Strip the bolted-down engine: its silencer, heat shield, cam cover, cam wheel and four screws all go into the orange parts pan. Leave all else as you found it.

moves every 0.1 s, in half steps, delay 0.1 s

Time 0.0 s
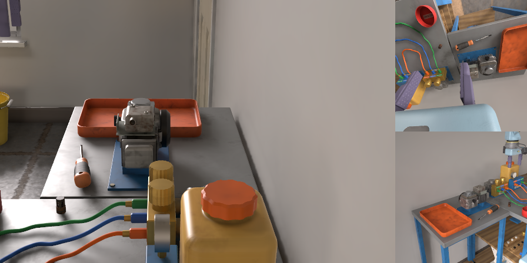C523 R417557501501600500493500600072e338495491

hold
B500504500
B500515500
B500530500
B500544500
B500553501
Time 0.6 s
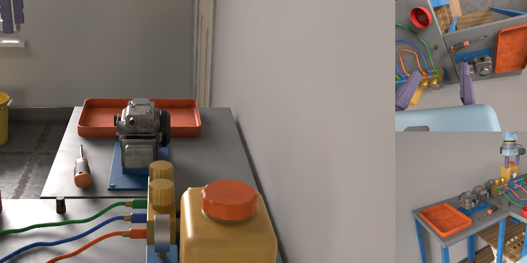C523 R417557513501600500493500600072e337495503

B500556501
B500553500
B500547500
B500537500
B500523500
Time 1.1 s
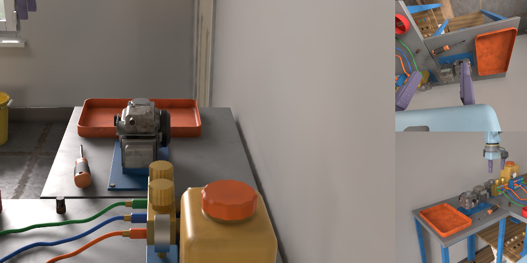C523 R415557538501600500493500600072e335495526

hold
hold
hold
hold
hold
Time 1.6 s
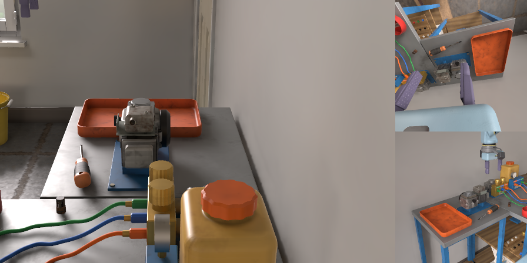C523 R415557542501600500493500600072e335495531

hold
R512508493500526500497
R527516485500554500491
R541522476500578500500
R547526472498592500494
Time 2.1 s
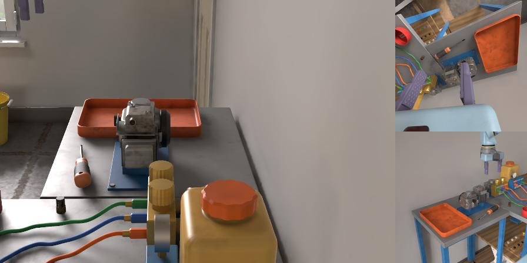C523 R418559540501600500519500598063e338495531

R551528470498600500500
R551530470500604500494
R549528470500604500500
R551530470500604500500
R551530470500604500494
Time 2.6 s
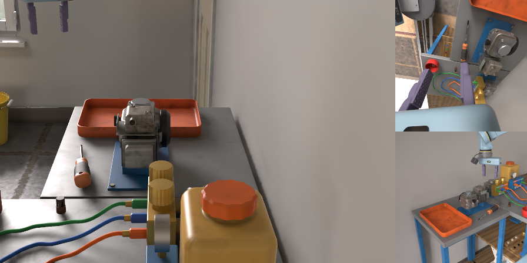C523 R432567532500600500591500542051e352498529

R551530470500608498500
R551532470498608498494
R551534470498608500500
R551536470500610500494
R549536470500610498500
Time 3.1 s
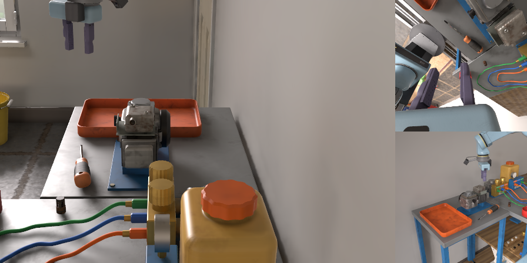C523 R448577523499600500578501438033e370505529

R549538470498614498494
R551540470498614498500e556532505
R549542472500614498494
R545544472500612498500
R541542478498602500496
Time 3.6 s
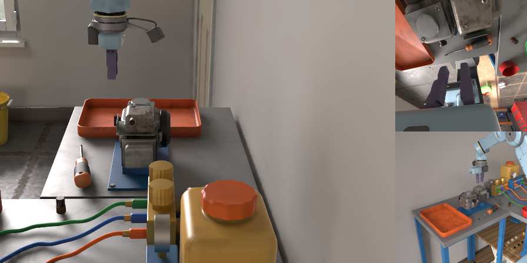C523 R460586516500600500494500400021e382512530

R529532483498578500500e539532524
R519522489500552498500e527524531
R514518491500542498500e526526543
R514520491500538500500e531536556
R512518493498536500500e533542562
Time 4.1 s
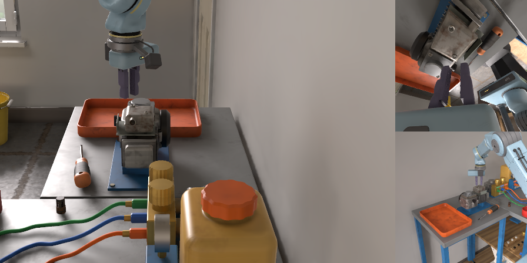C523 R467595511499600500434500425017e395523541

R510512496498528498500e524534547
Re511518523
hold
hold
hold
R501512514
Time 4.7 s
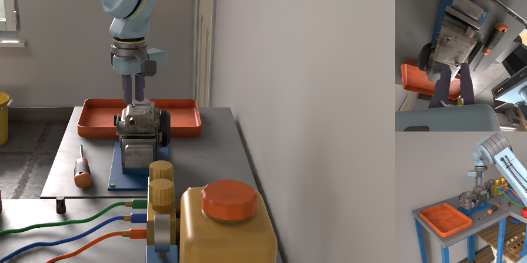C523 R469596511500600500425500433017e398528548

R501526528e507514530
R501532526e512522539
R501538518e514528533
R501544516e515528525
R501546516e515526519
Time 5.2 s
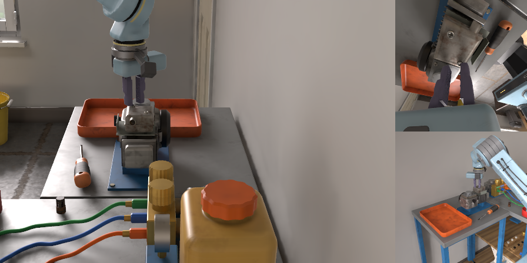C523 R469598514502600499425500434017e399530553

hold
hold
R501528512e510518508
R500506506e510516510
R498482498e508512508
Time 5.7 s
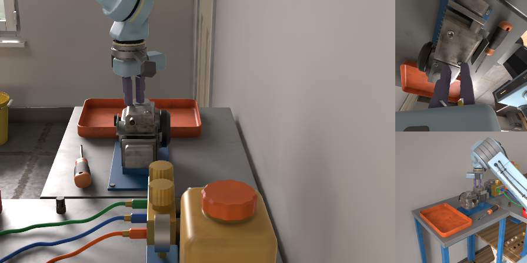C523 R469598514502600498425500434017e400532556

R499460486e506508504
R497456482e504502498
R499472488e504500498
R498488494
hold
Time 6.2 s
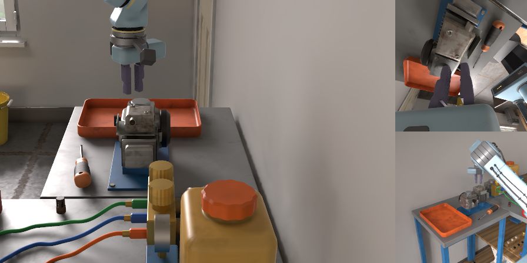C523 R468591511500600500426500433017e401534557

R500500500
hold
R500502500
R502518500
R504534502
R504536502
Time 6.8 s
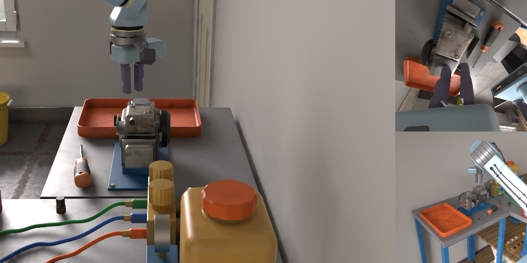C523 R468593511500600500426500433017e402536558

R500530502
R500520500
R500512500
R500506500
hold
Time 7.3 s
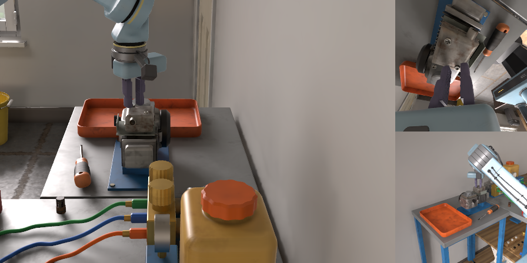C523 R469599511500600500426500433017e403538559

hold
hold
hold
R500502500
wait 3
R504500502500500500483
R508498506
R514500511
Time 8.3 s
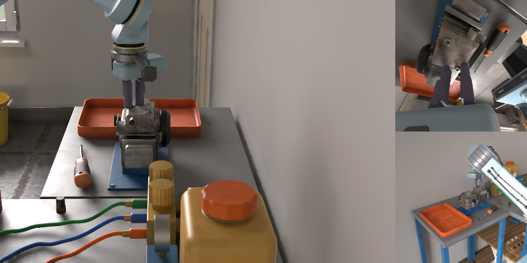C523 R469599512500600500426500433017e404538559

R517500515500496500500
R519500519502478500500
R519500521502454498500
R517500525502434496500
R515500527504422496500
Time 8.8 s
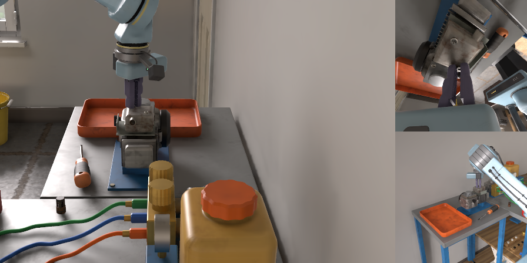C523 R470599512498600498442498419007e403536557

R511500531506404498500
R507500532508386500500
R505500524508382502500
R501502514508384502500
R502502506508386502500
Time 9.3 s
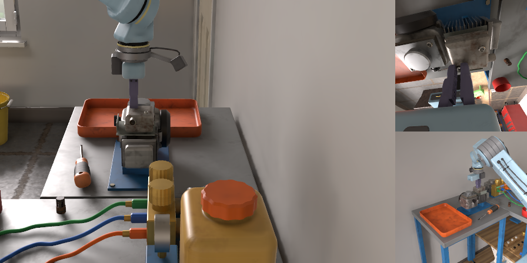C523 R470599512500600497533498405007e399528548

R502502502506386502500
R504502502504384502500
R504502502502382502500
R504502502500380502500
R504502502500380500500
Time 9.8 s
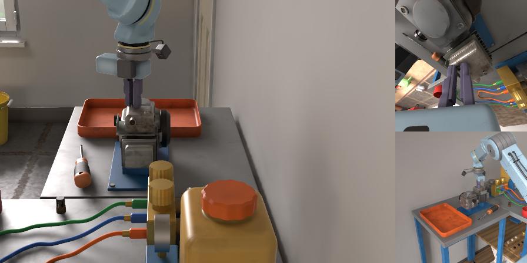C523 R471599513500600500596500473007e398525539

R504502502500382500500
R504502500500386500500
R504502500500384500500
R504502500500386498500
R504502500502384498500
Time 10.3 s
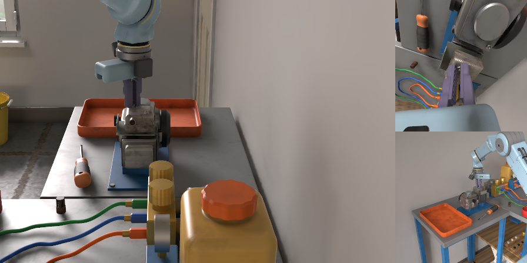C523 R470599514499600500569501572007e396523530

R504502500502386498500
R504502498500386498500
R504502498500386498500
R504502500502386498500
R504502500502384498500
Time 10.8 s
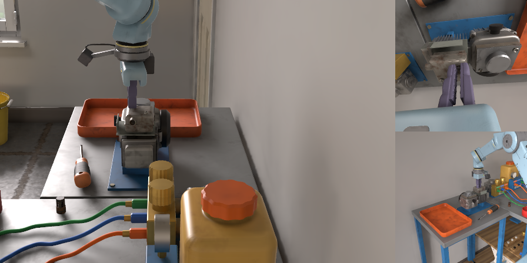C523 R469598513499600500471500596007e394521521

R504502498502386498500
R504502498502388498500
R504502500502390498500
R504502500502390498500
R504502500502392498500
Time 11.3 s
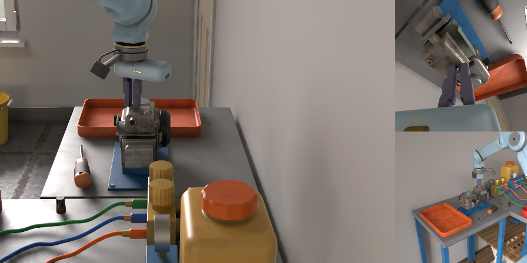C523 R469598512499600499401499513007e392522512

R504502500504390500500
R504502500504390500500
R504502500502392500500
R504502500502392500500
R504502500502416500500
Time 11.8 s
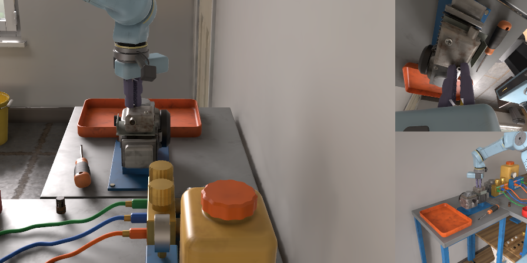C523 R469598512500600499437499422007e392524505

R502502502502458500500
hold
hold
R500502502500500500510
R500502502500500500508
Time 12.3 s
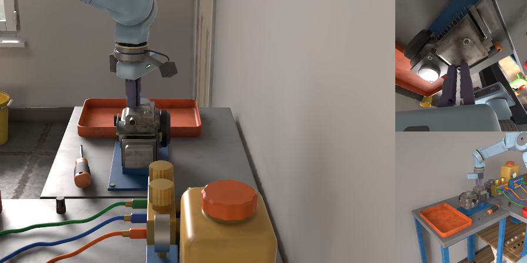C523 R470598512500600500461500408007e392524503

hold
R502502502502502500500
R500502502502510500500
R498500500500546500500
R494498500500586500500
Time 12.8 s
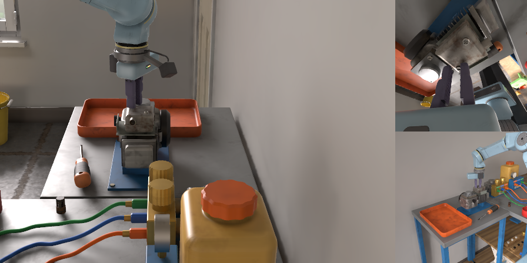C523 R470598511500600500459500409015e392524503

R492498502500604500500
R494498504498608500500
R498500506498610500500
R498500506500608500500
R500500506500610498500
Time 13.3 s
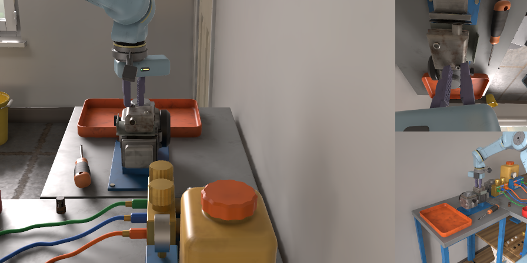C523 R468598512500600500403500477015e392522510

R502500506498608500500
R504500506498608500500
R504502506498608500500
R504500504500608500500
R506500504500610500500
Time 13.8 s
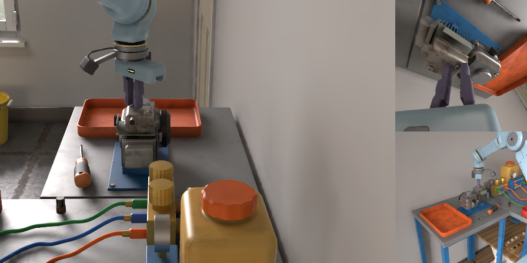C523 R469598514500600500430500571015e392520518

R508500502498612500500
R508502502498614500500
R508502498500614500500
R506500496500612500500
R506500496498612500500
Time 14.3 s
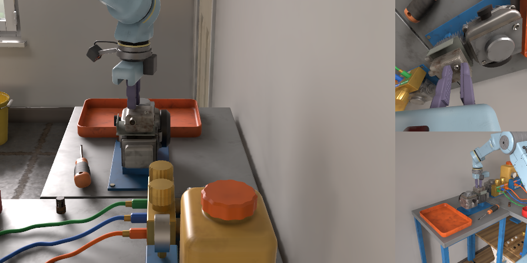C523 R471598514500600500537500593015e395522528

R504500496498614500500
R504500494500614500500
R502500492500616500500
R502500492498618500500
R500500494498618500500
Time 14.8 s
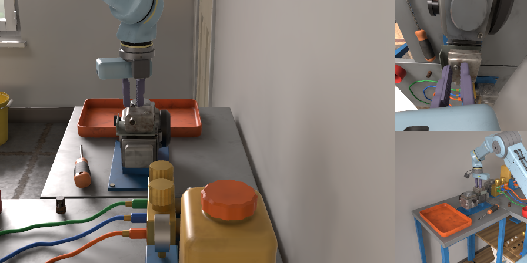C523 R472598513500600500599500512015e398525536

R498500494500618498500
R496500494500620498500
R494500494498618500500
R494502496498620500500
R492500496500618498500
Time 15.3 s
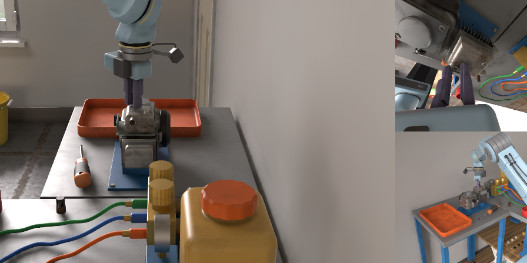C523 R471598511500600500554500416015e400529545

R492500498500618498500
R492500500498620500500
R494502504498618500500
R498502508498618498485
R500500506500588498500
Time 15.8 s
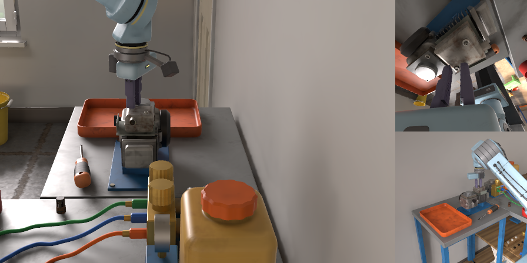C523 R469599511500600500457500410015e402534554

R500500504500540500500
R500500502500508500500
hold
hold
hold
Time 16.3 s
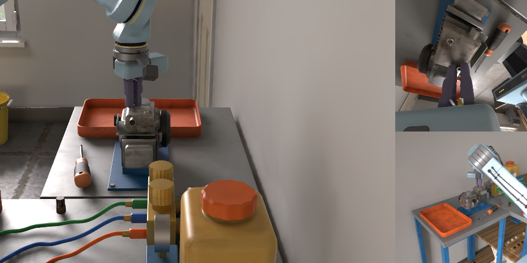C523 R469599512500600500425500434007e404538558

hold
R502502500500450500500
R502502498500400500500
R504502498502380502500
R504502498502382502500
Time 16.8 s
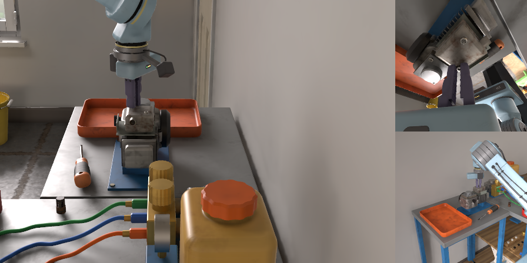C523 R470599512501600500463500407007e402534555

R504502498502378502500
R504502498500378502500
R502502498500380502500
R502502498502380502500
R502502498502382502500
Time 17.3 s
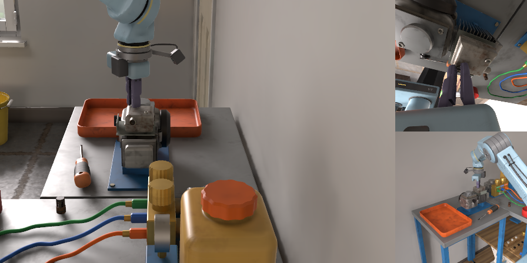C523 R471598512500600500569500427007e399527544

R502502498500382500500
R502502498500380500500
R502502498500380500500
R502502498500382500500
R502502498500386500500
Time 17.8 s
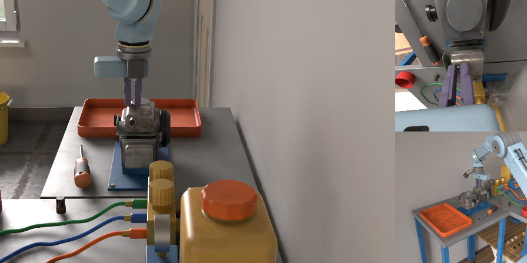C523 R470598513500600501595500530007e396523534

R502502498500386500500
R502502498500386498500
R504502498500384498500
R504502498500384498500
R504502498500386498500
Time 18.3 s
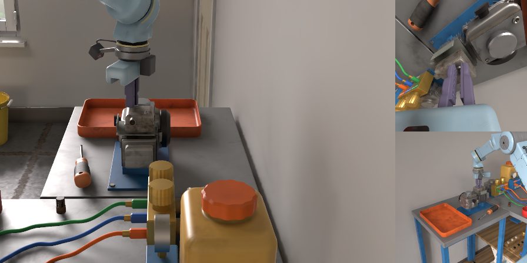C523 R469598514499600500520500598007e394522526

R504502498502386498500
R504502498502386498500
R504502498502390498500
R504502498502390498500
R504502498502390498500
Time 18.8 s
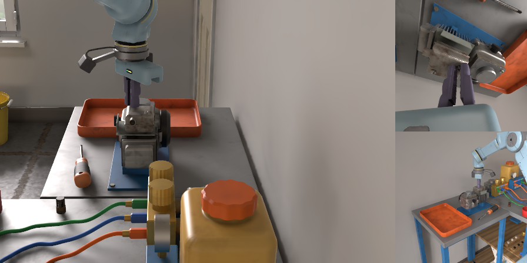C523 R469598513499600499425500566007e393521518

R504502498502392498500
R504502498502392498500
R504500498502392500500
R504500500502390500500
R504500500504390500500
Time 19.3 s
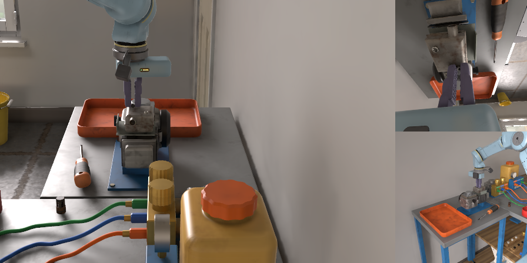C523 R469598512500600499404499471007e392522510

R504500500504392500500
R504500500502390500510
R502500500502418500509
R502500500502464500500
hold
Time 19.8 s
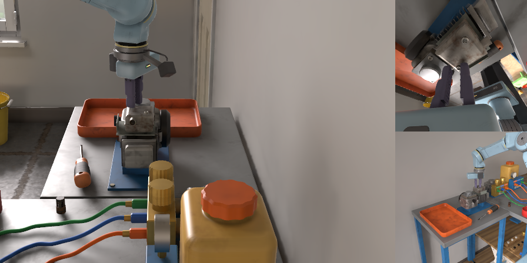C523 R469598511500600500461500408016e392524503

hold
hold
R498500500500548500500
R494500500500592500500
R492500502500608500500
R494500502500610500500
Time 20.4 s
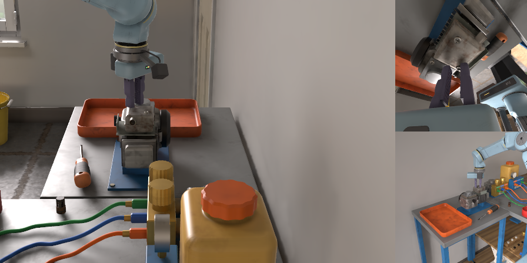C523 R469598512500600500434500425016e392523505

R498500506498610500500
R500500506498608500500
R500500508498610500500
R502500506500608500500
R504500506500608500500
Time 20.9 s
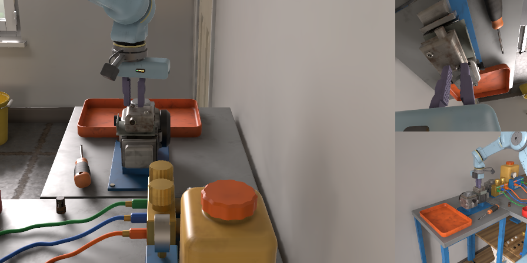C523 R468598513500600500402500517016e392521513

R504500504498608500500
R504500506498610500500
R506500504498610500500
R508500502498612500500
R508502500500614500500
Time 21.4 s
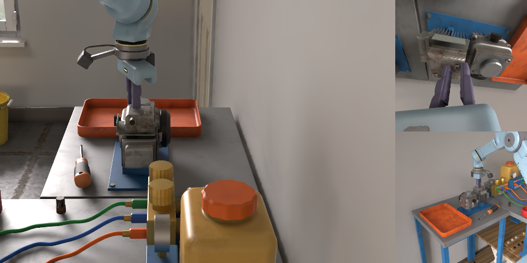C523 R469598514500600500464500593016e393521521

R506500500500614500500
R506500498498612500500
R506500496498612500500
R506500494500612500500
R504500494500612500500
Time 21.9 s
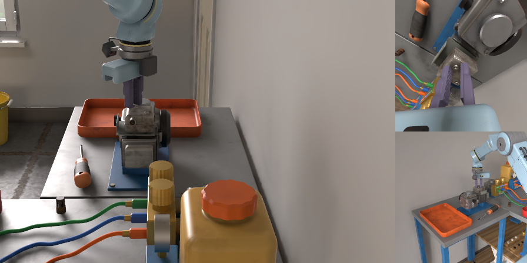C523 R471598514500600500565500576016e396523529

R502500494498616500500
R500500492498618500500
R500500492498618498500
R498502492498620498500
R496500494500618500500
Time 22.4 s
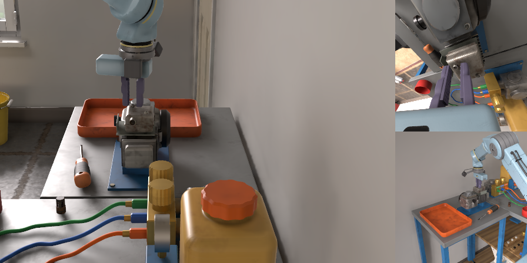C523 R472598512500600500595500468016e398526539

R494500494500620500500
R494500496500620498500
R492500498498620498500
R492500498498620500500
R492502500500620500500
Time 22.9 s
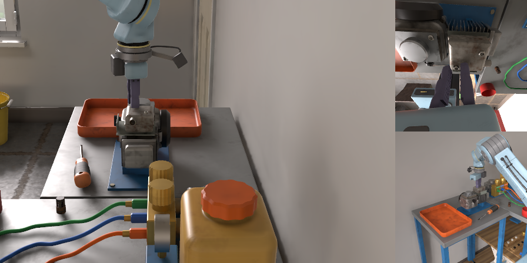C523 R470598511500600500524500403016e400529547

R494502502500620498500
R498500506498618498484
R500500508498586500500
R500502504500542500500
hold
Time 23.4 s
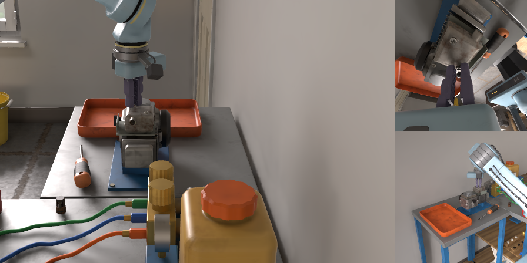C523 R469598512500600500428500430008e403537558

hold
hold
R502502500500450500500
R502502498500400502500
R502502498500380502500
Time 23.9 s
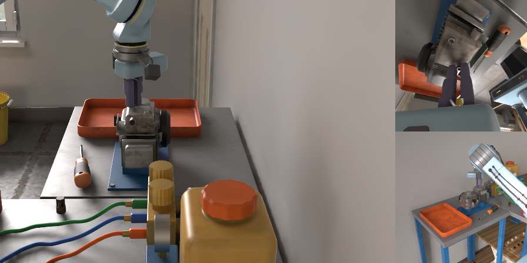C523 R470598512500600500435500424007e403536557

R502502498502380502500
R502502498502380502500
R502502498500378502500
R502502498500382502500
R502502498500382502500
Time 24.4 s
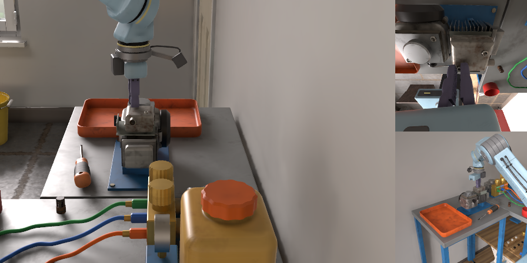C523 R471598512500600500541500409007e399528546

R502502498500380502500
R502502498500380502500
R502502498500382500500
R502502498500384500500
R502502496500382500500
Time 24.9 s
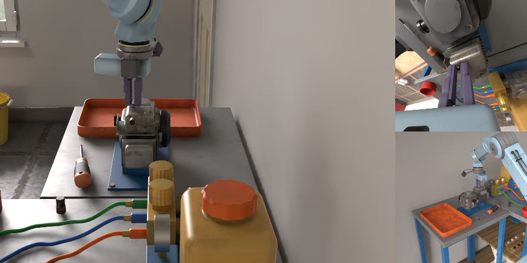C523 R471598513500600500600500494007e397524536

R504502496500386500500
R504502496500386500500
R504502496500384498500
R504502496500382498500
R504502496500384498500
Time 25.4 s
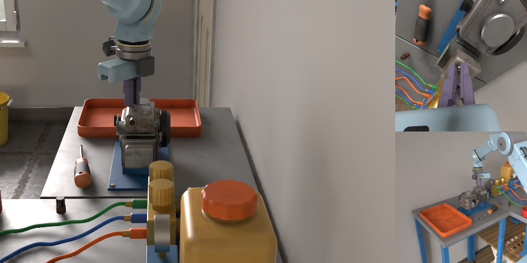C523 R470598514499600500552500585007e395522527

R504502498502386498500
R504502498502386496500
R504502498502386496500
R504502498502388498500
R504502498502388498500
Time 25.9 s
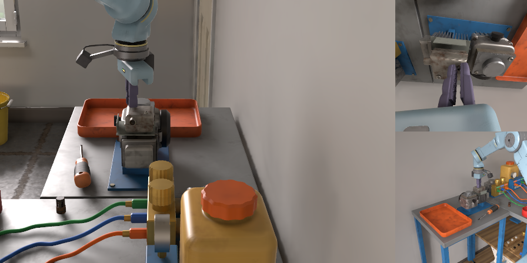C523 R469598513499600500442500582007e393521518

R504502498502390498500
R504502498502390498500
R504502498502388500500
R504502500502388500500
R504502500502390500500
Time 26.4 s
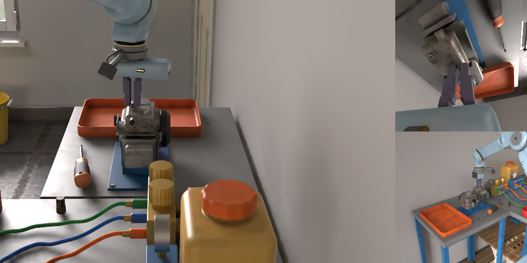C523 R469598512500600499400500493007e392522510

R504500500504390500500
R504500500504390500500
R504500500502390500500
R502500500502416500510
R500500500502460500508
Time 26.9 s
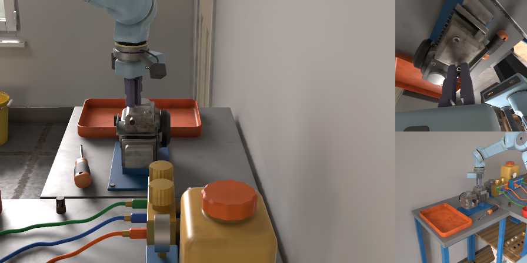C523 R470598511500600499446500416007e392524504

hold
hold
hold
hold
R498500500500546500500
R494500500500592500500
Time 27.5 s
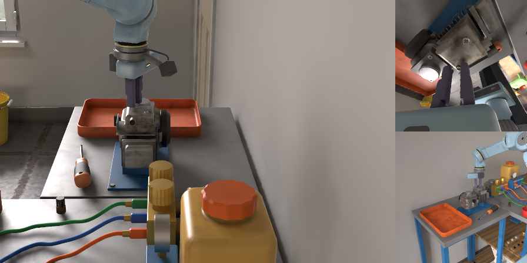C523 R469598511500600500457500410015e392524504

R492500502498608500500
R494498504498606500500
R498500506500606500500
R500500506500610500500
R502500506498608500500
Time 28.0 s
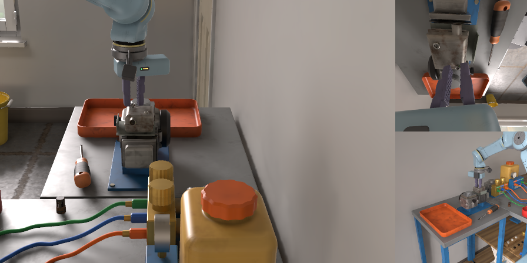C523 R468598512500600500401500487015e391521511

R502498506498610500500
R502500506498610500500
R504500506500610500500
R506500506500608500500
R506500502498612500500
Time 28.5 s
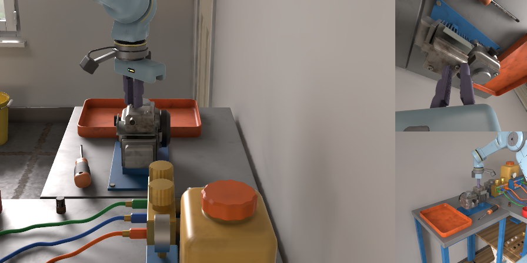C523 R469598514500600500429500571015e392521518

R506502502498612500500
R508502502498612500500
R508502500500614500500
R508500498500614500500
R506498494498612500500
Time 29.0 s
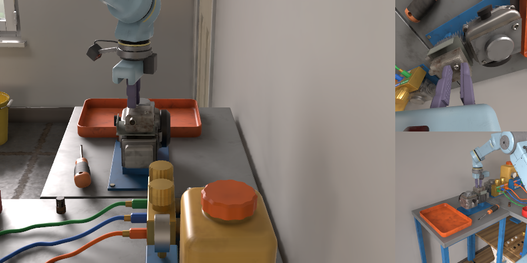C523 R471598514500600500527500596015e395522526

R504500494498614500500
R504502494500614500500
R504500494500614500500
R502500492498616500500
R498500492498618500500
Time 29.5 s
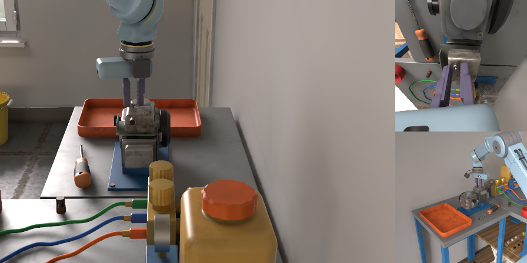C523 R472598513500600500599500512015e398525535

R496502492498620498500
R496500494498618498500
R494498494500618500500
R494500494500622500500
R494500498498618498500
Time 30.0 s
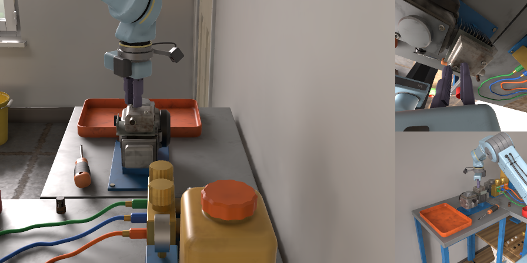C523 R471598511500600500554500416015e400528544

R492500500498620498500
R492500500500620498500
R494502502500620498500
R498502508498618500485
R500502508498588500500
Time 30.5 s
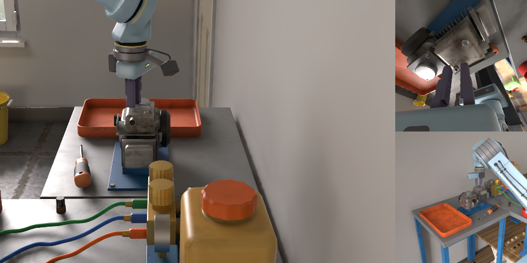C523 R469598511500600500448500414015e403535556

R500502504500542500500
hold
hold
hold
hold
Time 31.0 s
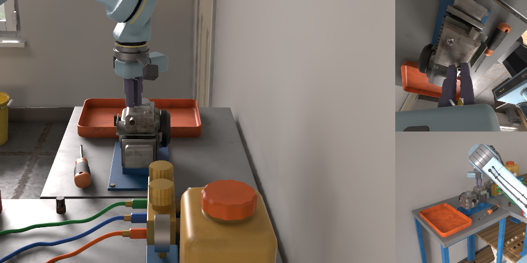C523 R469598512500600500425500434007e404537558

hold
R500500500500448500500
R502500498500400500500
R502502498502382502500
R502502498502380502500
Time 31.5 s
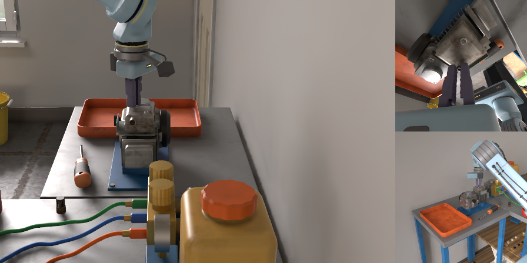C523 R470598512501600500463500407007e402534555

R502502498502378502500
R502502498500378502500
R502502498500378502500
R502502498500376502500
R502502498500378502500
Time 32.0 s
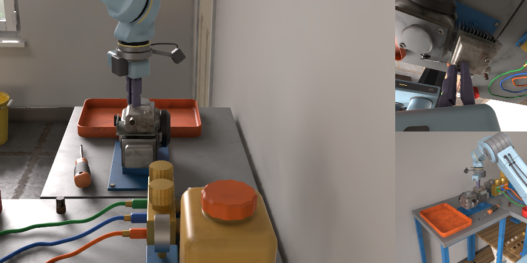C523 R471598513500600500568500427007e399527544

R502502496500380502500
R502502496500382500500
R502502496500382500500
R502502496500384500500
R504502496500384500500
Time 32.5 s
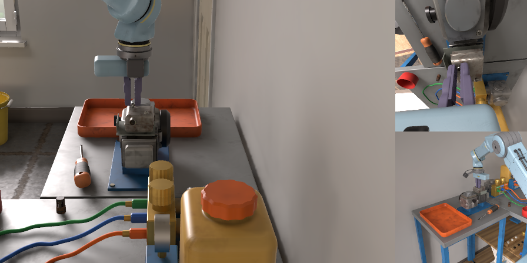C523 R470598514499600501593500537007e396523532

R504502496500384498500
R504502496500384498500
R504502496500384496500
R504502496500384496500
R504502496500384498500
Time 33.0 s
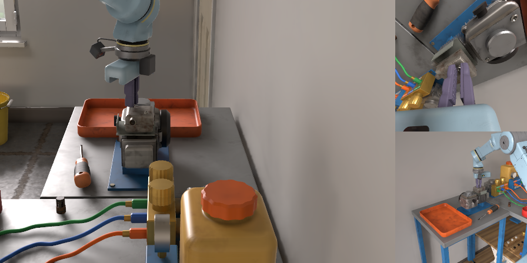C523 R469598514499600501524500597007e394522526

R504502496500380498500
R504502498502382498500
R506502498502386498500
R504502498502388498500
R504502498502390498500
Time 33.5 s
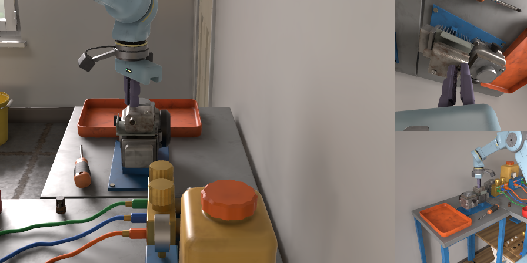C523 R468598513499600499428499569007e393521518

R504500498504386498500
R504500500504386498500
R504500500502388498500
R504500500502390498500
R504500500502390500500
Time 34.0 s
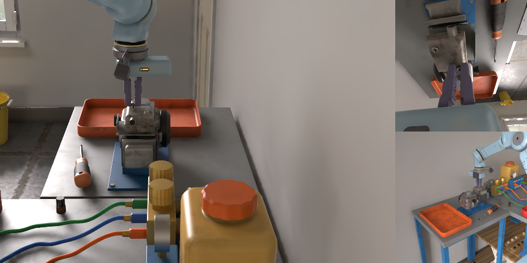C523 R469598512500600499403500474007e392522510

R504500500502388500500
R504500500502390500500
R502500500502414500510
R500500502502458500508
R500500502502490500500
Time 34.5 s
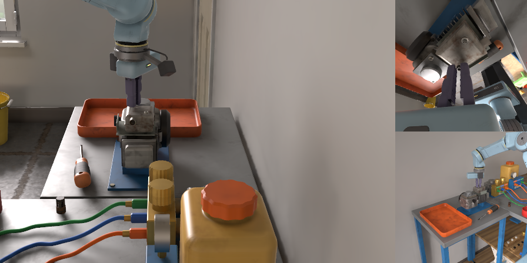C523 R470598511500600499460500408012e392524504

hold
hold
hold
R496500500500546500500
R494500500500592500500
R494498502500610500500
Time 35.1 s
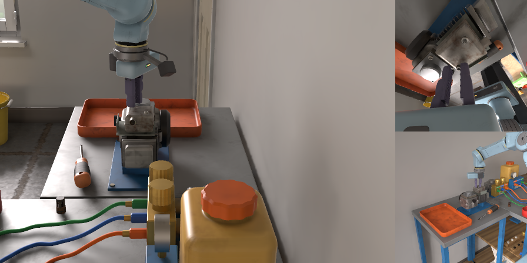C523 R469598511500600500450500413015e392524504

R496498502500608500500
R496500504498610500500
R498500506498608500500
R502500508500608500500
R502500506500610500500
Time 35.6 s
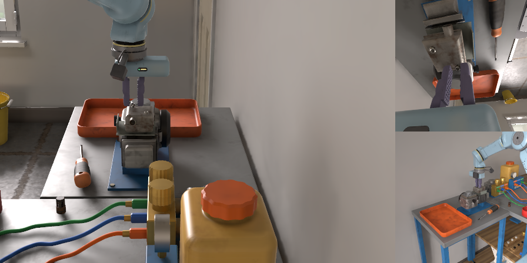C523 R468598512500600500400500497015e391521511

R504500506498608500500
R504500506498606500500
R506500506498608500500
R506500504498612500500
R506500502500612500500
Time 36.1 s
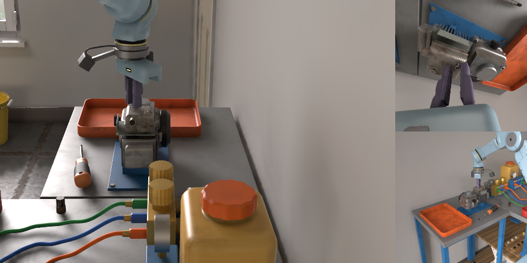C523 R469598514500600500455500589015e393521521

R508502500500612500500
R508502498498612500500
R508500498498614500500
R506500496500612500500
R504500494500614500500
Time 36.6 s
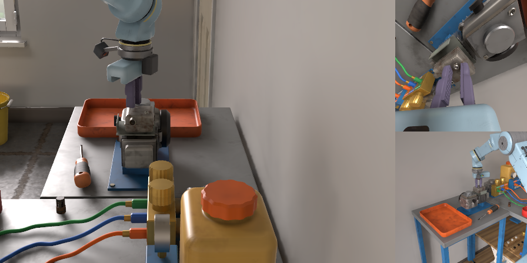C523 R471598514500600500555500583015e396523529

R504500494498614500500
R502500494498614500500
R502500492498618498500
R500500492500620498500
R498502492500620500500
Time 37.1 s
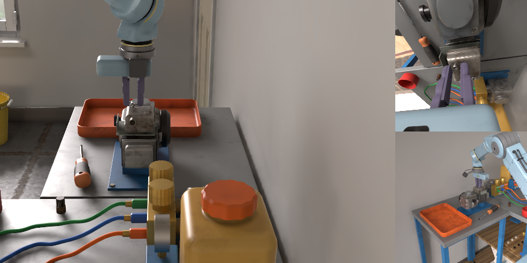C523 R472598512500600500600500501015e398525535

R496502492500620500500
R494500494498620500500
R492500496498620500500
R494500498498620498500
R492500498498618498500
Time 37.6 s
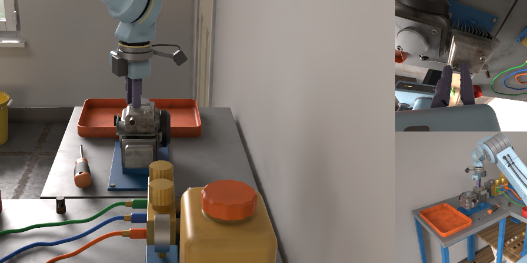C523 R471598511499600500544500410015e400528545

R492498500500618498500
R494500504500620498500
R498502508498620498485
R500502508498586500500
R500502504500538500500
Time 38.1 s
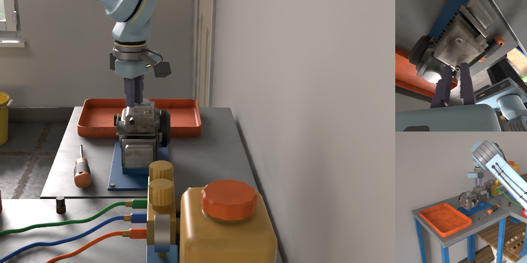C523 R469598511500600500438500421015e403535556

hold
R500500500500500500500
hold
hold
hold
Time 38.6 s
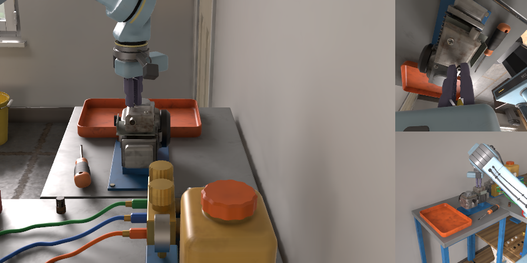C523 R469598512500600500425500433007e403537558

R502500500500450500500
R502502498500400502500
R502502498502382502500
R502502498502380502500
R502502498502382502500
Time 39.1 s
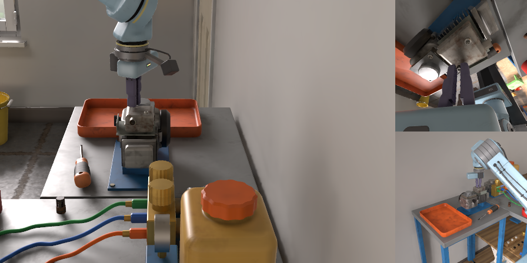C523 R470598512501600500486500401007e401530550

R502502498500380502500
R502502498500380502500
R502502496500382502500
R502502496500382502500
R502502496500380502500
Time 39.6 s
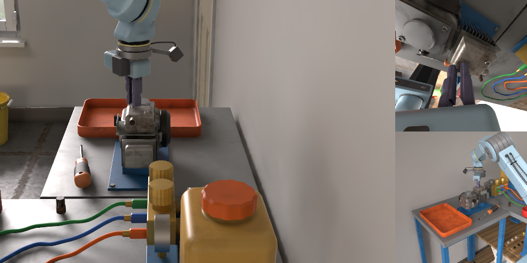C523 R471598513500600500583500443007e398525540

R502502496500382502500
R502502496500386500500
R504502496500386500500
R504502496500384500500
R504502496500386498500
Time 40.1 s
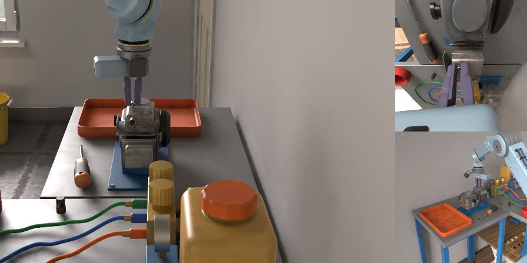C523 R470598514499600501593500537007e396523532

R504502496500384498500
R504502496500386498500
R504502496500386498500
R506502496500386496500
R506502496502384496500
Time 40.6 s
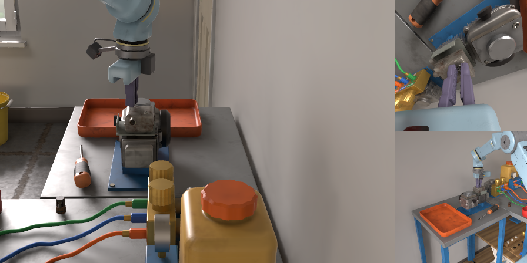C523 R469598514498600500502500600007e394521522

R506502498502386498500
R506502498502388498500
R506502498502390498500
R506502498502388498500
R504500498502388498500
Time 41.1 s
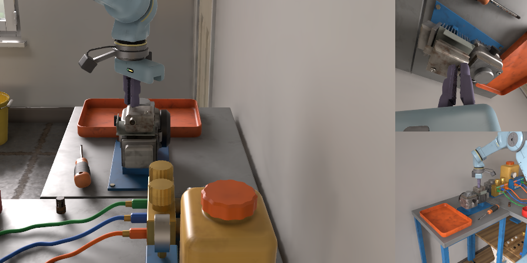C523 R468598513499600499421500561007e393521516

R504500500504392498500
R504500500504392500500
R504500500502392500500
R504498500502392500500
R502498500502394500500
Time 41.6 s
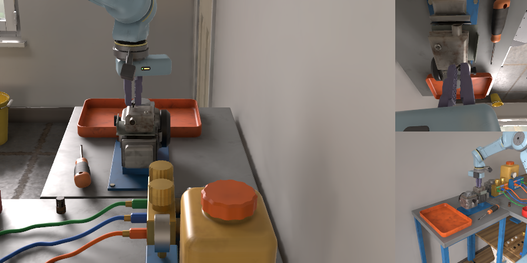C523 R469597512500600499407500463007e392522508

R502498500502396500500
R502498500502416500500
R502498498502458500500
R500500500500488500500
hold
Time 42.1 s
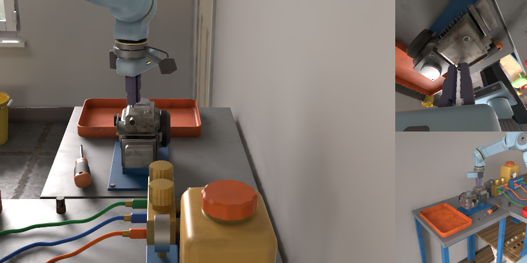C523 R470597512500600500461500408007e392524503

hold
R500480498500512502500
R500458498500526500500
R500442502500538498500
R498438510498544498500
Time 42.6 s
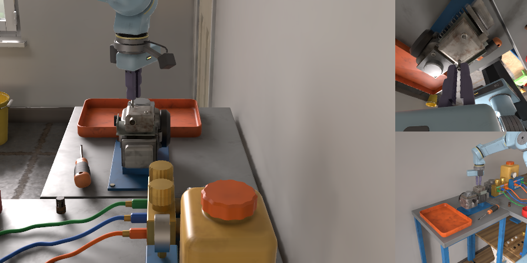C523 R470592512500600500453500412007e391523504

R488458543494554496500e477468557
R476480581490564492500
R467494601486566491500
R465498602486568493500
R465500604486570493500
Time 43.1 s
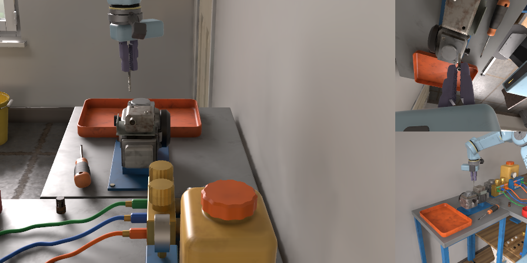C523 R464583529504600491412500453007e383513523

R463500606484572495500
R461500612484574499500
R459498616484576501500
R456502618484578501500
R456510618484582505500
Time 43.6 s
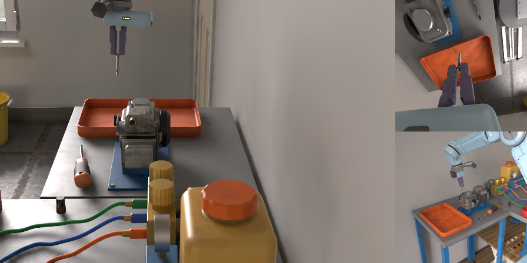C523 R454583556497598478401500513007e383513540

R459528614484586509500
R461552606483592511500
R464576590485594513500
R471594571489588516500
R480596549493576514500
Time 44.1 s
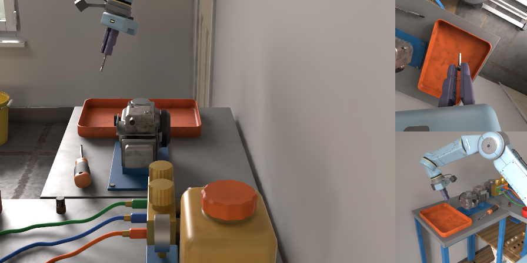C523 R442596587466592479449500586007e393527561

R486588533498562510500
R491564522500544508500
R495544512500530506500
R498524506500516502500
hold
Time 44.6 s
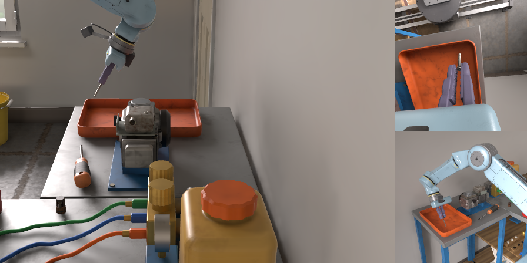C523 R440614594452588495490500599007e399534563

R500500500
hold
hold
R500508500
R500518500
R500528500
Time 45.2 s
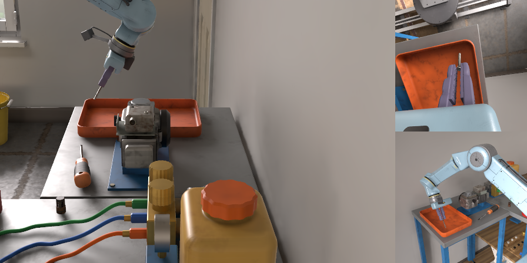C523 R439616594452588497492500600007e400535563

R500534500
R500532500
R502526500
R506520500
R512516501
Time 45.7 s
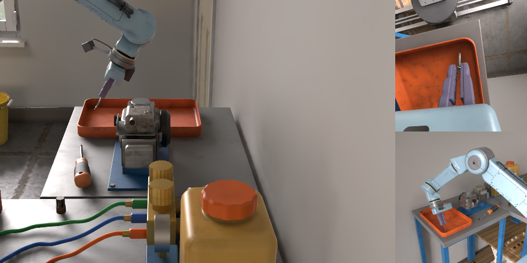C523 R440624594452588497492500600007e402539564

R516520501
R518524501
R514526501
R512524501
R510522500
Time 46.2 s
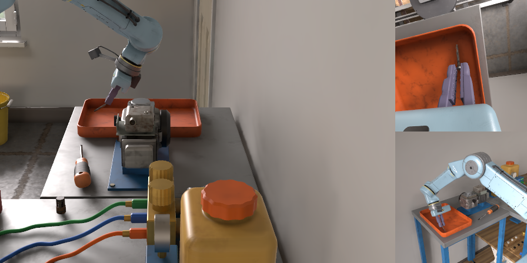C523 R444628595452588496492500600007e405543565

R506518500500500500510
R504510500500500500508
hold
hold
hold
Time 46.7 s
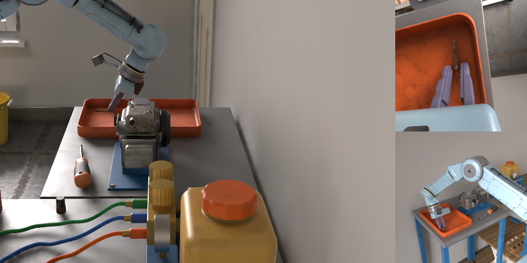C523 R445632595452588496492500600015e407547565

hold
hold
hold
hold
R500478502500502498500
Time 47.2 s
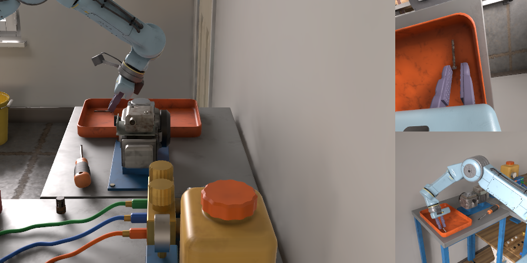C523 R445631595452588496492500600015e407547565

R502452504500512494500
R504420500498544490500
R508400492497580488500
R511388482497600488500
R515388479495608488500
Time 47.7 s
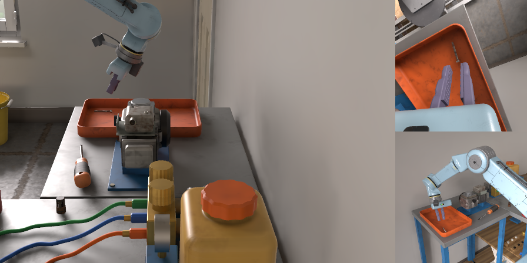C523 R446616594459591510525501597016e400534561

R520400467492612490500
R522418453490612492500
R529436433488614493500
R532454421486612497500
R534472408486612499500
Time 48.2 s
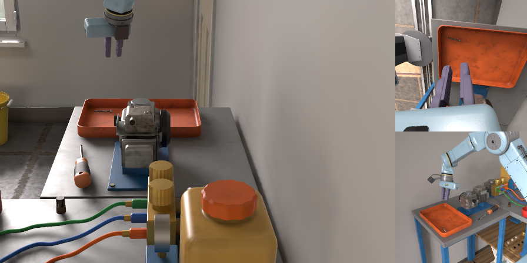C523 R452591583492595530596500527016e381515556

R535484398486612501500
R535494386488612505500
R538504382490612508500
R538508378490614510500
R536508380492612510500
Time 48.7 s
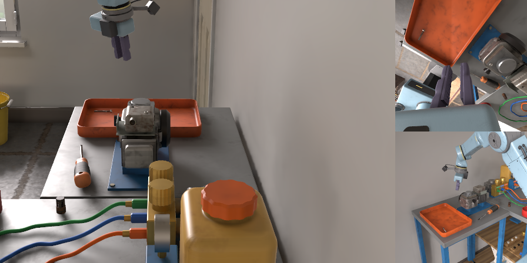C523 R461587554513598515571501430015e378514557

R536508376493614512500
R534508375497614512500
R532508383499610512500
R529508391502604510500
R526508407504588508500
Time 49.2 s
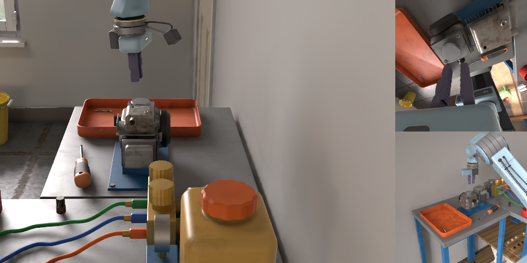C523 R471589522507600499474501403015e395527557

R521506431504566506500
R514504451502548504500
R510504464502534502500
R505500482502518500500
R502500494
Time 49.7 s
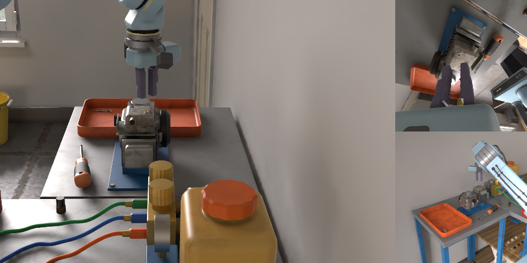C523 R476591504500600500424500435015e407539547

hold
hold
R498518500
R498536498
R498540498
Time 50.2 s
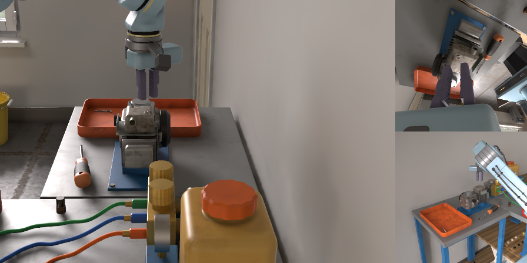C523 R476593503500600500423500437015e408540547

R498530500
R500518500
R502512500
R500506500
hold
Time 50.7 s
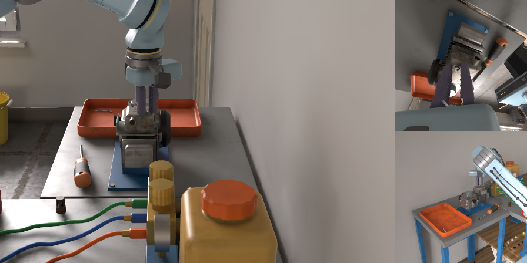C523 R476599503500600500423500437015e409542548

hold
R504502504500500500484
R508500506
R512498511
R517500513500496500500
R519500517500478500500
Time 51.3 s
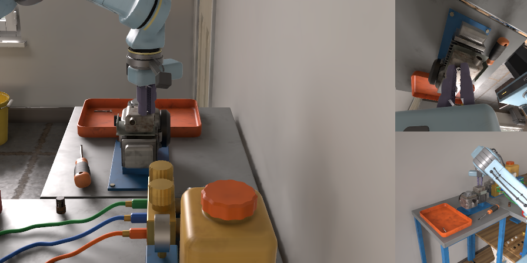C523 R477599503500600500422500437008e410542548

R519500519500454500500
R517500523502436498500
R515500527504422496500
R511500531506402498500
R507500532506386500500
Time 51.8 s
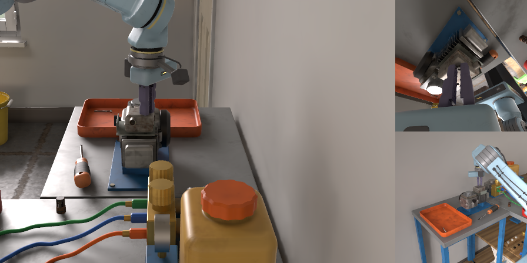C523 R477599503499600498456497410007e409540546

R505500524508380500500
R501500514508382502500
R502500508506384502500
R502502502504386502500
R502502502504384504500
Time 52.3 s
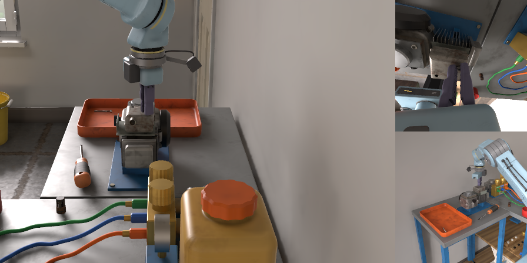C523 R478599504501600499557498418007e405533537

R502502504502384504500
R502502504502382502500
R502502504502384500500
R502502502502384500500
R502502502500386500500
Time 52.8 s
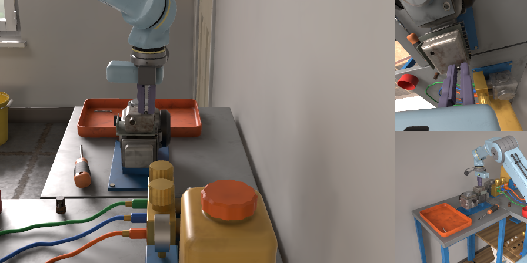C523 R478599505500600500599500511007e403531528

R502502502500386500500
R502500502500386500500
R500500500500386500500
R500500500502388498500
R500500500502388498500
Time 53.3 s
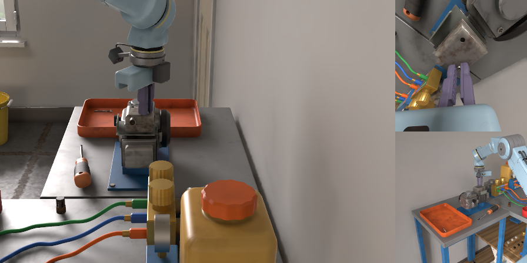C523 R477599505499600500538501592007e401529521

R500500500502384498500
R500500500502386500500
R502500500502390500500
R502500500502392498500
R502500500502390498500
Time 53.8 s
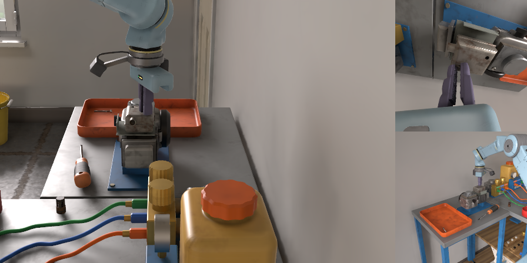C523 R476598505499600500440500580007e399528513

R502500500502392498500
R502500500502390500500
R502500500502390500500
R502500500502390500500
R502500500502390500500
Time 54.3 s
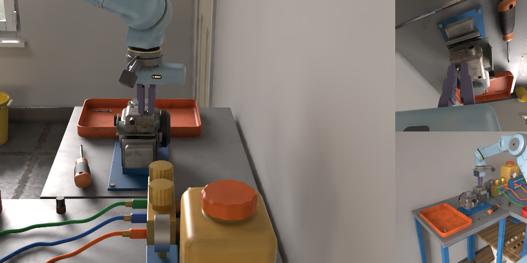C523 R476598504500600499400500491007e398529507

R502500502502408500500
R502500502502434500500
R500500502502454500500
R500500502502460500500
R500500504502460502500
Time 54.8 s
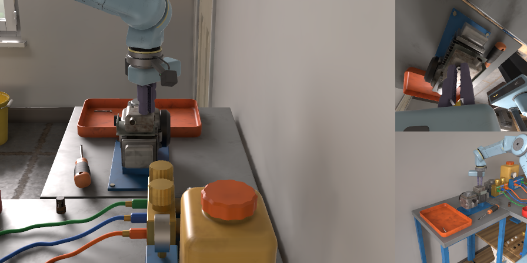C523 R477598503501600499433500426007e397530502

R500500504502462502500e501510482
R500500504502470500500e499514470
R500500504502484500500
hold
hold
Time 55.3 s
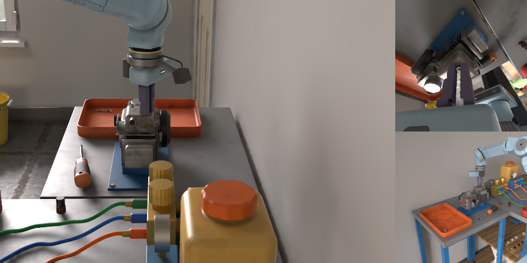C523 R477598503500600499456500410007e397532498

R500500500500500500500
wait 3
R500500500500500500510
R500500500500500500508
hold
hold
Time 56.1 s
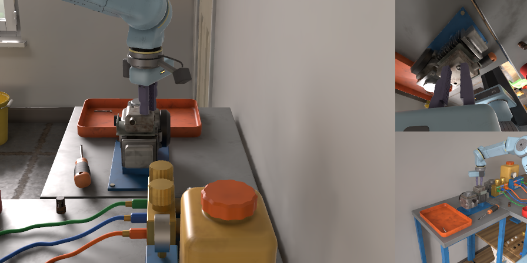C523 R477598503500600499457500410015e397532498

R500500502500502500500
R498500502500530500500
R494500500502572500500
R492498500500596500500
R494498502500604500500
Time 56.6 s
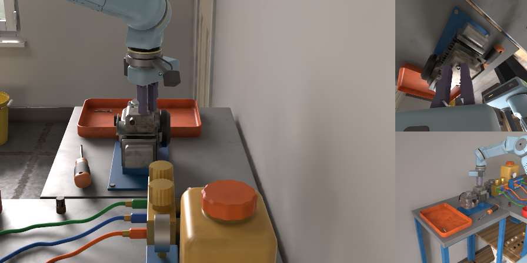C523 R476598503500600500421500438015e397531500

R498500506500602500500
R500500504498604500500
R500500506498604500500
R500500506498606500500
R502500506500606500500
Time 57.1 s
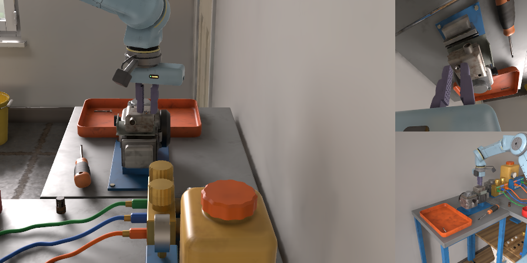C523 R476598504500600500402500521015e397529505

R504500506500608500500
R506500504498608500500
R506500504498608500500
R506502502498606500500e507504518
R506500500498610500500
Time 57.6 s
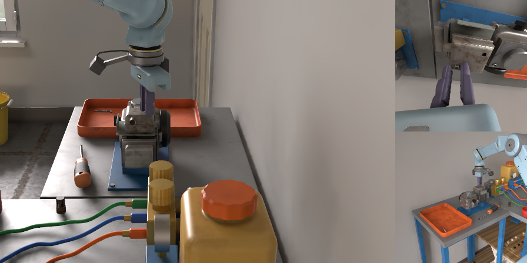C523 R477598506500600500466500594015e398528513

R508502500500610500500
R508500500500612500500
R506500496500612500500
R506500496500614500500
R504500494498614500500
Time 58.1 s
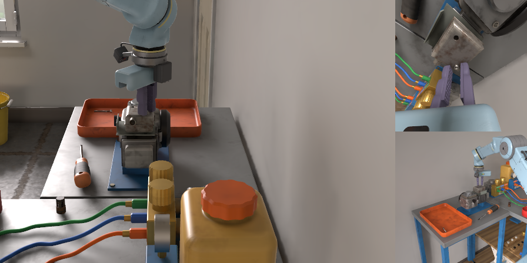C523 R479598505500600500564500577015e401529519

R504500494498614500500
R502500494500614500500
R500502492500616500500
R498502492498614500500
R498500494498612500500
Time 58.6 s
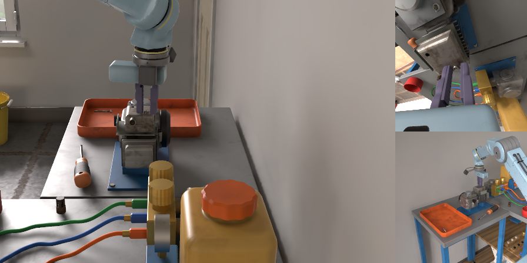C523 R479599504500600500598500479015e403531525

R496500494500612498500
R494500494500612498500
R492500496498612500500
R494500498498614500500
R494500500500614498500
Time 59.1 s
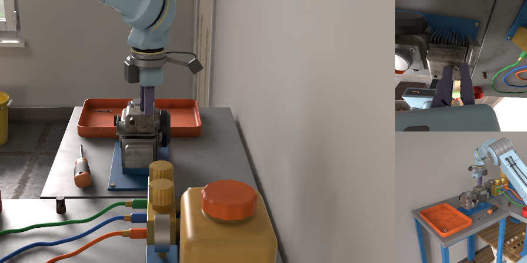C523 R478599502500600500531500405015e405533533

R492500500500618498500
R494500502498620500500
R498500506498620500500
R500502508500594498485e507514526
R500502504500546498500e502504510
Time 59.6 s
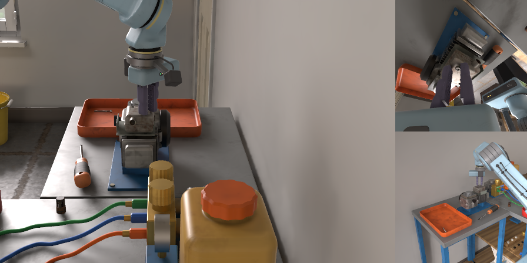C523 R477599503500600500430500429015e407537543

hold
hold
hold
hold
hold
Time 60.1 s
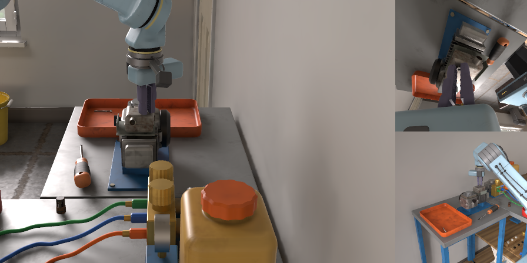C523 R477599503501600500423501437007e407538544

hold
R500502500500450502500
R502502498500400502500
R502502498502380502500
R502502498502382502500
R502502498502384502500
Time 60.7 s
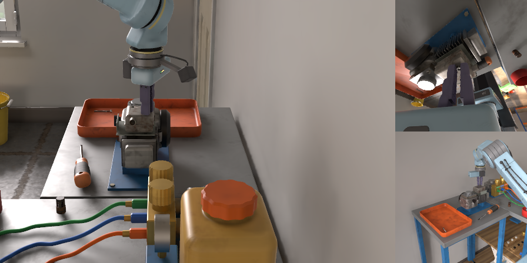C523 R478599503500600500492500400007e405534537

R502502498502384502500
R502502498500386502500
R502502498500384500500
R502502498500384500500
R502502498500384502500
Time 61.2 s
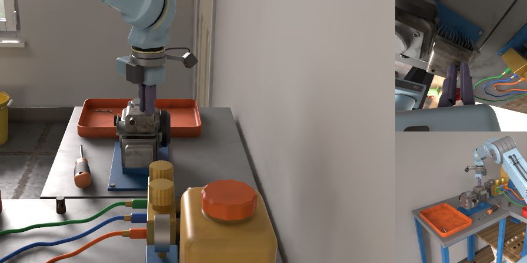C523 R478598504500600500577500436007e403532531

R502502498500384502500
R502502498500386500500
R502502498500384500500
R502502498500386500500
R502502498500386500500
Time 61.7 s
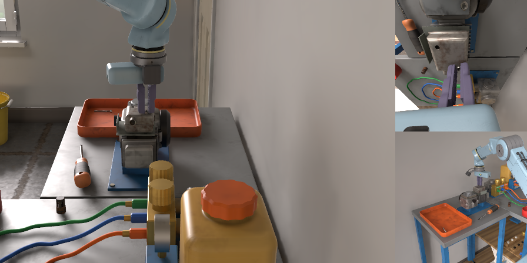C523 R478598505499600500593500537007e402530523

R502502498500386498500
R502502498500386498500
R502502498500386498500
R502502498500390498500
R502502498502390498500
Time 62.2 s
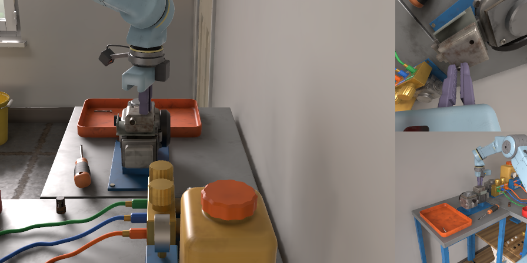C523 R477598505499600500514500599007e400529516

R502502498502390500500
R502502498502390498500
R502502498502390498500
R502502498502390498500
R502500498502390498500
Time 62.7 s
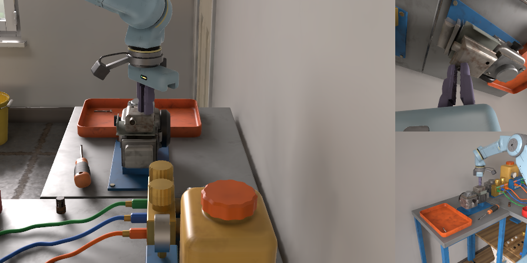C523 R476598504499600500423500564007e398529510

R502500500502392500500
R502500500502394500500
R502500500502394500500
R502500500502396500500
R502500500502396500500e499510470
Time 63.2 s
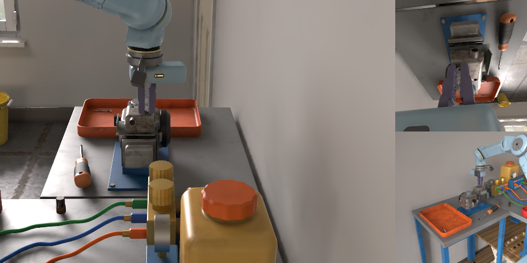C523 R477598503500600499408500461007e397530502

R502500500504396500500
R502500500504394502510
R502500500502426500508
R500500502500468500500
R500500502
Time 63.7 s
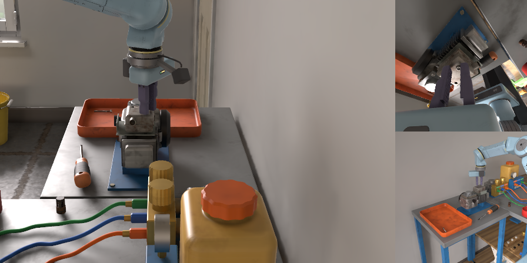C523 R477598503500600500456500410015e397532498

hold
hold
R498500500502544500500
R494498500500586500500e496492506
R492498502500602500500
R494500502500602500500
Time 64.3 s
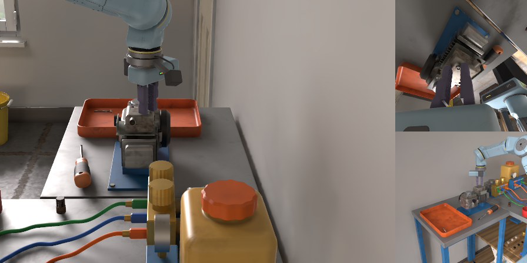C523 R476598503500600500431500428015e397532498

R498500504498604500500
R500500506498604500500
R500500506498604500500
R502502506500604500500
R504500506500602500500
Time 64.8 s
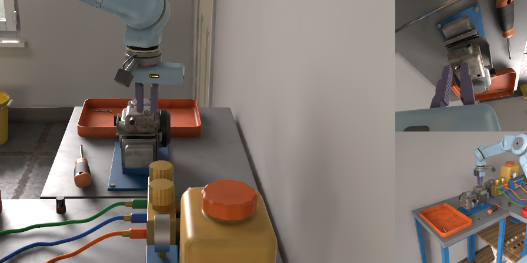C523 R476598504500600500401500517015e397529504

R504500504498606500500
R504500504498608500500
R506500504498608500500
R508500502498606500500
R508500502500608500500
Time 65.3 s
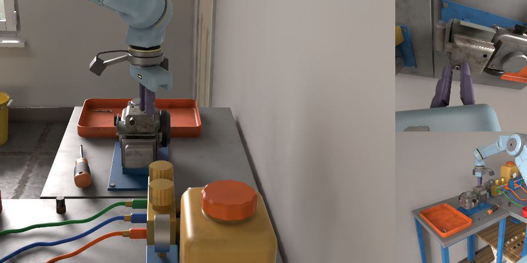C523 R477598506500600500460500592015e398528511

R506500498500608500500
R506500496498610500500e507506516
R506502498498610500500
R504500494500612500500
R504500496500614500500
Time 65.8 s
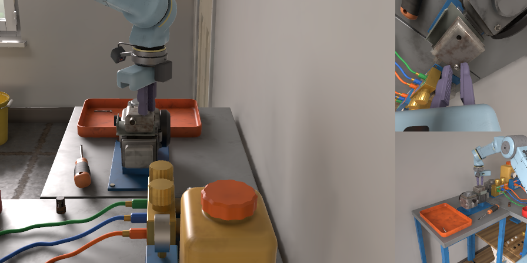C523 R479598505500600500566500575015e401529519

R504500494498614500500
R502500492498612500500
R500500492500612500500
R498502492500612498500
R498502494498614498500
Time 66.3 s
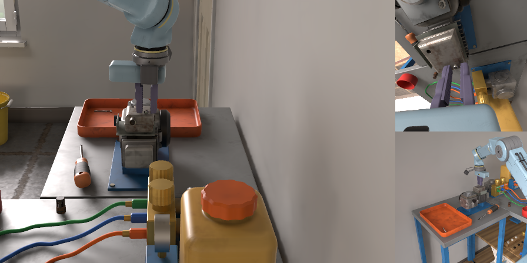C523 R479598504500600500599500489015e403531524

R496500494498614500500
R494500494500612500500
R494500496500614498500
R492500498500616498500
R492500500500612500500
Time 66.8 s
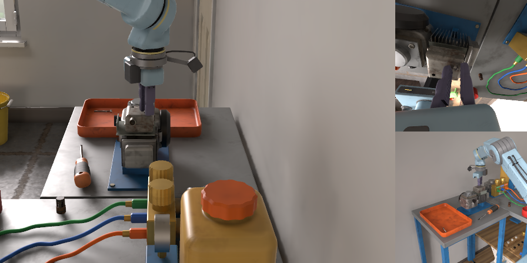C523 R478598502500600500538500407015e404532532

R492500500498614500500
R496500504498614500500
R498502508498612500500
R500502506500592498485
R500502504500548498500
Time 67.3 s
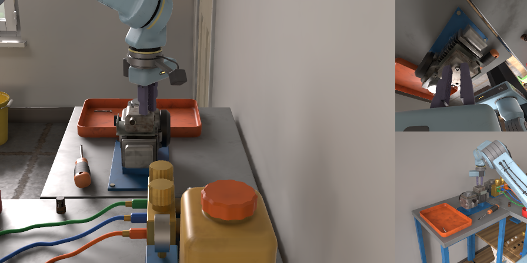C523 R477598503500600500438500422015e406536541

R500500502500512500500
hold
hold
R500500500500500500500
hold
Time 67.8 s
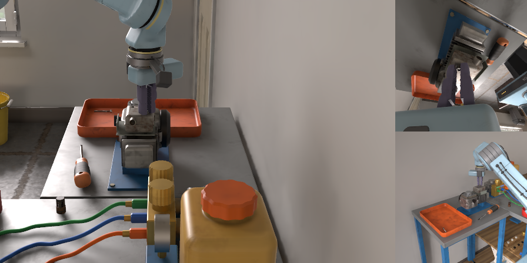C523 R477599503500600500423500437008e407537543

hold
R500500500500450500500
R502500498500400500500
R502500498502382502500
R502500498502380502500
R502500498502382502500
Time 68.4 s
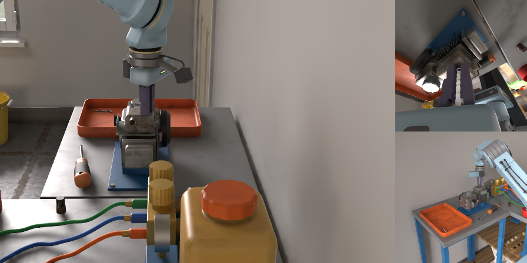C523 R478599503500600500481500402008e405533537

R502500498502384502500
R502500498500386502500
R502500498500386502500
R502500498500386502500
R502500498500386500500e492492462
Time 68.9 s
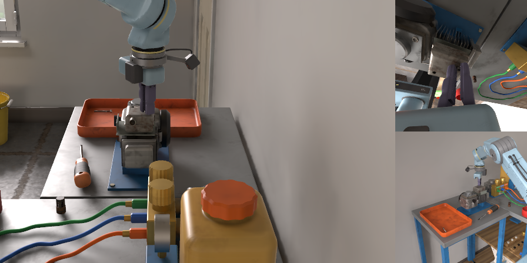C523 R478598504500600500570500429008e403531530

R502500498500388500500
R502500498500386500500
R502500498500386500500
R502500498500384500500
R502500498500384500500
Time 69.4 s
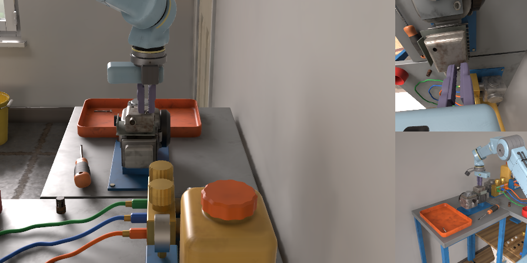C523 R478598505500600501596500527008e401530522

R502500498500386498500
R502500496500388498500
R502500496500388498500
R502500498500390498500
R502500498500392498500
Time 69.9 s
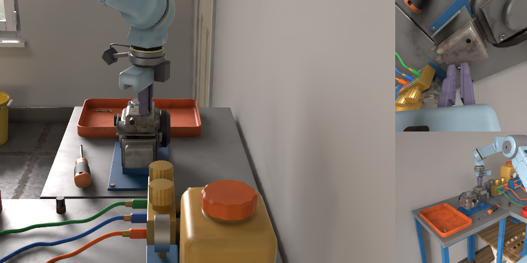C523 R477598505499600500524500597008e399529515

R502500498502390498500
R502500498502388498500
R502500498502390498500
R502500498502390498500
R504498498502392498500
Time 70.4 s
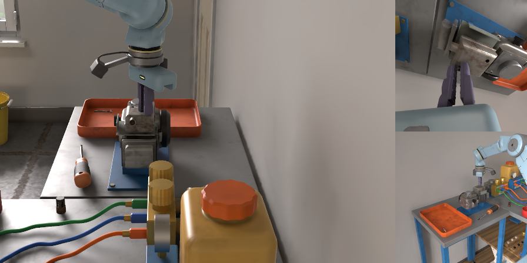C523 R476598504499600500430500571008e398529508

R504498498502390498500
R504498498502392498500
R504498500502394500500
R502498500502396500500
R502498500504394500500e499510470
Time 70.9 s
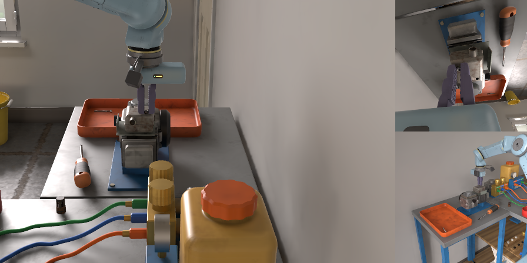C523 R476598503500600499404499471008e397531501

R502498500504394500500
R502498500502398500510
R502498502502426500508
R500498502502470500500
hold
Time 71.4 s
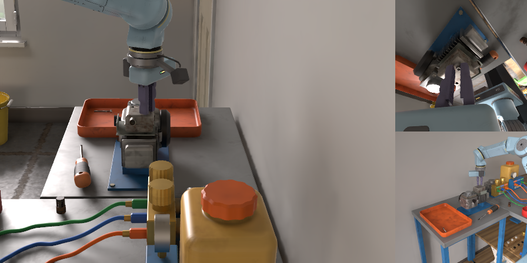C523 R477598503500600500456500410016e397533497

R500500502500500500500
hold
hold
R498498500500544500500
R494498500500588500500
R494498502500604500500
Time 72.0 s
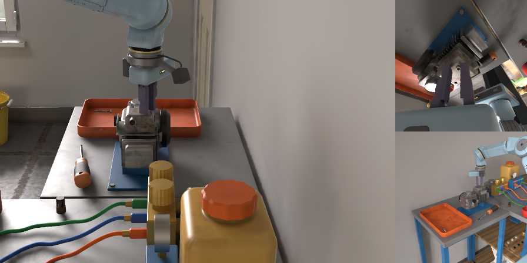C523 R477598503500600500446500416016e397532497

R496500502500604500500
R498500504500604500500
R498500506498604500500
R500500506498604500500e501494518
R502502508498604500500
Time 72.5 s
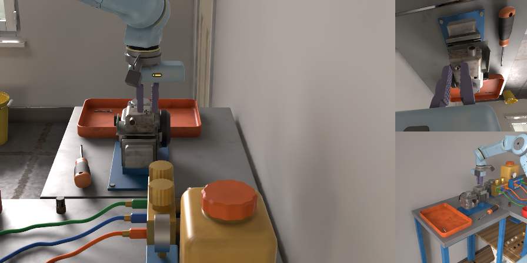C523 R476598504500600500400500497016e397529503

R502500506500602500500
R504500506500606500500
R506500504498608500500
R506500504498608500500
R506500502498606500500
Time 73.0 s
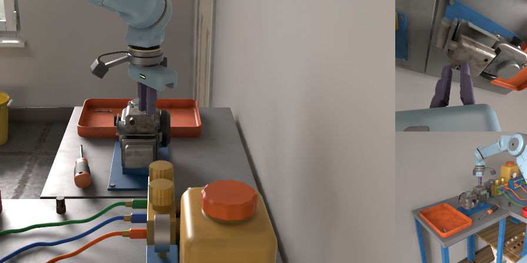C523 R477598506500600500452500588016e398528511

R506500500498606500500
R508502500500608500500
R506500498500608500500
R506500496500612500500
R506500496498614500500
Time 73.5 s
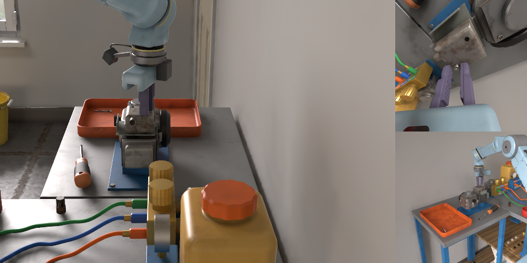C523 R478598506500600500539500592016e400529516

R504500494498614500500
R504500492498612500500
R502500492500612500500
R500502494500614500500e505504516
R498502492498614500500
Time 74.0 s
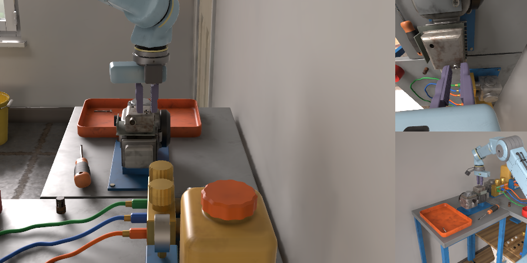C523 R479598504500600500599500511016e403531523

R496500492498612498500
R496500494500612498500
R494498496500614498500
R494500496500614500500
R494500498498612500500
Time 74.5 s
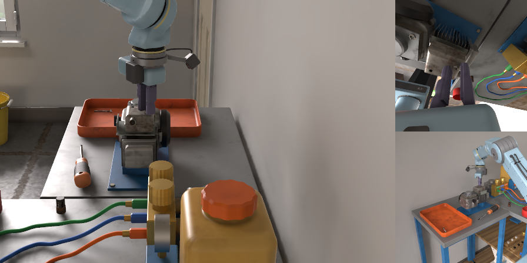C523 R478598502500600500547500412016e404532531

R492502498498612500500
R492500502500614500500
R494500504500614498500
R498502506498612498500
R500502506498592500484
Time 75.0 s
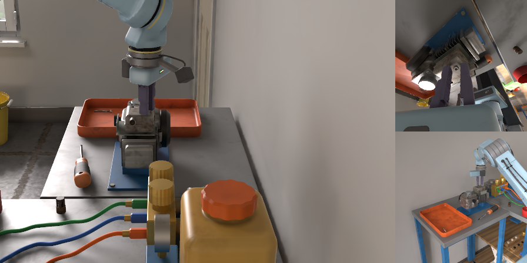C523 R477598502500600500456500410016e406534539

R500500504500546500500
R500500500500514500500
hold
R500500500
hold
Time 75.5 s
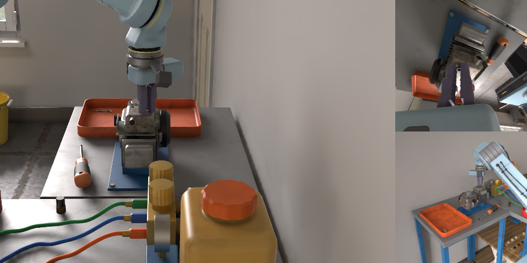C523 R477598503500600500422500437008e407537543

hold
hold
R500500498500450500500
R502500498500400500500
R502500498502382502500
R502500498502386502500
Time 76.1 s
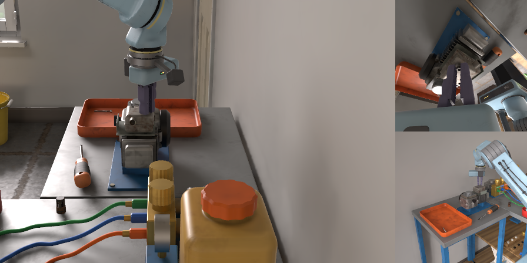C523 R477598503500600500450500414008e406535540

R502500498502386502500
R502500498500384502500
R502500498500384500500
R502500498502386500500
R502500498500384502500
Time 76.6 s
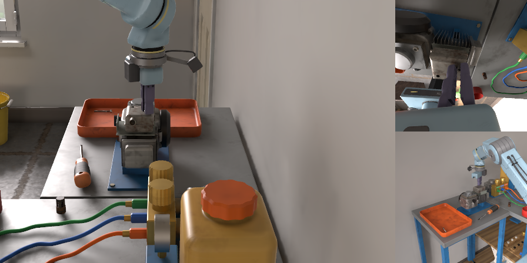C523 R478598504500600500551500414008e404531531

R502500498500386502500
R502500498500386500500
R502500498500386500500
R502500498500384500500e492496466
R502500496500386500500
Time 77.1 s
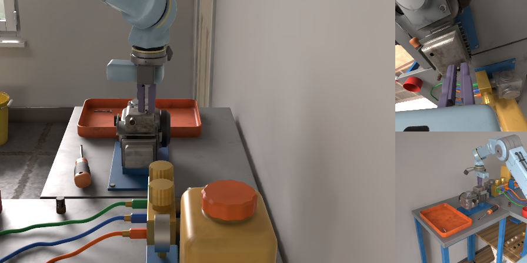C523 R478598505500600501600500504008e402530524

R502500496500386498500
R502500496500388498500
R502500496500390498500
R502500496500392498500
R502500496500390496500
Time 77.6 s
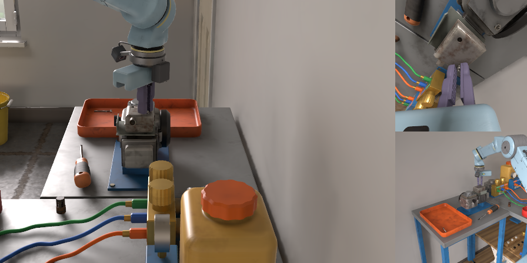C523 R477598505499600501547500588008e400529516

R502500496500390496500
R502500498500390498500
R504500498500390498500
R504500498502390498500
R504500498502390498500
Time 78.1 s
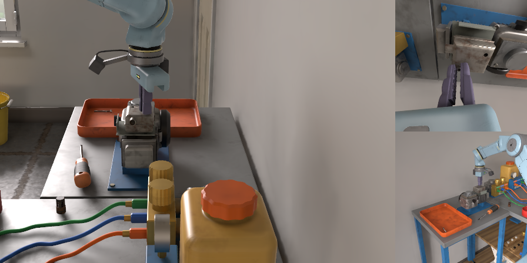C523 R476598505499600500450500586007e398528510

R504498498502388498500
R504498498502390498500
R504498500502394498500
R504498500502394498500
R504498500502394500500e497512470
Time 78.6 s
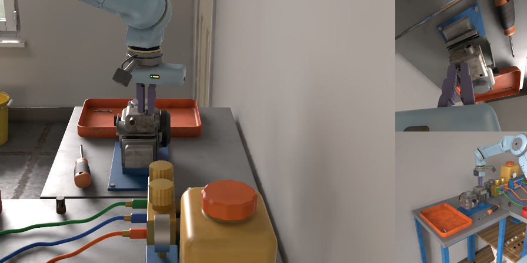C523 R476598504500600499400500504007e397530504

R502498500504394500500
R502498500504396500500
R502498500502396500500
R502498502502420500510
R500498502502460500508
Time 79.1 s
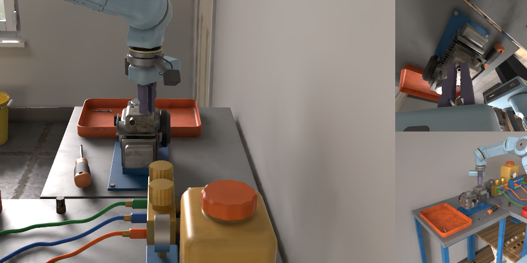C523 R477598503500600499442500419008e397532497

hold
hold
hold
hold
R496500500500544500500
R494498500500586500500
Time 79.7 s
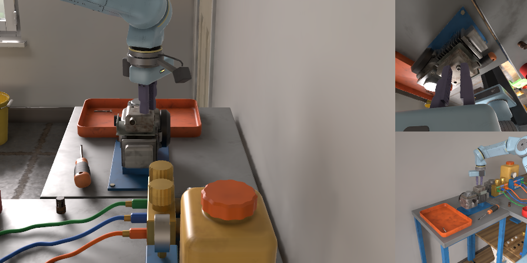C523 R477598503500600500453500412016e397533496

R494498500500602500500
R496500504500602500500
R498500504498604500500
R498500506498604500500
R500500506500606500500
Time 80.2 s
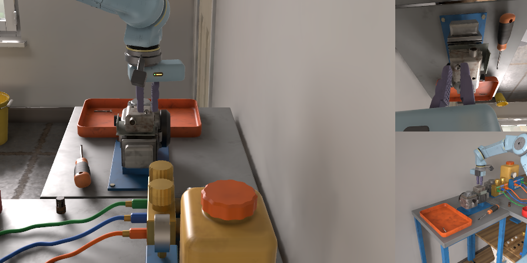C523 R476598504500600500400500497016e396529503

R502500506500604500500
R504500506498602500500
R504500506498606500500e505500520
R504500504500608500500
R506500502500608500500
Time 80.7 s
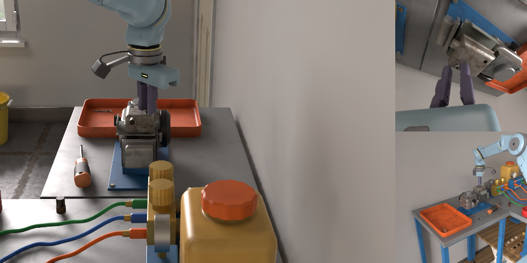C523 R476598505500600500435500576016e397528508

R508500502498608500500
R506502502498608500500
R506502500500608500500
R506500498500610500500
R506500496500614500500
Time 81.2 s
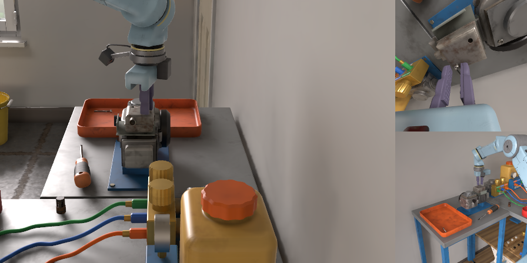C523 R478598506500600500529500596016e399529515

R506500496500614500500
R506500494500612500500
R504500492498612500500
R502500492498614500500
R500500494500614500500
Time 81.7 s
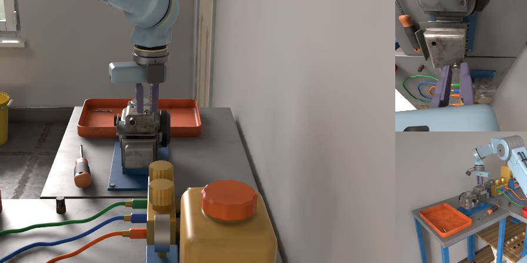C523 R479598504500600500599500511016e402531523

R498502492500614500500
R496500492500614500500e505502518
R496500494498616500500e503502520
R494500494498614500500
R494502498500612498500
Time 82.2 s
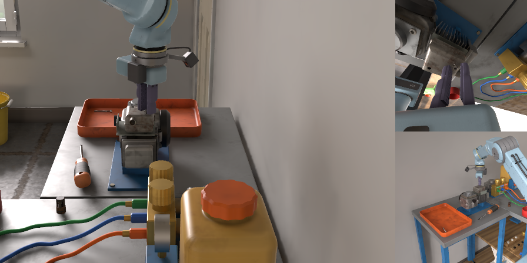C523 R479598502500600500565500424016e404531527

R492500498500612498500
R492500498498616500500
R494500500498614500500
R496500504498614498500
R496500508500614498500
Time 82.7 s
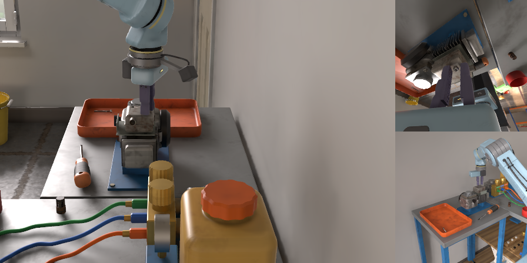C523 R477598502500600500455500411016e405534538

R500502508500592500484
R500502502500546500500
hold
R500500500
hold
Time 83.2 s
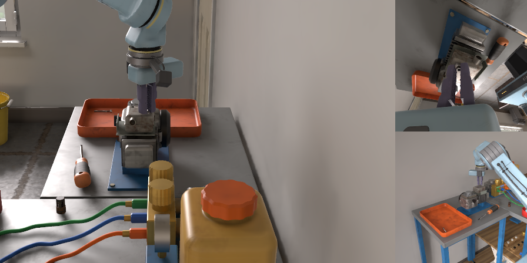C523 R477598503500600500422500437008e407536542

hold
hold
hold
R500500498500450500500
R502500498500402500500
R502500498500384502500
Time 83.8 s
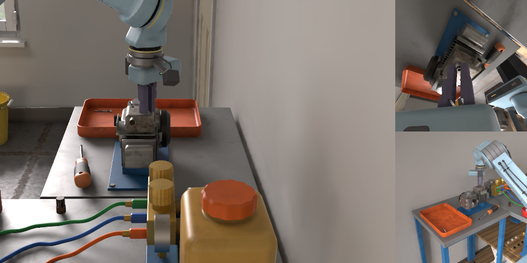C523 R477598503500600500441500420007e406536541

R502500498500384502500
R502500498502384502500
R502500498502384502500
R502500498500384502500
R502500498500384502500
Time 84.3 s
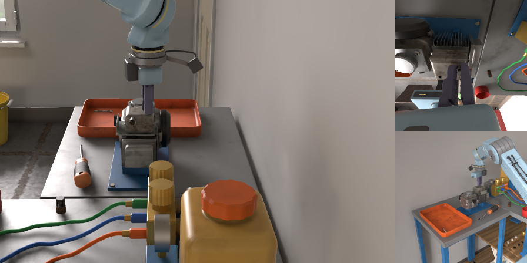C523 R478598504500600500542500409007e404532532

R500500498500384502500
R500500498500384500500
R502500496500386500500
R502500496500386502500
R502500496500386500500
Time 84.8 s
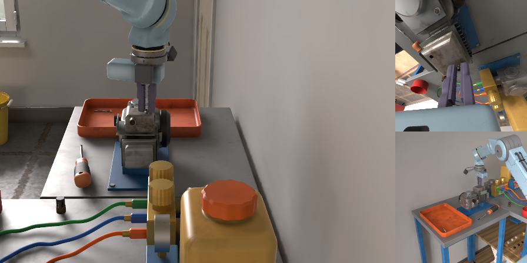C523 R478598505500600501600500493007e402530525

R502500496500384500500
R502500496498388498500
R502500496500388498500
R502500496500390498500
R502500496500390498500
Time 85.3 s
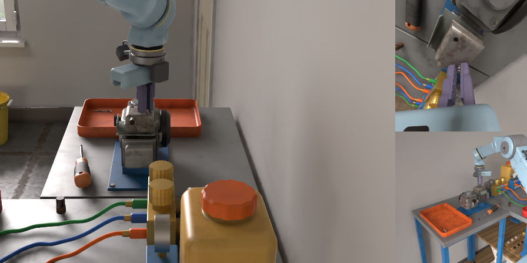C523 R477598505499600501547500588007e400529517

R504500496500388498500e492500468
R504500496500390498500
R504500498502390496500
R504500498502392496500
R504500498502390498500
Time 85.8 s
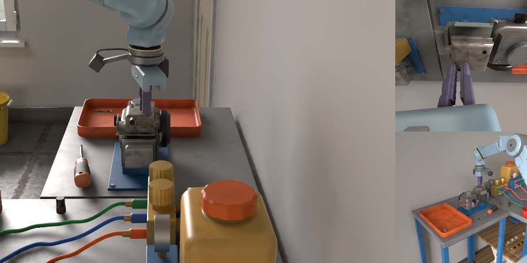C523 R476598505499600500459499591007e398529510

R504500498500390498500
R504500498502388498500
R504500500502390498500
R504500500502392498500
R502500500502396500500
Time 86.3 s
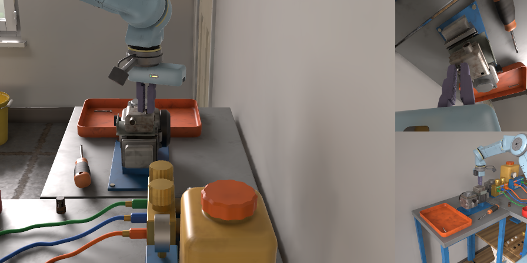C523 R476598504500600499400500502007e397530503

R502498500502396500500
R502496500502396500500
R502496500502396500500
R502496500502396500500e501514474
R502498498502418500500
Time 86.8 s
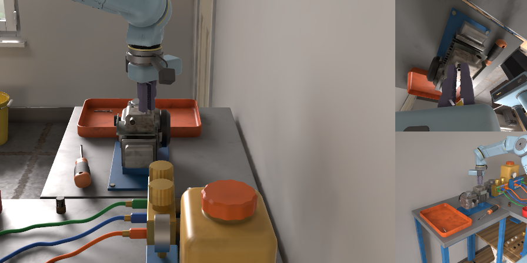C523 R477597503500600500442500418007e397532498

R502500498502462500500
hold
hold
hold
R500480500500510500500
R500460500498522500500
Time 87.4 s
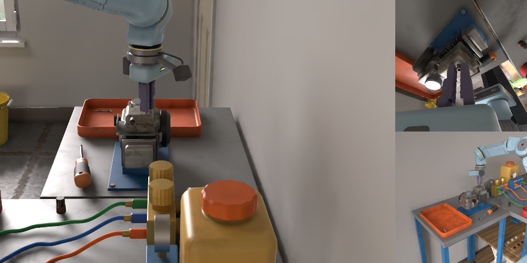C523 R477597503500600500457500410007e397533496

R500444500498532500500
R498444506498536498500
R486458535496548496500
R473476569492558494500
R464490592488564491500e464440580
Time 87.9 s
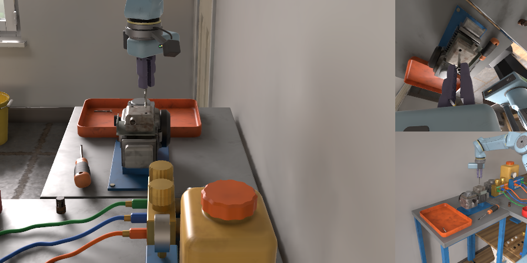C523 R475584508502600498426500432007e392524505

R459496598486564491500e466446594
R457496604486568493500e472460587
R457498602486568497500
R455500606486570499500
R453500608484570499500
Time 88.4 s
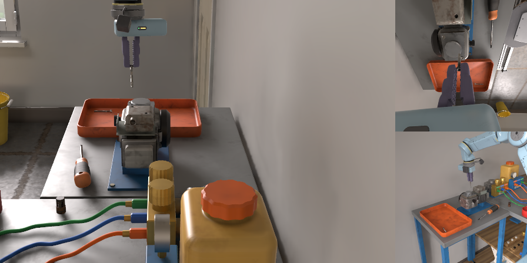C523 R465583533503599485402500482007e386515523

R451500608484570501500
R453502606486570503500
R453512608486574505500
R453524606486576509500
R455546598485582511500
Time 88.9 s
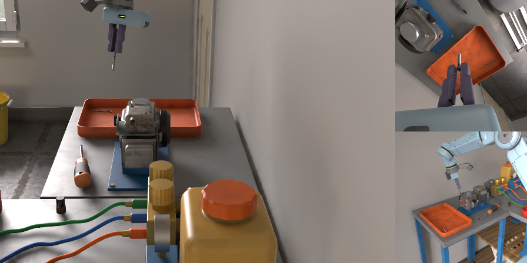C523 R452584562487596475412500547007e386516543

R460570586487584513500
R469586567491578514500
R476594551493572512500
R482586533496560510500
R489570524498546508500
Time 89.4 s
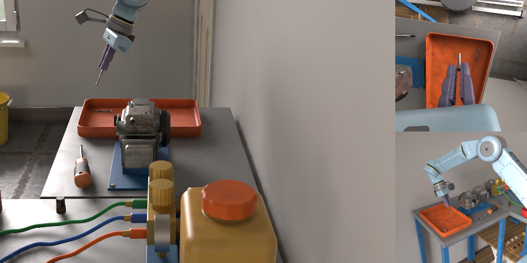C523 R442603583459590485466500594007e396528555

R493548514500532506500
R498530508500520504500
R498514504
R498506502500502500500
hold
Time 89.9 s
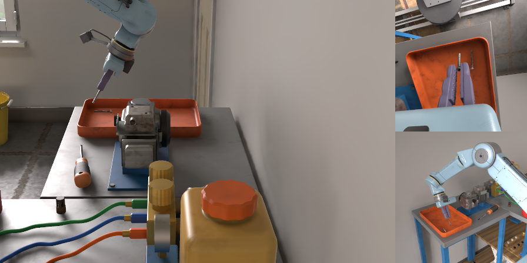C523 R440615587452588496492500600007e400533556

hold
R502506500
R502516500
R500528500
R500534500
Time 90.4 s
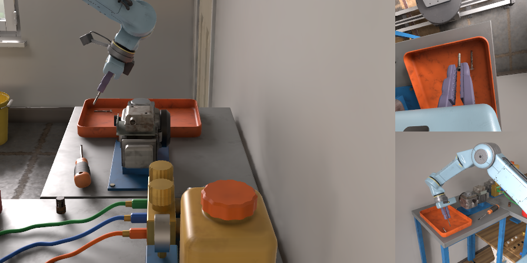C523 R440617587452588496492500600007e401534557

R500532500
R502526500
R506520500
R514516501
R516518501
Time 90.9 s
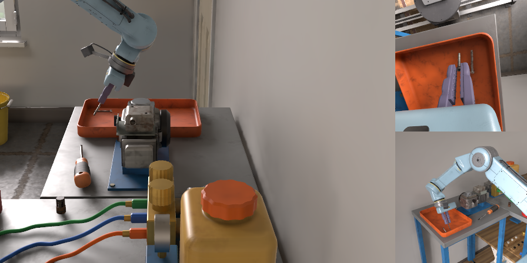C523 R441624587452588496492500600008e404537557

R516522501
R514524501
R512526501
R510522500
R506518500500500500510
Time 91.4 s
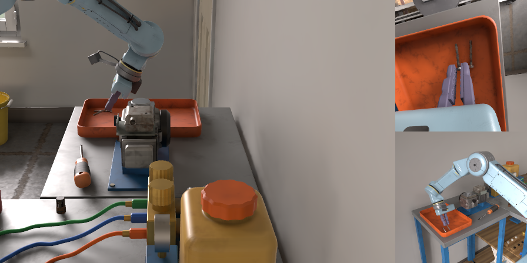C523 R445629588452588496492500600008e407543558

R504510500500500500508
R502504500
hold
hold
hold
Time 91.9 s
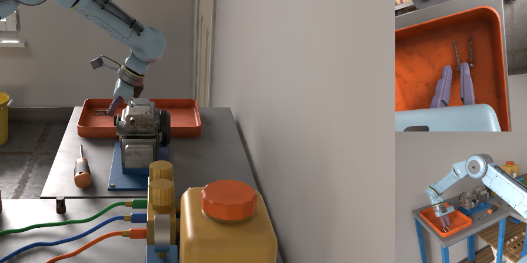C523 R446632588452588496492500600016e408545559

hold
R500478504500500496500
R502454504500504494505
R504424500500518492500
R508404490500532490507
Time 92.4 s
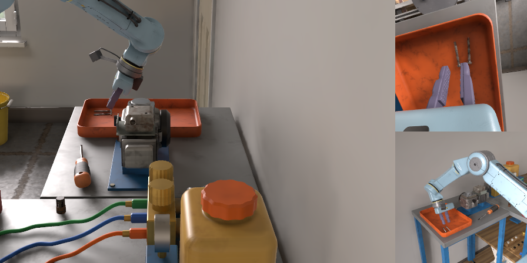C523 R446625588455589497495500600021e406542558

R511386484499540486500
R513386479499544486508
R522394463497550486500
R529406441495554484509
R538428420493558484500
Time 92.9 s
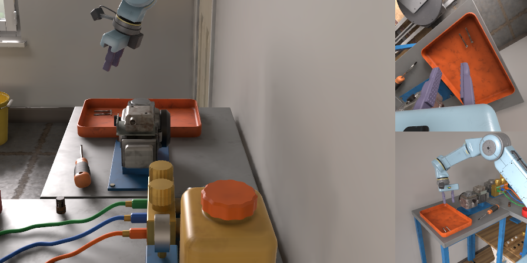C523 R450596581469594512536500593036e394525551

R545454404491556486507
R551476390489554487500
R551492388490550490506
R551504386490548490500
R551508384488546491505
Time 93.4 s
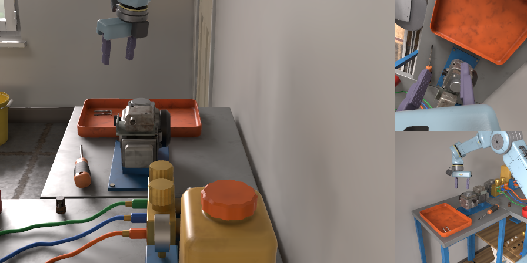C523 R464587551489598514580500560054e391519540

R549508388486544493500
R551510386486544493505
R547510392488542493500
R543508398488540495503
R536506416488534497500
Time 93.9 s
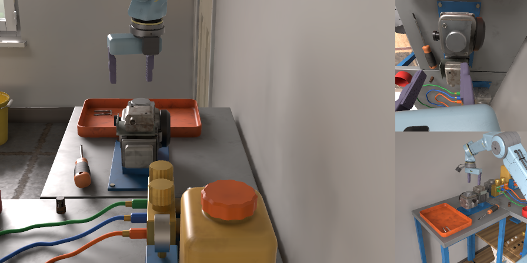C523 R477589521499600505597500524067e399527533

R527506433490526498500
R518504455494518498500
R513502469496512500500
R507502484498506500500
hold
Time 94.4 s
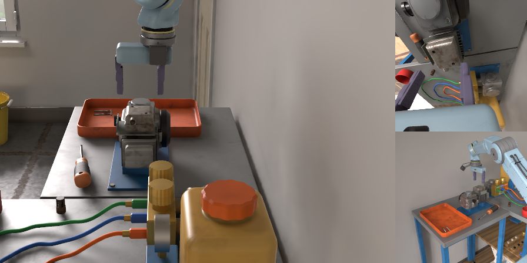C523 R482590509500600500600500508067e404532529

hold
R502500502500500500500
hold
R500500500
R498504500
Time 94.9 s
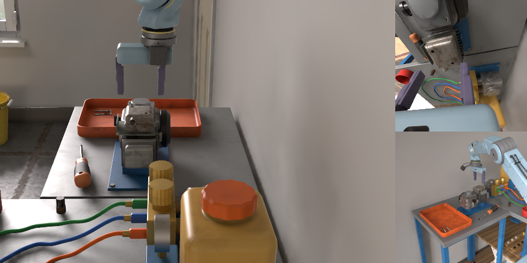C523 R482590509500600500600500508067e404532529

R498520502
R498538504
R498550504
R496548502
R494534502
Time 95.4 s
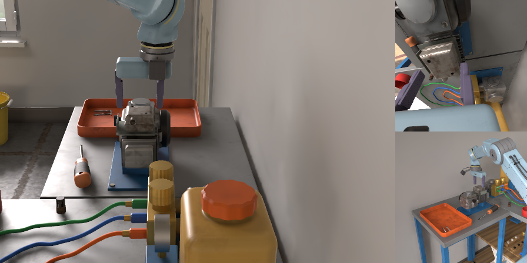C523 R482600510500600500600500508067e405533530

R490518500500500500478
R492506500
hold
hold
hold
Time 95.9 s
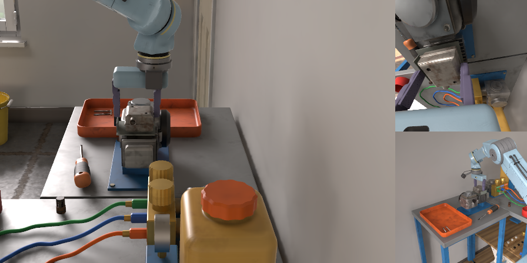C523 R480602510500600500600500508067e404533530

hold
hold
hold
R500502500
hold
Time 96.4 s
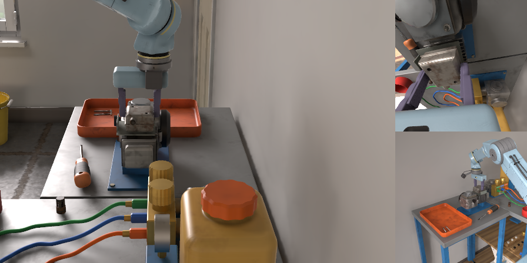C523 R480602510500600500600500508055e404533530

hold
R500478500
R500456504
R499444530
R499450562
R498468596
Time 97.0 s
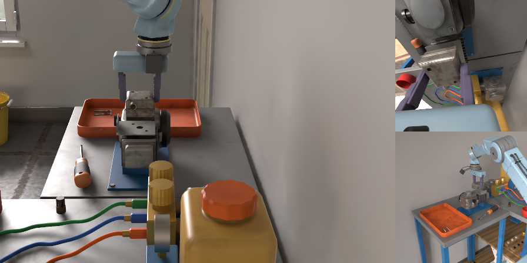C523 R480594514500600500600500508055e403531531

R496488618
R496500628
R494504628
R494518626
R496538618e500514552
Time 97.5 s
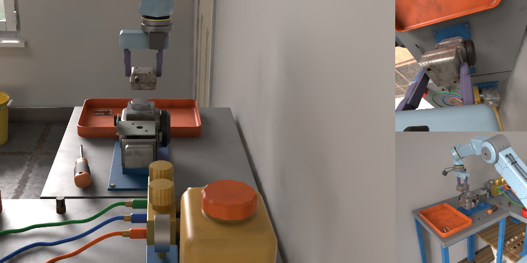C523 R479593550500600500600500508055e399529550

R497564598e506522544
R496582578500500500500
R496584552
R497574530
R497552514
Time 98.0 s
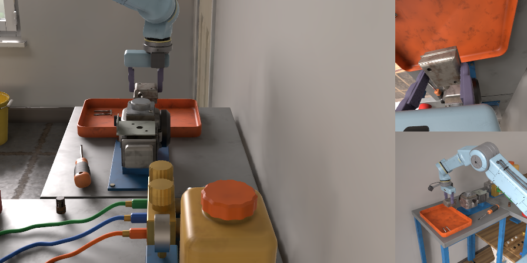C523 R478611568500600500600500508055e401535559

R500532508
R500512504
hold
hold
hold
R500516500
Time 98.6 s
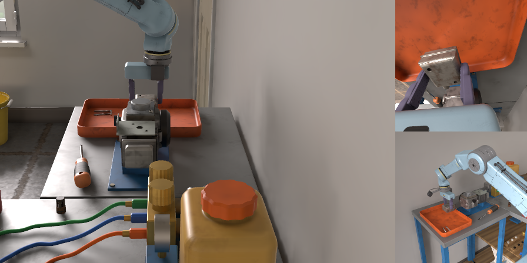C523 R478617570500600500600500508055e403538561

R498536498
R498544498
R500538500
R500528500
R500522500500500500513
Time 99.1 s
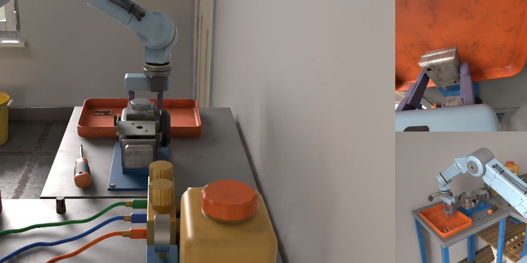C523 R478627569500600500600500508055e405542562

hold
hold
hold
hold
R500500500
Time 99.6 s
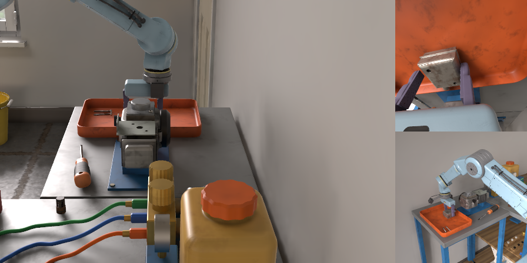C523 R478628569500600500600500508068e405542562

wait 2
R502480500
R506456498500500500494
R502426494
R499404488500500500486
R493390480
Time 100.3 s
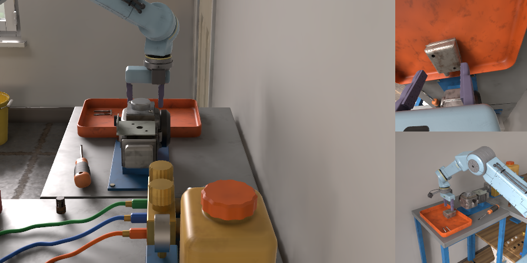C523 R478614568500600500600500508056e402536560

R492392468500500500488
R487410439
R480434413500500500488
R475460395
R473482389500500502490
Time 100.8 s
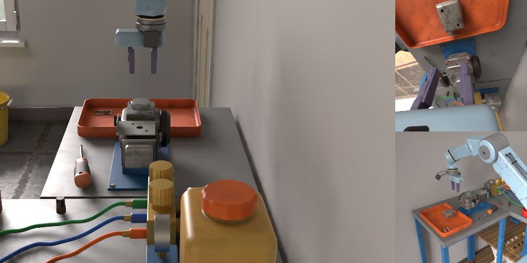C523 R474592550501600500600499508036e394524550

R473498385
R473506383500500500492
R475510387
R477510397500500500495
R480508415
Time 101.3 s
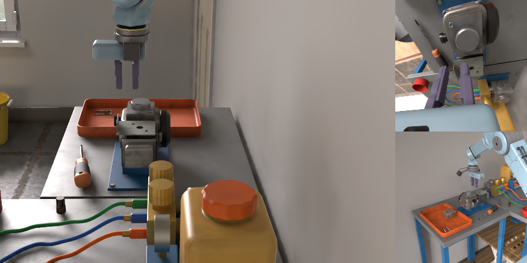C523 R468593522500600500600500508019e391520538

R483506429
R490506453
R495504474
R497502488
hold
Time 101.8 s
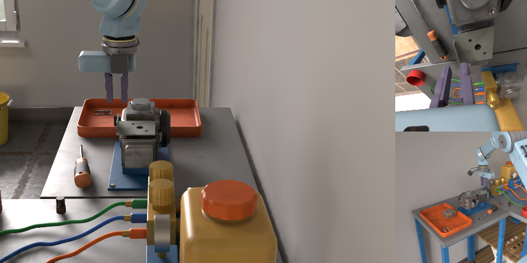C523 R464595508500600500600500508016e391519531

hold
hold
R500518504500502500500
R500538506
R500550504500502502500
R498548502
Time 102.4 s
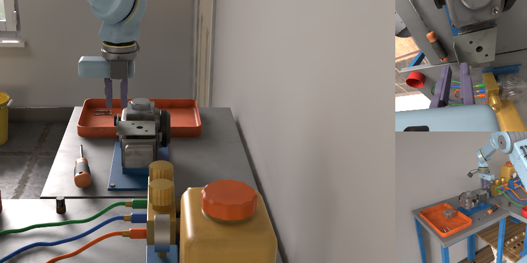C523 R464599508500600500600500507016e392519531

R492534502
R490518500500500500484
R492506500
hold
hold
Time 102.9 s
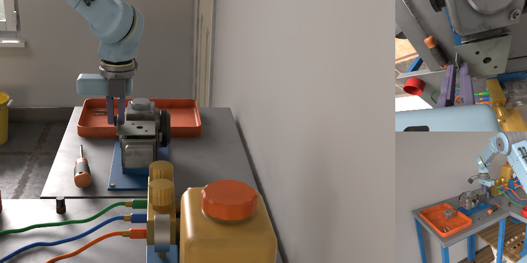C523 R463607508500600500600500506003e394521531

hold
hold
hold
hold
R500480500
R500460502
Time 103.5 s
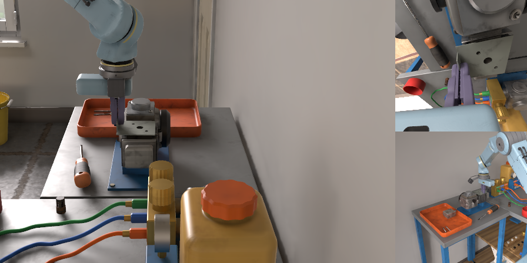C523 R463607509500600500600500506001e393521531

R493444518
R486444539
R473462569
R462486594
R457498606
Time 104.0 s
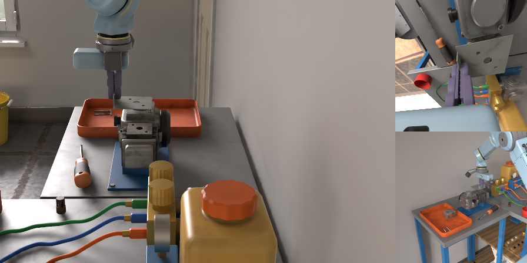C523 R458595520500600500600500506001e384513538

R457500606
R459504606500498500500
R457512608
R459534602
R464554590
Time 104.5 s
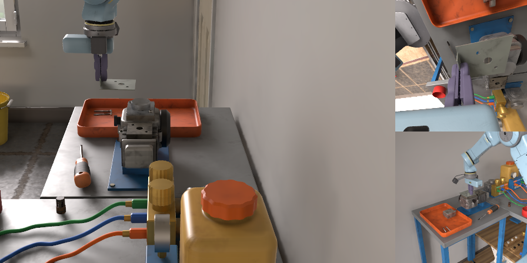C523 R447596546500600500600500507001e375509547

R473574573
R478582551
R487576531
R491562520
R496542510
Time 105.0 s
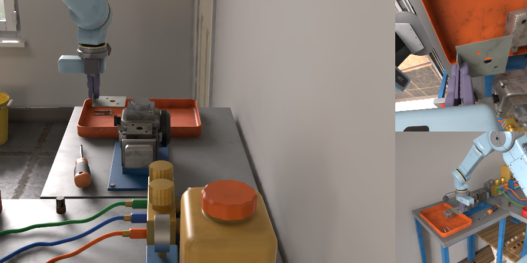C523 R440617564499600500600501507001e379514558

R498526504500500498500
R500512502
hold
hold
hold
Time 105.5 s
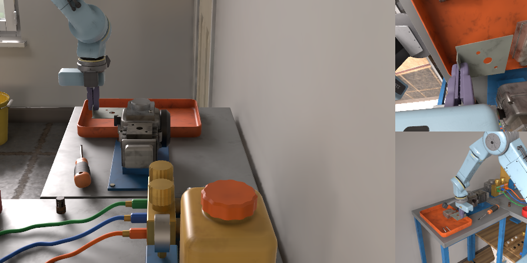C523 R440622565500600500600500507001e380516559

R500518498
R500536498
R500544500
R498542500
R498532500
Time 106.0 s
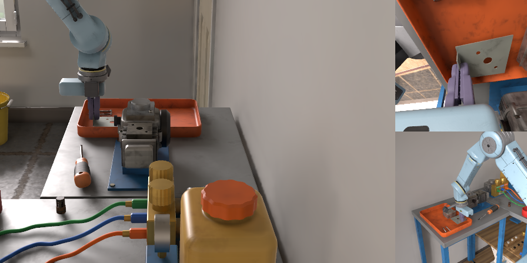C523 R440630565500600500600500507001e385519560

R500520500500500500510
R500508500
hold
hold
hold
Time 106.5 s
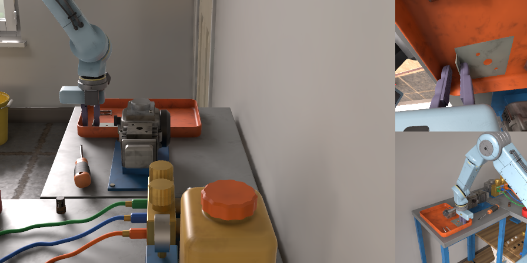C523 R440633565500600500600500507016e386521561

hold
R504478500500502500500
R508452500500510500500
R506424498500542500500e462470496
R504406494500578500500e450466502
R506398490500600500500
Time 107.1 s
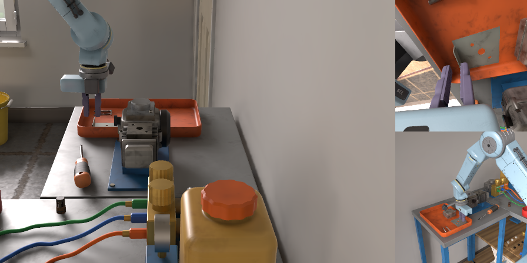C523 R441620564500600500599500485016e379515560

R511402488500608500500
R519418477498612500500
R530438463498614500500
R542460450498614498500
R549476440500610498500
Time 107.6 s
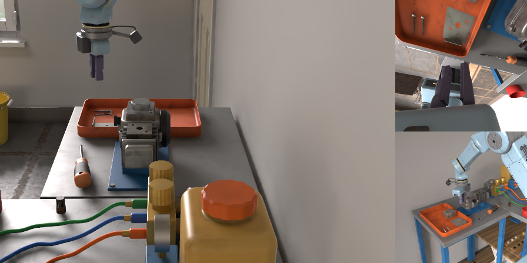C523 R446599558500600500538500408016e374514564

R555490433500610498500
R559500431500608500500
R555506437498594500500e563560521
R547508446498574498500e559568531
R534508464500550498500e545560530
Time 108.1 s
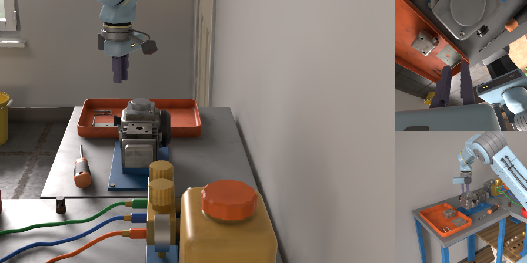C523 R460597542499600500452500412016e386524568

R521504477500530498500e531542521
R509502488500514500500e515522513
R502502498500504500500e504508504
hold
hold
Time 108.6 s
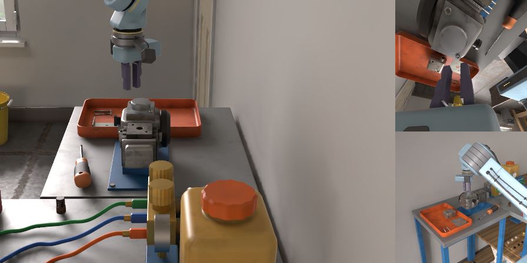C523 R465598536500600500430500429016e394534573

R498516498e505514512
R498534498e513530523
R500536500e513532523
R500528498e509526516
R498520498e507520514
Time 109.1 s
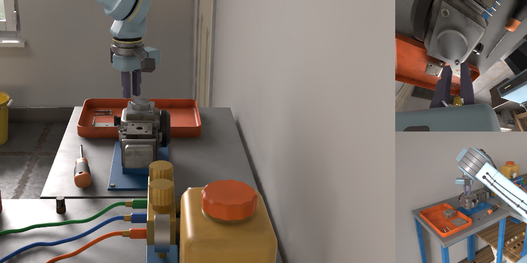C523 R465604536500600500430500429016e396540577

R500512500e505516512
hold
hold
hold
R500502500
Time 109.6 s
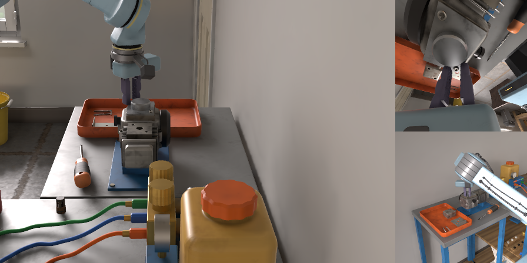C523 R465606536500600500430500429016e397542578

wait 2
R504500504498500500484
R508498506
R513498513
R515500515502496500500
R517500517502476500500
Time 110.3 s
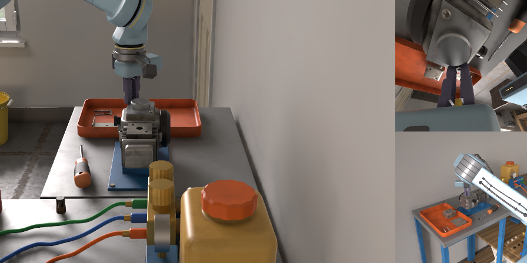C523 R465606537499600499430499428008e398543579

R515500521502454498500
R515500523502436498500
R511500527504420498500
R509500528506402498500
R505500530508388500500
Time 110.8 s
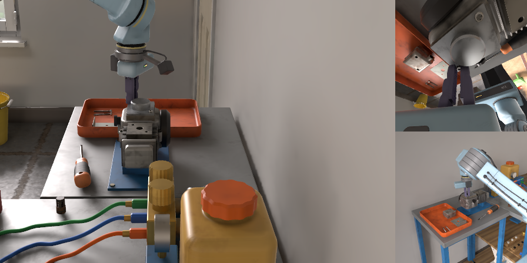C523 R466606537499600497476497403007e396539575

R501500522508380502500
R499500512508376502500
R500500504506376504500
R500500500504378504500
R500500500502380504500
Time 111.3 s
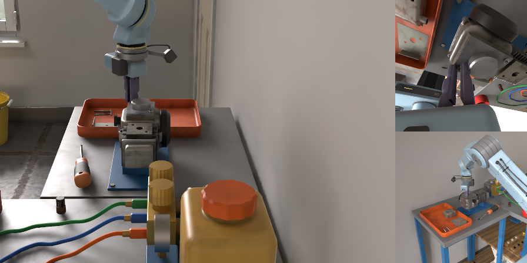C523 R467606537501600499582499443007e394527560

R500500500502380504500
R500500502502378502500
R500500500500382502500
R500500500500382500500
R500500500500380500500
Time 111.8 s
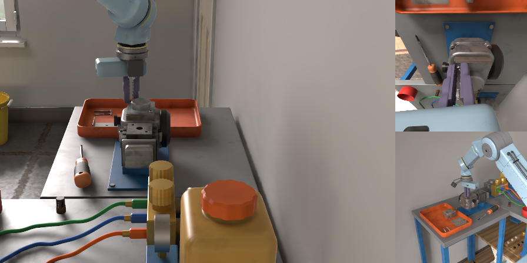C523 R467606538500600500592500539007e393523551

R500500500500382500500
R500500498500382500500
R498500498500380500500
R498500498500380500500
R500500498502380500500
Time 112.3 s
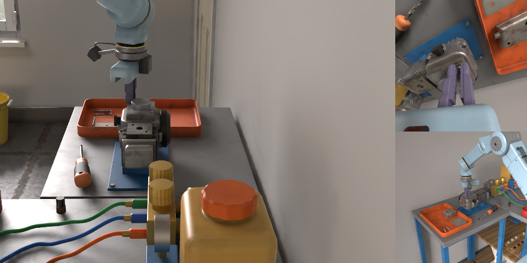C523 R465606538499600500496500600007e393520538

R500500498502384500500
R500500498502386498500e497498472
R500500498502386498500
R500500498502386498500
R500500498502388500500
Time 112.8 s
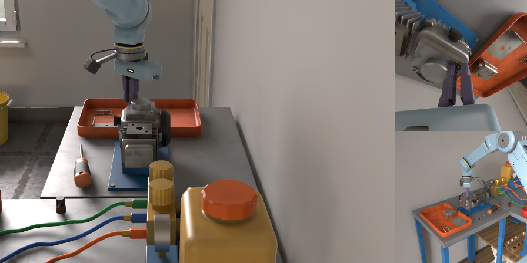C523 R465606538500600500416500554007e392520532

R500500498502384500500
R500500498502386500500
R500500498502390500500
R500500498502390502500
R500500500502390502500
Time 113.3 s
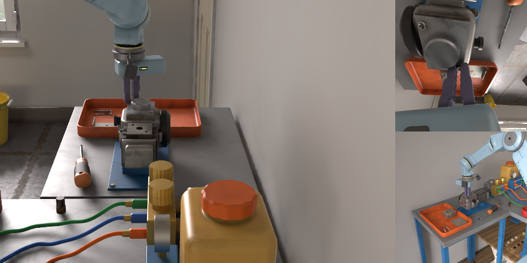C523 R465605537500600499417500444007e393521521

R500500500502394502500
R500500500502404500500
R498500500502446500500
hold
hold
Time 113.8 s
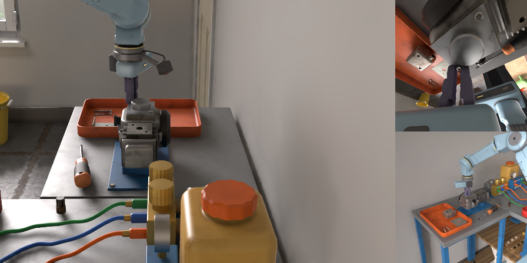C523 R466605536501600500467500405007e394523516

R500500500500500500500
hold
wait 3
R500500500500500500510
R500500500500500500508
hold
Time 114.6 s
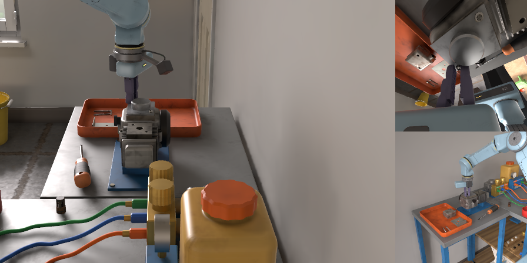C523 R466605536501600500468500405014e394523516

hold
R498494500500526502500
R494484498500572502500
R492478500500602500500
R492480502500612500500
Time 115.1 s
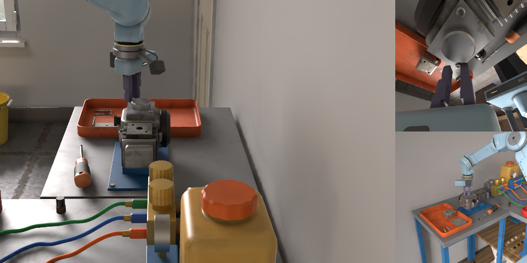C523 R465603536500600500438500422015e393522517

R496488504500610500500
R498494506498608500500
R500498508498608500500
R502500508498608500500
R502500506500608500500
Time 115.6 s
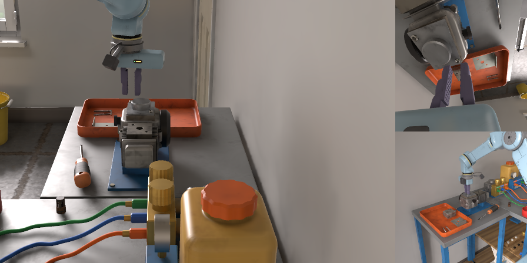C523 R464601538500600500403500523015e390518527

R502500506500610500500
R504500504498614500500
R508500504498614500500
R508500504498614500500
R508500502498614500500
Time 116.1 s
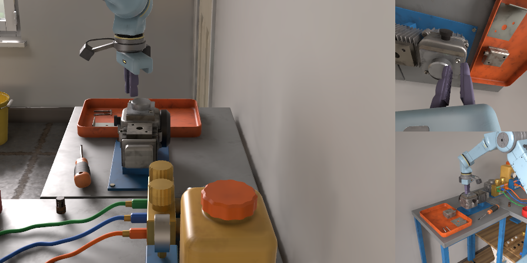C523 R465601539500600500462500592015e391519534

R506502500500612500500
R506502498500614498500
R506500496498614500500
R506498496498614500500
R506500494500616500500
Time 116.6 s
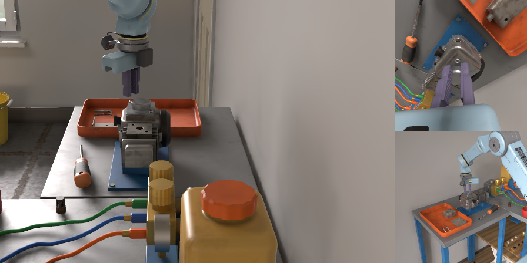C523 R467601539500600500562500579015e392521543

R502502492500620498500
R502502492498620500500
R500500492498618500500
R500500492500618498500
R496500492500620498500
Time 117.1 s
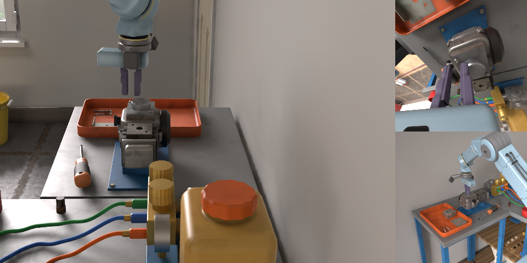C523 R468601537500600500598500479015e393524552

R494500494500618500500
R494500496500618500500
R494500496498620498500
R492500498498620498500
R492500500500618500500
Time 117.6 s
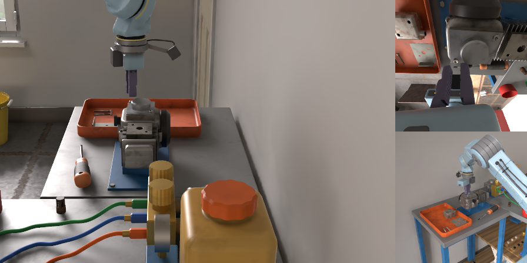C523 R466601535500600500523500403015e393528563

R492502500500620498500
R494506502498620498500
R494512504498594500500e512548549
R498522502500550500500e514548539
R500524502500514500500e511536525
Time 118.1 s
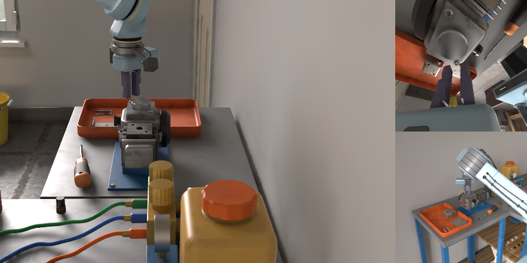C523 R465603536500600500432500427015e395538576

R502514502e507518512
R504504504500498500485
hold
hold
hold
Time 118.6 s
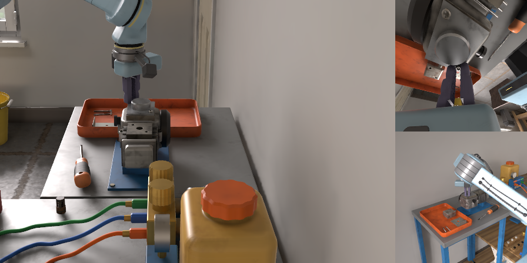C523 R465606537500600500430500428008e397543579

hold
hold
hold
hold
R500500498500450500500
R502502496500402502500
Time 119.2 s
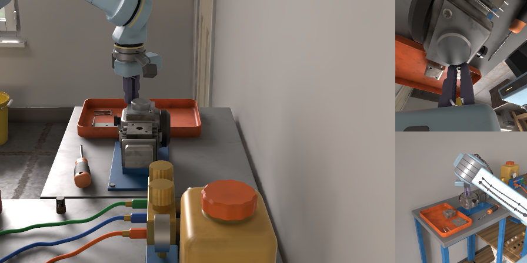C523 R465606537500600500430500428007e397543579

R502502496500382502500
R502502498500380502500
R502502498500380502500
R502502498500378502500
R504502498500378504500
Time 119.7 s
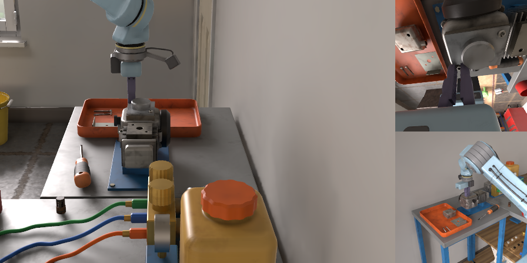C523 R466606537501600500535500406007e394530566

R504502500500378504500
R502502500500378502500
R502502500502378502500
R502502500502378502500
R502502500500376500500
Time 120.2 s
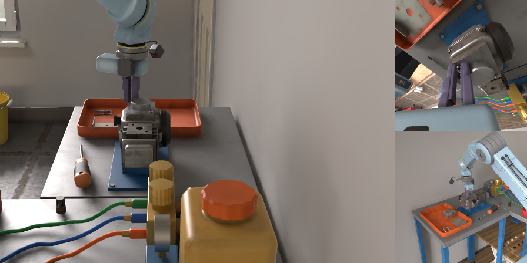C523 R467606538500600500600500491007e394524553

R500502500500378500500
R500502500500378500500
R500502500500382500500
R500502500500378500500
R498502500500378500500
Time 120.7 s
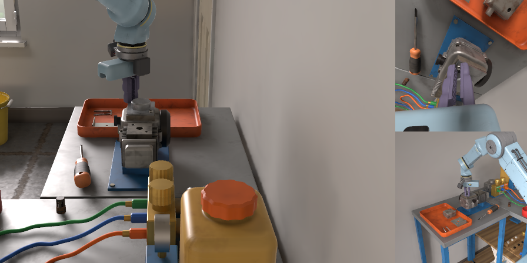C523 R466605538500600500551500586007e393521543

R498502500500382500500
R498502498502384500500e497496470
R498500498502386500500
R498500498500386500500
R498500498502382500500
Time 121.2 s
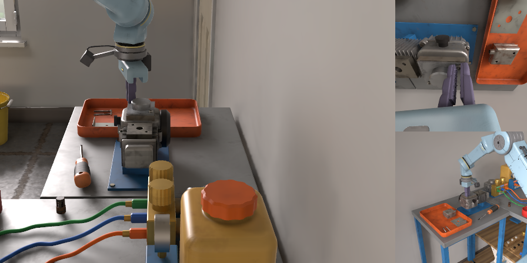C523 R465605538499600500459500591007e392520536

R500500496502384500500
R500500496502388500500
R500500496502388500500
R500500496502388500500
R502500496502390500500
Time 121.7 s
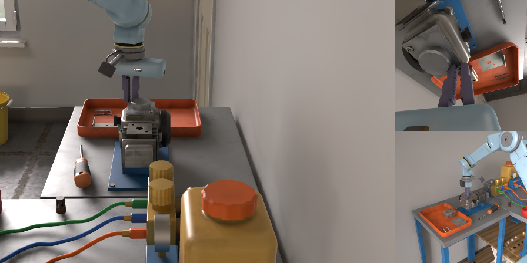C523 R465605537500600499400500507007e392520527

R502500498502392500500
R502500498502392500500
R502500498502392500500
R502500498502400500510
R502500498502434500508
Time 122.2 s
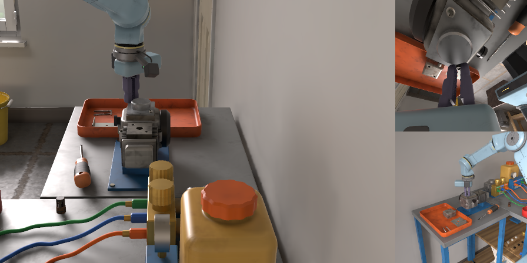C523 R465605537500600500441500419007e393522518

hold
hold
hold
hold
R496490500500548500500
R492482498498594500500
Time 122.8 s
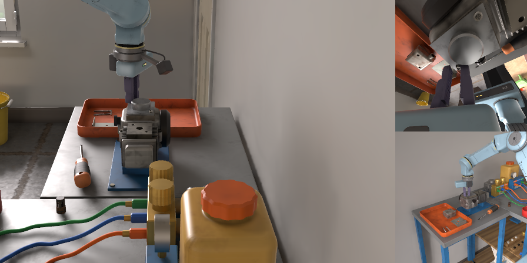C523 R466605536500600500467500406015e394523516

R492480500498608500500
R496484504500610500500
R498490506500608500500
R498494508498608500500
R500500506498608500500
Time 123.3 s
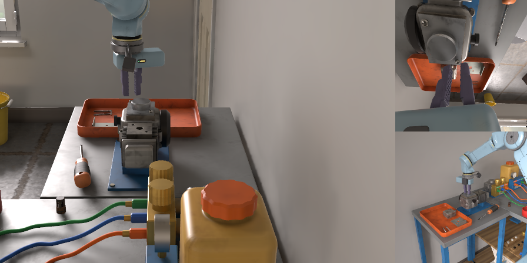C523 R464601537500600500404500473015e390519523

R502502506500608500500
R504500506500608500500
R504500506498612500500
R506500506498614500500
R506500504498614500500
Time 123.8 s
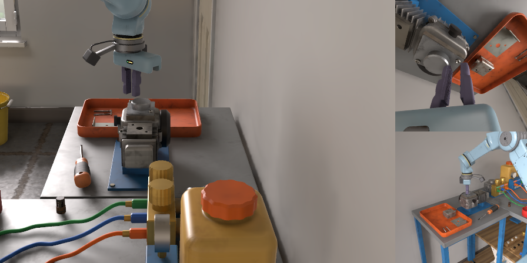C523 R465601539500600500434500575015e390518534

R508500502498614500500
R508500500498614500500
R506502498500612500500
R506502498500614498500
R506500496498614498500
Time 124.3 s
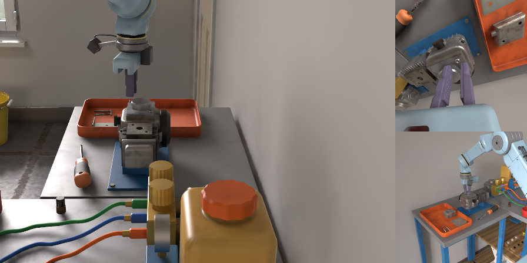C523 R466601539500600500524500597015e391520540

R506500496498614500500
R504500494500618500500e506516540
R502500492500622500500
R502500492500618500500
R500502492500620498500
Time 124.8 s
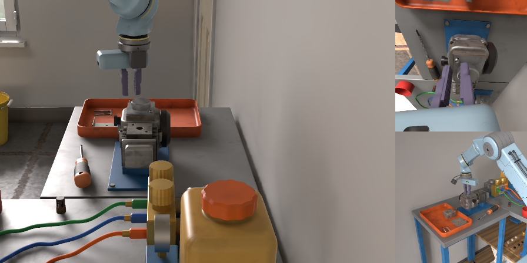C523 R468601538500600500597500523015e392523550

R498500494498620498500
R494500494498618500500
R496500494500618500500
R494500496500620498500
R492500496500620498500
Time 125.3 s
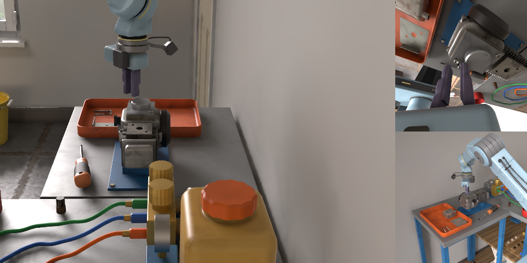C523 R467601536500600500554500416015e394529563

R492502498498618498500
R492500500498620500500
R492504504500618500500
R494508504500614498500
R496516502498574498500e510542541
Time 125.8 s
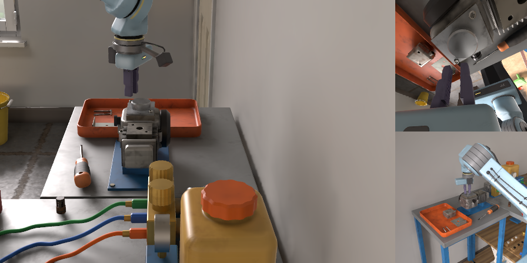C523 R465602536500600500448500415015e395538575

R498522502498528500500e511532527
R502518502500504500500e509524514
R504510504500498500485e508520510
R504504504500498500500
hold
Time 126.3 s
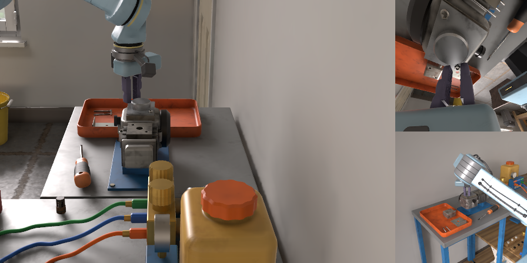C523 R465606537500600500430500428010e397545580

hold
hold
hold
hold
hold
R502500498500452500500
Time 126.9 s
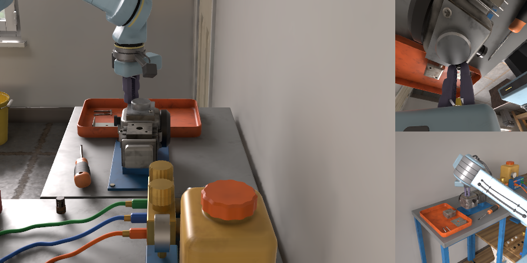C523 R465606537500600500431500428007e397545580

R502500496500402500500
R504500498500382502500
R504500498500380502500
R504500498502380502500
R504500498502380502500
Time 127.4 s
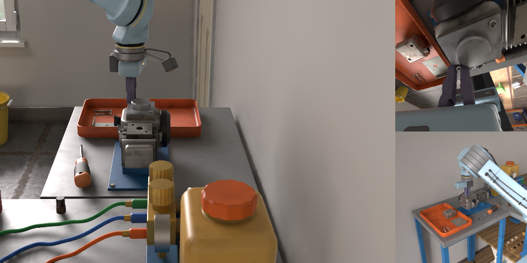C523 R466606537500600500503500400007e395535572

R504500500500380502500
R504500500500380502500
R502500500500382502500
R502500502500382502500
R502500502500380502500
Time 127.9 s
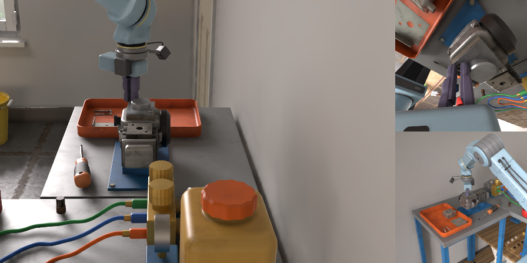C523 R467605537500600500591500460007e394527559

R502500502500380502500
R500500502500380502500
R500500502502382500500
R498500502502380500500
R498500500500380500500e497492470
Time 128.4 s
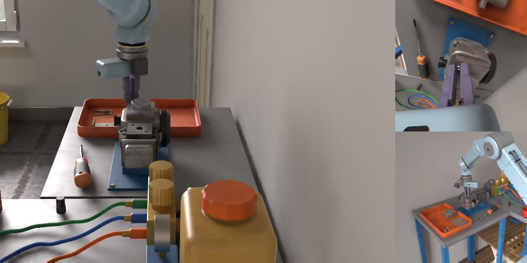C523 R466605538500600500576500565007e393522548

R498500500500384500500
R498500500500386500500
R498500498500386500500
R498500498500388500500
R498500498502384500500
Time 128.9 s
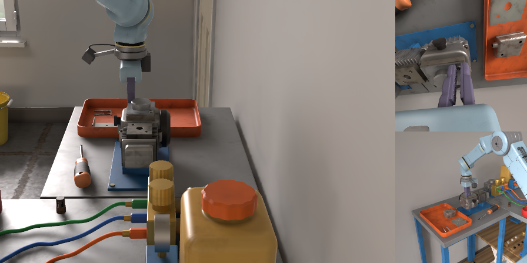C523 R465605538500600500468500595007e392520537

R498500498502384502500
R498500496500386500500
R500500496502386500500
R500500496502388500500
R500500496502390500500
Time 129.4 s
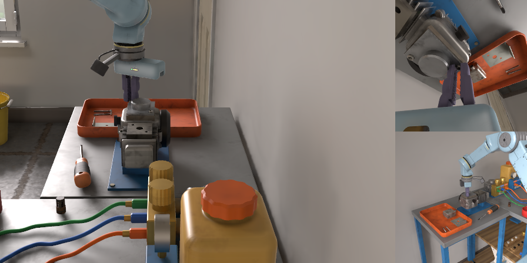C523 R465605538500600500404500527007e392520529

R502500496502392500500
R502500496502392500500
R502500496500392500500
R502500498500392500500
R502500498502398500510
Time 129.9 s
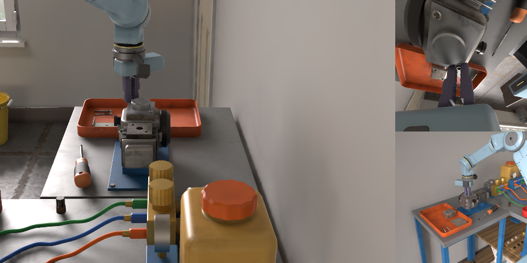C523 R465605537500600500434500425007e393522519

R502500498502436500508
hold
hold
hold
hold
R496492500500548502500
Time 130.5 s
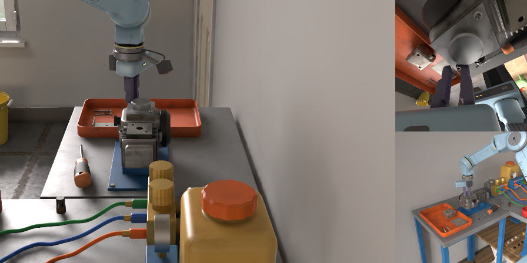C523 R466605536500600500467500406015e393522516

R492482498498594500500
R494480502498612500500
R496484504500612500500
R498490506500612500500
R498494508498610500500
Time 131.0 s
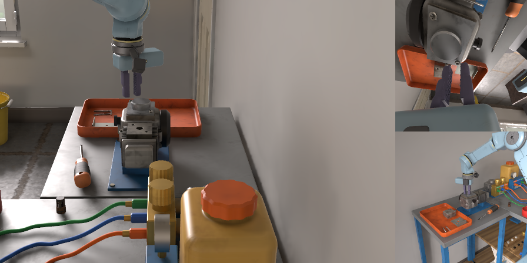C523 R464602536500600500411500455015e391519522

R500500508498610500500
R502502506498610500500
R502500506500608500500
R504500506500612498500
R506500504498614498500
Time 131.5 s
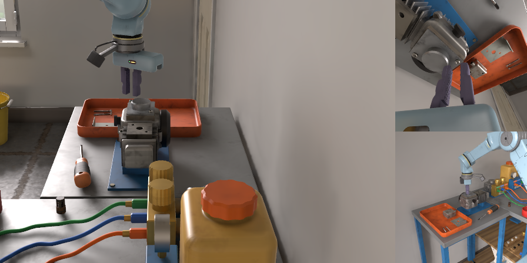C523 R464601538500600500415500553015e390518531

R506500504498614500500e504504542
R508502504500614500500
R508500502500612500500
R506500498500614500500
R506502496498616500500
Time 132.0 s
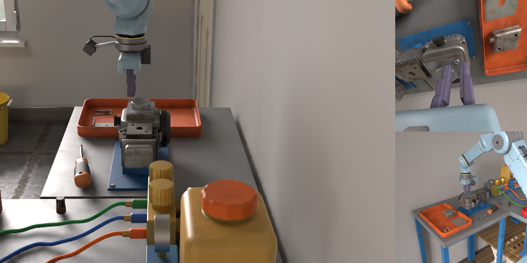C523 R466601539500600500516500599015e391520542

R506500496498620500500
R506500494500618500500
R504500494500620500500
R502500492500620500500
R502500492498618498500
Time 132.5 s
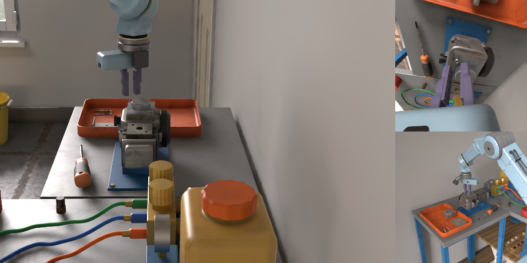C523 R468601538500600500596500530015e393523551

R500502492498620498500
R496500494500620500500
R494500494500618500500
R494500494500618498500
R494502496498620498500e504528548
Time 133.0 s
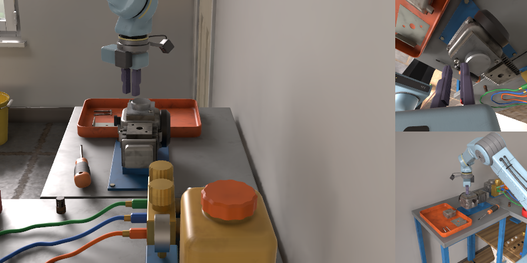C523 R467601536500600500576500435015e393527560

R494500496498620500500
R494500500500618498500
R492500500500616498500
R492504502500618498500
R494510504498608500500
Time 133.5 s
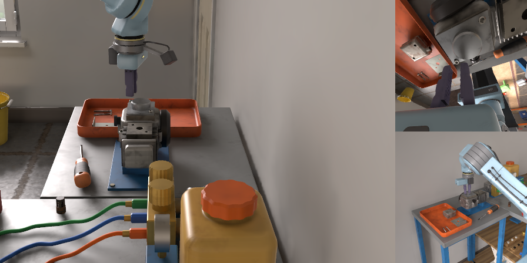C523 R465601536500600500475500403015e395535572

R496518504498564500500
R500522502500524500500
R502516502
R504508502500498500485
hold
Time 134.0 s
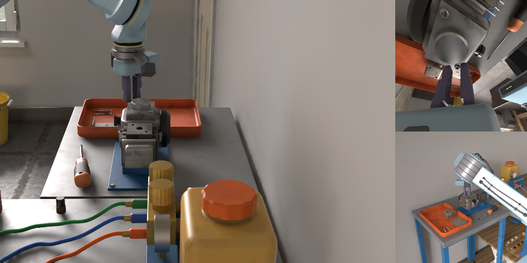C523 R465605536500600500430500429015e397543579

hold
hold
hold
hold
hold
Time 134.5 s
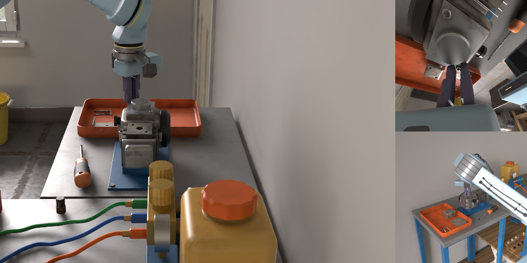C523 R465606537500600500430500428008e397543579

hold
hold
hold
R500500500500450500500
R502500498500402500500
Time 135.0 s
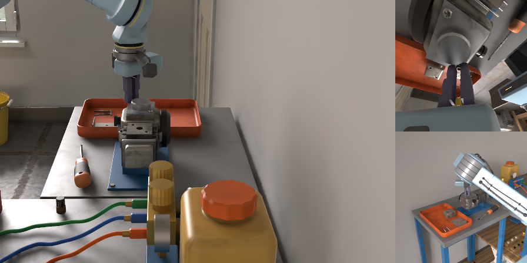C523 R465606537500600500433500425007e397543579

R502500498502382502500
R502500498500380502500
R502500498500378502500
R502500498500380504500
R502500500500378504500
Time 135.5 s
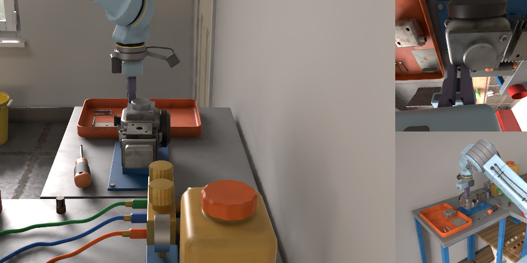C523 R467605537501600500546500411007e394530565

R502500500500378502500
R502500500500378502500
R502502500500380502500
R500500500500378502500
R500500500500378502500
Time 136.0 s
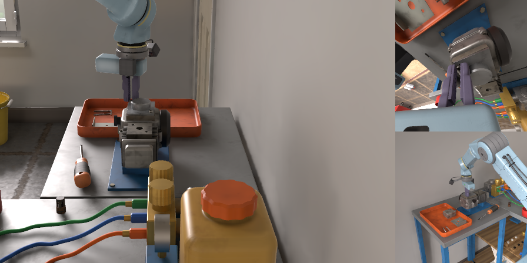C523 R467605538500600500600500492007e393525555

R500500500500380502500e500490466
R500500500500380502500
R500502500500382500500
R500500500500378500500
R500500498500380500500
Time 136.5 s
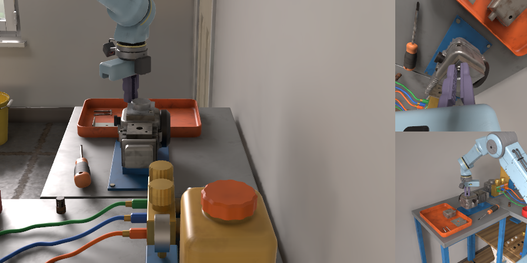C523 R466605539500600500540500592007e392521543

R500500498502386500500
R500500498502386500500
R500500498500386500500
R500500498500384498500
R500500498502386498500
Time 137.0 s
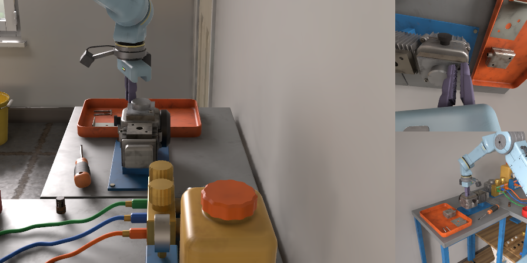C523 R465605538499600499448500586007e392520536

R500500498502386500500
R500500496502386500500
R500500496502386500500
R502500498502388500500
R502500498502390500500
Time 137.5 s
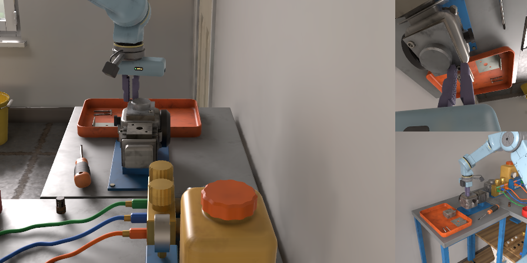C523 R465605537500600499401500486007e392520525

R502500498502392500500
R502500498502390500500
R502500498502390502500
R502500498502400502510
R502500500502438500508
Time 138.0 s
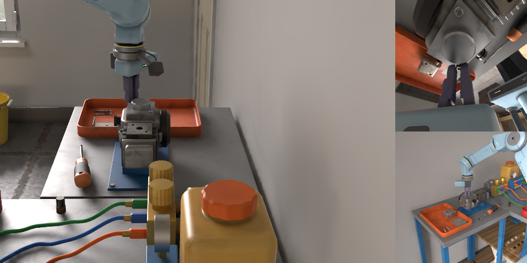C523 R466605536500600500451500413007e393522518

R500500500502478500500
hold
hold
hold
R496492500498548500500
R492484498498596500500
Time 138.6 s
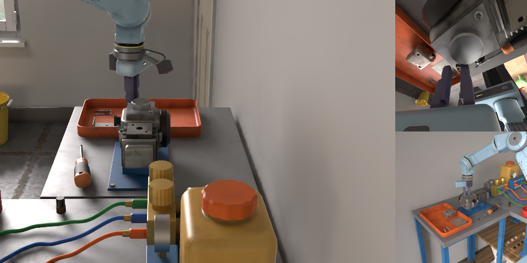C523 R466605536500600500467500405015e394523515

R492482500500612500500
R496484502500612500500
R498490506498612500500
R498494508498612500500
R500500508498610500500
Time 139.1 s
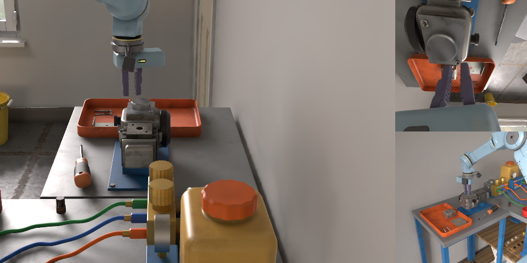C523 R464601537500600500403500474015e391519523

R502502506498606500500
R504500506498610498500e500498540
R506500506500612498500
R506500506500614500500
R506502502500614500500
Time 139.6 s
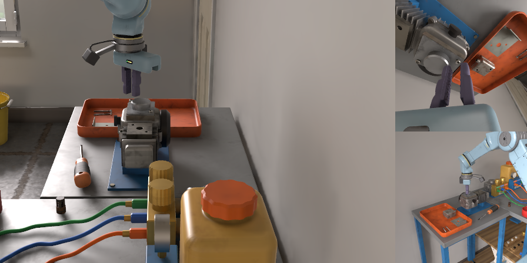C523 R465601539500600500436500577015e390518534

R506500502498612500500
R506500500498612500500
R508502498498614500500
R508502498500614500500
R506500498500612500500
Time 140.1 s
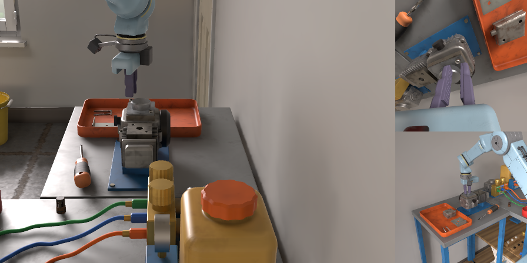C523 R466601539500600500527500596015e391520541

R504500494498616500500
R504500494498618500500
R502500492500620498500
R500500492500618498500
R500500492500618500500
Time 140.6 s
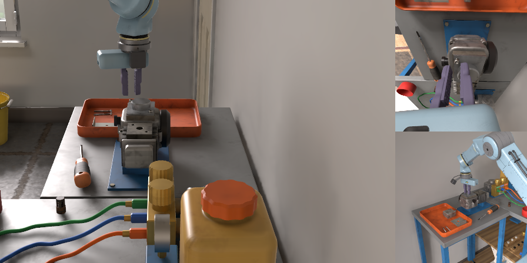C523 R468601538500600500598500520015e392523550

R498500494500620500500
R496500494498620500500
R494500494498618500500
R494502496498620498500e504526548
R492500496500618498500
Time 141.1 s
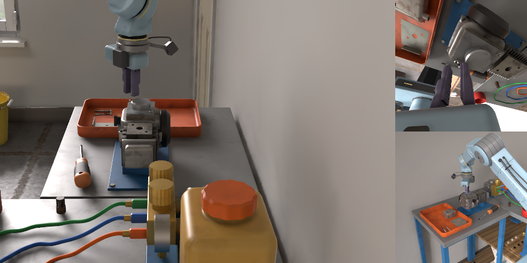C523 R467601536500600500552500415015e394529563

R492500500500618498500
R492500500498620498500
R492504504498622498500
R494508504500610498500
R498516502500568500500
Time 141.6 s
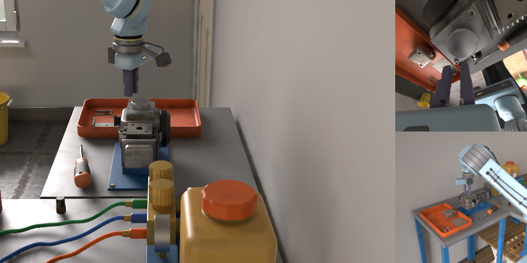C523 R465602536500600500446500416015e395538576

R500520500500524500500
R502516502
R504508504500498500484
R504504504
hold
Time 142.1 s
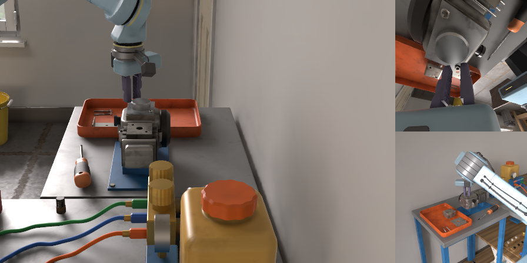C523 R465605537500600500430500428015e396541578

R500500500500500500500
hold
hold
hold
hold
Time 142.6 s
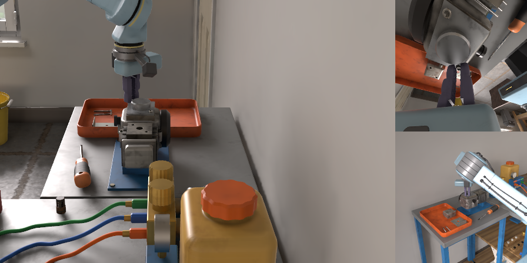C523 R465605537500600500430500428008e396542578

hold
hold
R500500498500450500500
R502500498500400502500
R502500498500380502500
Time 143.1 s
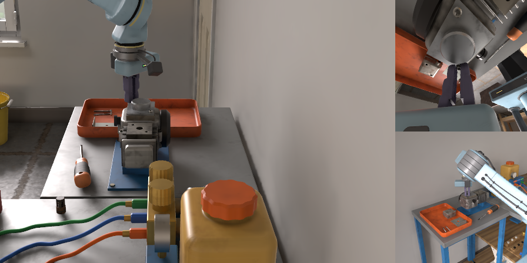C523 R466605537500600500460500408007e396537574

R502500498500382502500
R502500498502380502500
R502502498502380502500
R502502500500378504500
R502502500500378504500
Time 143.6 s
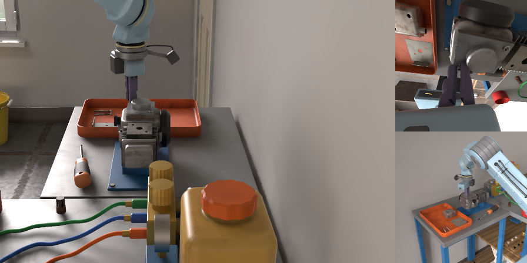C523 R467605537501600500556500417007e394529564

R502502500500380502500
R502502500500382502500
R502502500500380502500
R500502500500380502500
R500502500500380500500
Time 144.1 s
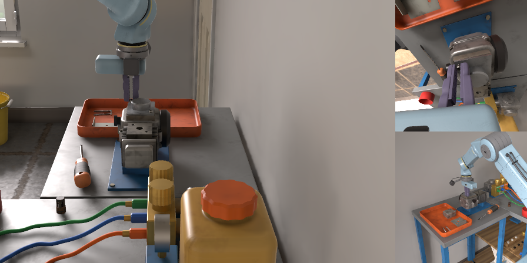C523 R467605538500600500599500514007e393524552

R500502500500380500500
R500502500500380500500
R500502500500382500500
R500502500500382500500
R500502500500384500500e499496472
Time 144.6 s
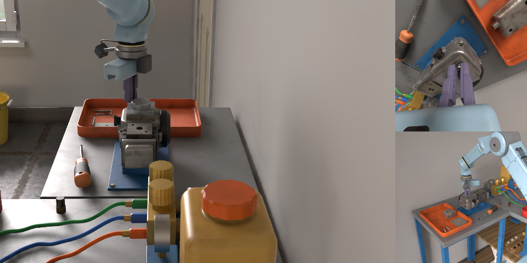C523 R466605538500600500531500595007e392521542

R500500498502384500500
R500500498502386500500
R500500498500384500500
R500500498500384500500
R500500498502386500500
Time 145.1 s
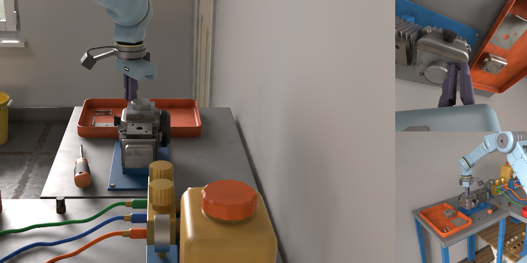C523 R465605538500600499431500572007e392520533

R500500498502388500500
R500500498502386500500
R500500498502388500500
R502500496502390500500
R502498498502392500500
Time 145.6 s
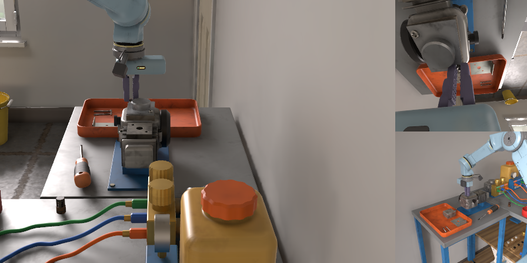C523 R465605537500600499403500476007e392520524

R502498498502392502500
R502496498500392502500
R502498498500398500500
R500498498502438500500
hold
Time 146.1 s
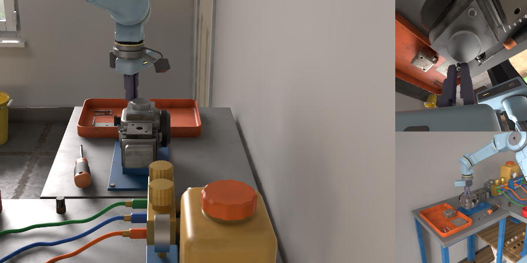C523 R466604537501600500464500407007e393522516

R498500500500498502500
hold
R498496500500504500500
R498476500500524500500
R498458504500546500500
R487460527500568500500
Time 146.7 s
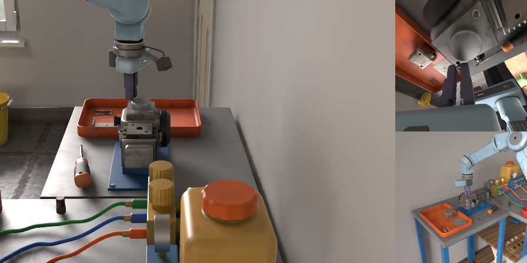C523 R465602536500600500461500408007e392522516

R474474551498584500500
R465484568498590500500
R463494572500586500500
R460500574500586500500
R460504574500586500500
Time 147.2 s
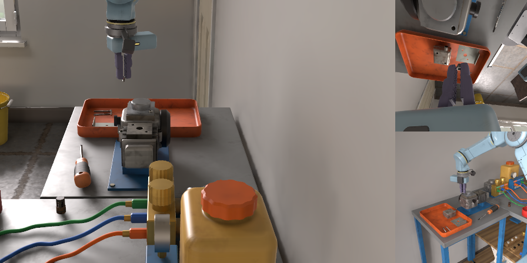C523 R459595550500600500409500458007e386515527

R461510570500588500500
R465518564500588500500
R469530559498588500500
R474536553498588500500
R476548545500590500500
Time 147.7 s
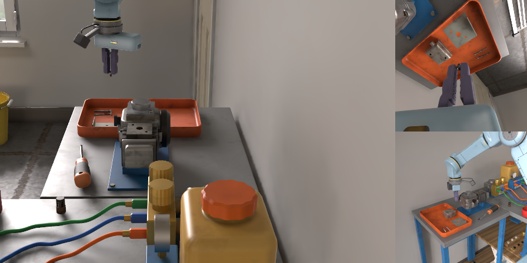C523 R449599568500600500407500538007e381512540

R480560537500592500500
R485568529500590500500
R487570523500584500500
R491566516500574500500
R496548508498552500500
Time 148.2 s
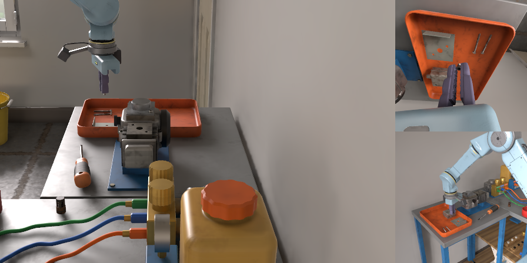C523 R443616578500600500466500594007e384516553

R498530504498532500500
R498512502500514498500
hold
R500500500500500500500
hold
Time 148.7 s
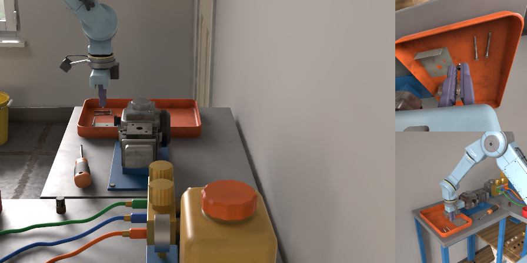C523 R443623579500600500492500600007e386519557

R500504500
R500516500
R500530500
R500536500
R500532500
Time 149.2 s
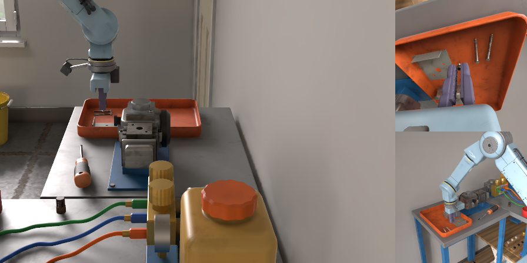C523 R443628579500600500492500600007e388522558

R500524500
R500514500500500500510
R500506500500500500509
hold
hold
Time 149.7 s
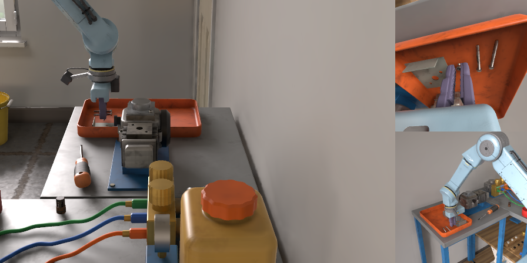C523 R443632579500600500492500600016e390523559

hold
hold
R500484500500502500500
R500462502500510500500
R502434500500542500500
R506420494500576500500
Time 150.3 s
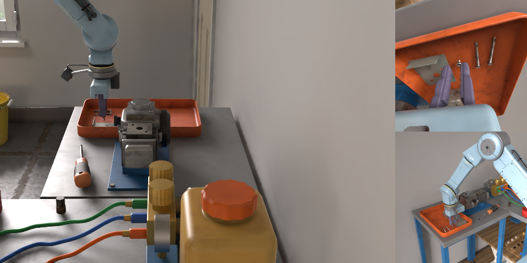C523 R443628579500600500496500600016e388521558

R509414488500596500500
R509416484500604500500
R511424478500608500500
R515436473498606500500
R522450465498606500500
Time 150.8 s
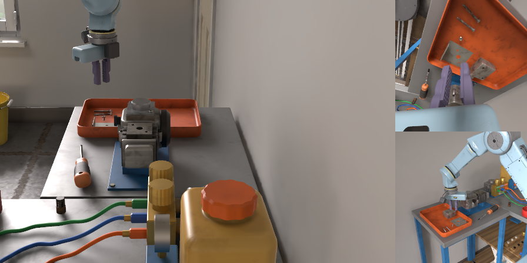C523 R445606576500600500574500567016e377514560

R526460457500606500500
R532472447500606498500
R535480442500608498500
R537490438500608500500
R539494432498608500500
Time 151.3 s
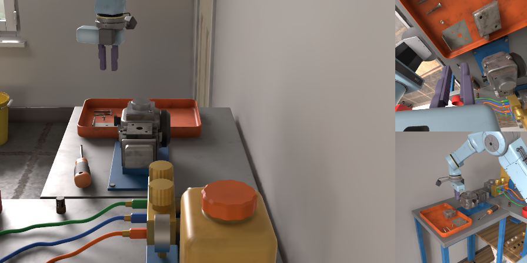C523 R453595562500600500593500464016e378516563

R543500428498608500500
R544504426500608498500
R544508424500606498500
R544508424498608498500
R544508426498606498500
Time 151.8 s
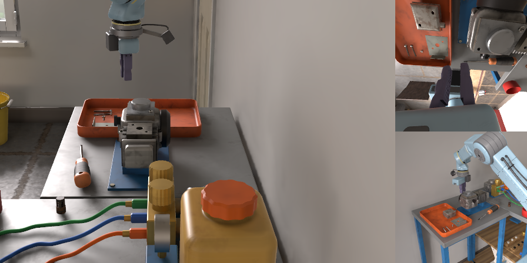C523 R464596544500600500528500404016e388525565

R544508426500604498500
R539508434500592498500
R533508445498578500500
R524504463498556500500
R513502477500532498500
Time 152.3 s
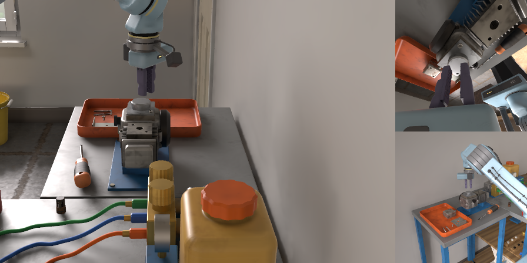C523 R475598525499600500438499421016e404540561

R505502488500516498500
R502502496
hold
hold
R500516498
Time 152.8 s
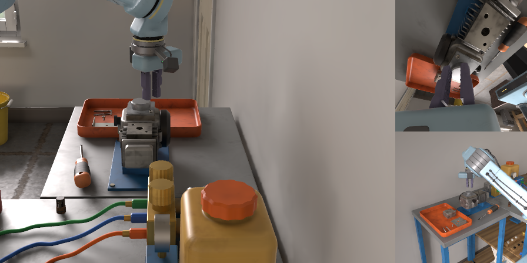C523 R477598523500600500430500429016e405541561

R502534498
R502538500
R500528500
R498518500
R500512500
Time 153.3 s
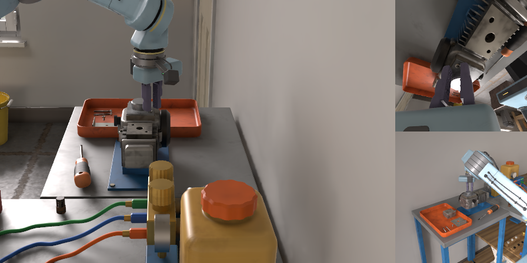C523 R477605523500600500430500428016e406544562

R500506500
hold
hold
R504500504500502500484
R508498508
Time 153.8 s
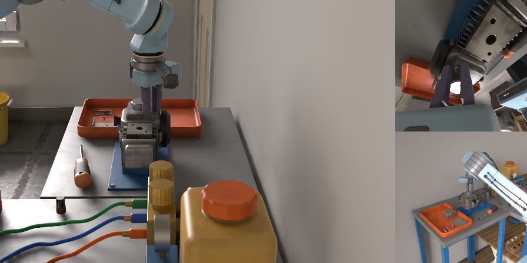C523 R477606523500600500430500429016e407544562

R514498511500502500500e508516506
R517498517500498500500e512524511
R519498519500478500500e508516508
R519498523502454498500
R517500525504434496500
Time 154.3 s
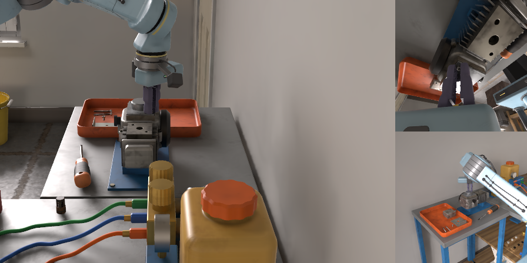C523 R478606523498600498437497423007e408548563

R515500529506420496500
R511500533506404498500
R507500532506388498500
R505500524508380500500
R501500514508384502500
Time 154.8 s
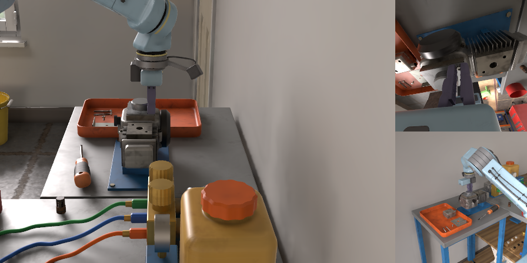C523 R478606523500600497517497401007e406541558

R502500508508386504500
R504500502506386504500
R504500502504382502500
R504500504502380500500
R504500504502380500500
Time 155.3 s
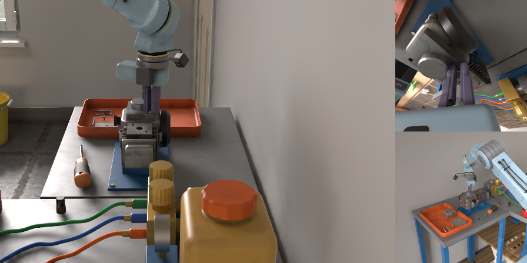C523 R479606524500600500598500478007e404533545

R502500504500380500500
R502500502500380500500
R502500502500380500500
R502500502502382500500
R502500502502382500500
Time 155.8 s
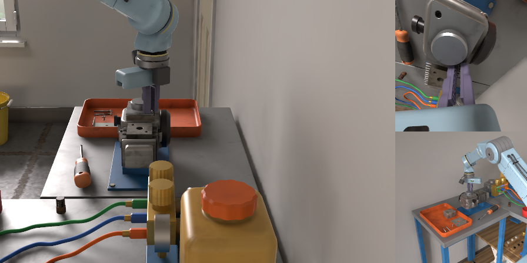C523 R478606525499600500571500570007e403531538

R502500500500386498500
R502500500500384498500
R502500500502384498500
R502500500502384498500
R502500498502386498500
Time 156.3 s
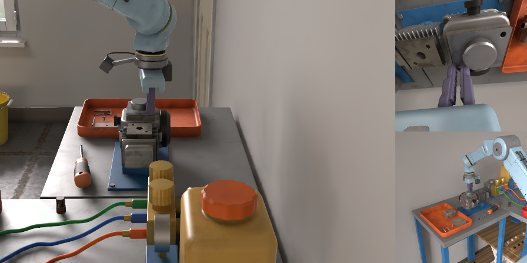C523 R477605525499600500473500596007e401529529

R502500498502386498500
R502500498502386498500
R502500498502388498500
R502500498502390498500
R502500498502392500500
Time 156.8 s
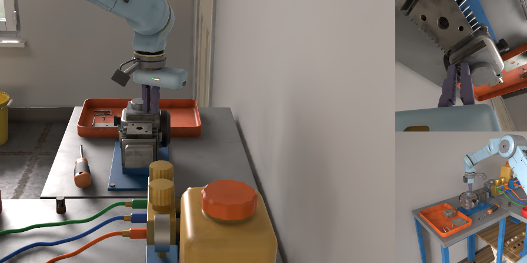C523 R477605524500600500401500516007e400529519

R504500498502390500500
R504500498502390500500
R504500500502392500500
R504498500502392500500
R504498500502392500500
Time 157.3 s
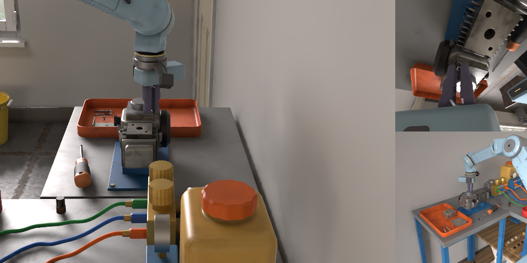C523 R477605523500600499427499432007e401530513

R504498500502418500500
R502498500502462500500
hold
hold
R500498500500500498510
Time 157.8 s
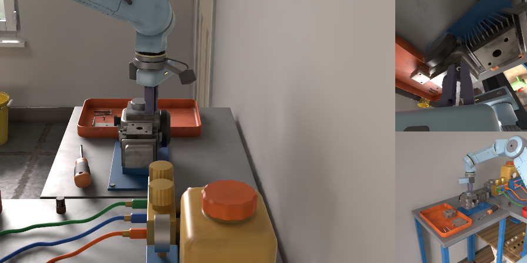C523 R478605523500600500466500406007e401532509

R500498500500500498508
hold
R502500502
R500498502500510500500
R496490500500550500500
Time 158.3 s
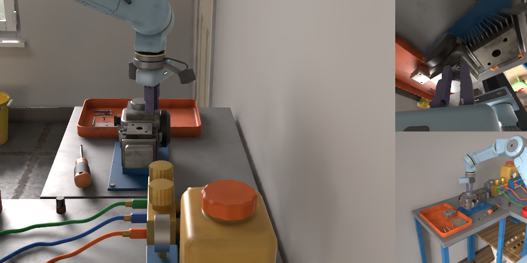C523 R478605522500600500463500407015e401531510

R492482500500588500500
R492480500500604500500
R496484504500608500500
R498490506500608500500
R500496506498608500500
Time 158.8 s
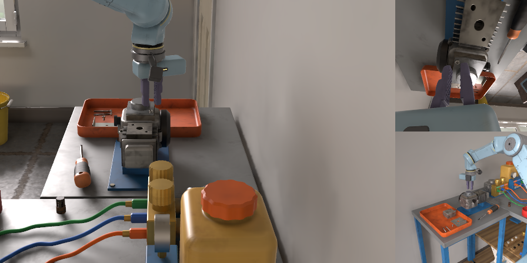C523 R476601523500600500403500475015e399527516

R500500506498608500500
R502500508498608500500
R502500506498608500500
R504500504500606500500
R506500504500610498500
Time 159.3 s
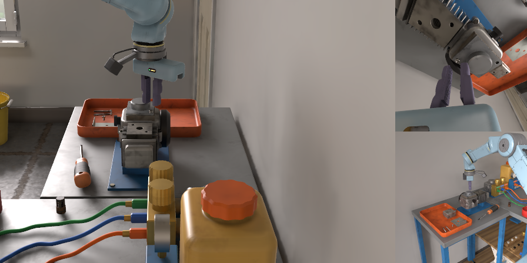C523 R477601525500600500421500561015e399527523

R506500504498610500500
R506500504498610500500
R508502502500614500500
R508500500500616500500
R508502496498614500500
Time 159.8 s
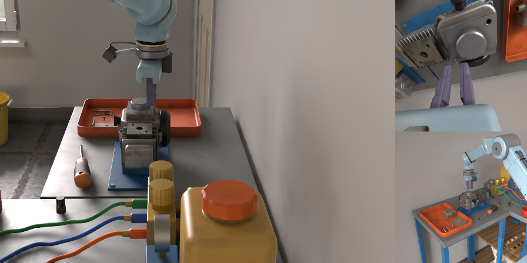C523 R479601526500600500524500597015e401528532

R506500496498614500500
R504500496500612500500
R504500494500614500500
R504500492498614500500
R502500492498616500500
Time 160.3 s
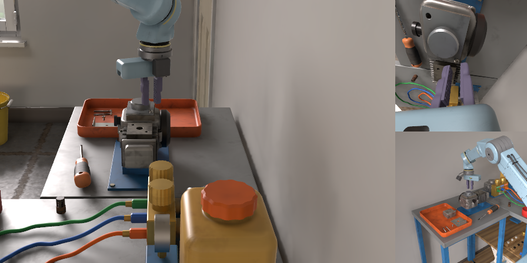C523 R480601524500600500597500526015e403531540

R498500494500614498500
R498502494500614498500
R496502492500618500500
R496500494500618500500
R494500496498618498500
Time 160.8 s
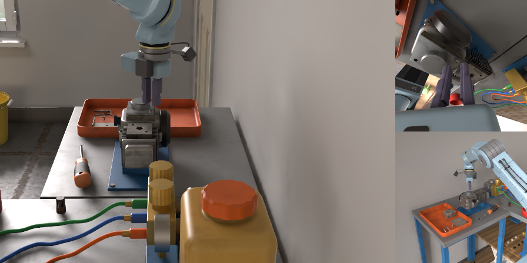C523 R480601523500600500575500433015e404534546

R492500498498620498500
R492500498498620500500
R492500500500620500500
R494502502500620498500
R492506504498620498500
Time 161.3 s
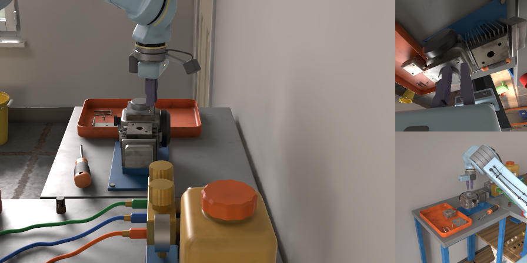C523 R478601522500600500463500407015e405540558

R496514502498588500500
R498524502500540500500
R500522500
R504512504500500500485
R504504504
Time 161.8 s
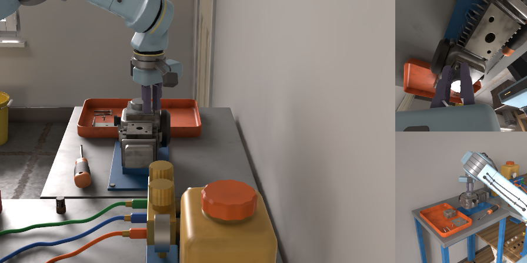C523 R477606523500600500429500430015e407545562

hold
hold
hold
hold
R502502500500450500500
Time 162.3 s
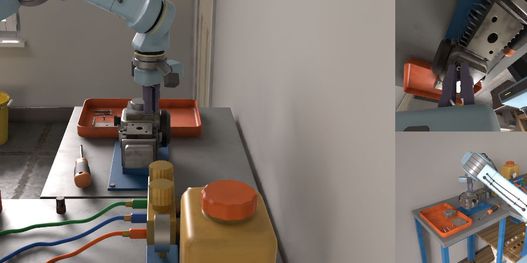C523 R477606523500600500429500430007e407545563

R502502498500400500500
R504502498502380502500
R504502498502380502500
R504502500502382502500
R504502500500382502500
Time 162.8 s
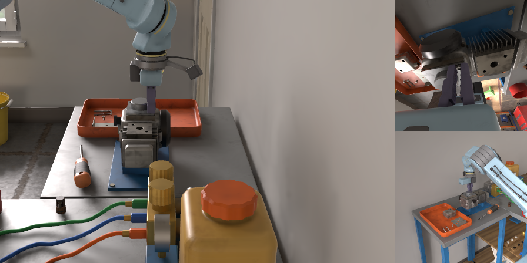C523 R478606523500600500514500401007e405539555

R504502500500382502500
R504502500502380502500
R502502500502380502500
R502502500500382500500
R502502500500382500500
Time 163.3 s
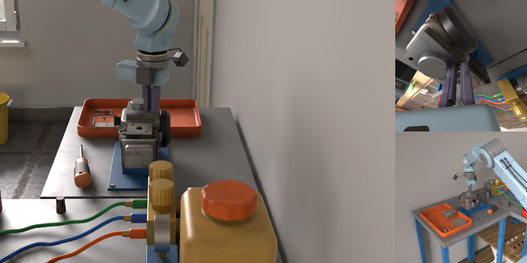C523 R479605524500600500595500469007e404533545

R502502500500384502500
R502502500500382502500
R502502500500386500500
R500502500502386500500
R500502500502386500500
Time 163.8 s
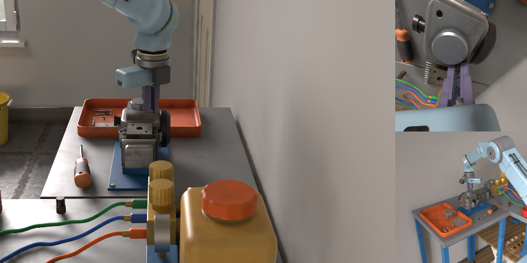C523 R478605525499600500564500577007e402530534

R500502500500384498500
R500502500500386498500
R500502498502386500500
R500502498502386500500
R500502498502386500500
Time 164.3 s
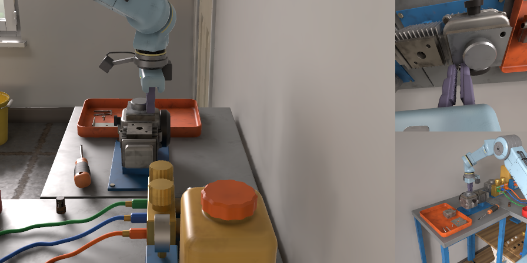C523 R477605525499600500463500593007e401528526

R500500498502390498500
R502500498502392498500
R502500498502392500500
R502500498502392500500
R502500498502394500500
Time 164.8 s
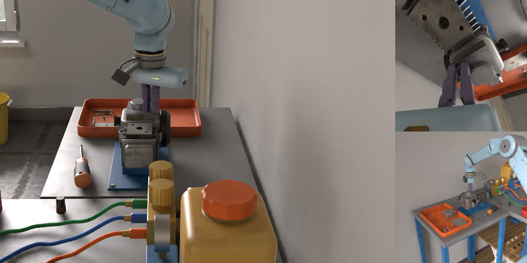C523 R477605524499600500401499515007e400529518

R502500498502394500500
R502500498502394500500
R502500498502392500500
R502500498502394500500
R502500500502396500500
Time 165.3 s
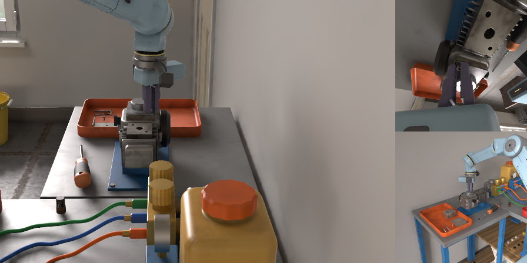C523 R477605523500600499427499431007e400530512

R502500500502420500510
R500500500502462502508
hold
hold
R502500502500500500500
hold
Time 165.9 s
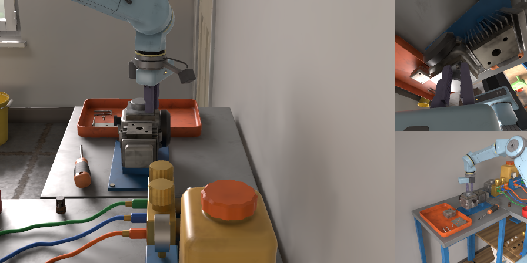C523 R478605523500600500466500406015e401532509

hold
R498492500500546498500
R494484498500590498500
R492480500500608500500
R494482502500610500500
R498490506498608500500
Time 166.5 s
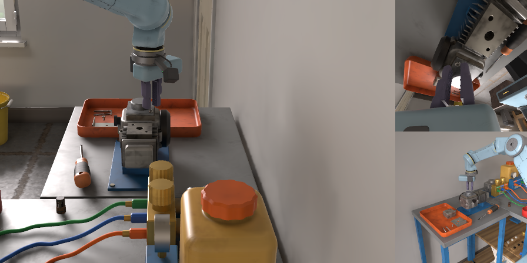C523 R477602523500600500423500437015e399529512

R498494508498606500500
R500500506500608500500
R502500506500608500500
R504500506498610500500
R504500506498610500500
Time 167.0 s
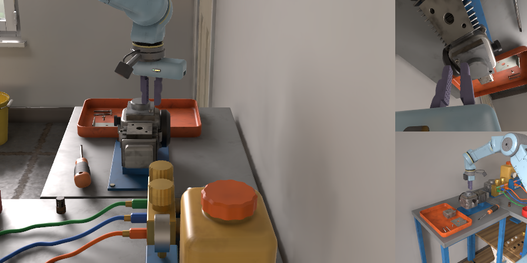C523 R476601524500600500405500532015e399527519

R504500504498608500500
R506500504498610500500
R508502504500610500500
R506502500500612500500
R506500498498614500500
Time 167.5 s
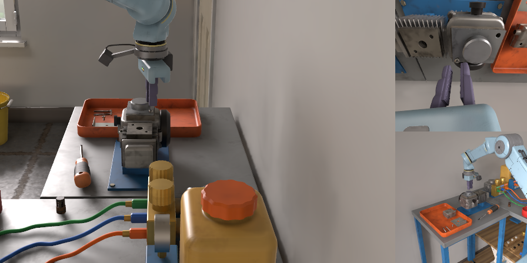C523 R478601525500600500490500599015e400528529

R508500498498614500500
R508502498498614500500
R506502496498614500500
R504498494500612498500
R502500492500614498500
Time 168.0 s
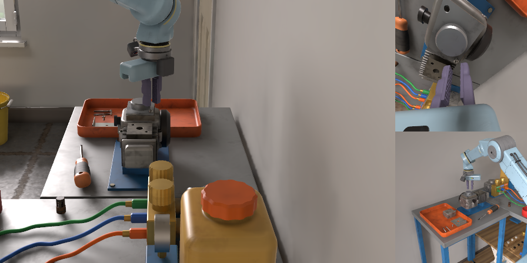C523 R480601525500600500582500557015e402530537

R500500492500614500500
R500500494498614500500
R498500492498618500500
R496502494500616498500
R496500494500618498500
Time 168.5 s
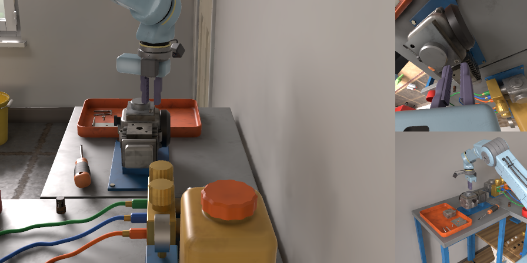C523 R480601523500600500593500464015e403533543

R494498496500620500500
R494500496500620500500
R492502498498618498500
R492500500498618498500
R492502502498620500500
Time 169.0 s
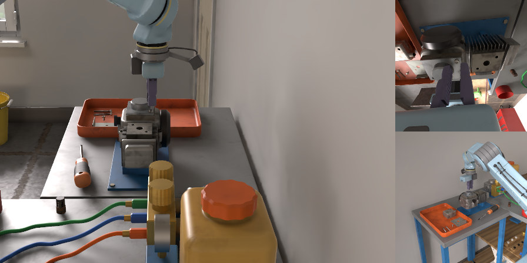C523 R478601522500600500508500400015e405537553

R492506502500620500500
R496514504500590498500
R498520502500546498500e507528526
R500520502e509526518
R504512504e507520512
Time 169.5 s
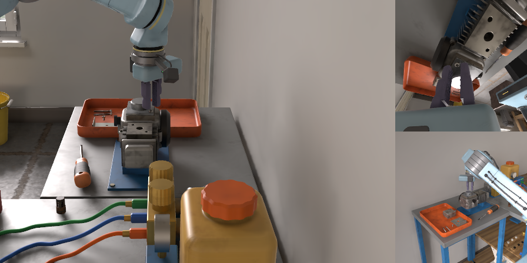C523 R477604523500600500429501430015e406544562

R504506504498498500485
hold
hold
hold
hold
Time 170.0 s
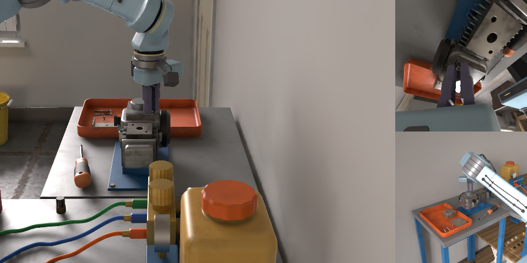C523 R477606523500600500429500429008e407547564

hold
hold
hold
R502502500502450502500
R502502498502400502500
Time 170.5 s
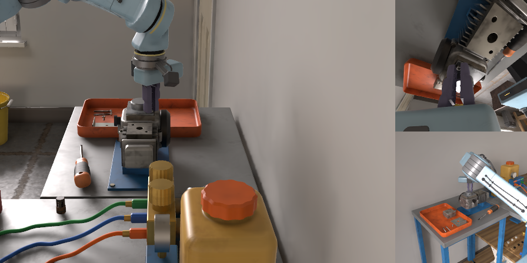C523 R477606523500600500432500427007e407547564

R504502498502382502500
R504502498500384502500
R504502500502380502500
R504502500502380502500
R504502500502380502500
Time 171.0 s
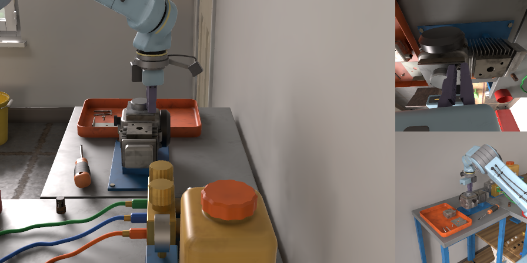C523 R478605523500600500535500406007e405539554

R504502500500380502500
R502502502500380500500
R502502502502382500500
R502502502502380502500
R502502502500380502500
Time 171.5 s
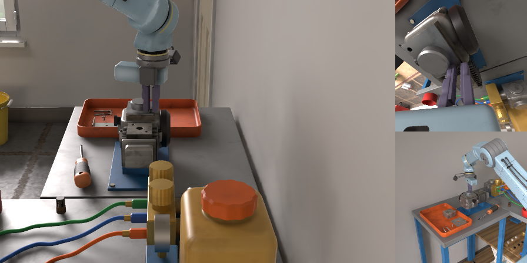C523 R479605524500600501600500502007e403532542

R500502500500384500500
R500502500500386500500
R500502500500386500500
R500502500500388500500
R500502500500388500500
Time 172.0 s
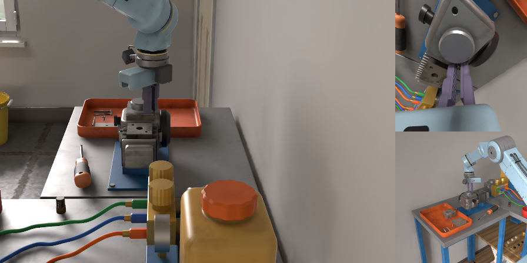C523 R478605525500600500554500584007e402530535

R500502500502386500500
R500502498502386500500
R500502498502386500500
R500502498502390498500
R500502498502388498500
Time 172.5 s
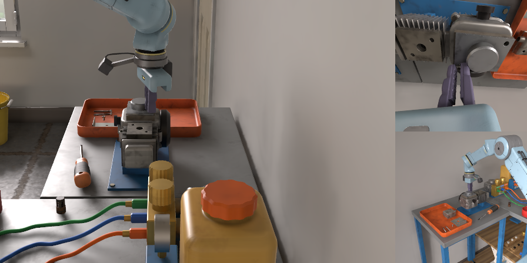C523 R477605525499600500453500588007e401529527

R500502498502392500500
R502500498502392500500
R502500498502390500500
R502500498502390500500
R502500498502392500500
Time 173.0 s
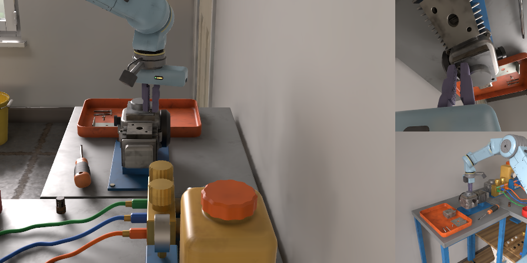C523 R477605523500600499400500496007e400529517

R502500498502392500500
R502500498502392500500
R504500498502394500500
R504500498502396500500
R502500500502420500510
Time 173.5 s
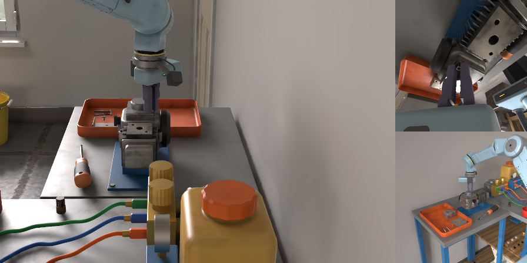C523 R477605523500600499442500418007e400531512

R502500500502462502508
hold
hold
hold
hold
R496492500500546500500
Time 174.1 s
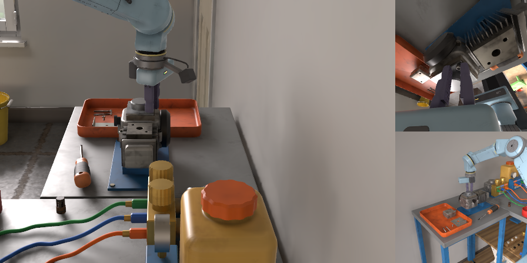C523 R478605523500600500466500406016e401532509

R492484500500592500500
R492482502498610498500
R496484502498610500500
R498490504500608500500
R498494506500610500500
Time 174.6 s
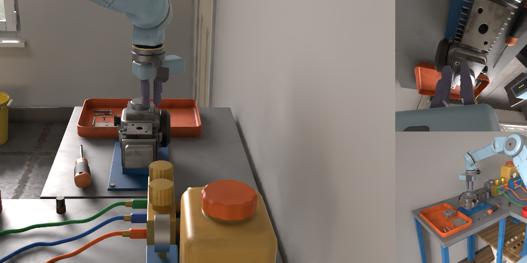C523 R476602523500600500412500453016e399528514

R500500508498608500500
R502502508498606500500
R502500506498608500500
R504498504498610500500
R506500504498610500500
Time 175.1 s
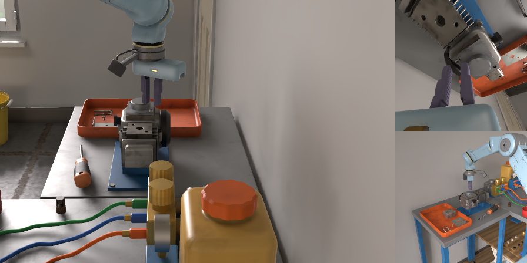C523 R476601525500600500420500559016e399527524

R506502504500610500500
R506500504500612498500
R506500502498612500500
R508500500498614500500
R508502498500614500500
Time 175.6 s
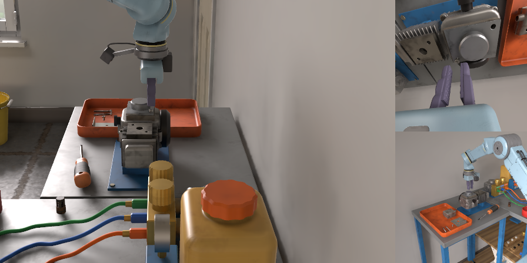C523 R478601526500600500500500600016e400528530

R506502496500614500500
R504500494498612500500
R504500494498614500500
R504500494500614500500
R502500492500616500500
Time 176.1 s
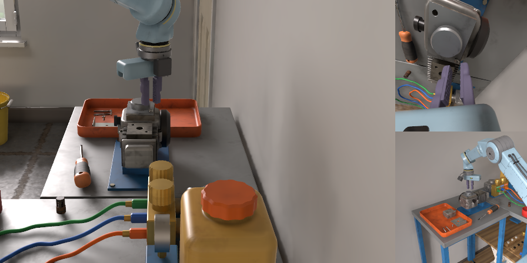C523 R480601525500600500588500548016e402530538

R500500492498620498500
R498500492498620498500
R496502494500618500500
R494500494500618500500
R494500496498620498500
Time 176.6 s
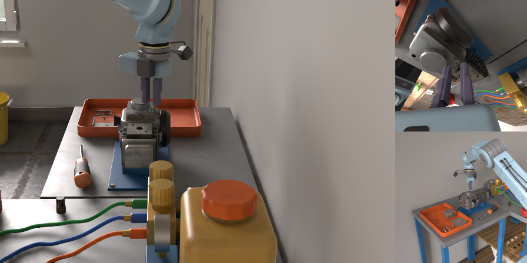C523 R480601523500600500582500443016e404534546

R494500496498618498500
R492500498500620498500
R492500500500620498500e508526542
R492502502500620500500
R494506504500618500500
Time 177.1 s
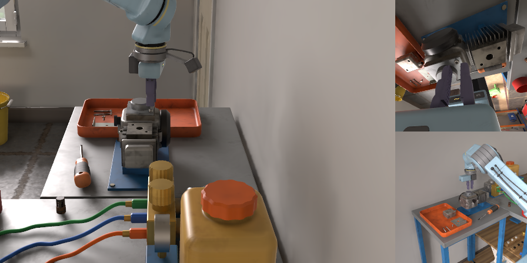C523 R478601522500600500473500404016e406541558

R494514502498588498500
R498522502498538500500
R500520502
R504512504500500500484
R504502504
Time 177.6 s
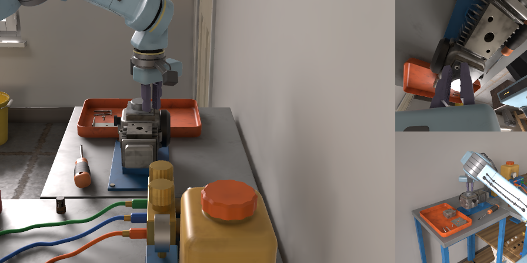C523 R477605523500600500429500430016e407546563

hold
R502500500
hold
hold
hold
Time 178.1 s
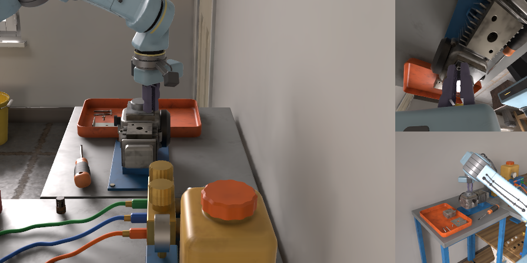C523 R477605523500600500429500430007e407546563

hold
R502500498500450500500
R504500498500400500500
R504500498502382502500
R504500498502382502500
R504502498502382502500
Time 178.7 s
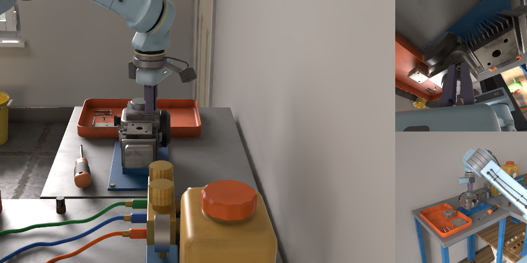C523 R478605523500600500491500400007e405539556

R504502500502380502500
R504502500500382502500
R504502502500380502500
R504502502502382502500
R504502502502380502500
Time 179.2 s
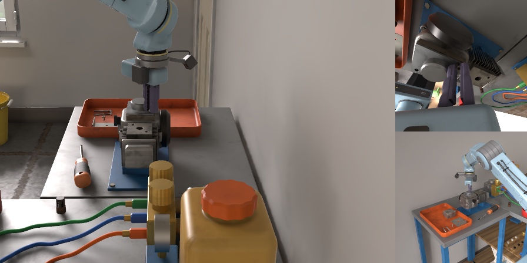C523 R479605523500600500579500439007e404534548

R502502502500382500500
R502502502500380500500
R502502502500382502500
R500502502500386502500
R500502502502388500500
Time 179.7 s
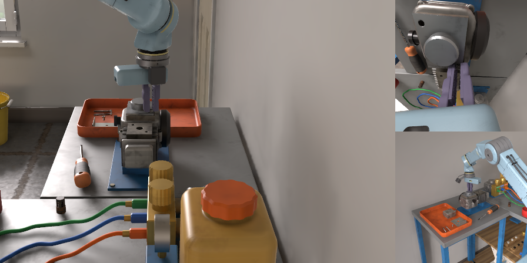C523 R479605524500600500584500554007e402530536

R500500502502386500500
R500500500500388500500
R498500500500386500500
R498500500502384500500
R498500500502386500500
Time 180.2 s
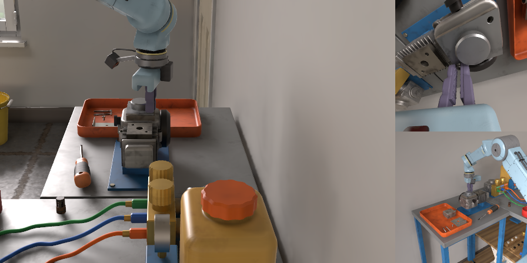C523 R478605525500600500504500600007e401529530

R498500498502388500500
R500500498502392500500
R500500498502392500500
R500500498502392500500
R500500498502390500500
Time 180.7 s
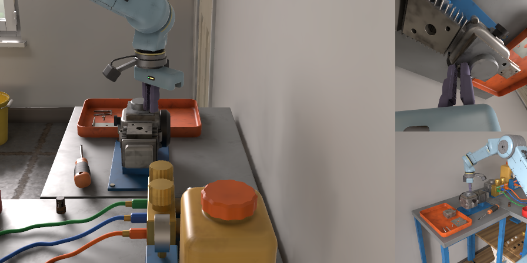C523 R477605524500600500416500554007e400529521

R500500496502390500500
R502500496502394500500
R502500496502392500500
R502500498502392500500
R504500498502394500500
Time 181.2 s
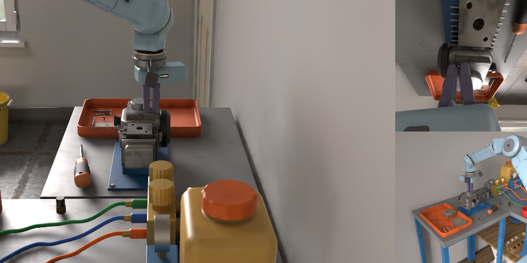C523 R477605523500600499410500456007e400530514

R504500498502394500500
R504500498502420500510
R502500498502464500509
R502500500500490500500
R500502502
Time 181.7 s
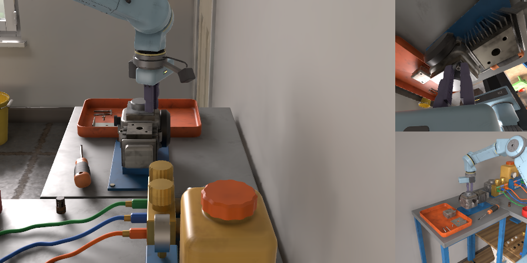C523 R478604522501600500465500406016e401532509

hold
hold
R496494500502546500500
R492486500500590500500
R492482500500608500500
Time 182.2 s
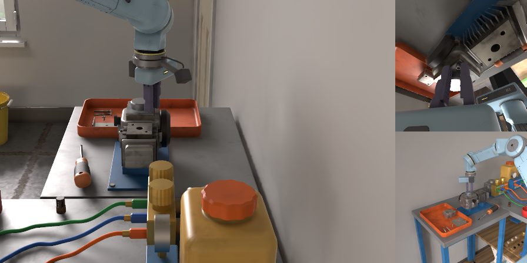C523 R477603523500600500438500422016e400530511

R496484504500610500500
R498490504500608500500
R498494508498608500500
R500498506498608500500
R502500506500608500500
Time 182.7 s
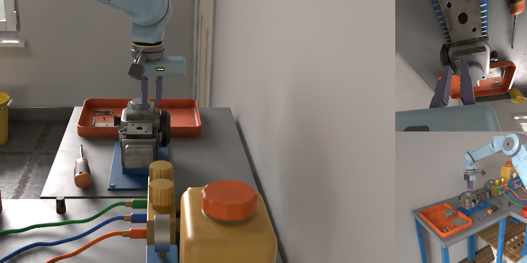C523 R476601524500600500400500502016e398527517

R502500506500610500500
R504500506498610500500
R506500506498606500500
R506502504500612500500
R506502502500614500500
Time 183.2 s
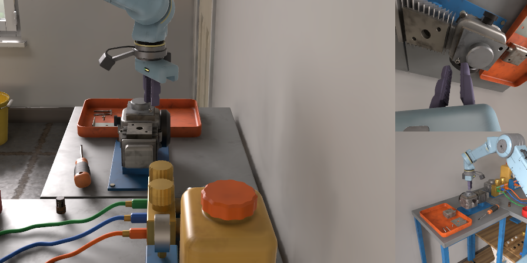C523 R477601525500600500450500586016e399527525

R508500500498614500500
R508500500498614500500
R506500498498614500500
R506502496500614500500
R506500496500616500500
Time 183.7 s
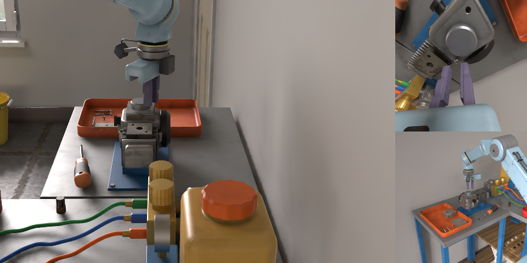C523 R479601525500600500551500586016e401529533

R504500494500614500500
R502500494498614500500
R502500492498612500500
R500500492498614498500
R498500492500618498500
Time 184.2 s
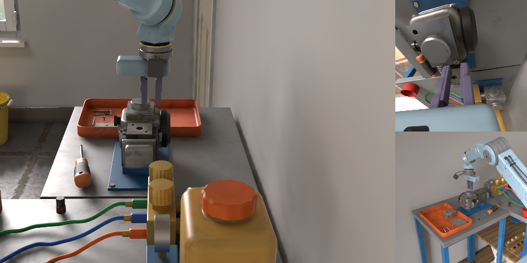C523 R480601524500600500599500486016e403532542

R496502494500620500500
R496502494500620500500
R494500494498618498500
R492500496498618498500
R492500498500618500500
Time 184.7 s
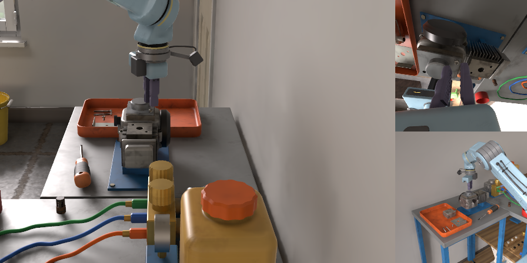C523 R479601522500600500530500405016e404536551

R492500500500620500500
R492502502498620498500
R494506504498620498500
R496512504500592500500
R498518502500546500500
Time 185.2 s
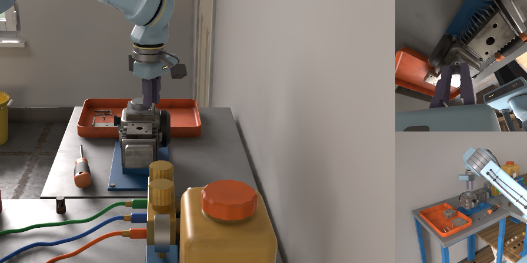C523 R477603523500600500433500426016e406543561

R500518502
R502510502
R504506502500498500484
hold
hold
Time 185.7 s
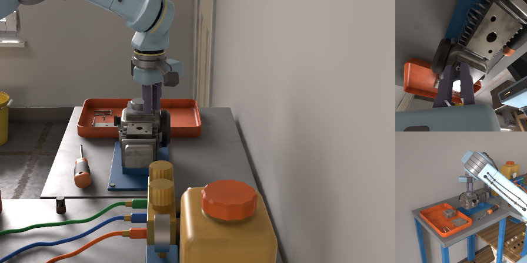C523 R477605523500600500429500429008e407545562

hold
hold
hold
hold
hold
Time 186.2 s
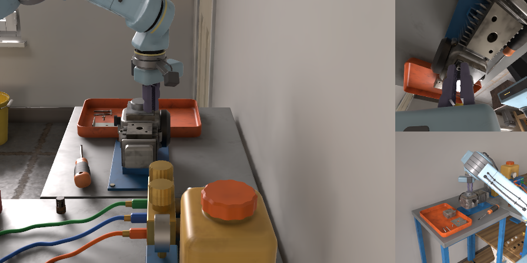C523 R477605523500600500429500429007e407545562

R502500500500450500500
R502502498500400500500
R504502498500382502500
R504502498500382502500
R504502500502382502500
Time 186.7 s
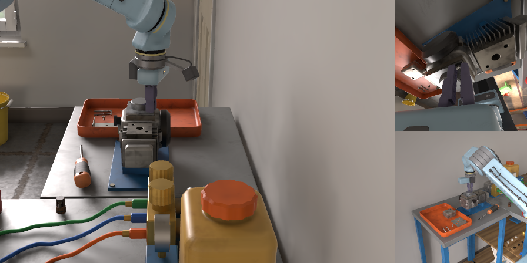C523 R478605523500600500502500400007e405538555

R504502500502380502500
R504502500500380502500
R504502500500382502500
R502502502502382502500
R502502502502382502500
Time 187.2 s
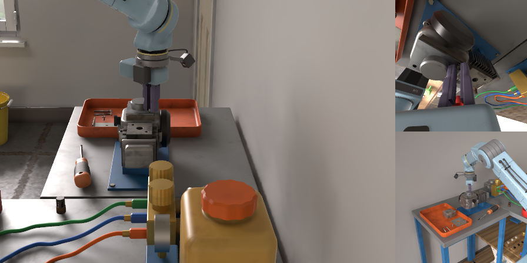C523 R479605524500600500586500449007e404534546

R502502502500382500500
R502502502500380500500
R500502502500384502500
R500502500500386500500
R500502500500386500500
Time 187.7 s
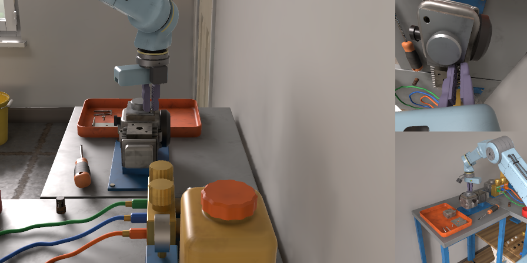C523 R479605525500600500585500553007e402530537

R500502500500386500500
R500502500500384500500
R500502500502386500500
R500502500502384500500
R500502498500388500500
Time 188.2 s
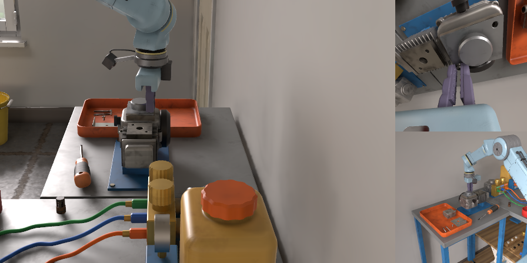C523 R477605525499600500483500599007e401529527

R500502498500388500500
R500502498502390500500
R500502498502390500500
R500500498502390500500
R500500498502390500500
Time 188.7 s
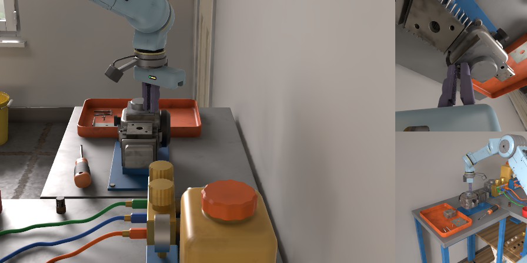C523 R477605524500600499411500545007e400528521

R500500498502392500500
R502500496502390500500
R502500498502394500500
R502498498502396500500
R502498498502398500500
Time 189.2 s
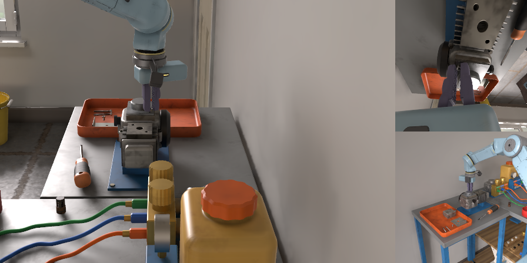C523 R477604523500600500414500449007e400530513

R502498498500396500500
R502496498500416500500
R502498498500456500500
hold
hold
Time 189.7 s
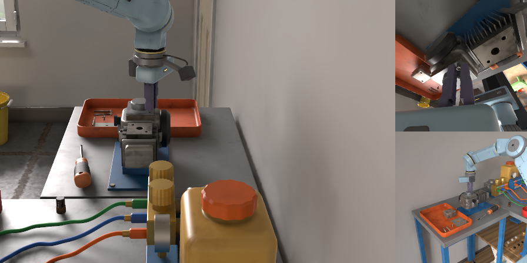C523 R478604523500600500466500406007e400531508

hold
R500480500500518500500
R498460506500538500500
R485458531500560500500
R471468559500578500500
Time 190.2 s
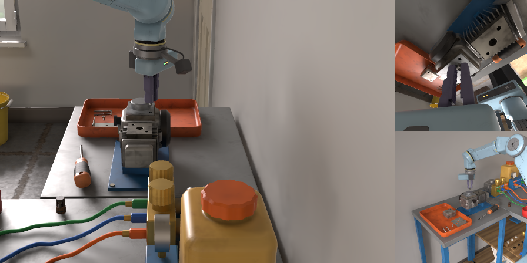C523 R476598525500600500442500418007e398528512

R462482578500584500500e471458571
R458494584498582500500e470458589
R456498588498584500500e468464583
R456498586500582500500
R456500586500584500500
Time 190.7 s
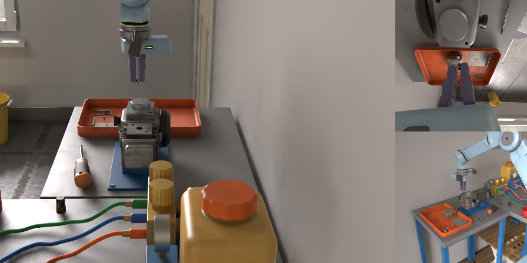C523 R465595548500600500402500483007e390518531

R458508586500584500500
R460514582500584500500
R465524572500584500500
R467536565498586500500
R471548559498586500500
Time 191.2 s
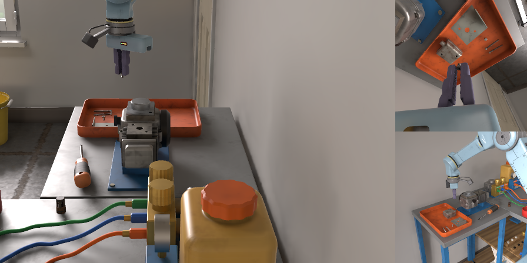C523 R455600569500600500419500558007e385516546

R476562551500588500500
R480574541500588500500
R485574529500578500500
R489568520500564500500
R494550510500546498500
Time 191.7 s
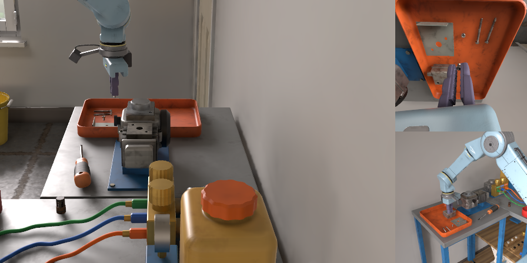C523 R450619579500600500479500598007e387521558

R498532506500528498500
R498514504500514500500
hold
hold
R500514500
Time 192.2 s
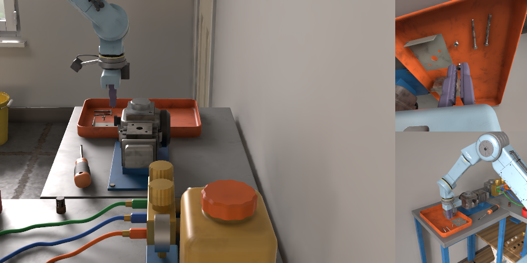C523 R449623580500600500493500600007e388523560

R500530500
R500538500
R500532500
R500524500
R500516500500500500510
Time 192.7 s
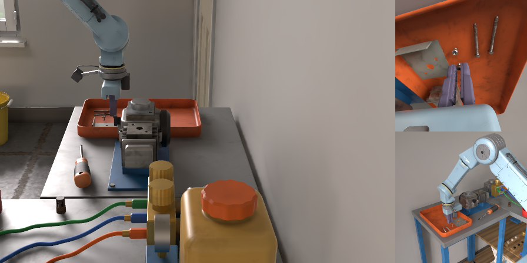C523 R449631580500600500492500600007e391526561

R500508500500500500508
hold
hold
hold
hold
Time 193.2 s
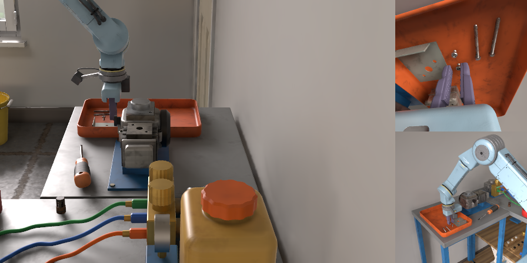C523 R449632580500600500492500600015e392526562

R500484502
R502458504500504500505
R502426500500520500500
R506406492500540500510
R507394488500552500500
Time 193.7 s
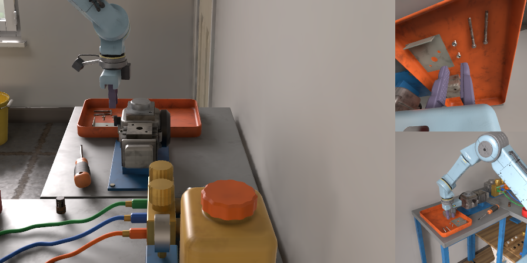C523 R450618579500600500507500600026e386521561

R511388482498560500507
R522398463498566500500
R535410442500574500507
R548440422500576500500
R556466409500574500506
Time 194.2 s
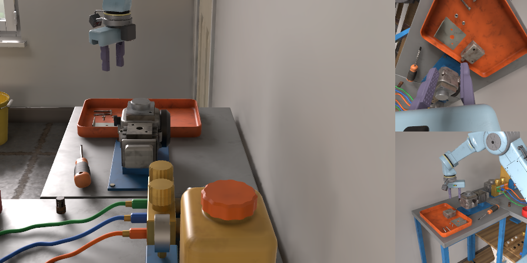C523 R455594570500600500560500580039e380515558

R561488401500570500500
R561500399500564500505
R559508405500558500500
R554512410500552498503
R546512424500542498500
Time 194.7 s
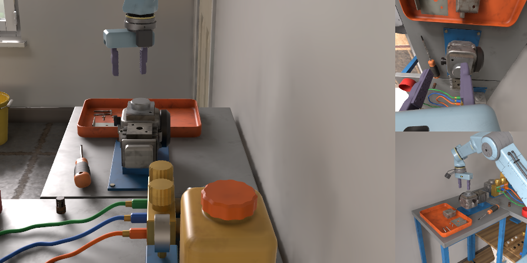C523 R472592543500600500595500530052e392523552

R535508442500534500500
R524506461498524500500
R515504477498514500500
R507500488500506500500
hold
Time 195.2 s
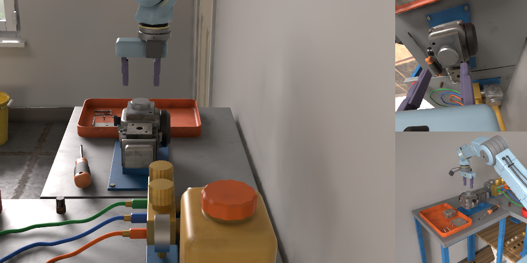C523 R479594532500600500600500507053e400530547

hold
hold
R498520502
R498538504
R498548504
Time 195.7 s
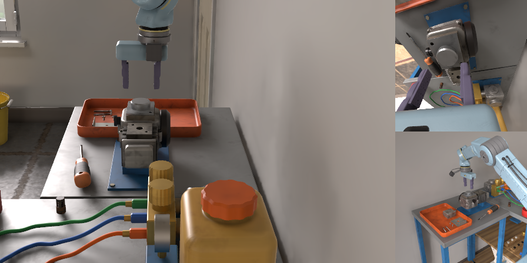C523 R479598532500600500600500507053e401531547

R496546502
R492534502
R490520500500502500478
hold
hold
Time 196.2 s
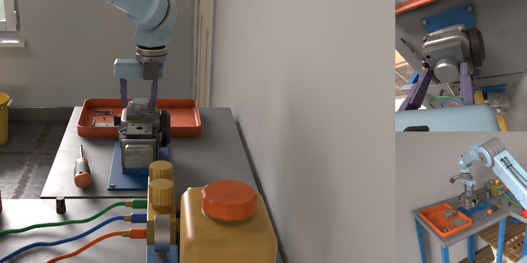C523 R477605532500600500600500506048e401532548

R500500500
hold
hold
hold
hold
R500480500
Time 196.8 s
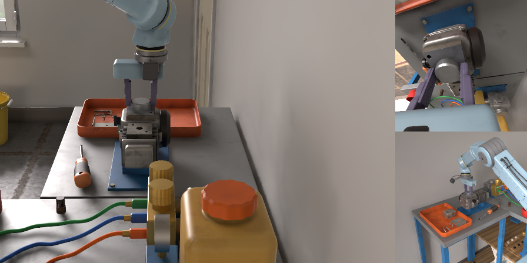C523 R477605532500600500600500506042e401531548

R500458506
R502450532
R505460564500498500500
R507476598
R506492620e495516562
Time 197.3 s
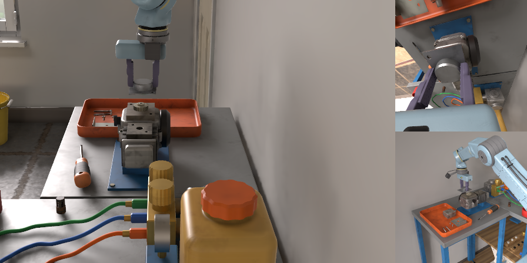C523 R478596541500600500600500507042e399530551

R508502629
R508506629
R508520625
R508542619500498498500
R507568600
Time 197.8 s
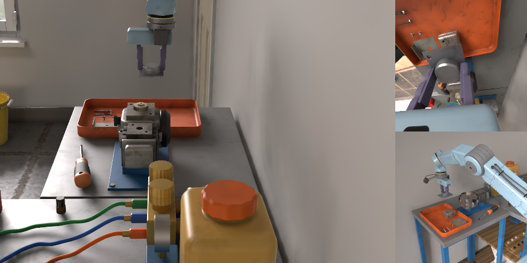C523 R480600578500600500600500507042e400539569

R504586578
R504586550
R501574530
R499554514
R500534506
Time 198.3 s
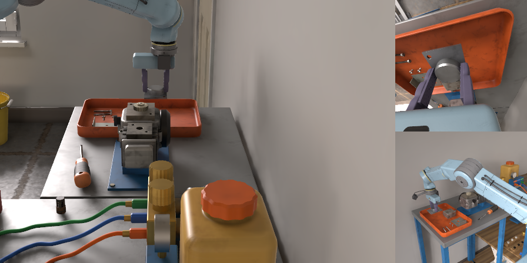C523 R480619591500600500600500507042e402549577

R500514502
hold
hold
hold
R500516500
R500536500
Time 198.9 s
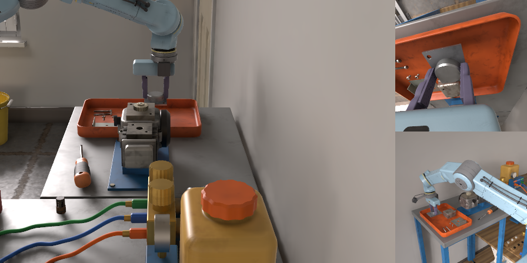C523 R480622592500600500600500507042e403551578

R502546498
R500540498
R500530500
R500518502500500500512
R500508500
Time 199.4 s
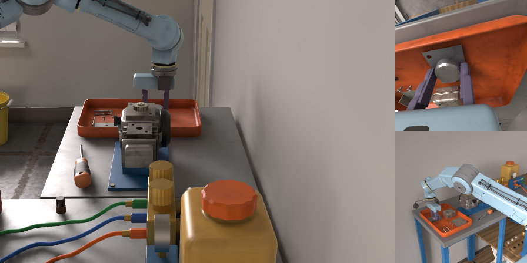C523 R481632592500600500600500507042e405555579

hold
hold
hold
hold
R504480500
R506454500
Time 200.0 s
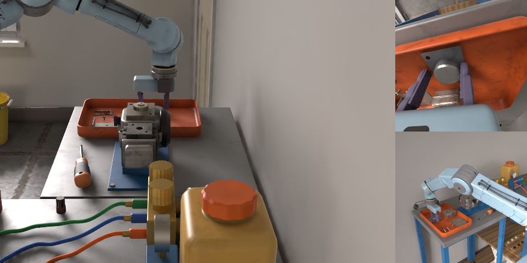C523 R481631592500600500600500507054e405555579

R504424494
R500402490500500500497
R497390484
R497388476500500500496
R496398450
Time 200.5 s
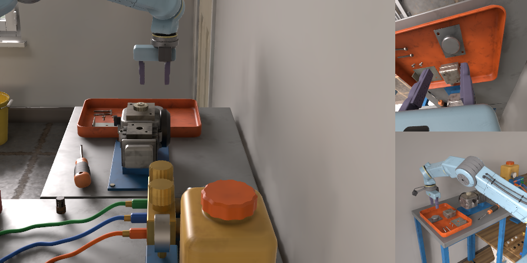C523 R481606588500600500600500508050e401545574

R496416424
R493444402500502502500
R493470390500502502496
R494490382
R494502382
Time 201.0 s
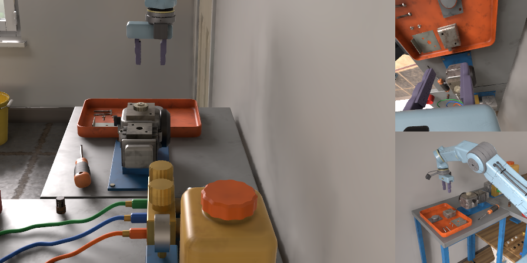C523 R479592565500600500600500507046e399535564

R493508386
R493510392
R494510410
R495508426
R498504452
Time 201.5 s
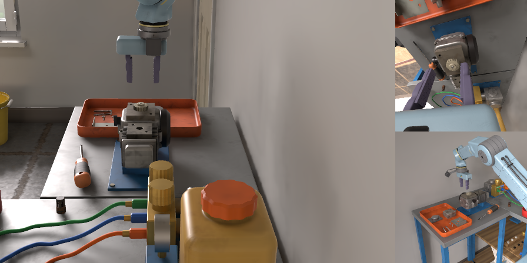C523 R478594537500600500600500507046e399529551

R499502472
R501502488
hold
hold
hold
hold
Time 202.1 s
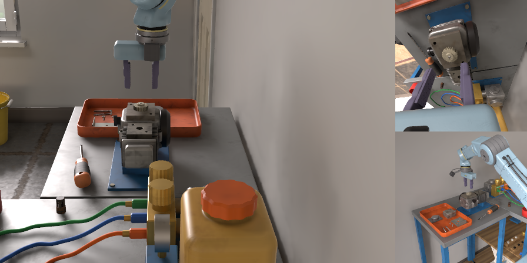C523 R478595531500600500600500507046e400529547

R498518500
R496538500
R496548500
R496546500e507514512
R494532498
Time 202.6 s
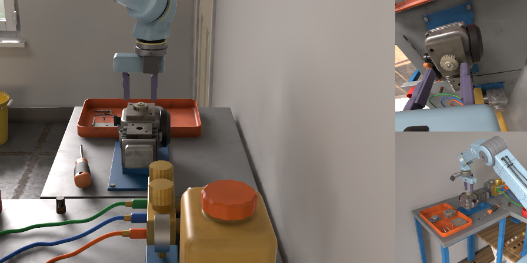C523 R477603531500600500600500507046e401530548

R492518500500500500475
R492506498
hold
hold
R500500500
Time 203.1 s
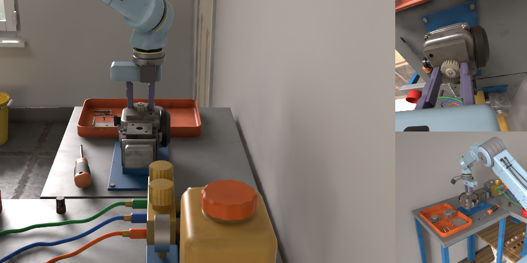C523 R476606531500600500600500507032e401531549

hold
hold
hold
R500480500
R500460506
R492456538
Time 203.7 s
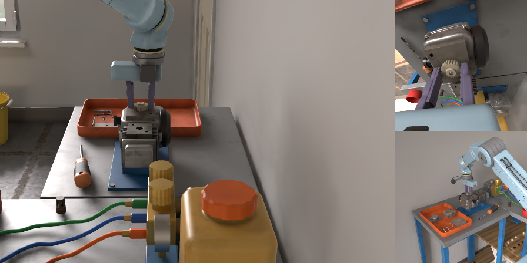C523 R476604531500600500600500507031e400530549

R484470575
R479484603
R477494615
R476500623
R474506623
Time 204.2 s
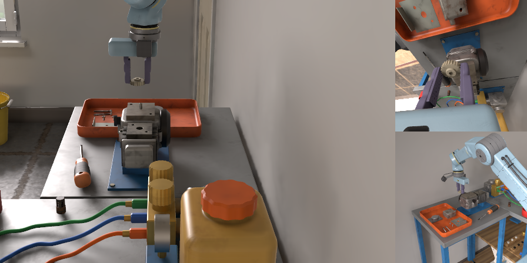C523 R472598551500600500600500507031e393527559

R474520617
R477540611500498500500
R481564597
R484580577
R490578548
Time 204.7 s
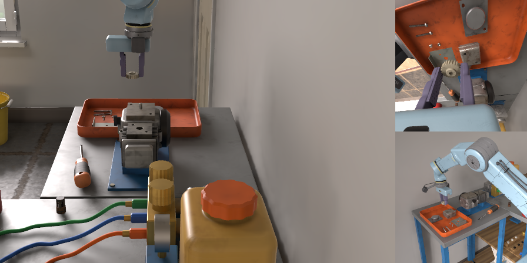C523 R465609584500600500600500507031e389532577

R493568528
R497548516
R498532508
R498512502
hold
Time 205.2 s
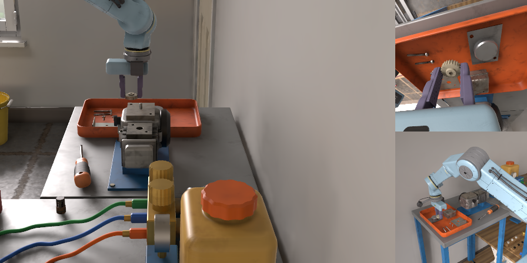C523 R463623590500600500600500507031e391537580

hold
hold
R502518500
R502536500
R500546498
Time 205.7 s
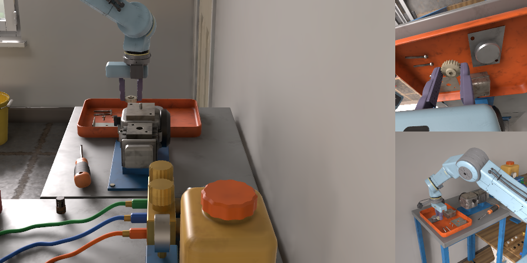C523 R463625590500600500600500507031e391538581

R500540498
R500532500
R500520502500500500512
R498508500
hold
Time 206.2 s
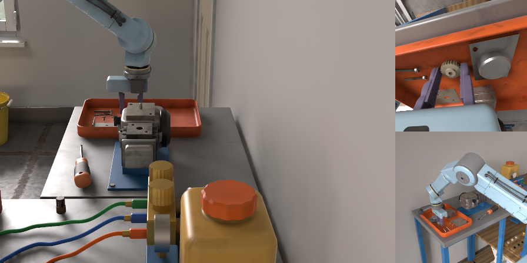C523 R463634590500600500600500507038e394542582

R500500500
hold
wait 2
R502482500
R506458500500494500504
R504430500500474500500
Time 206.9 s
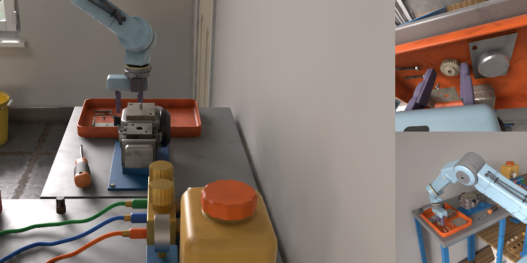C523 R464631590500600500600500508044e394542582

R498410500500452500509
R482398497500434500500
R464396490500422500506
R441408483500420502500
R423422478500422502505
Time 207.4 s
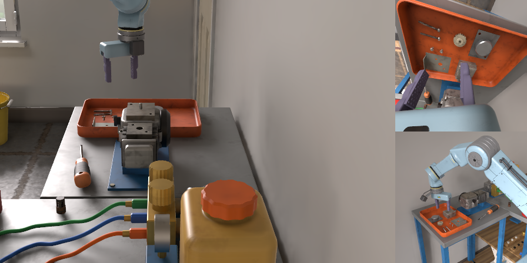C523 R456604588500600500577500564059e383523570

R411432476500422502500
R407438472500424500504
R409446474500430502500
R417452476500436502503
R429460479500446502500
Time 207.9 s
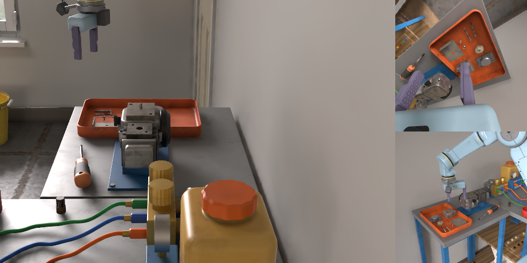C523 R435589582500600500524500597070e366508558

R443468483500456502500
R464480490500470500500
R478488495500482500500
R488494497
hold
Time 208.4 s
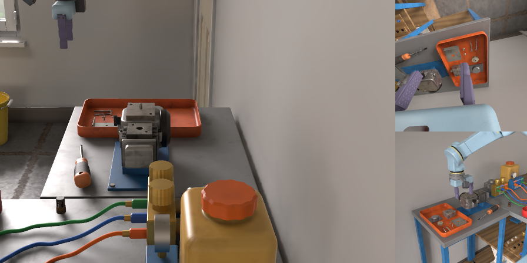C523 R423582578500600500493500600071e354501549

hold
hold
hold
hold
hold
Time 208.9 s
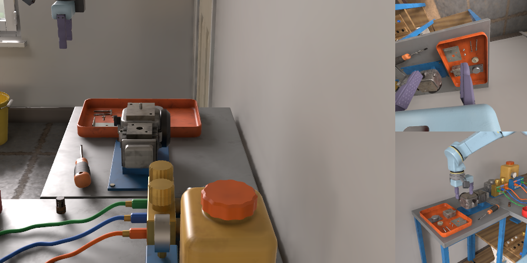C523 R423583578500600500493500600071e354501549

hold
hold
hold
hold
hold
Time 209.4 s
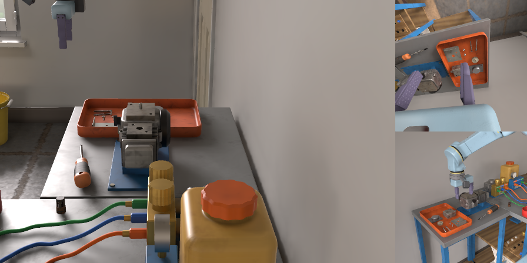C523 R423583578500600500493500600071e354501549

done
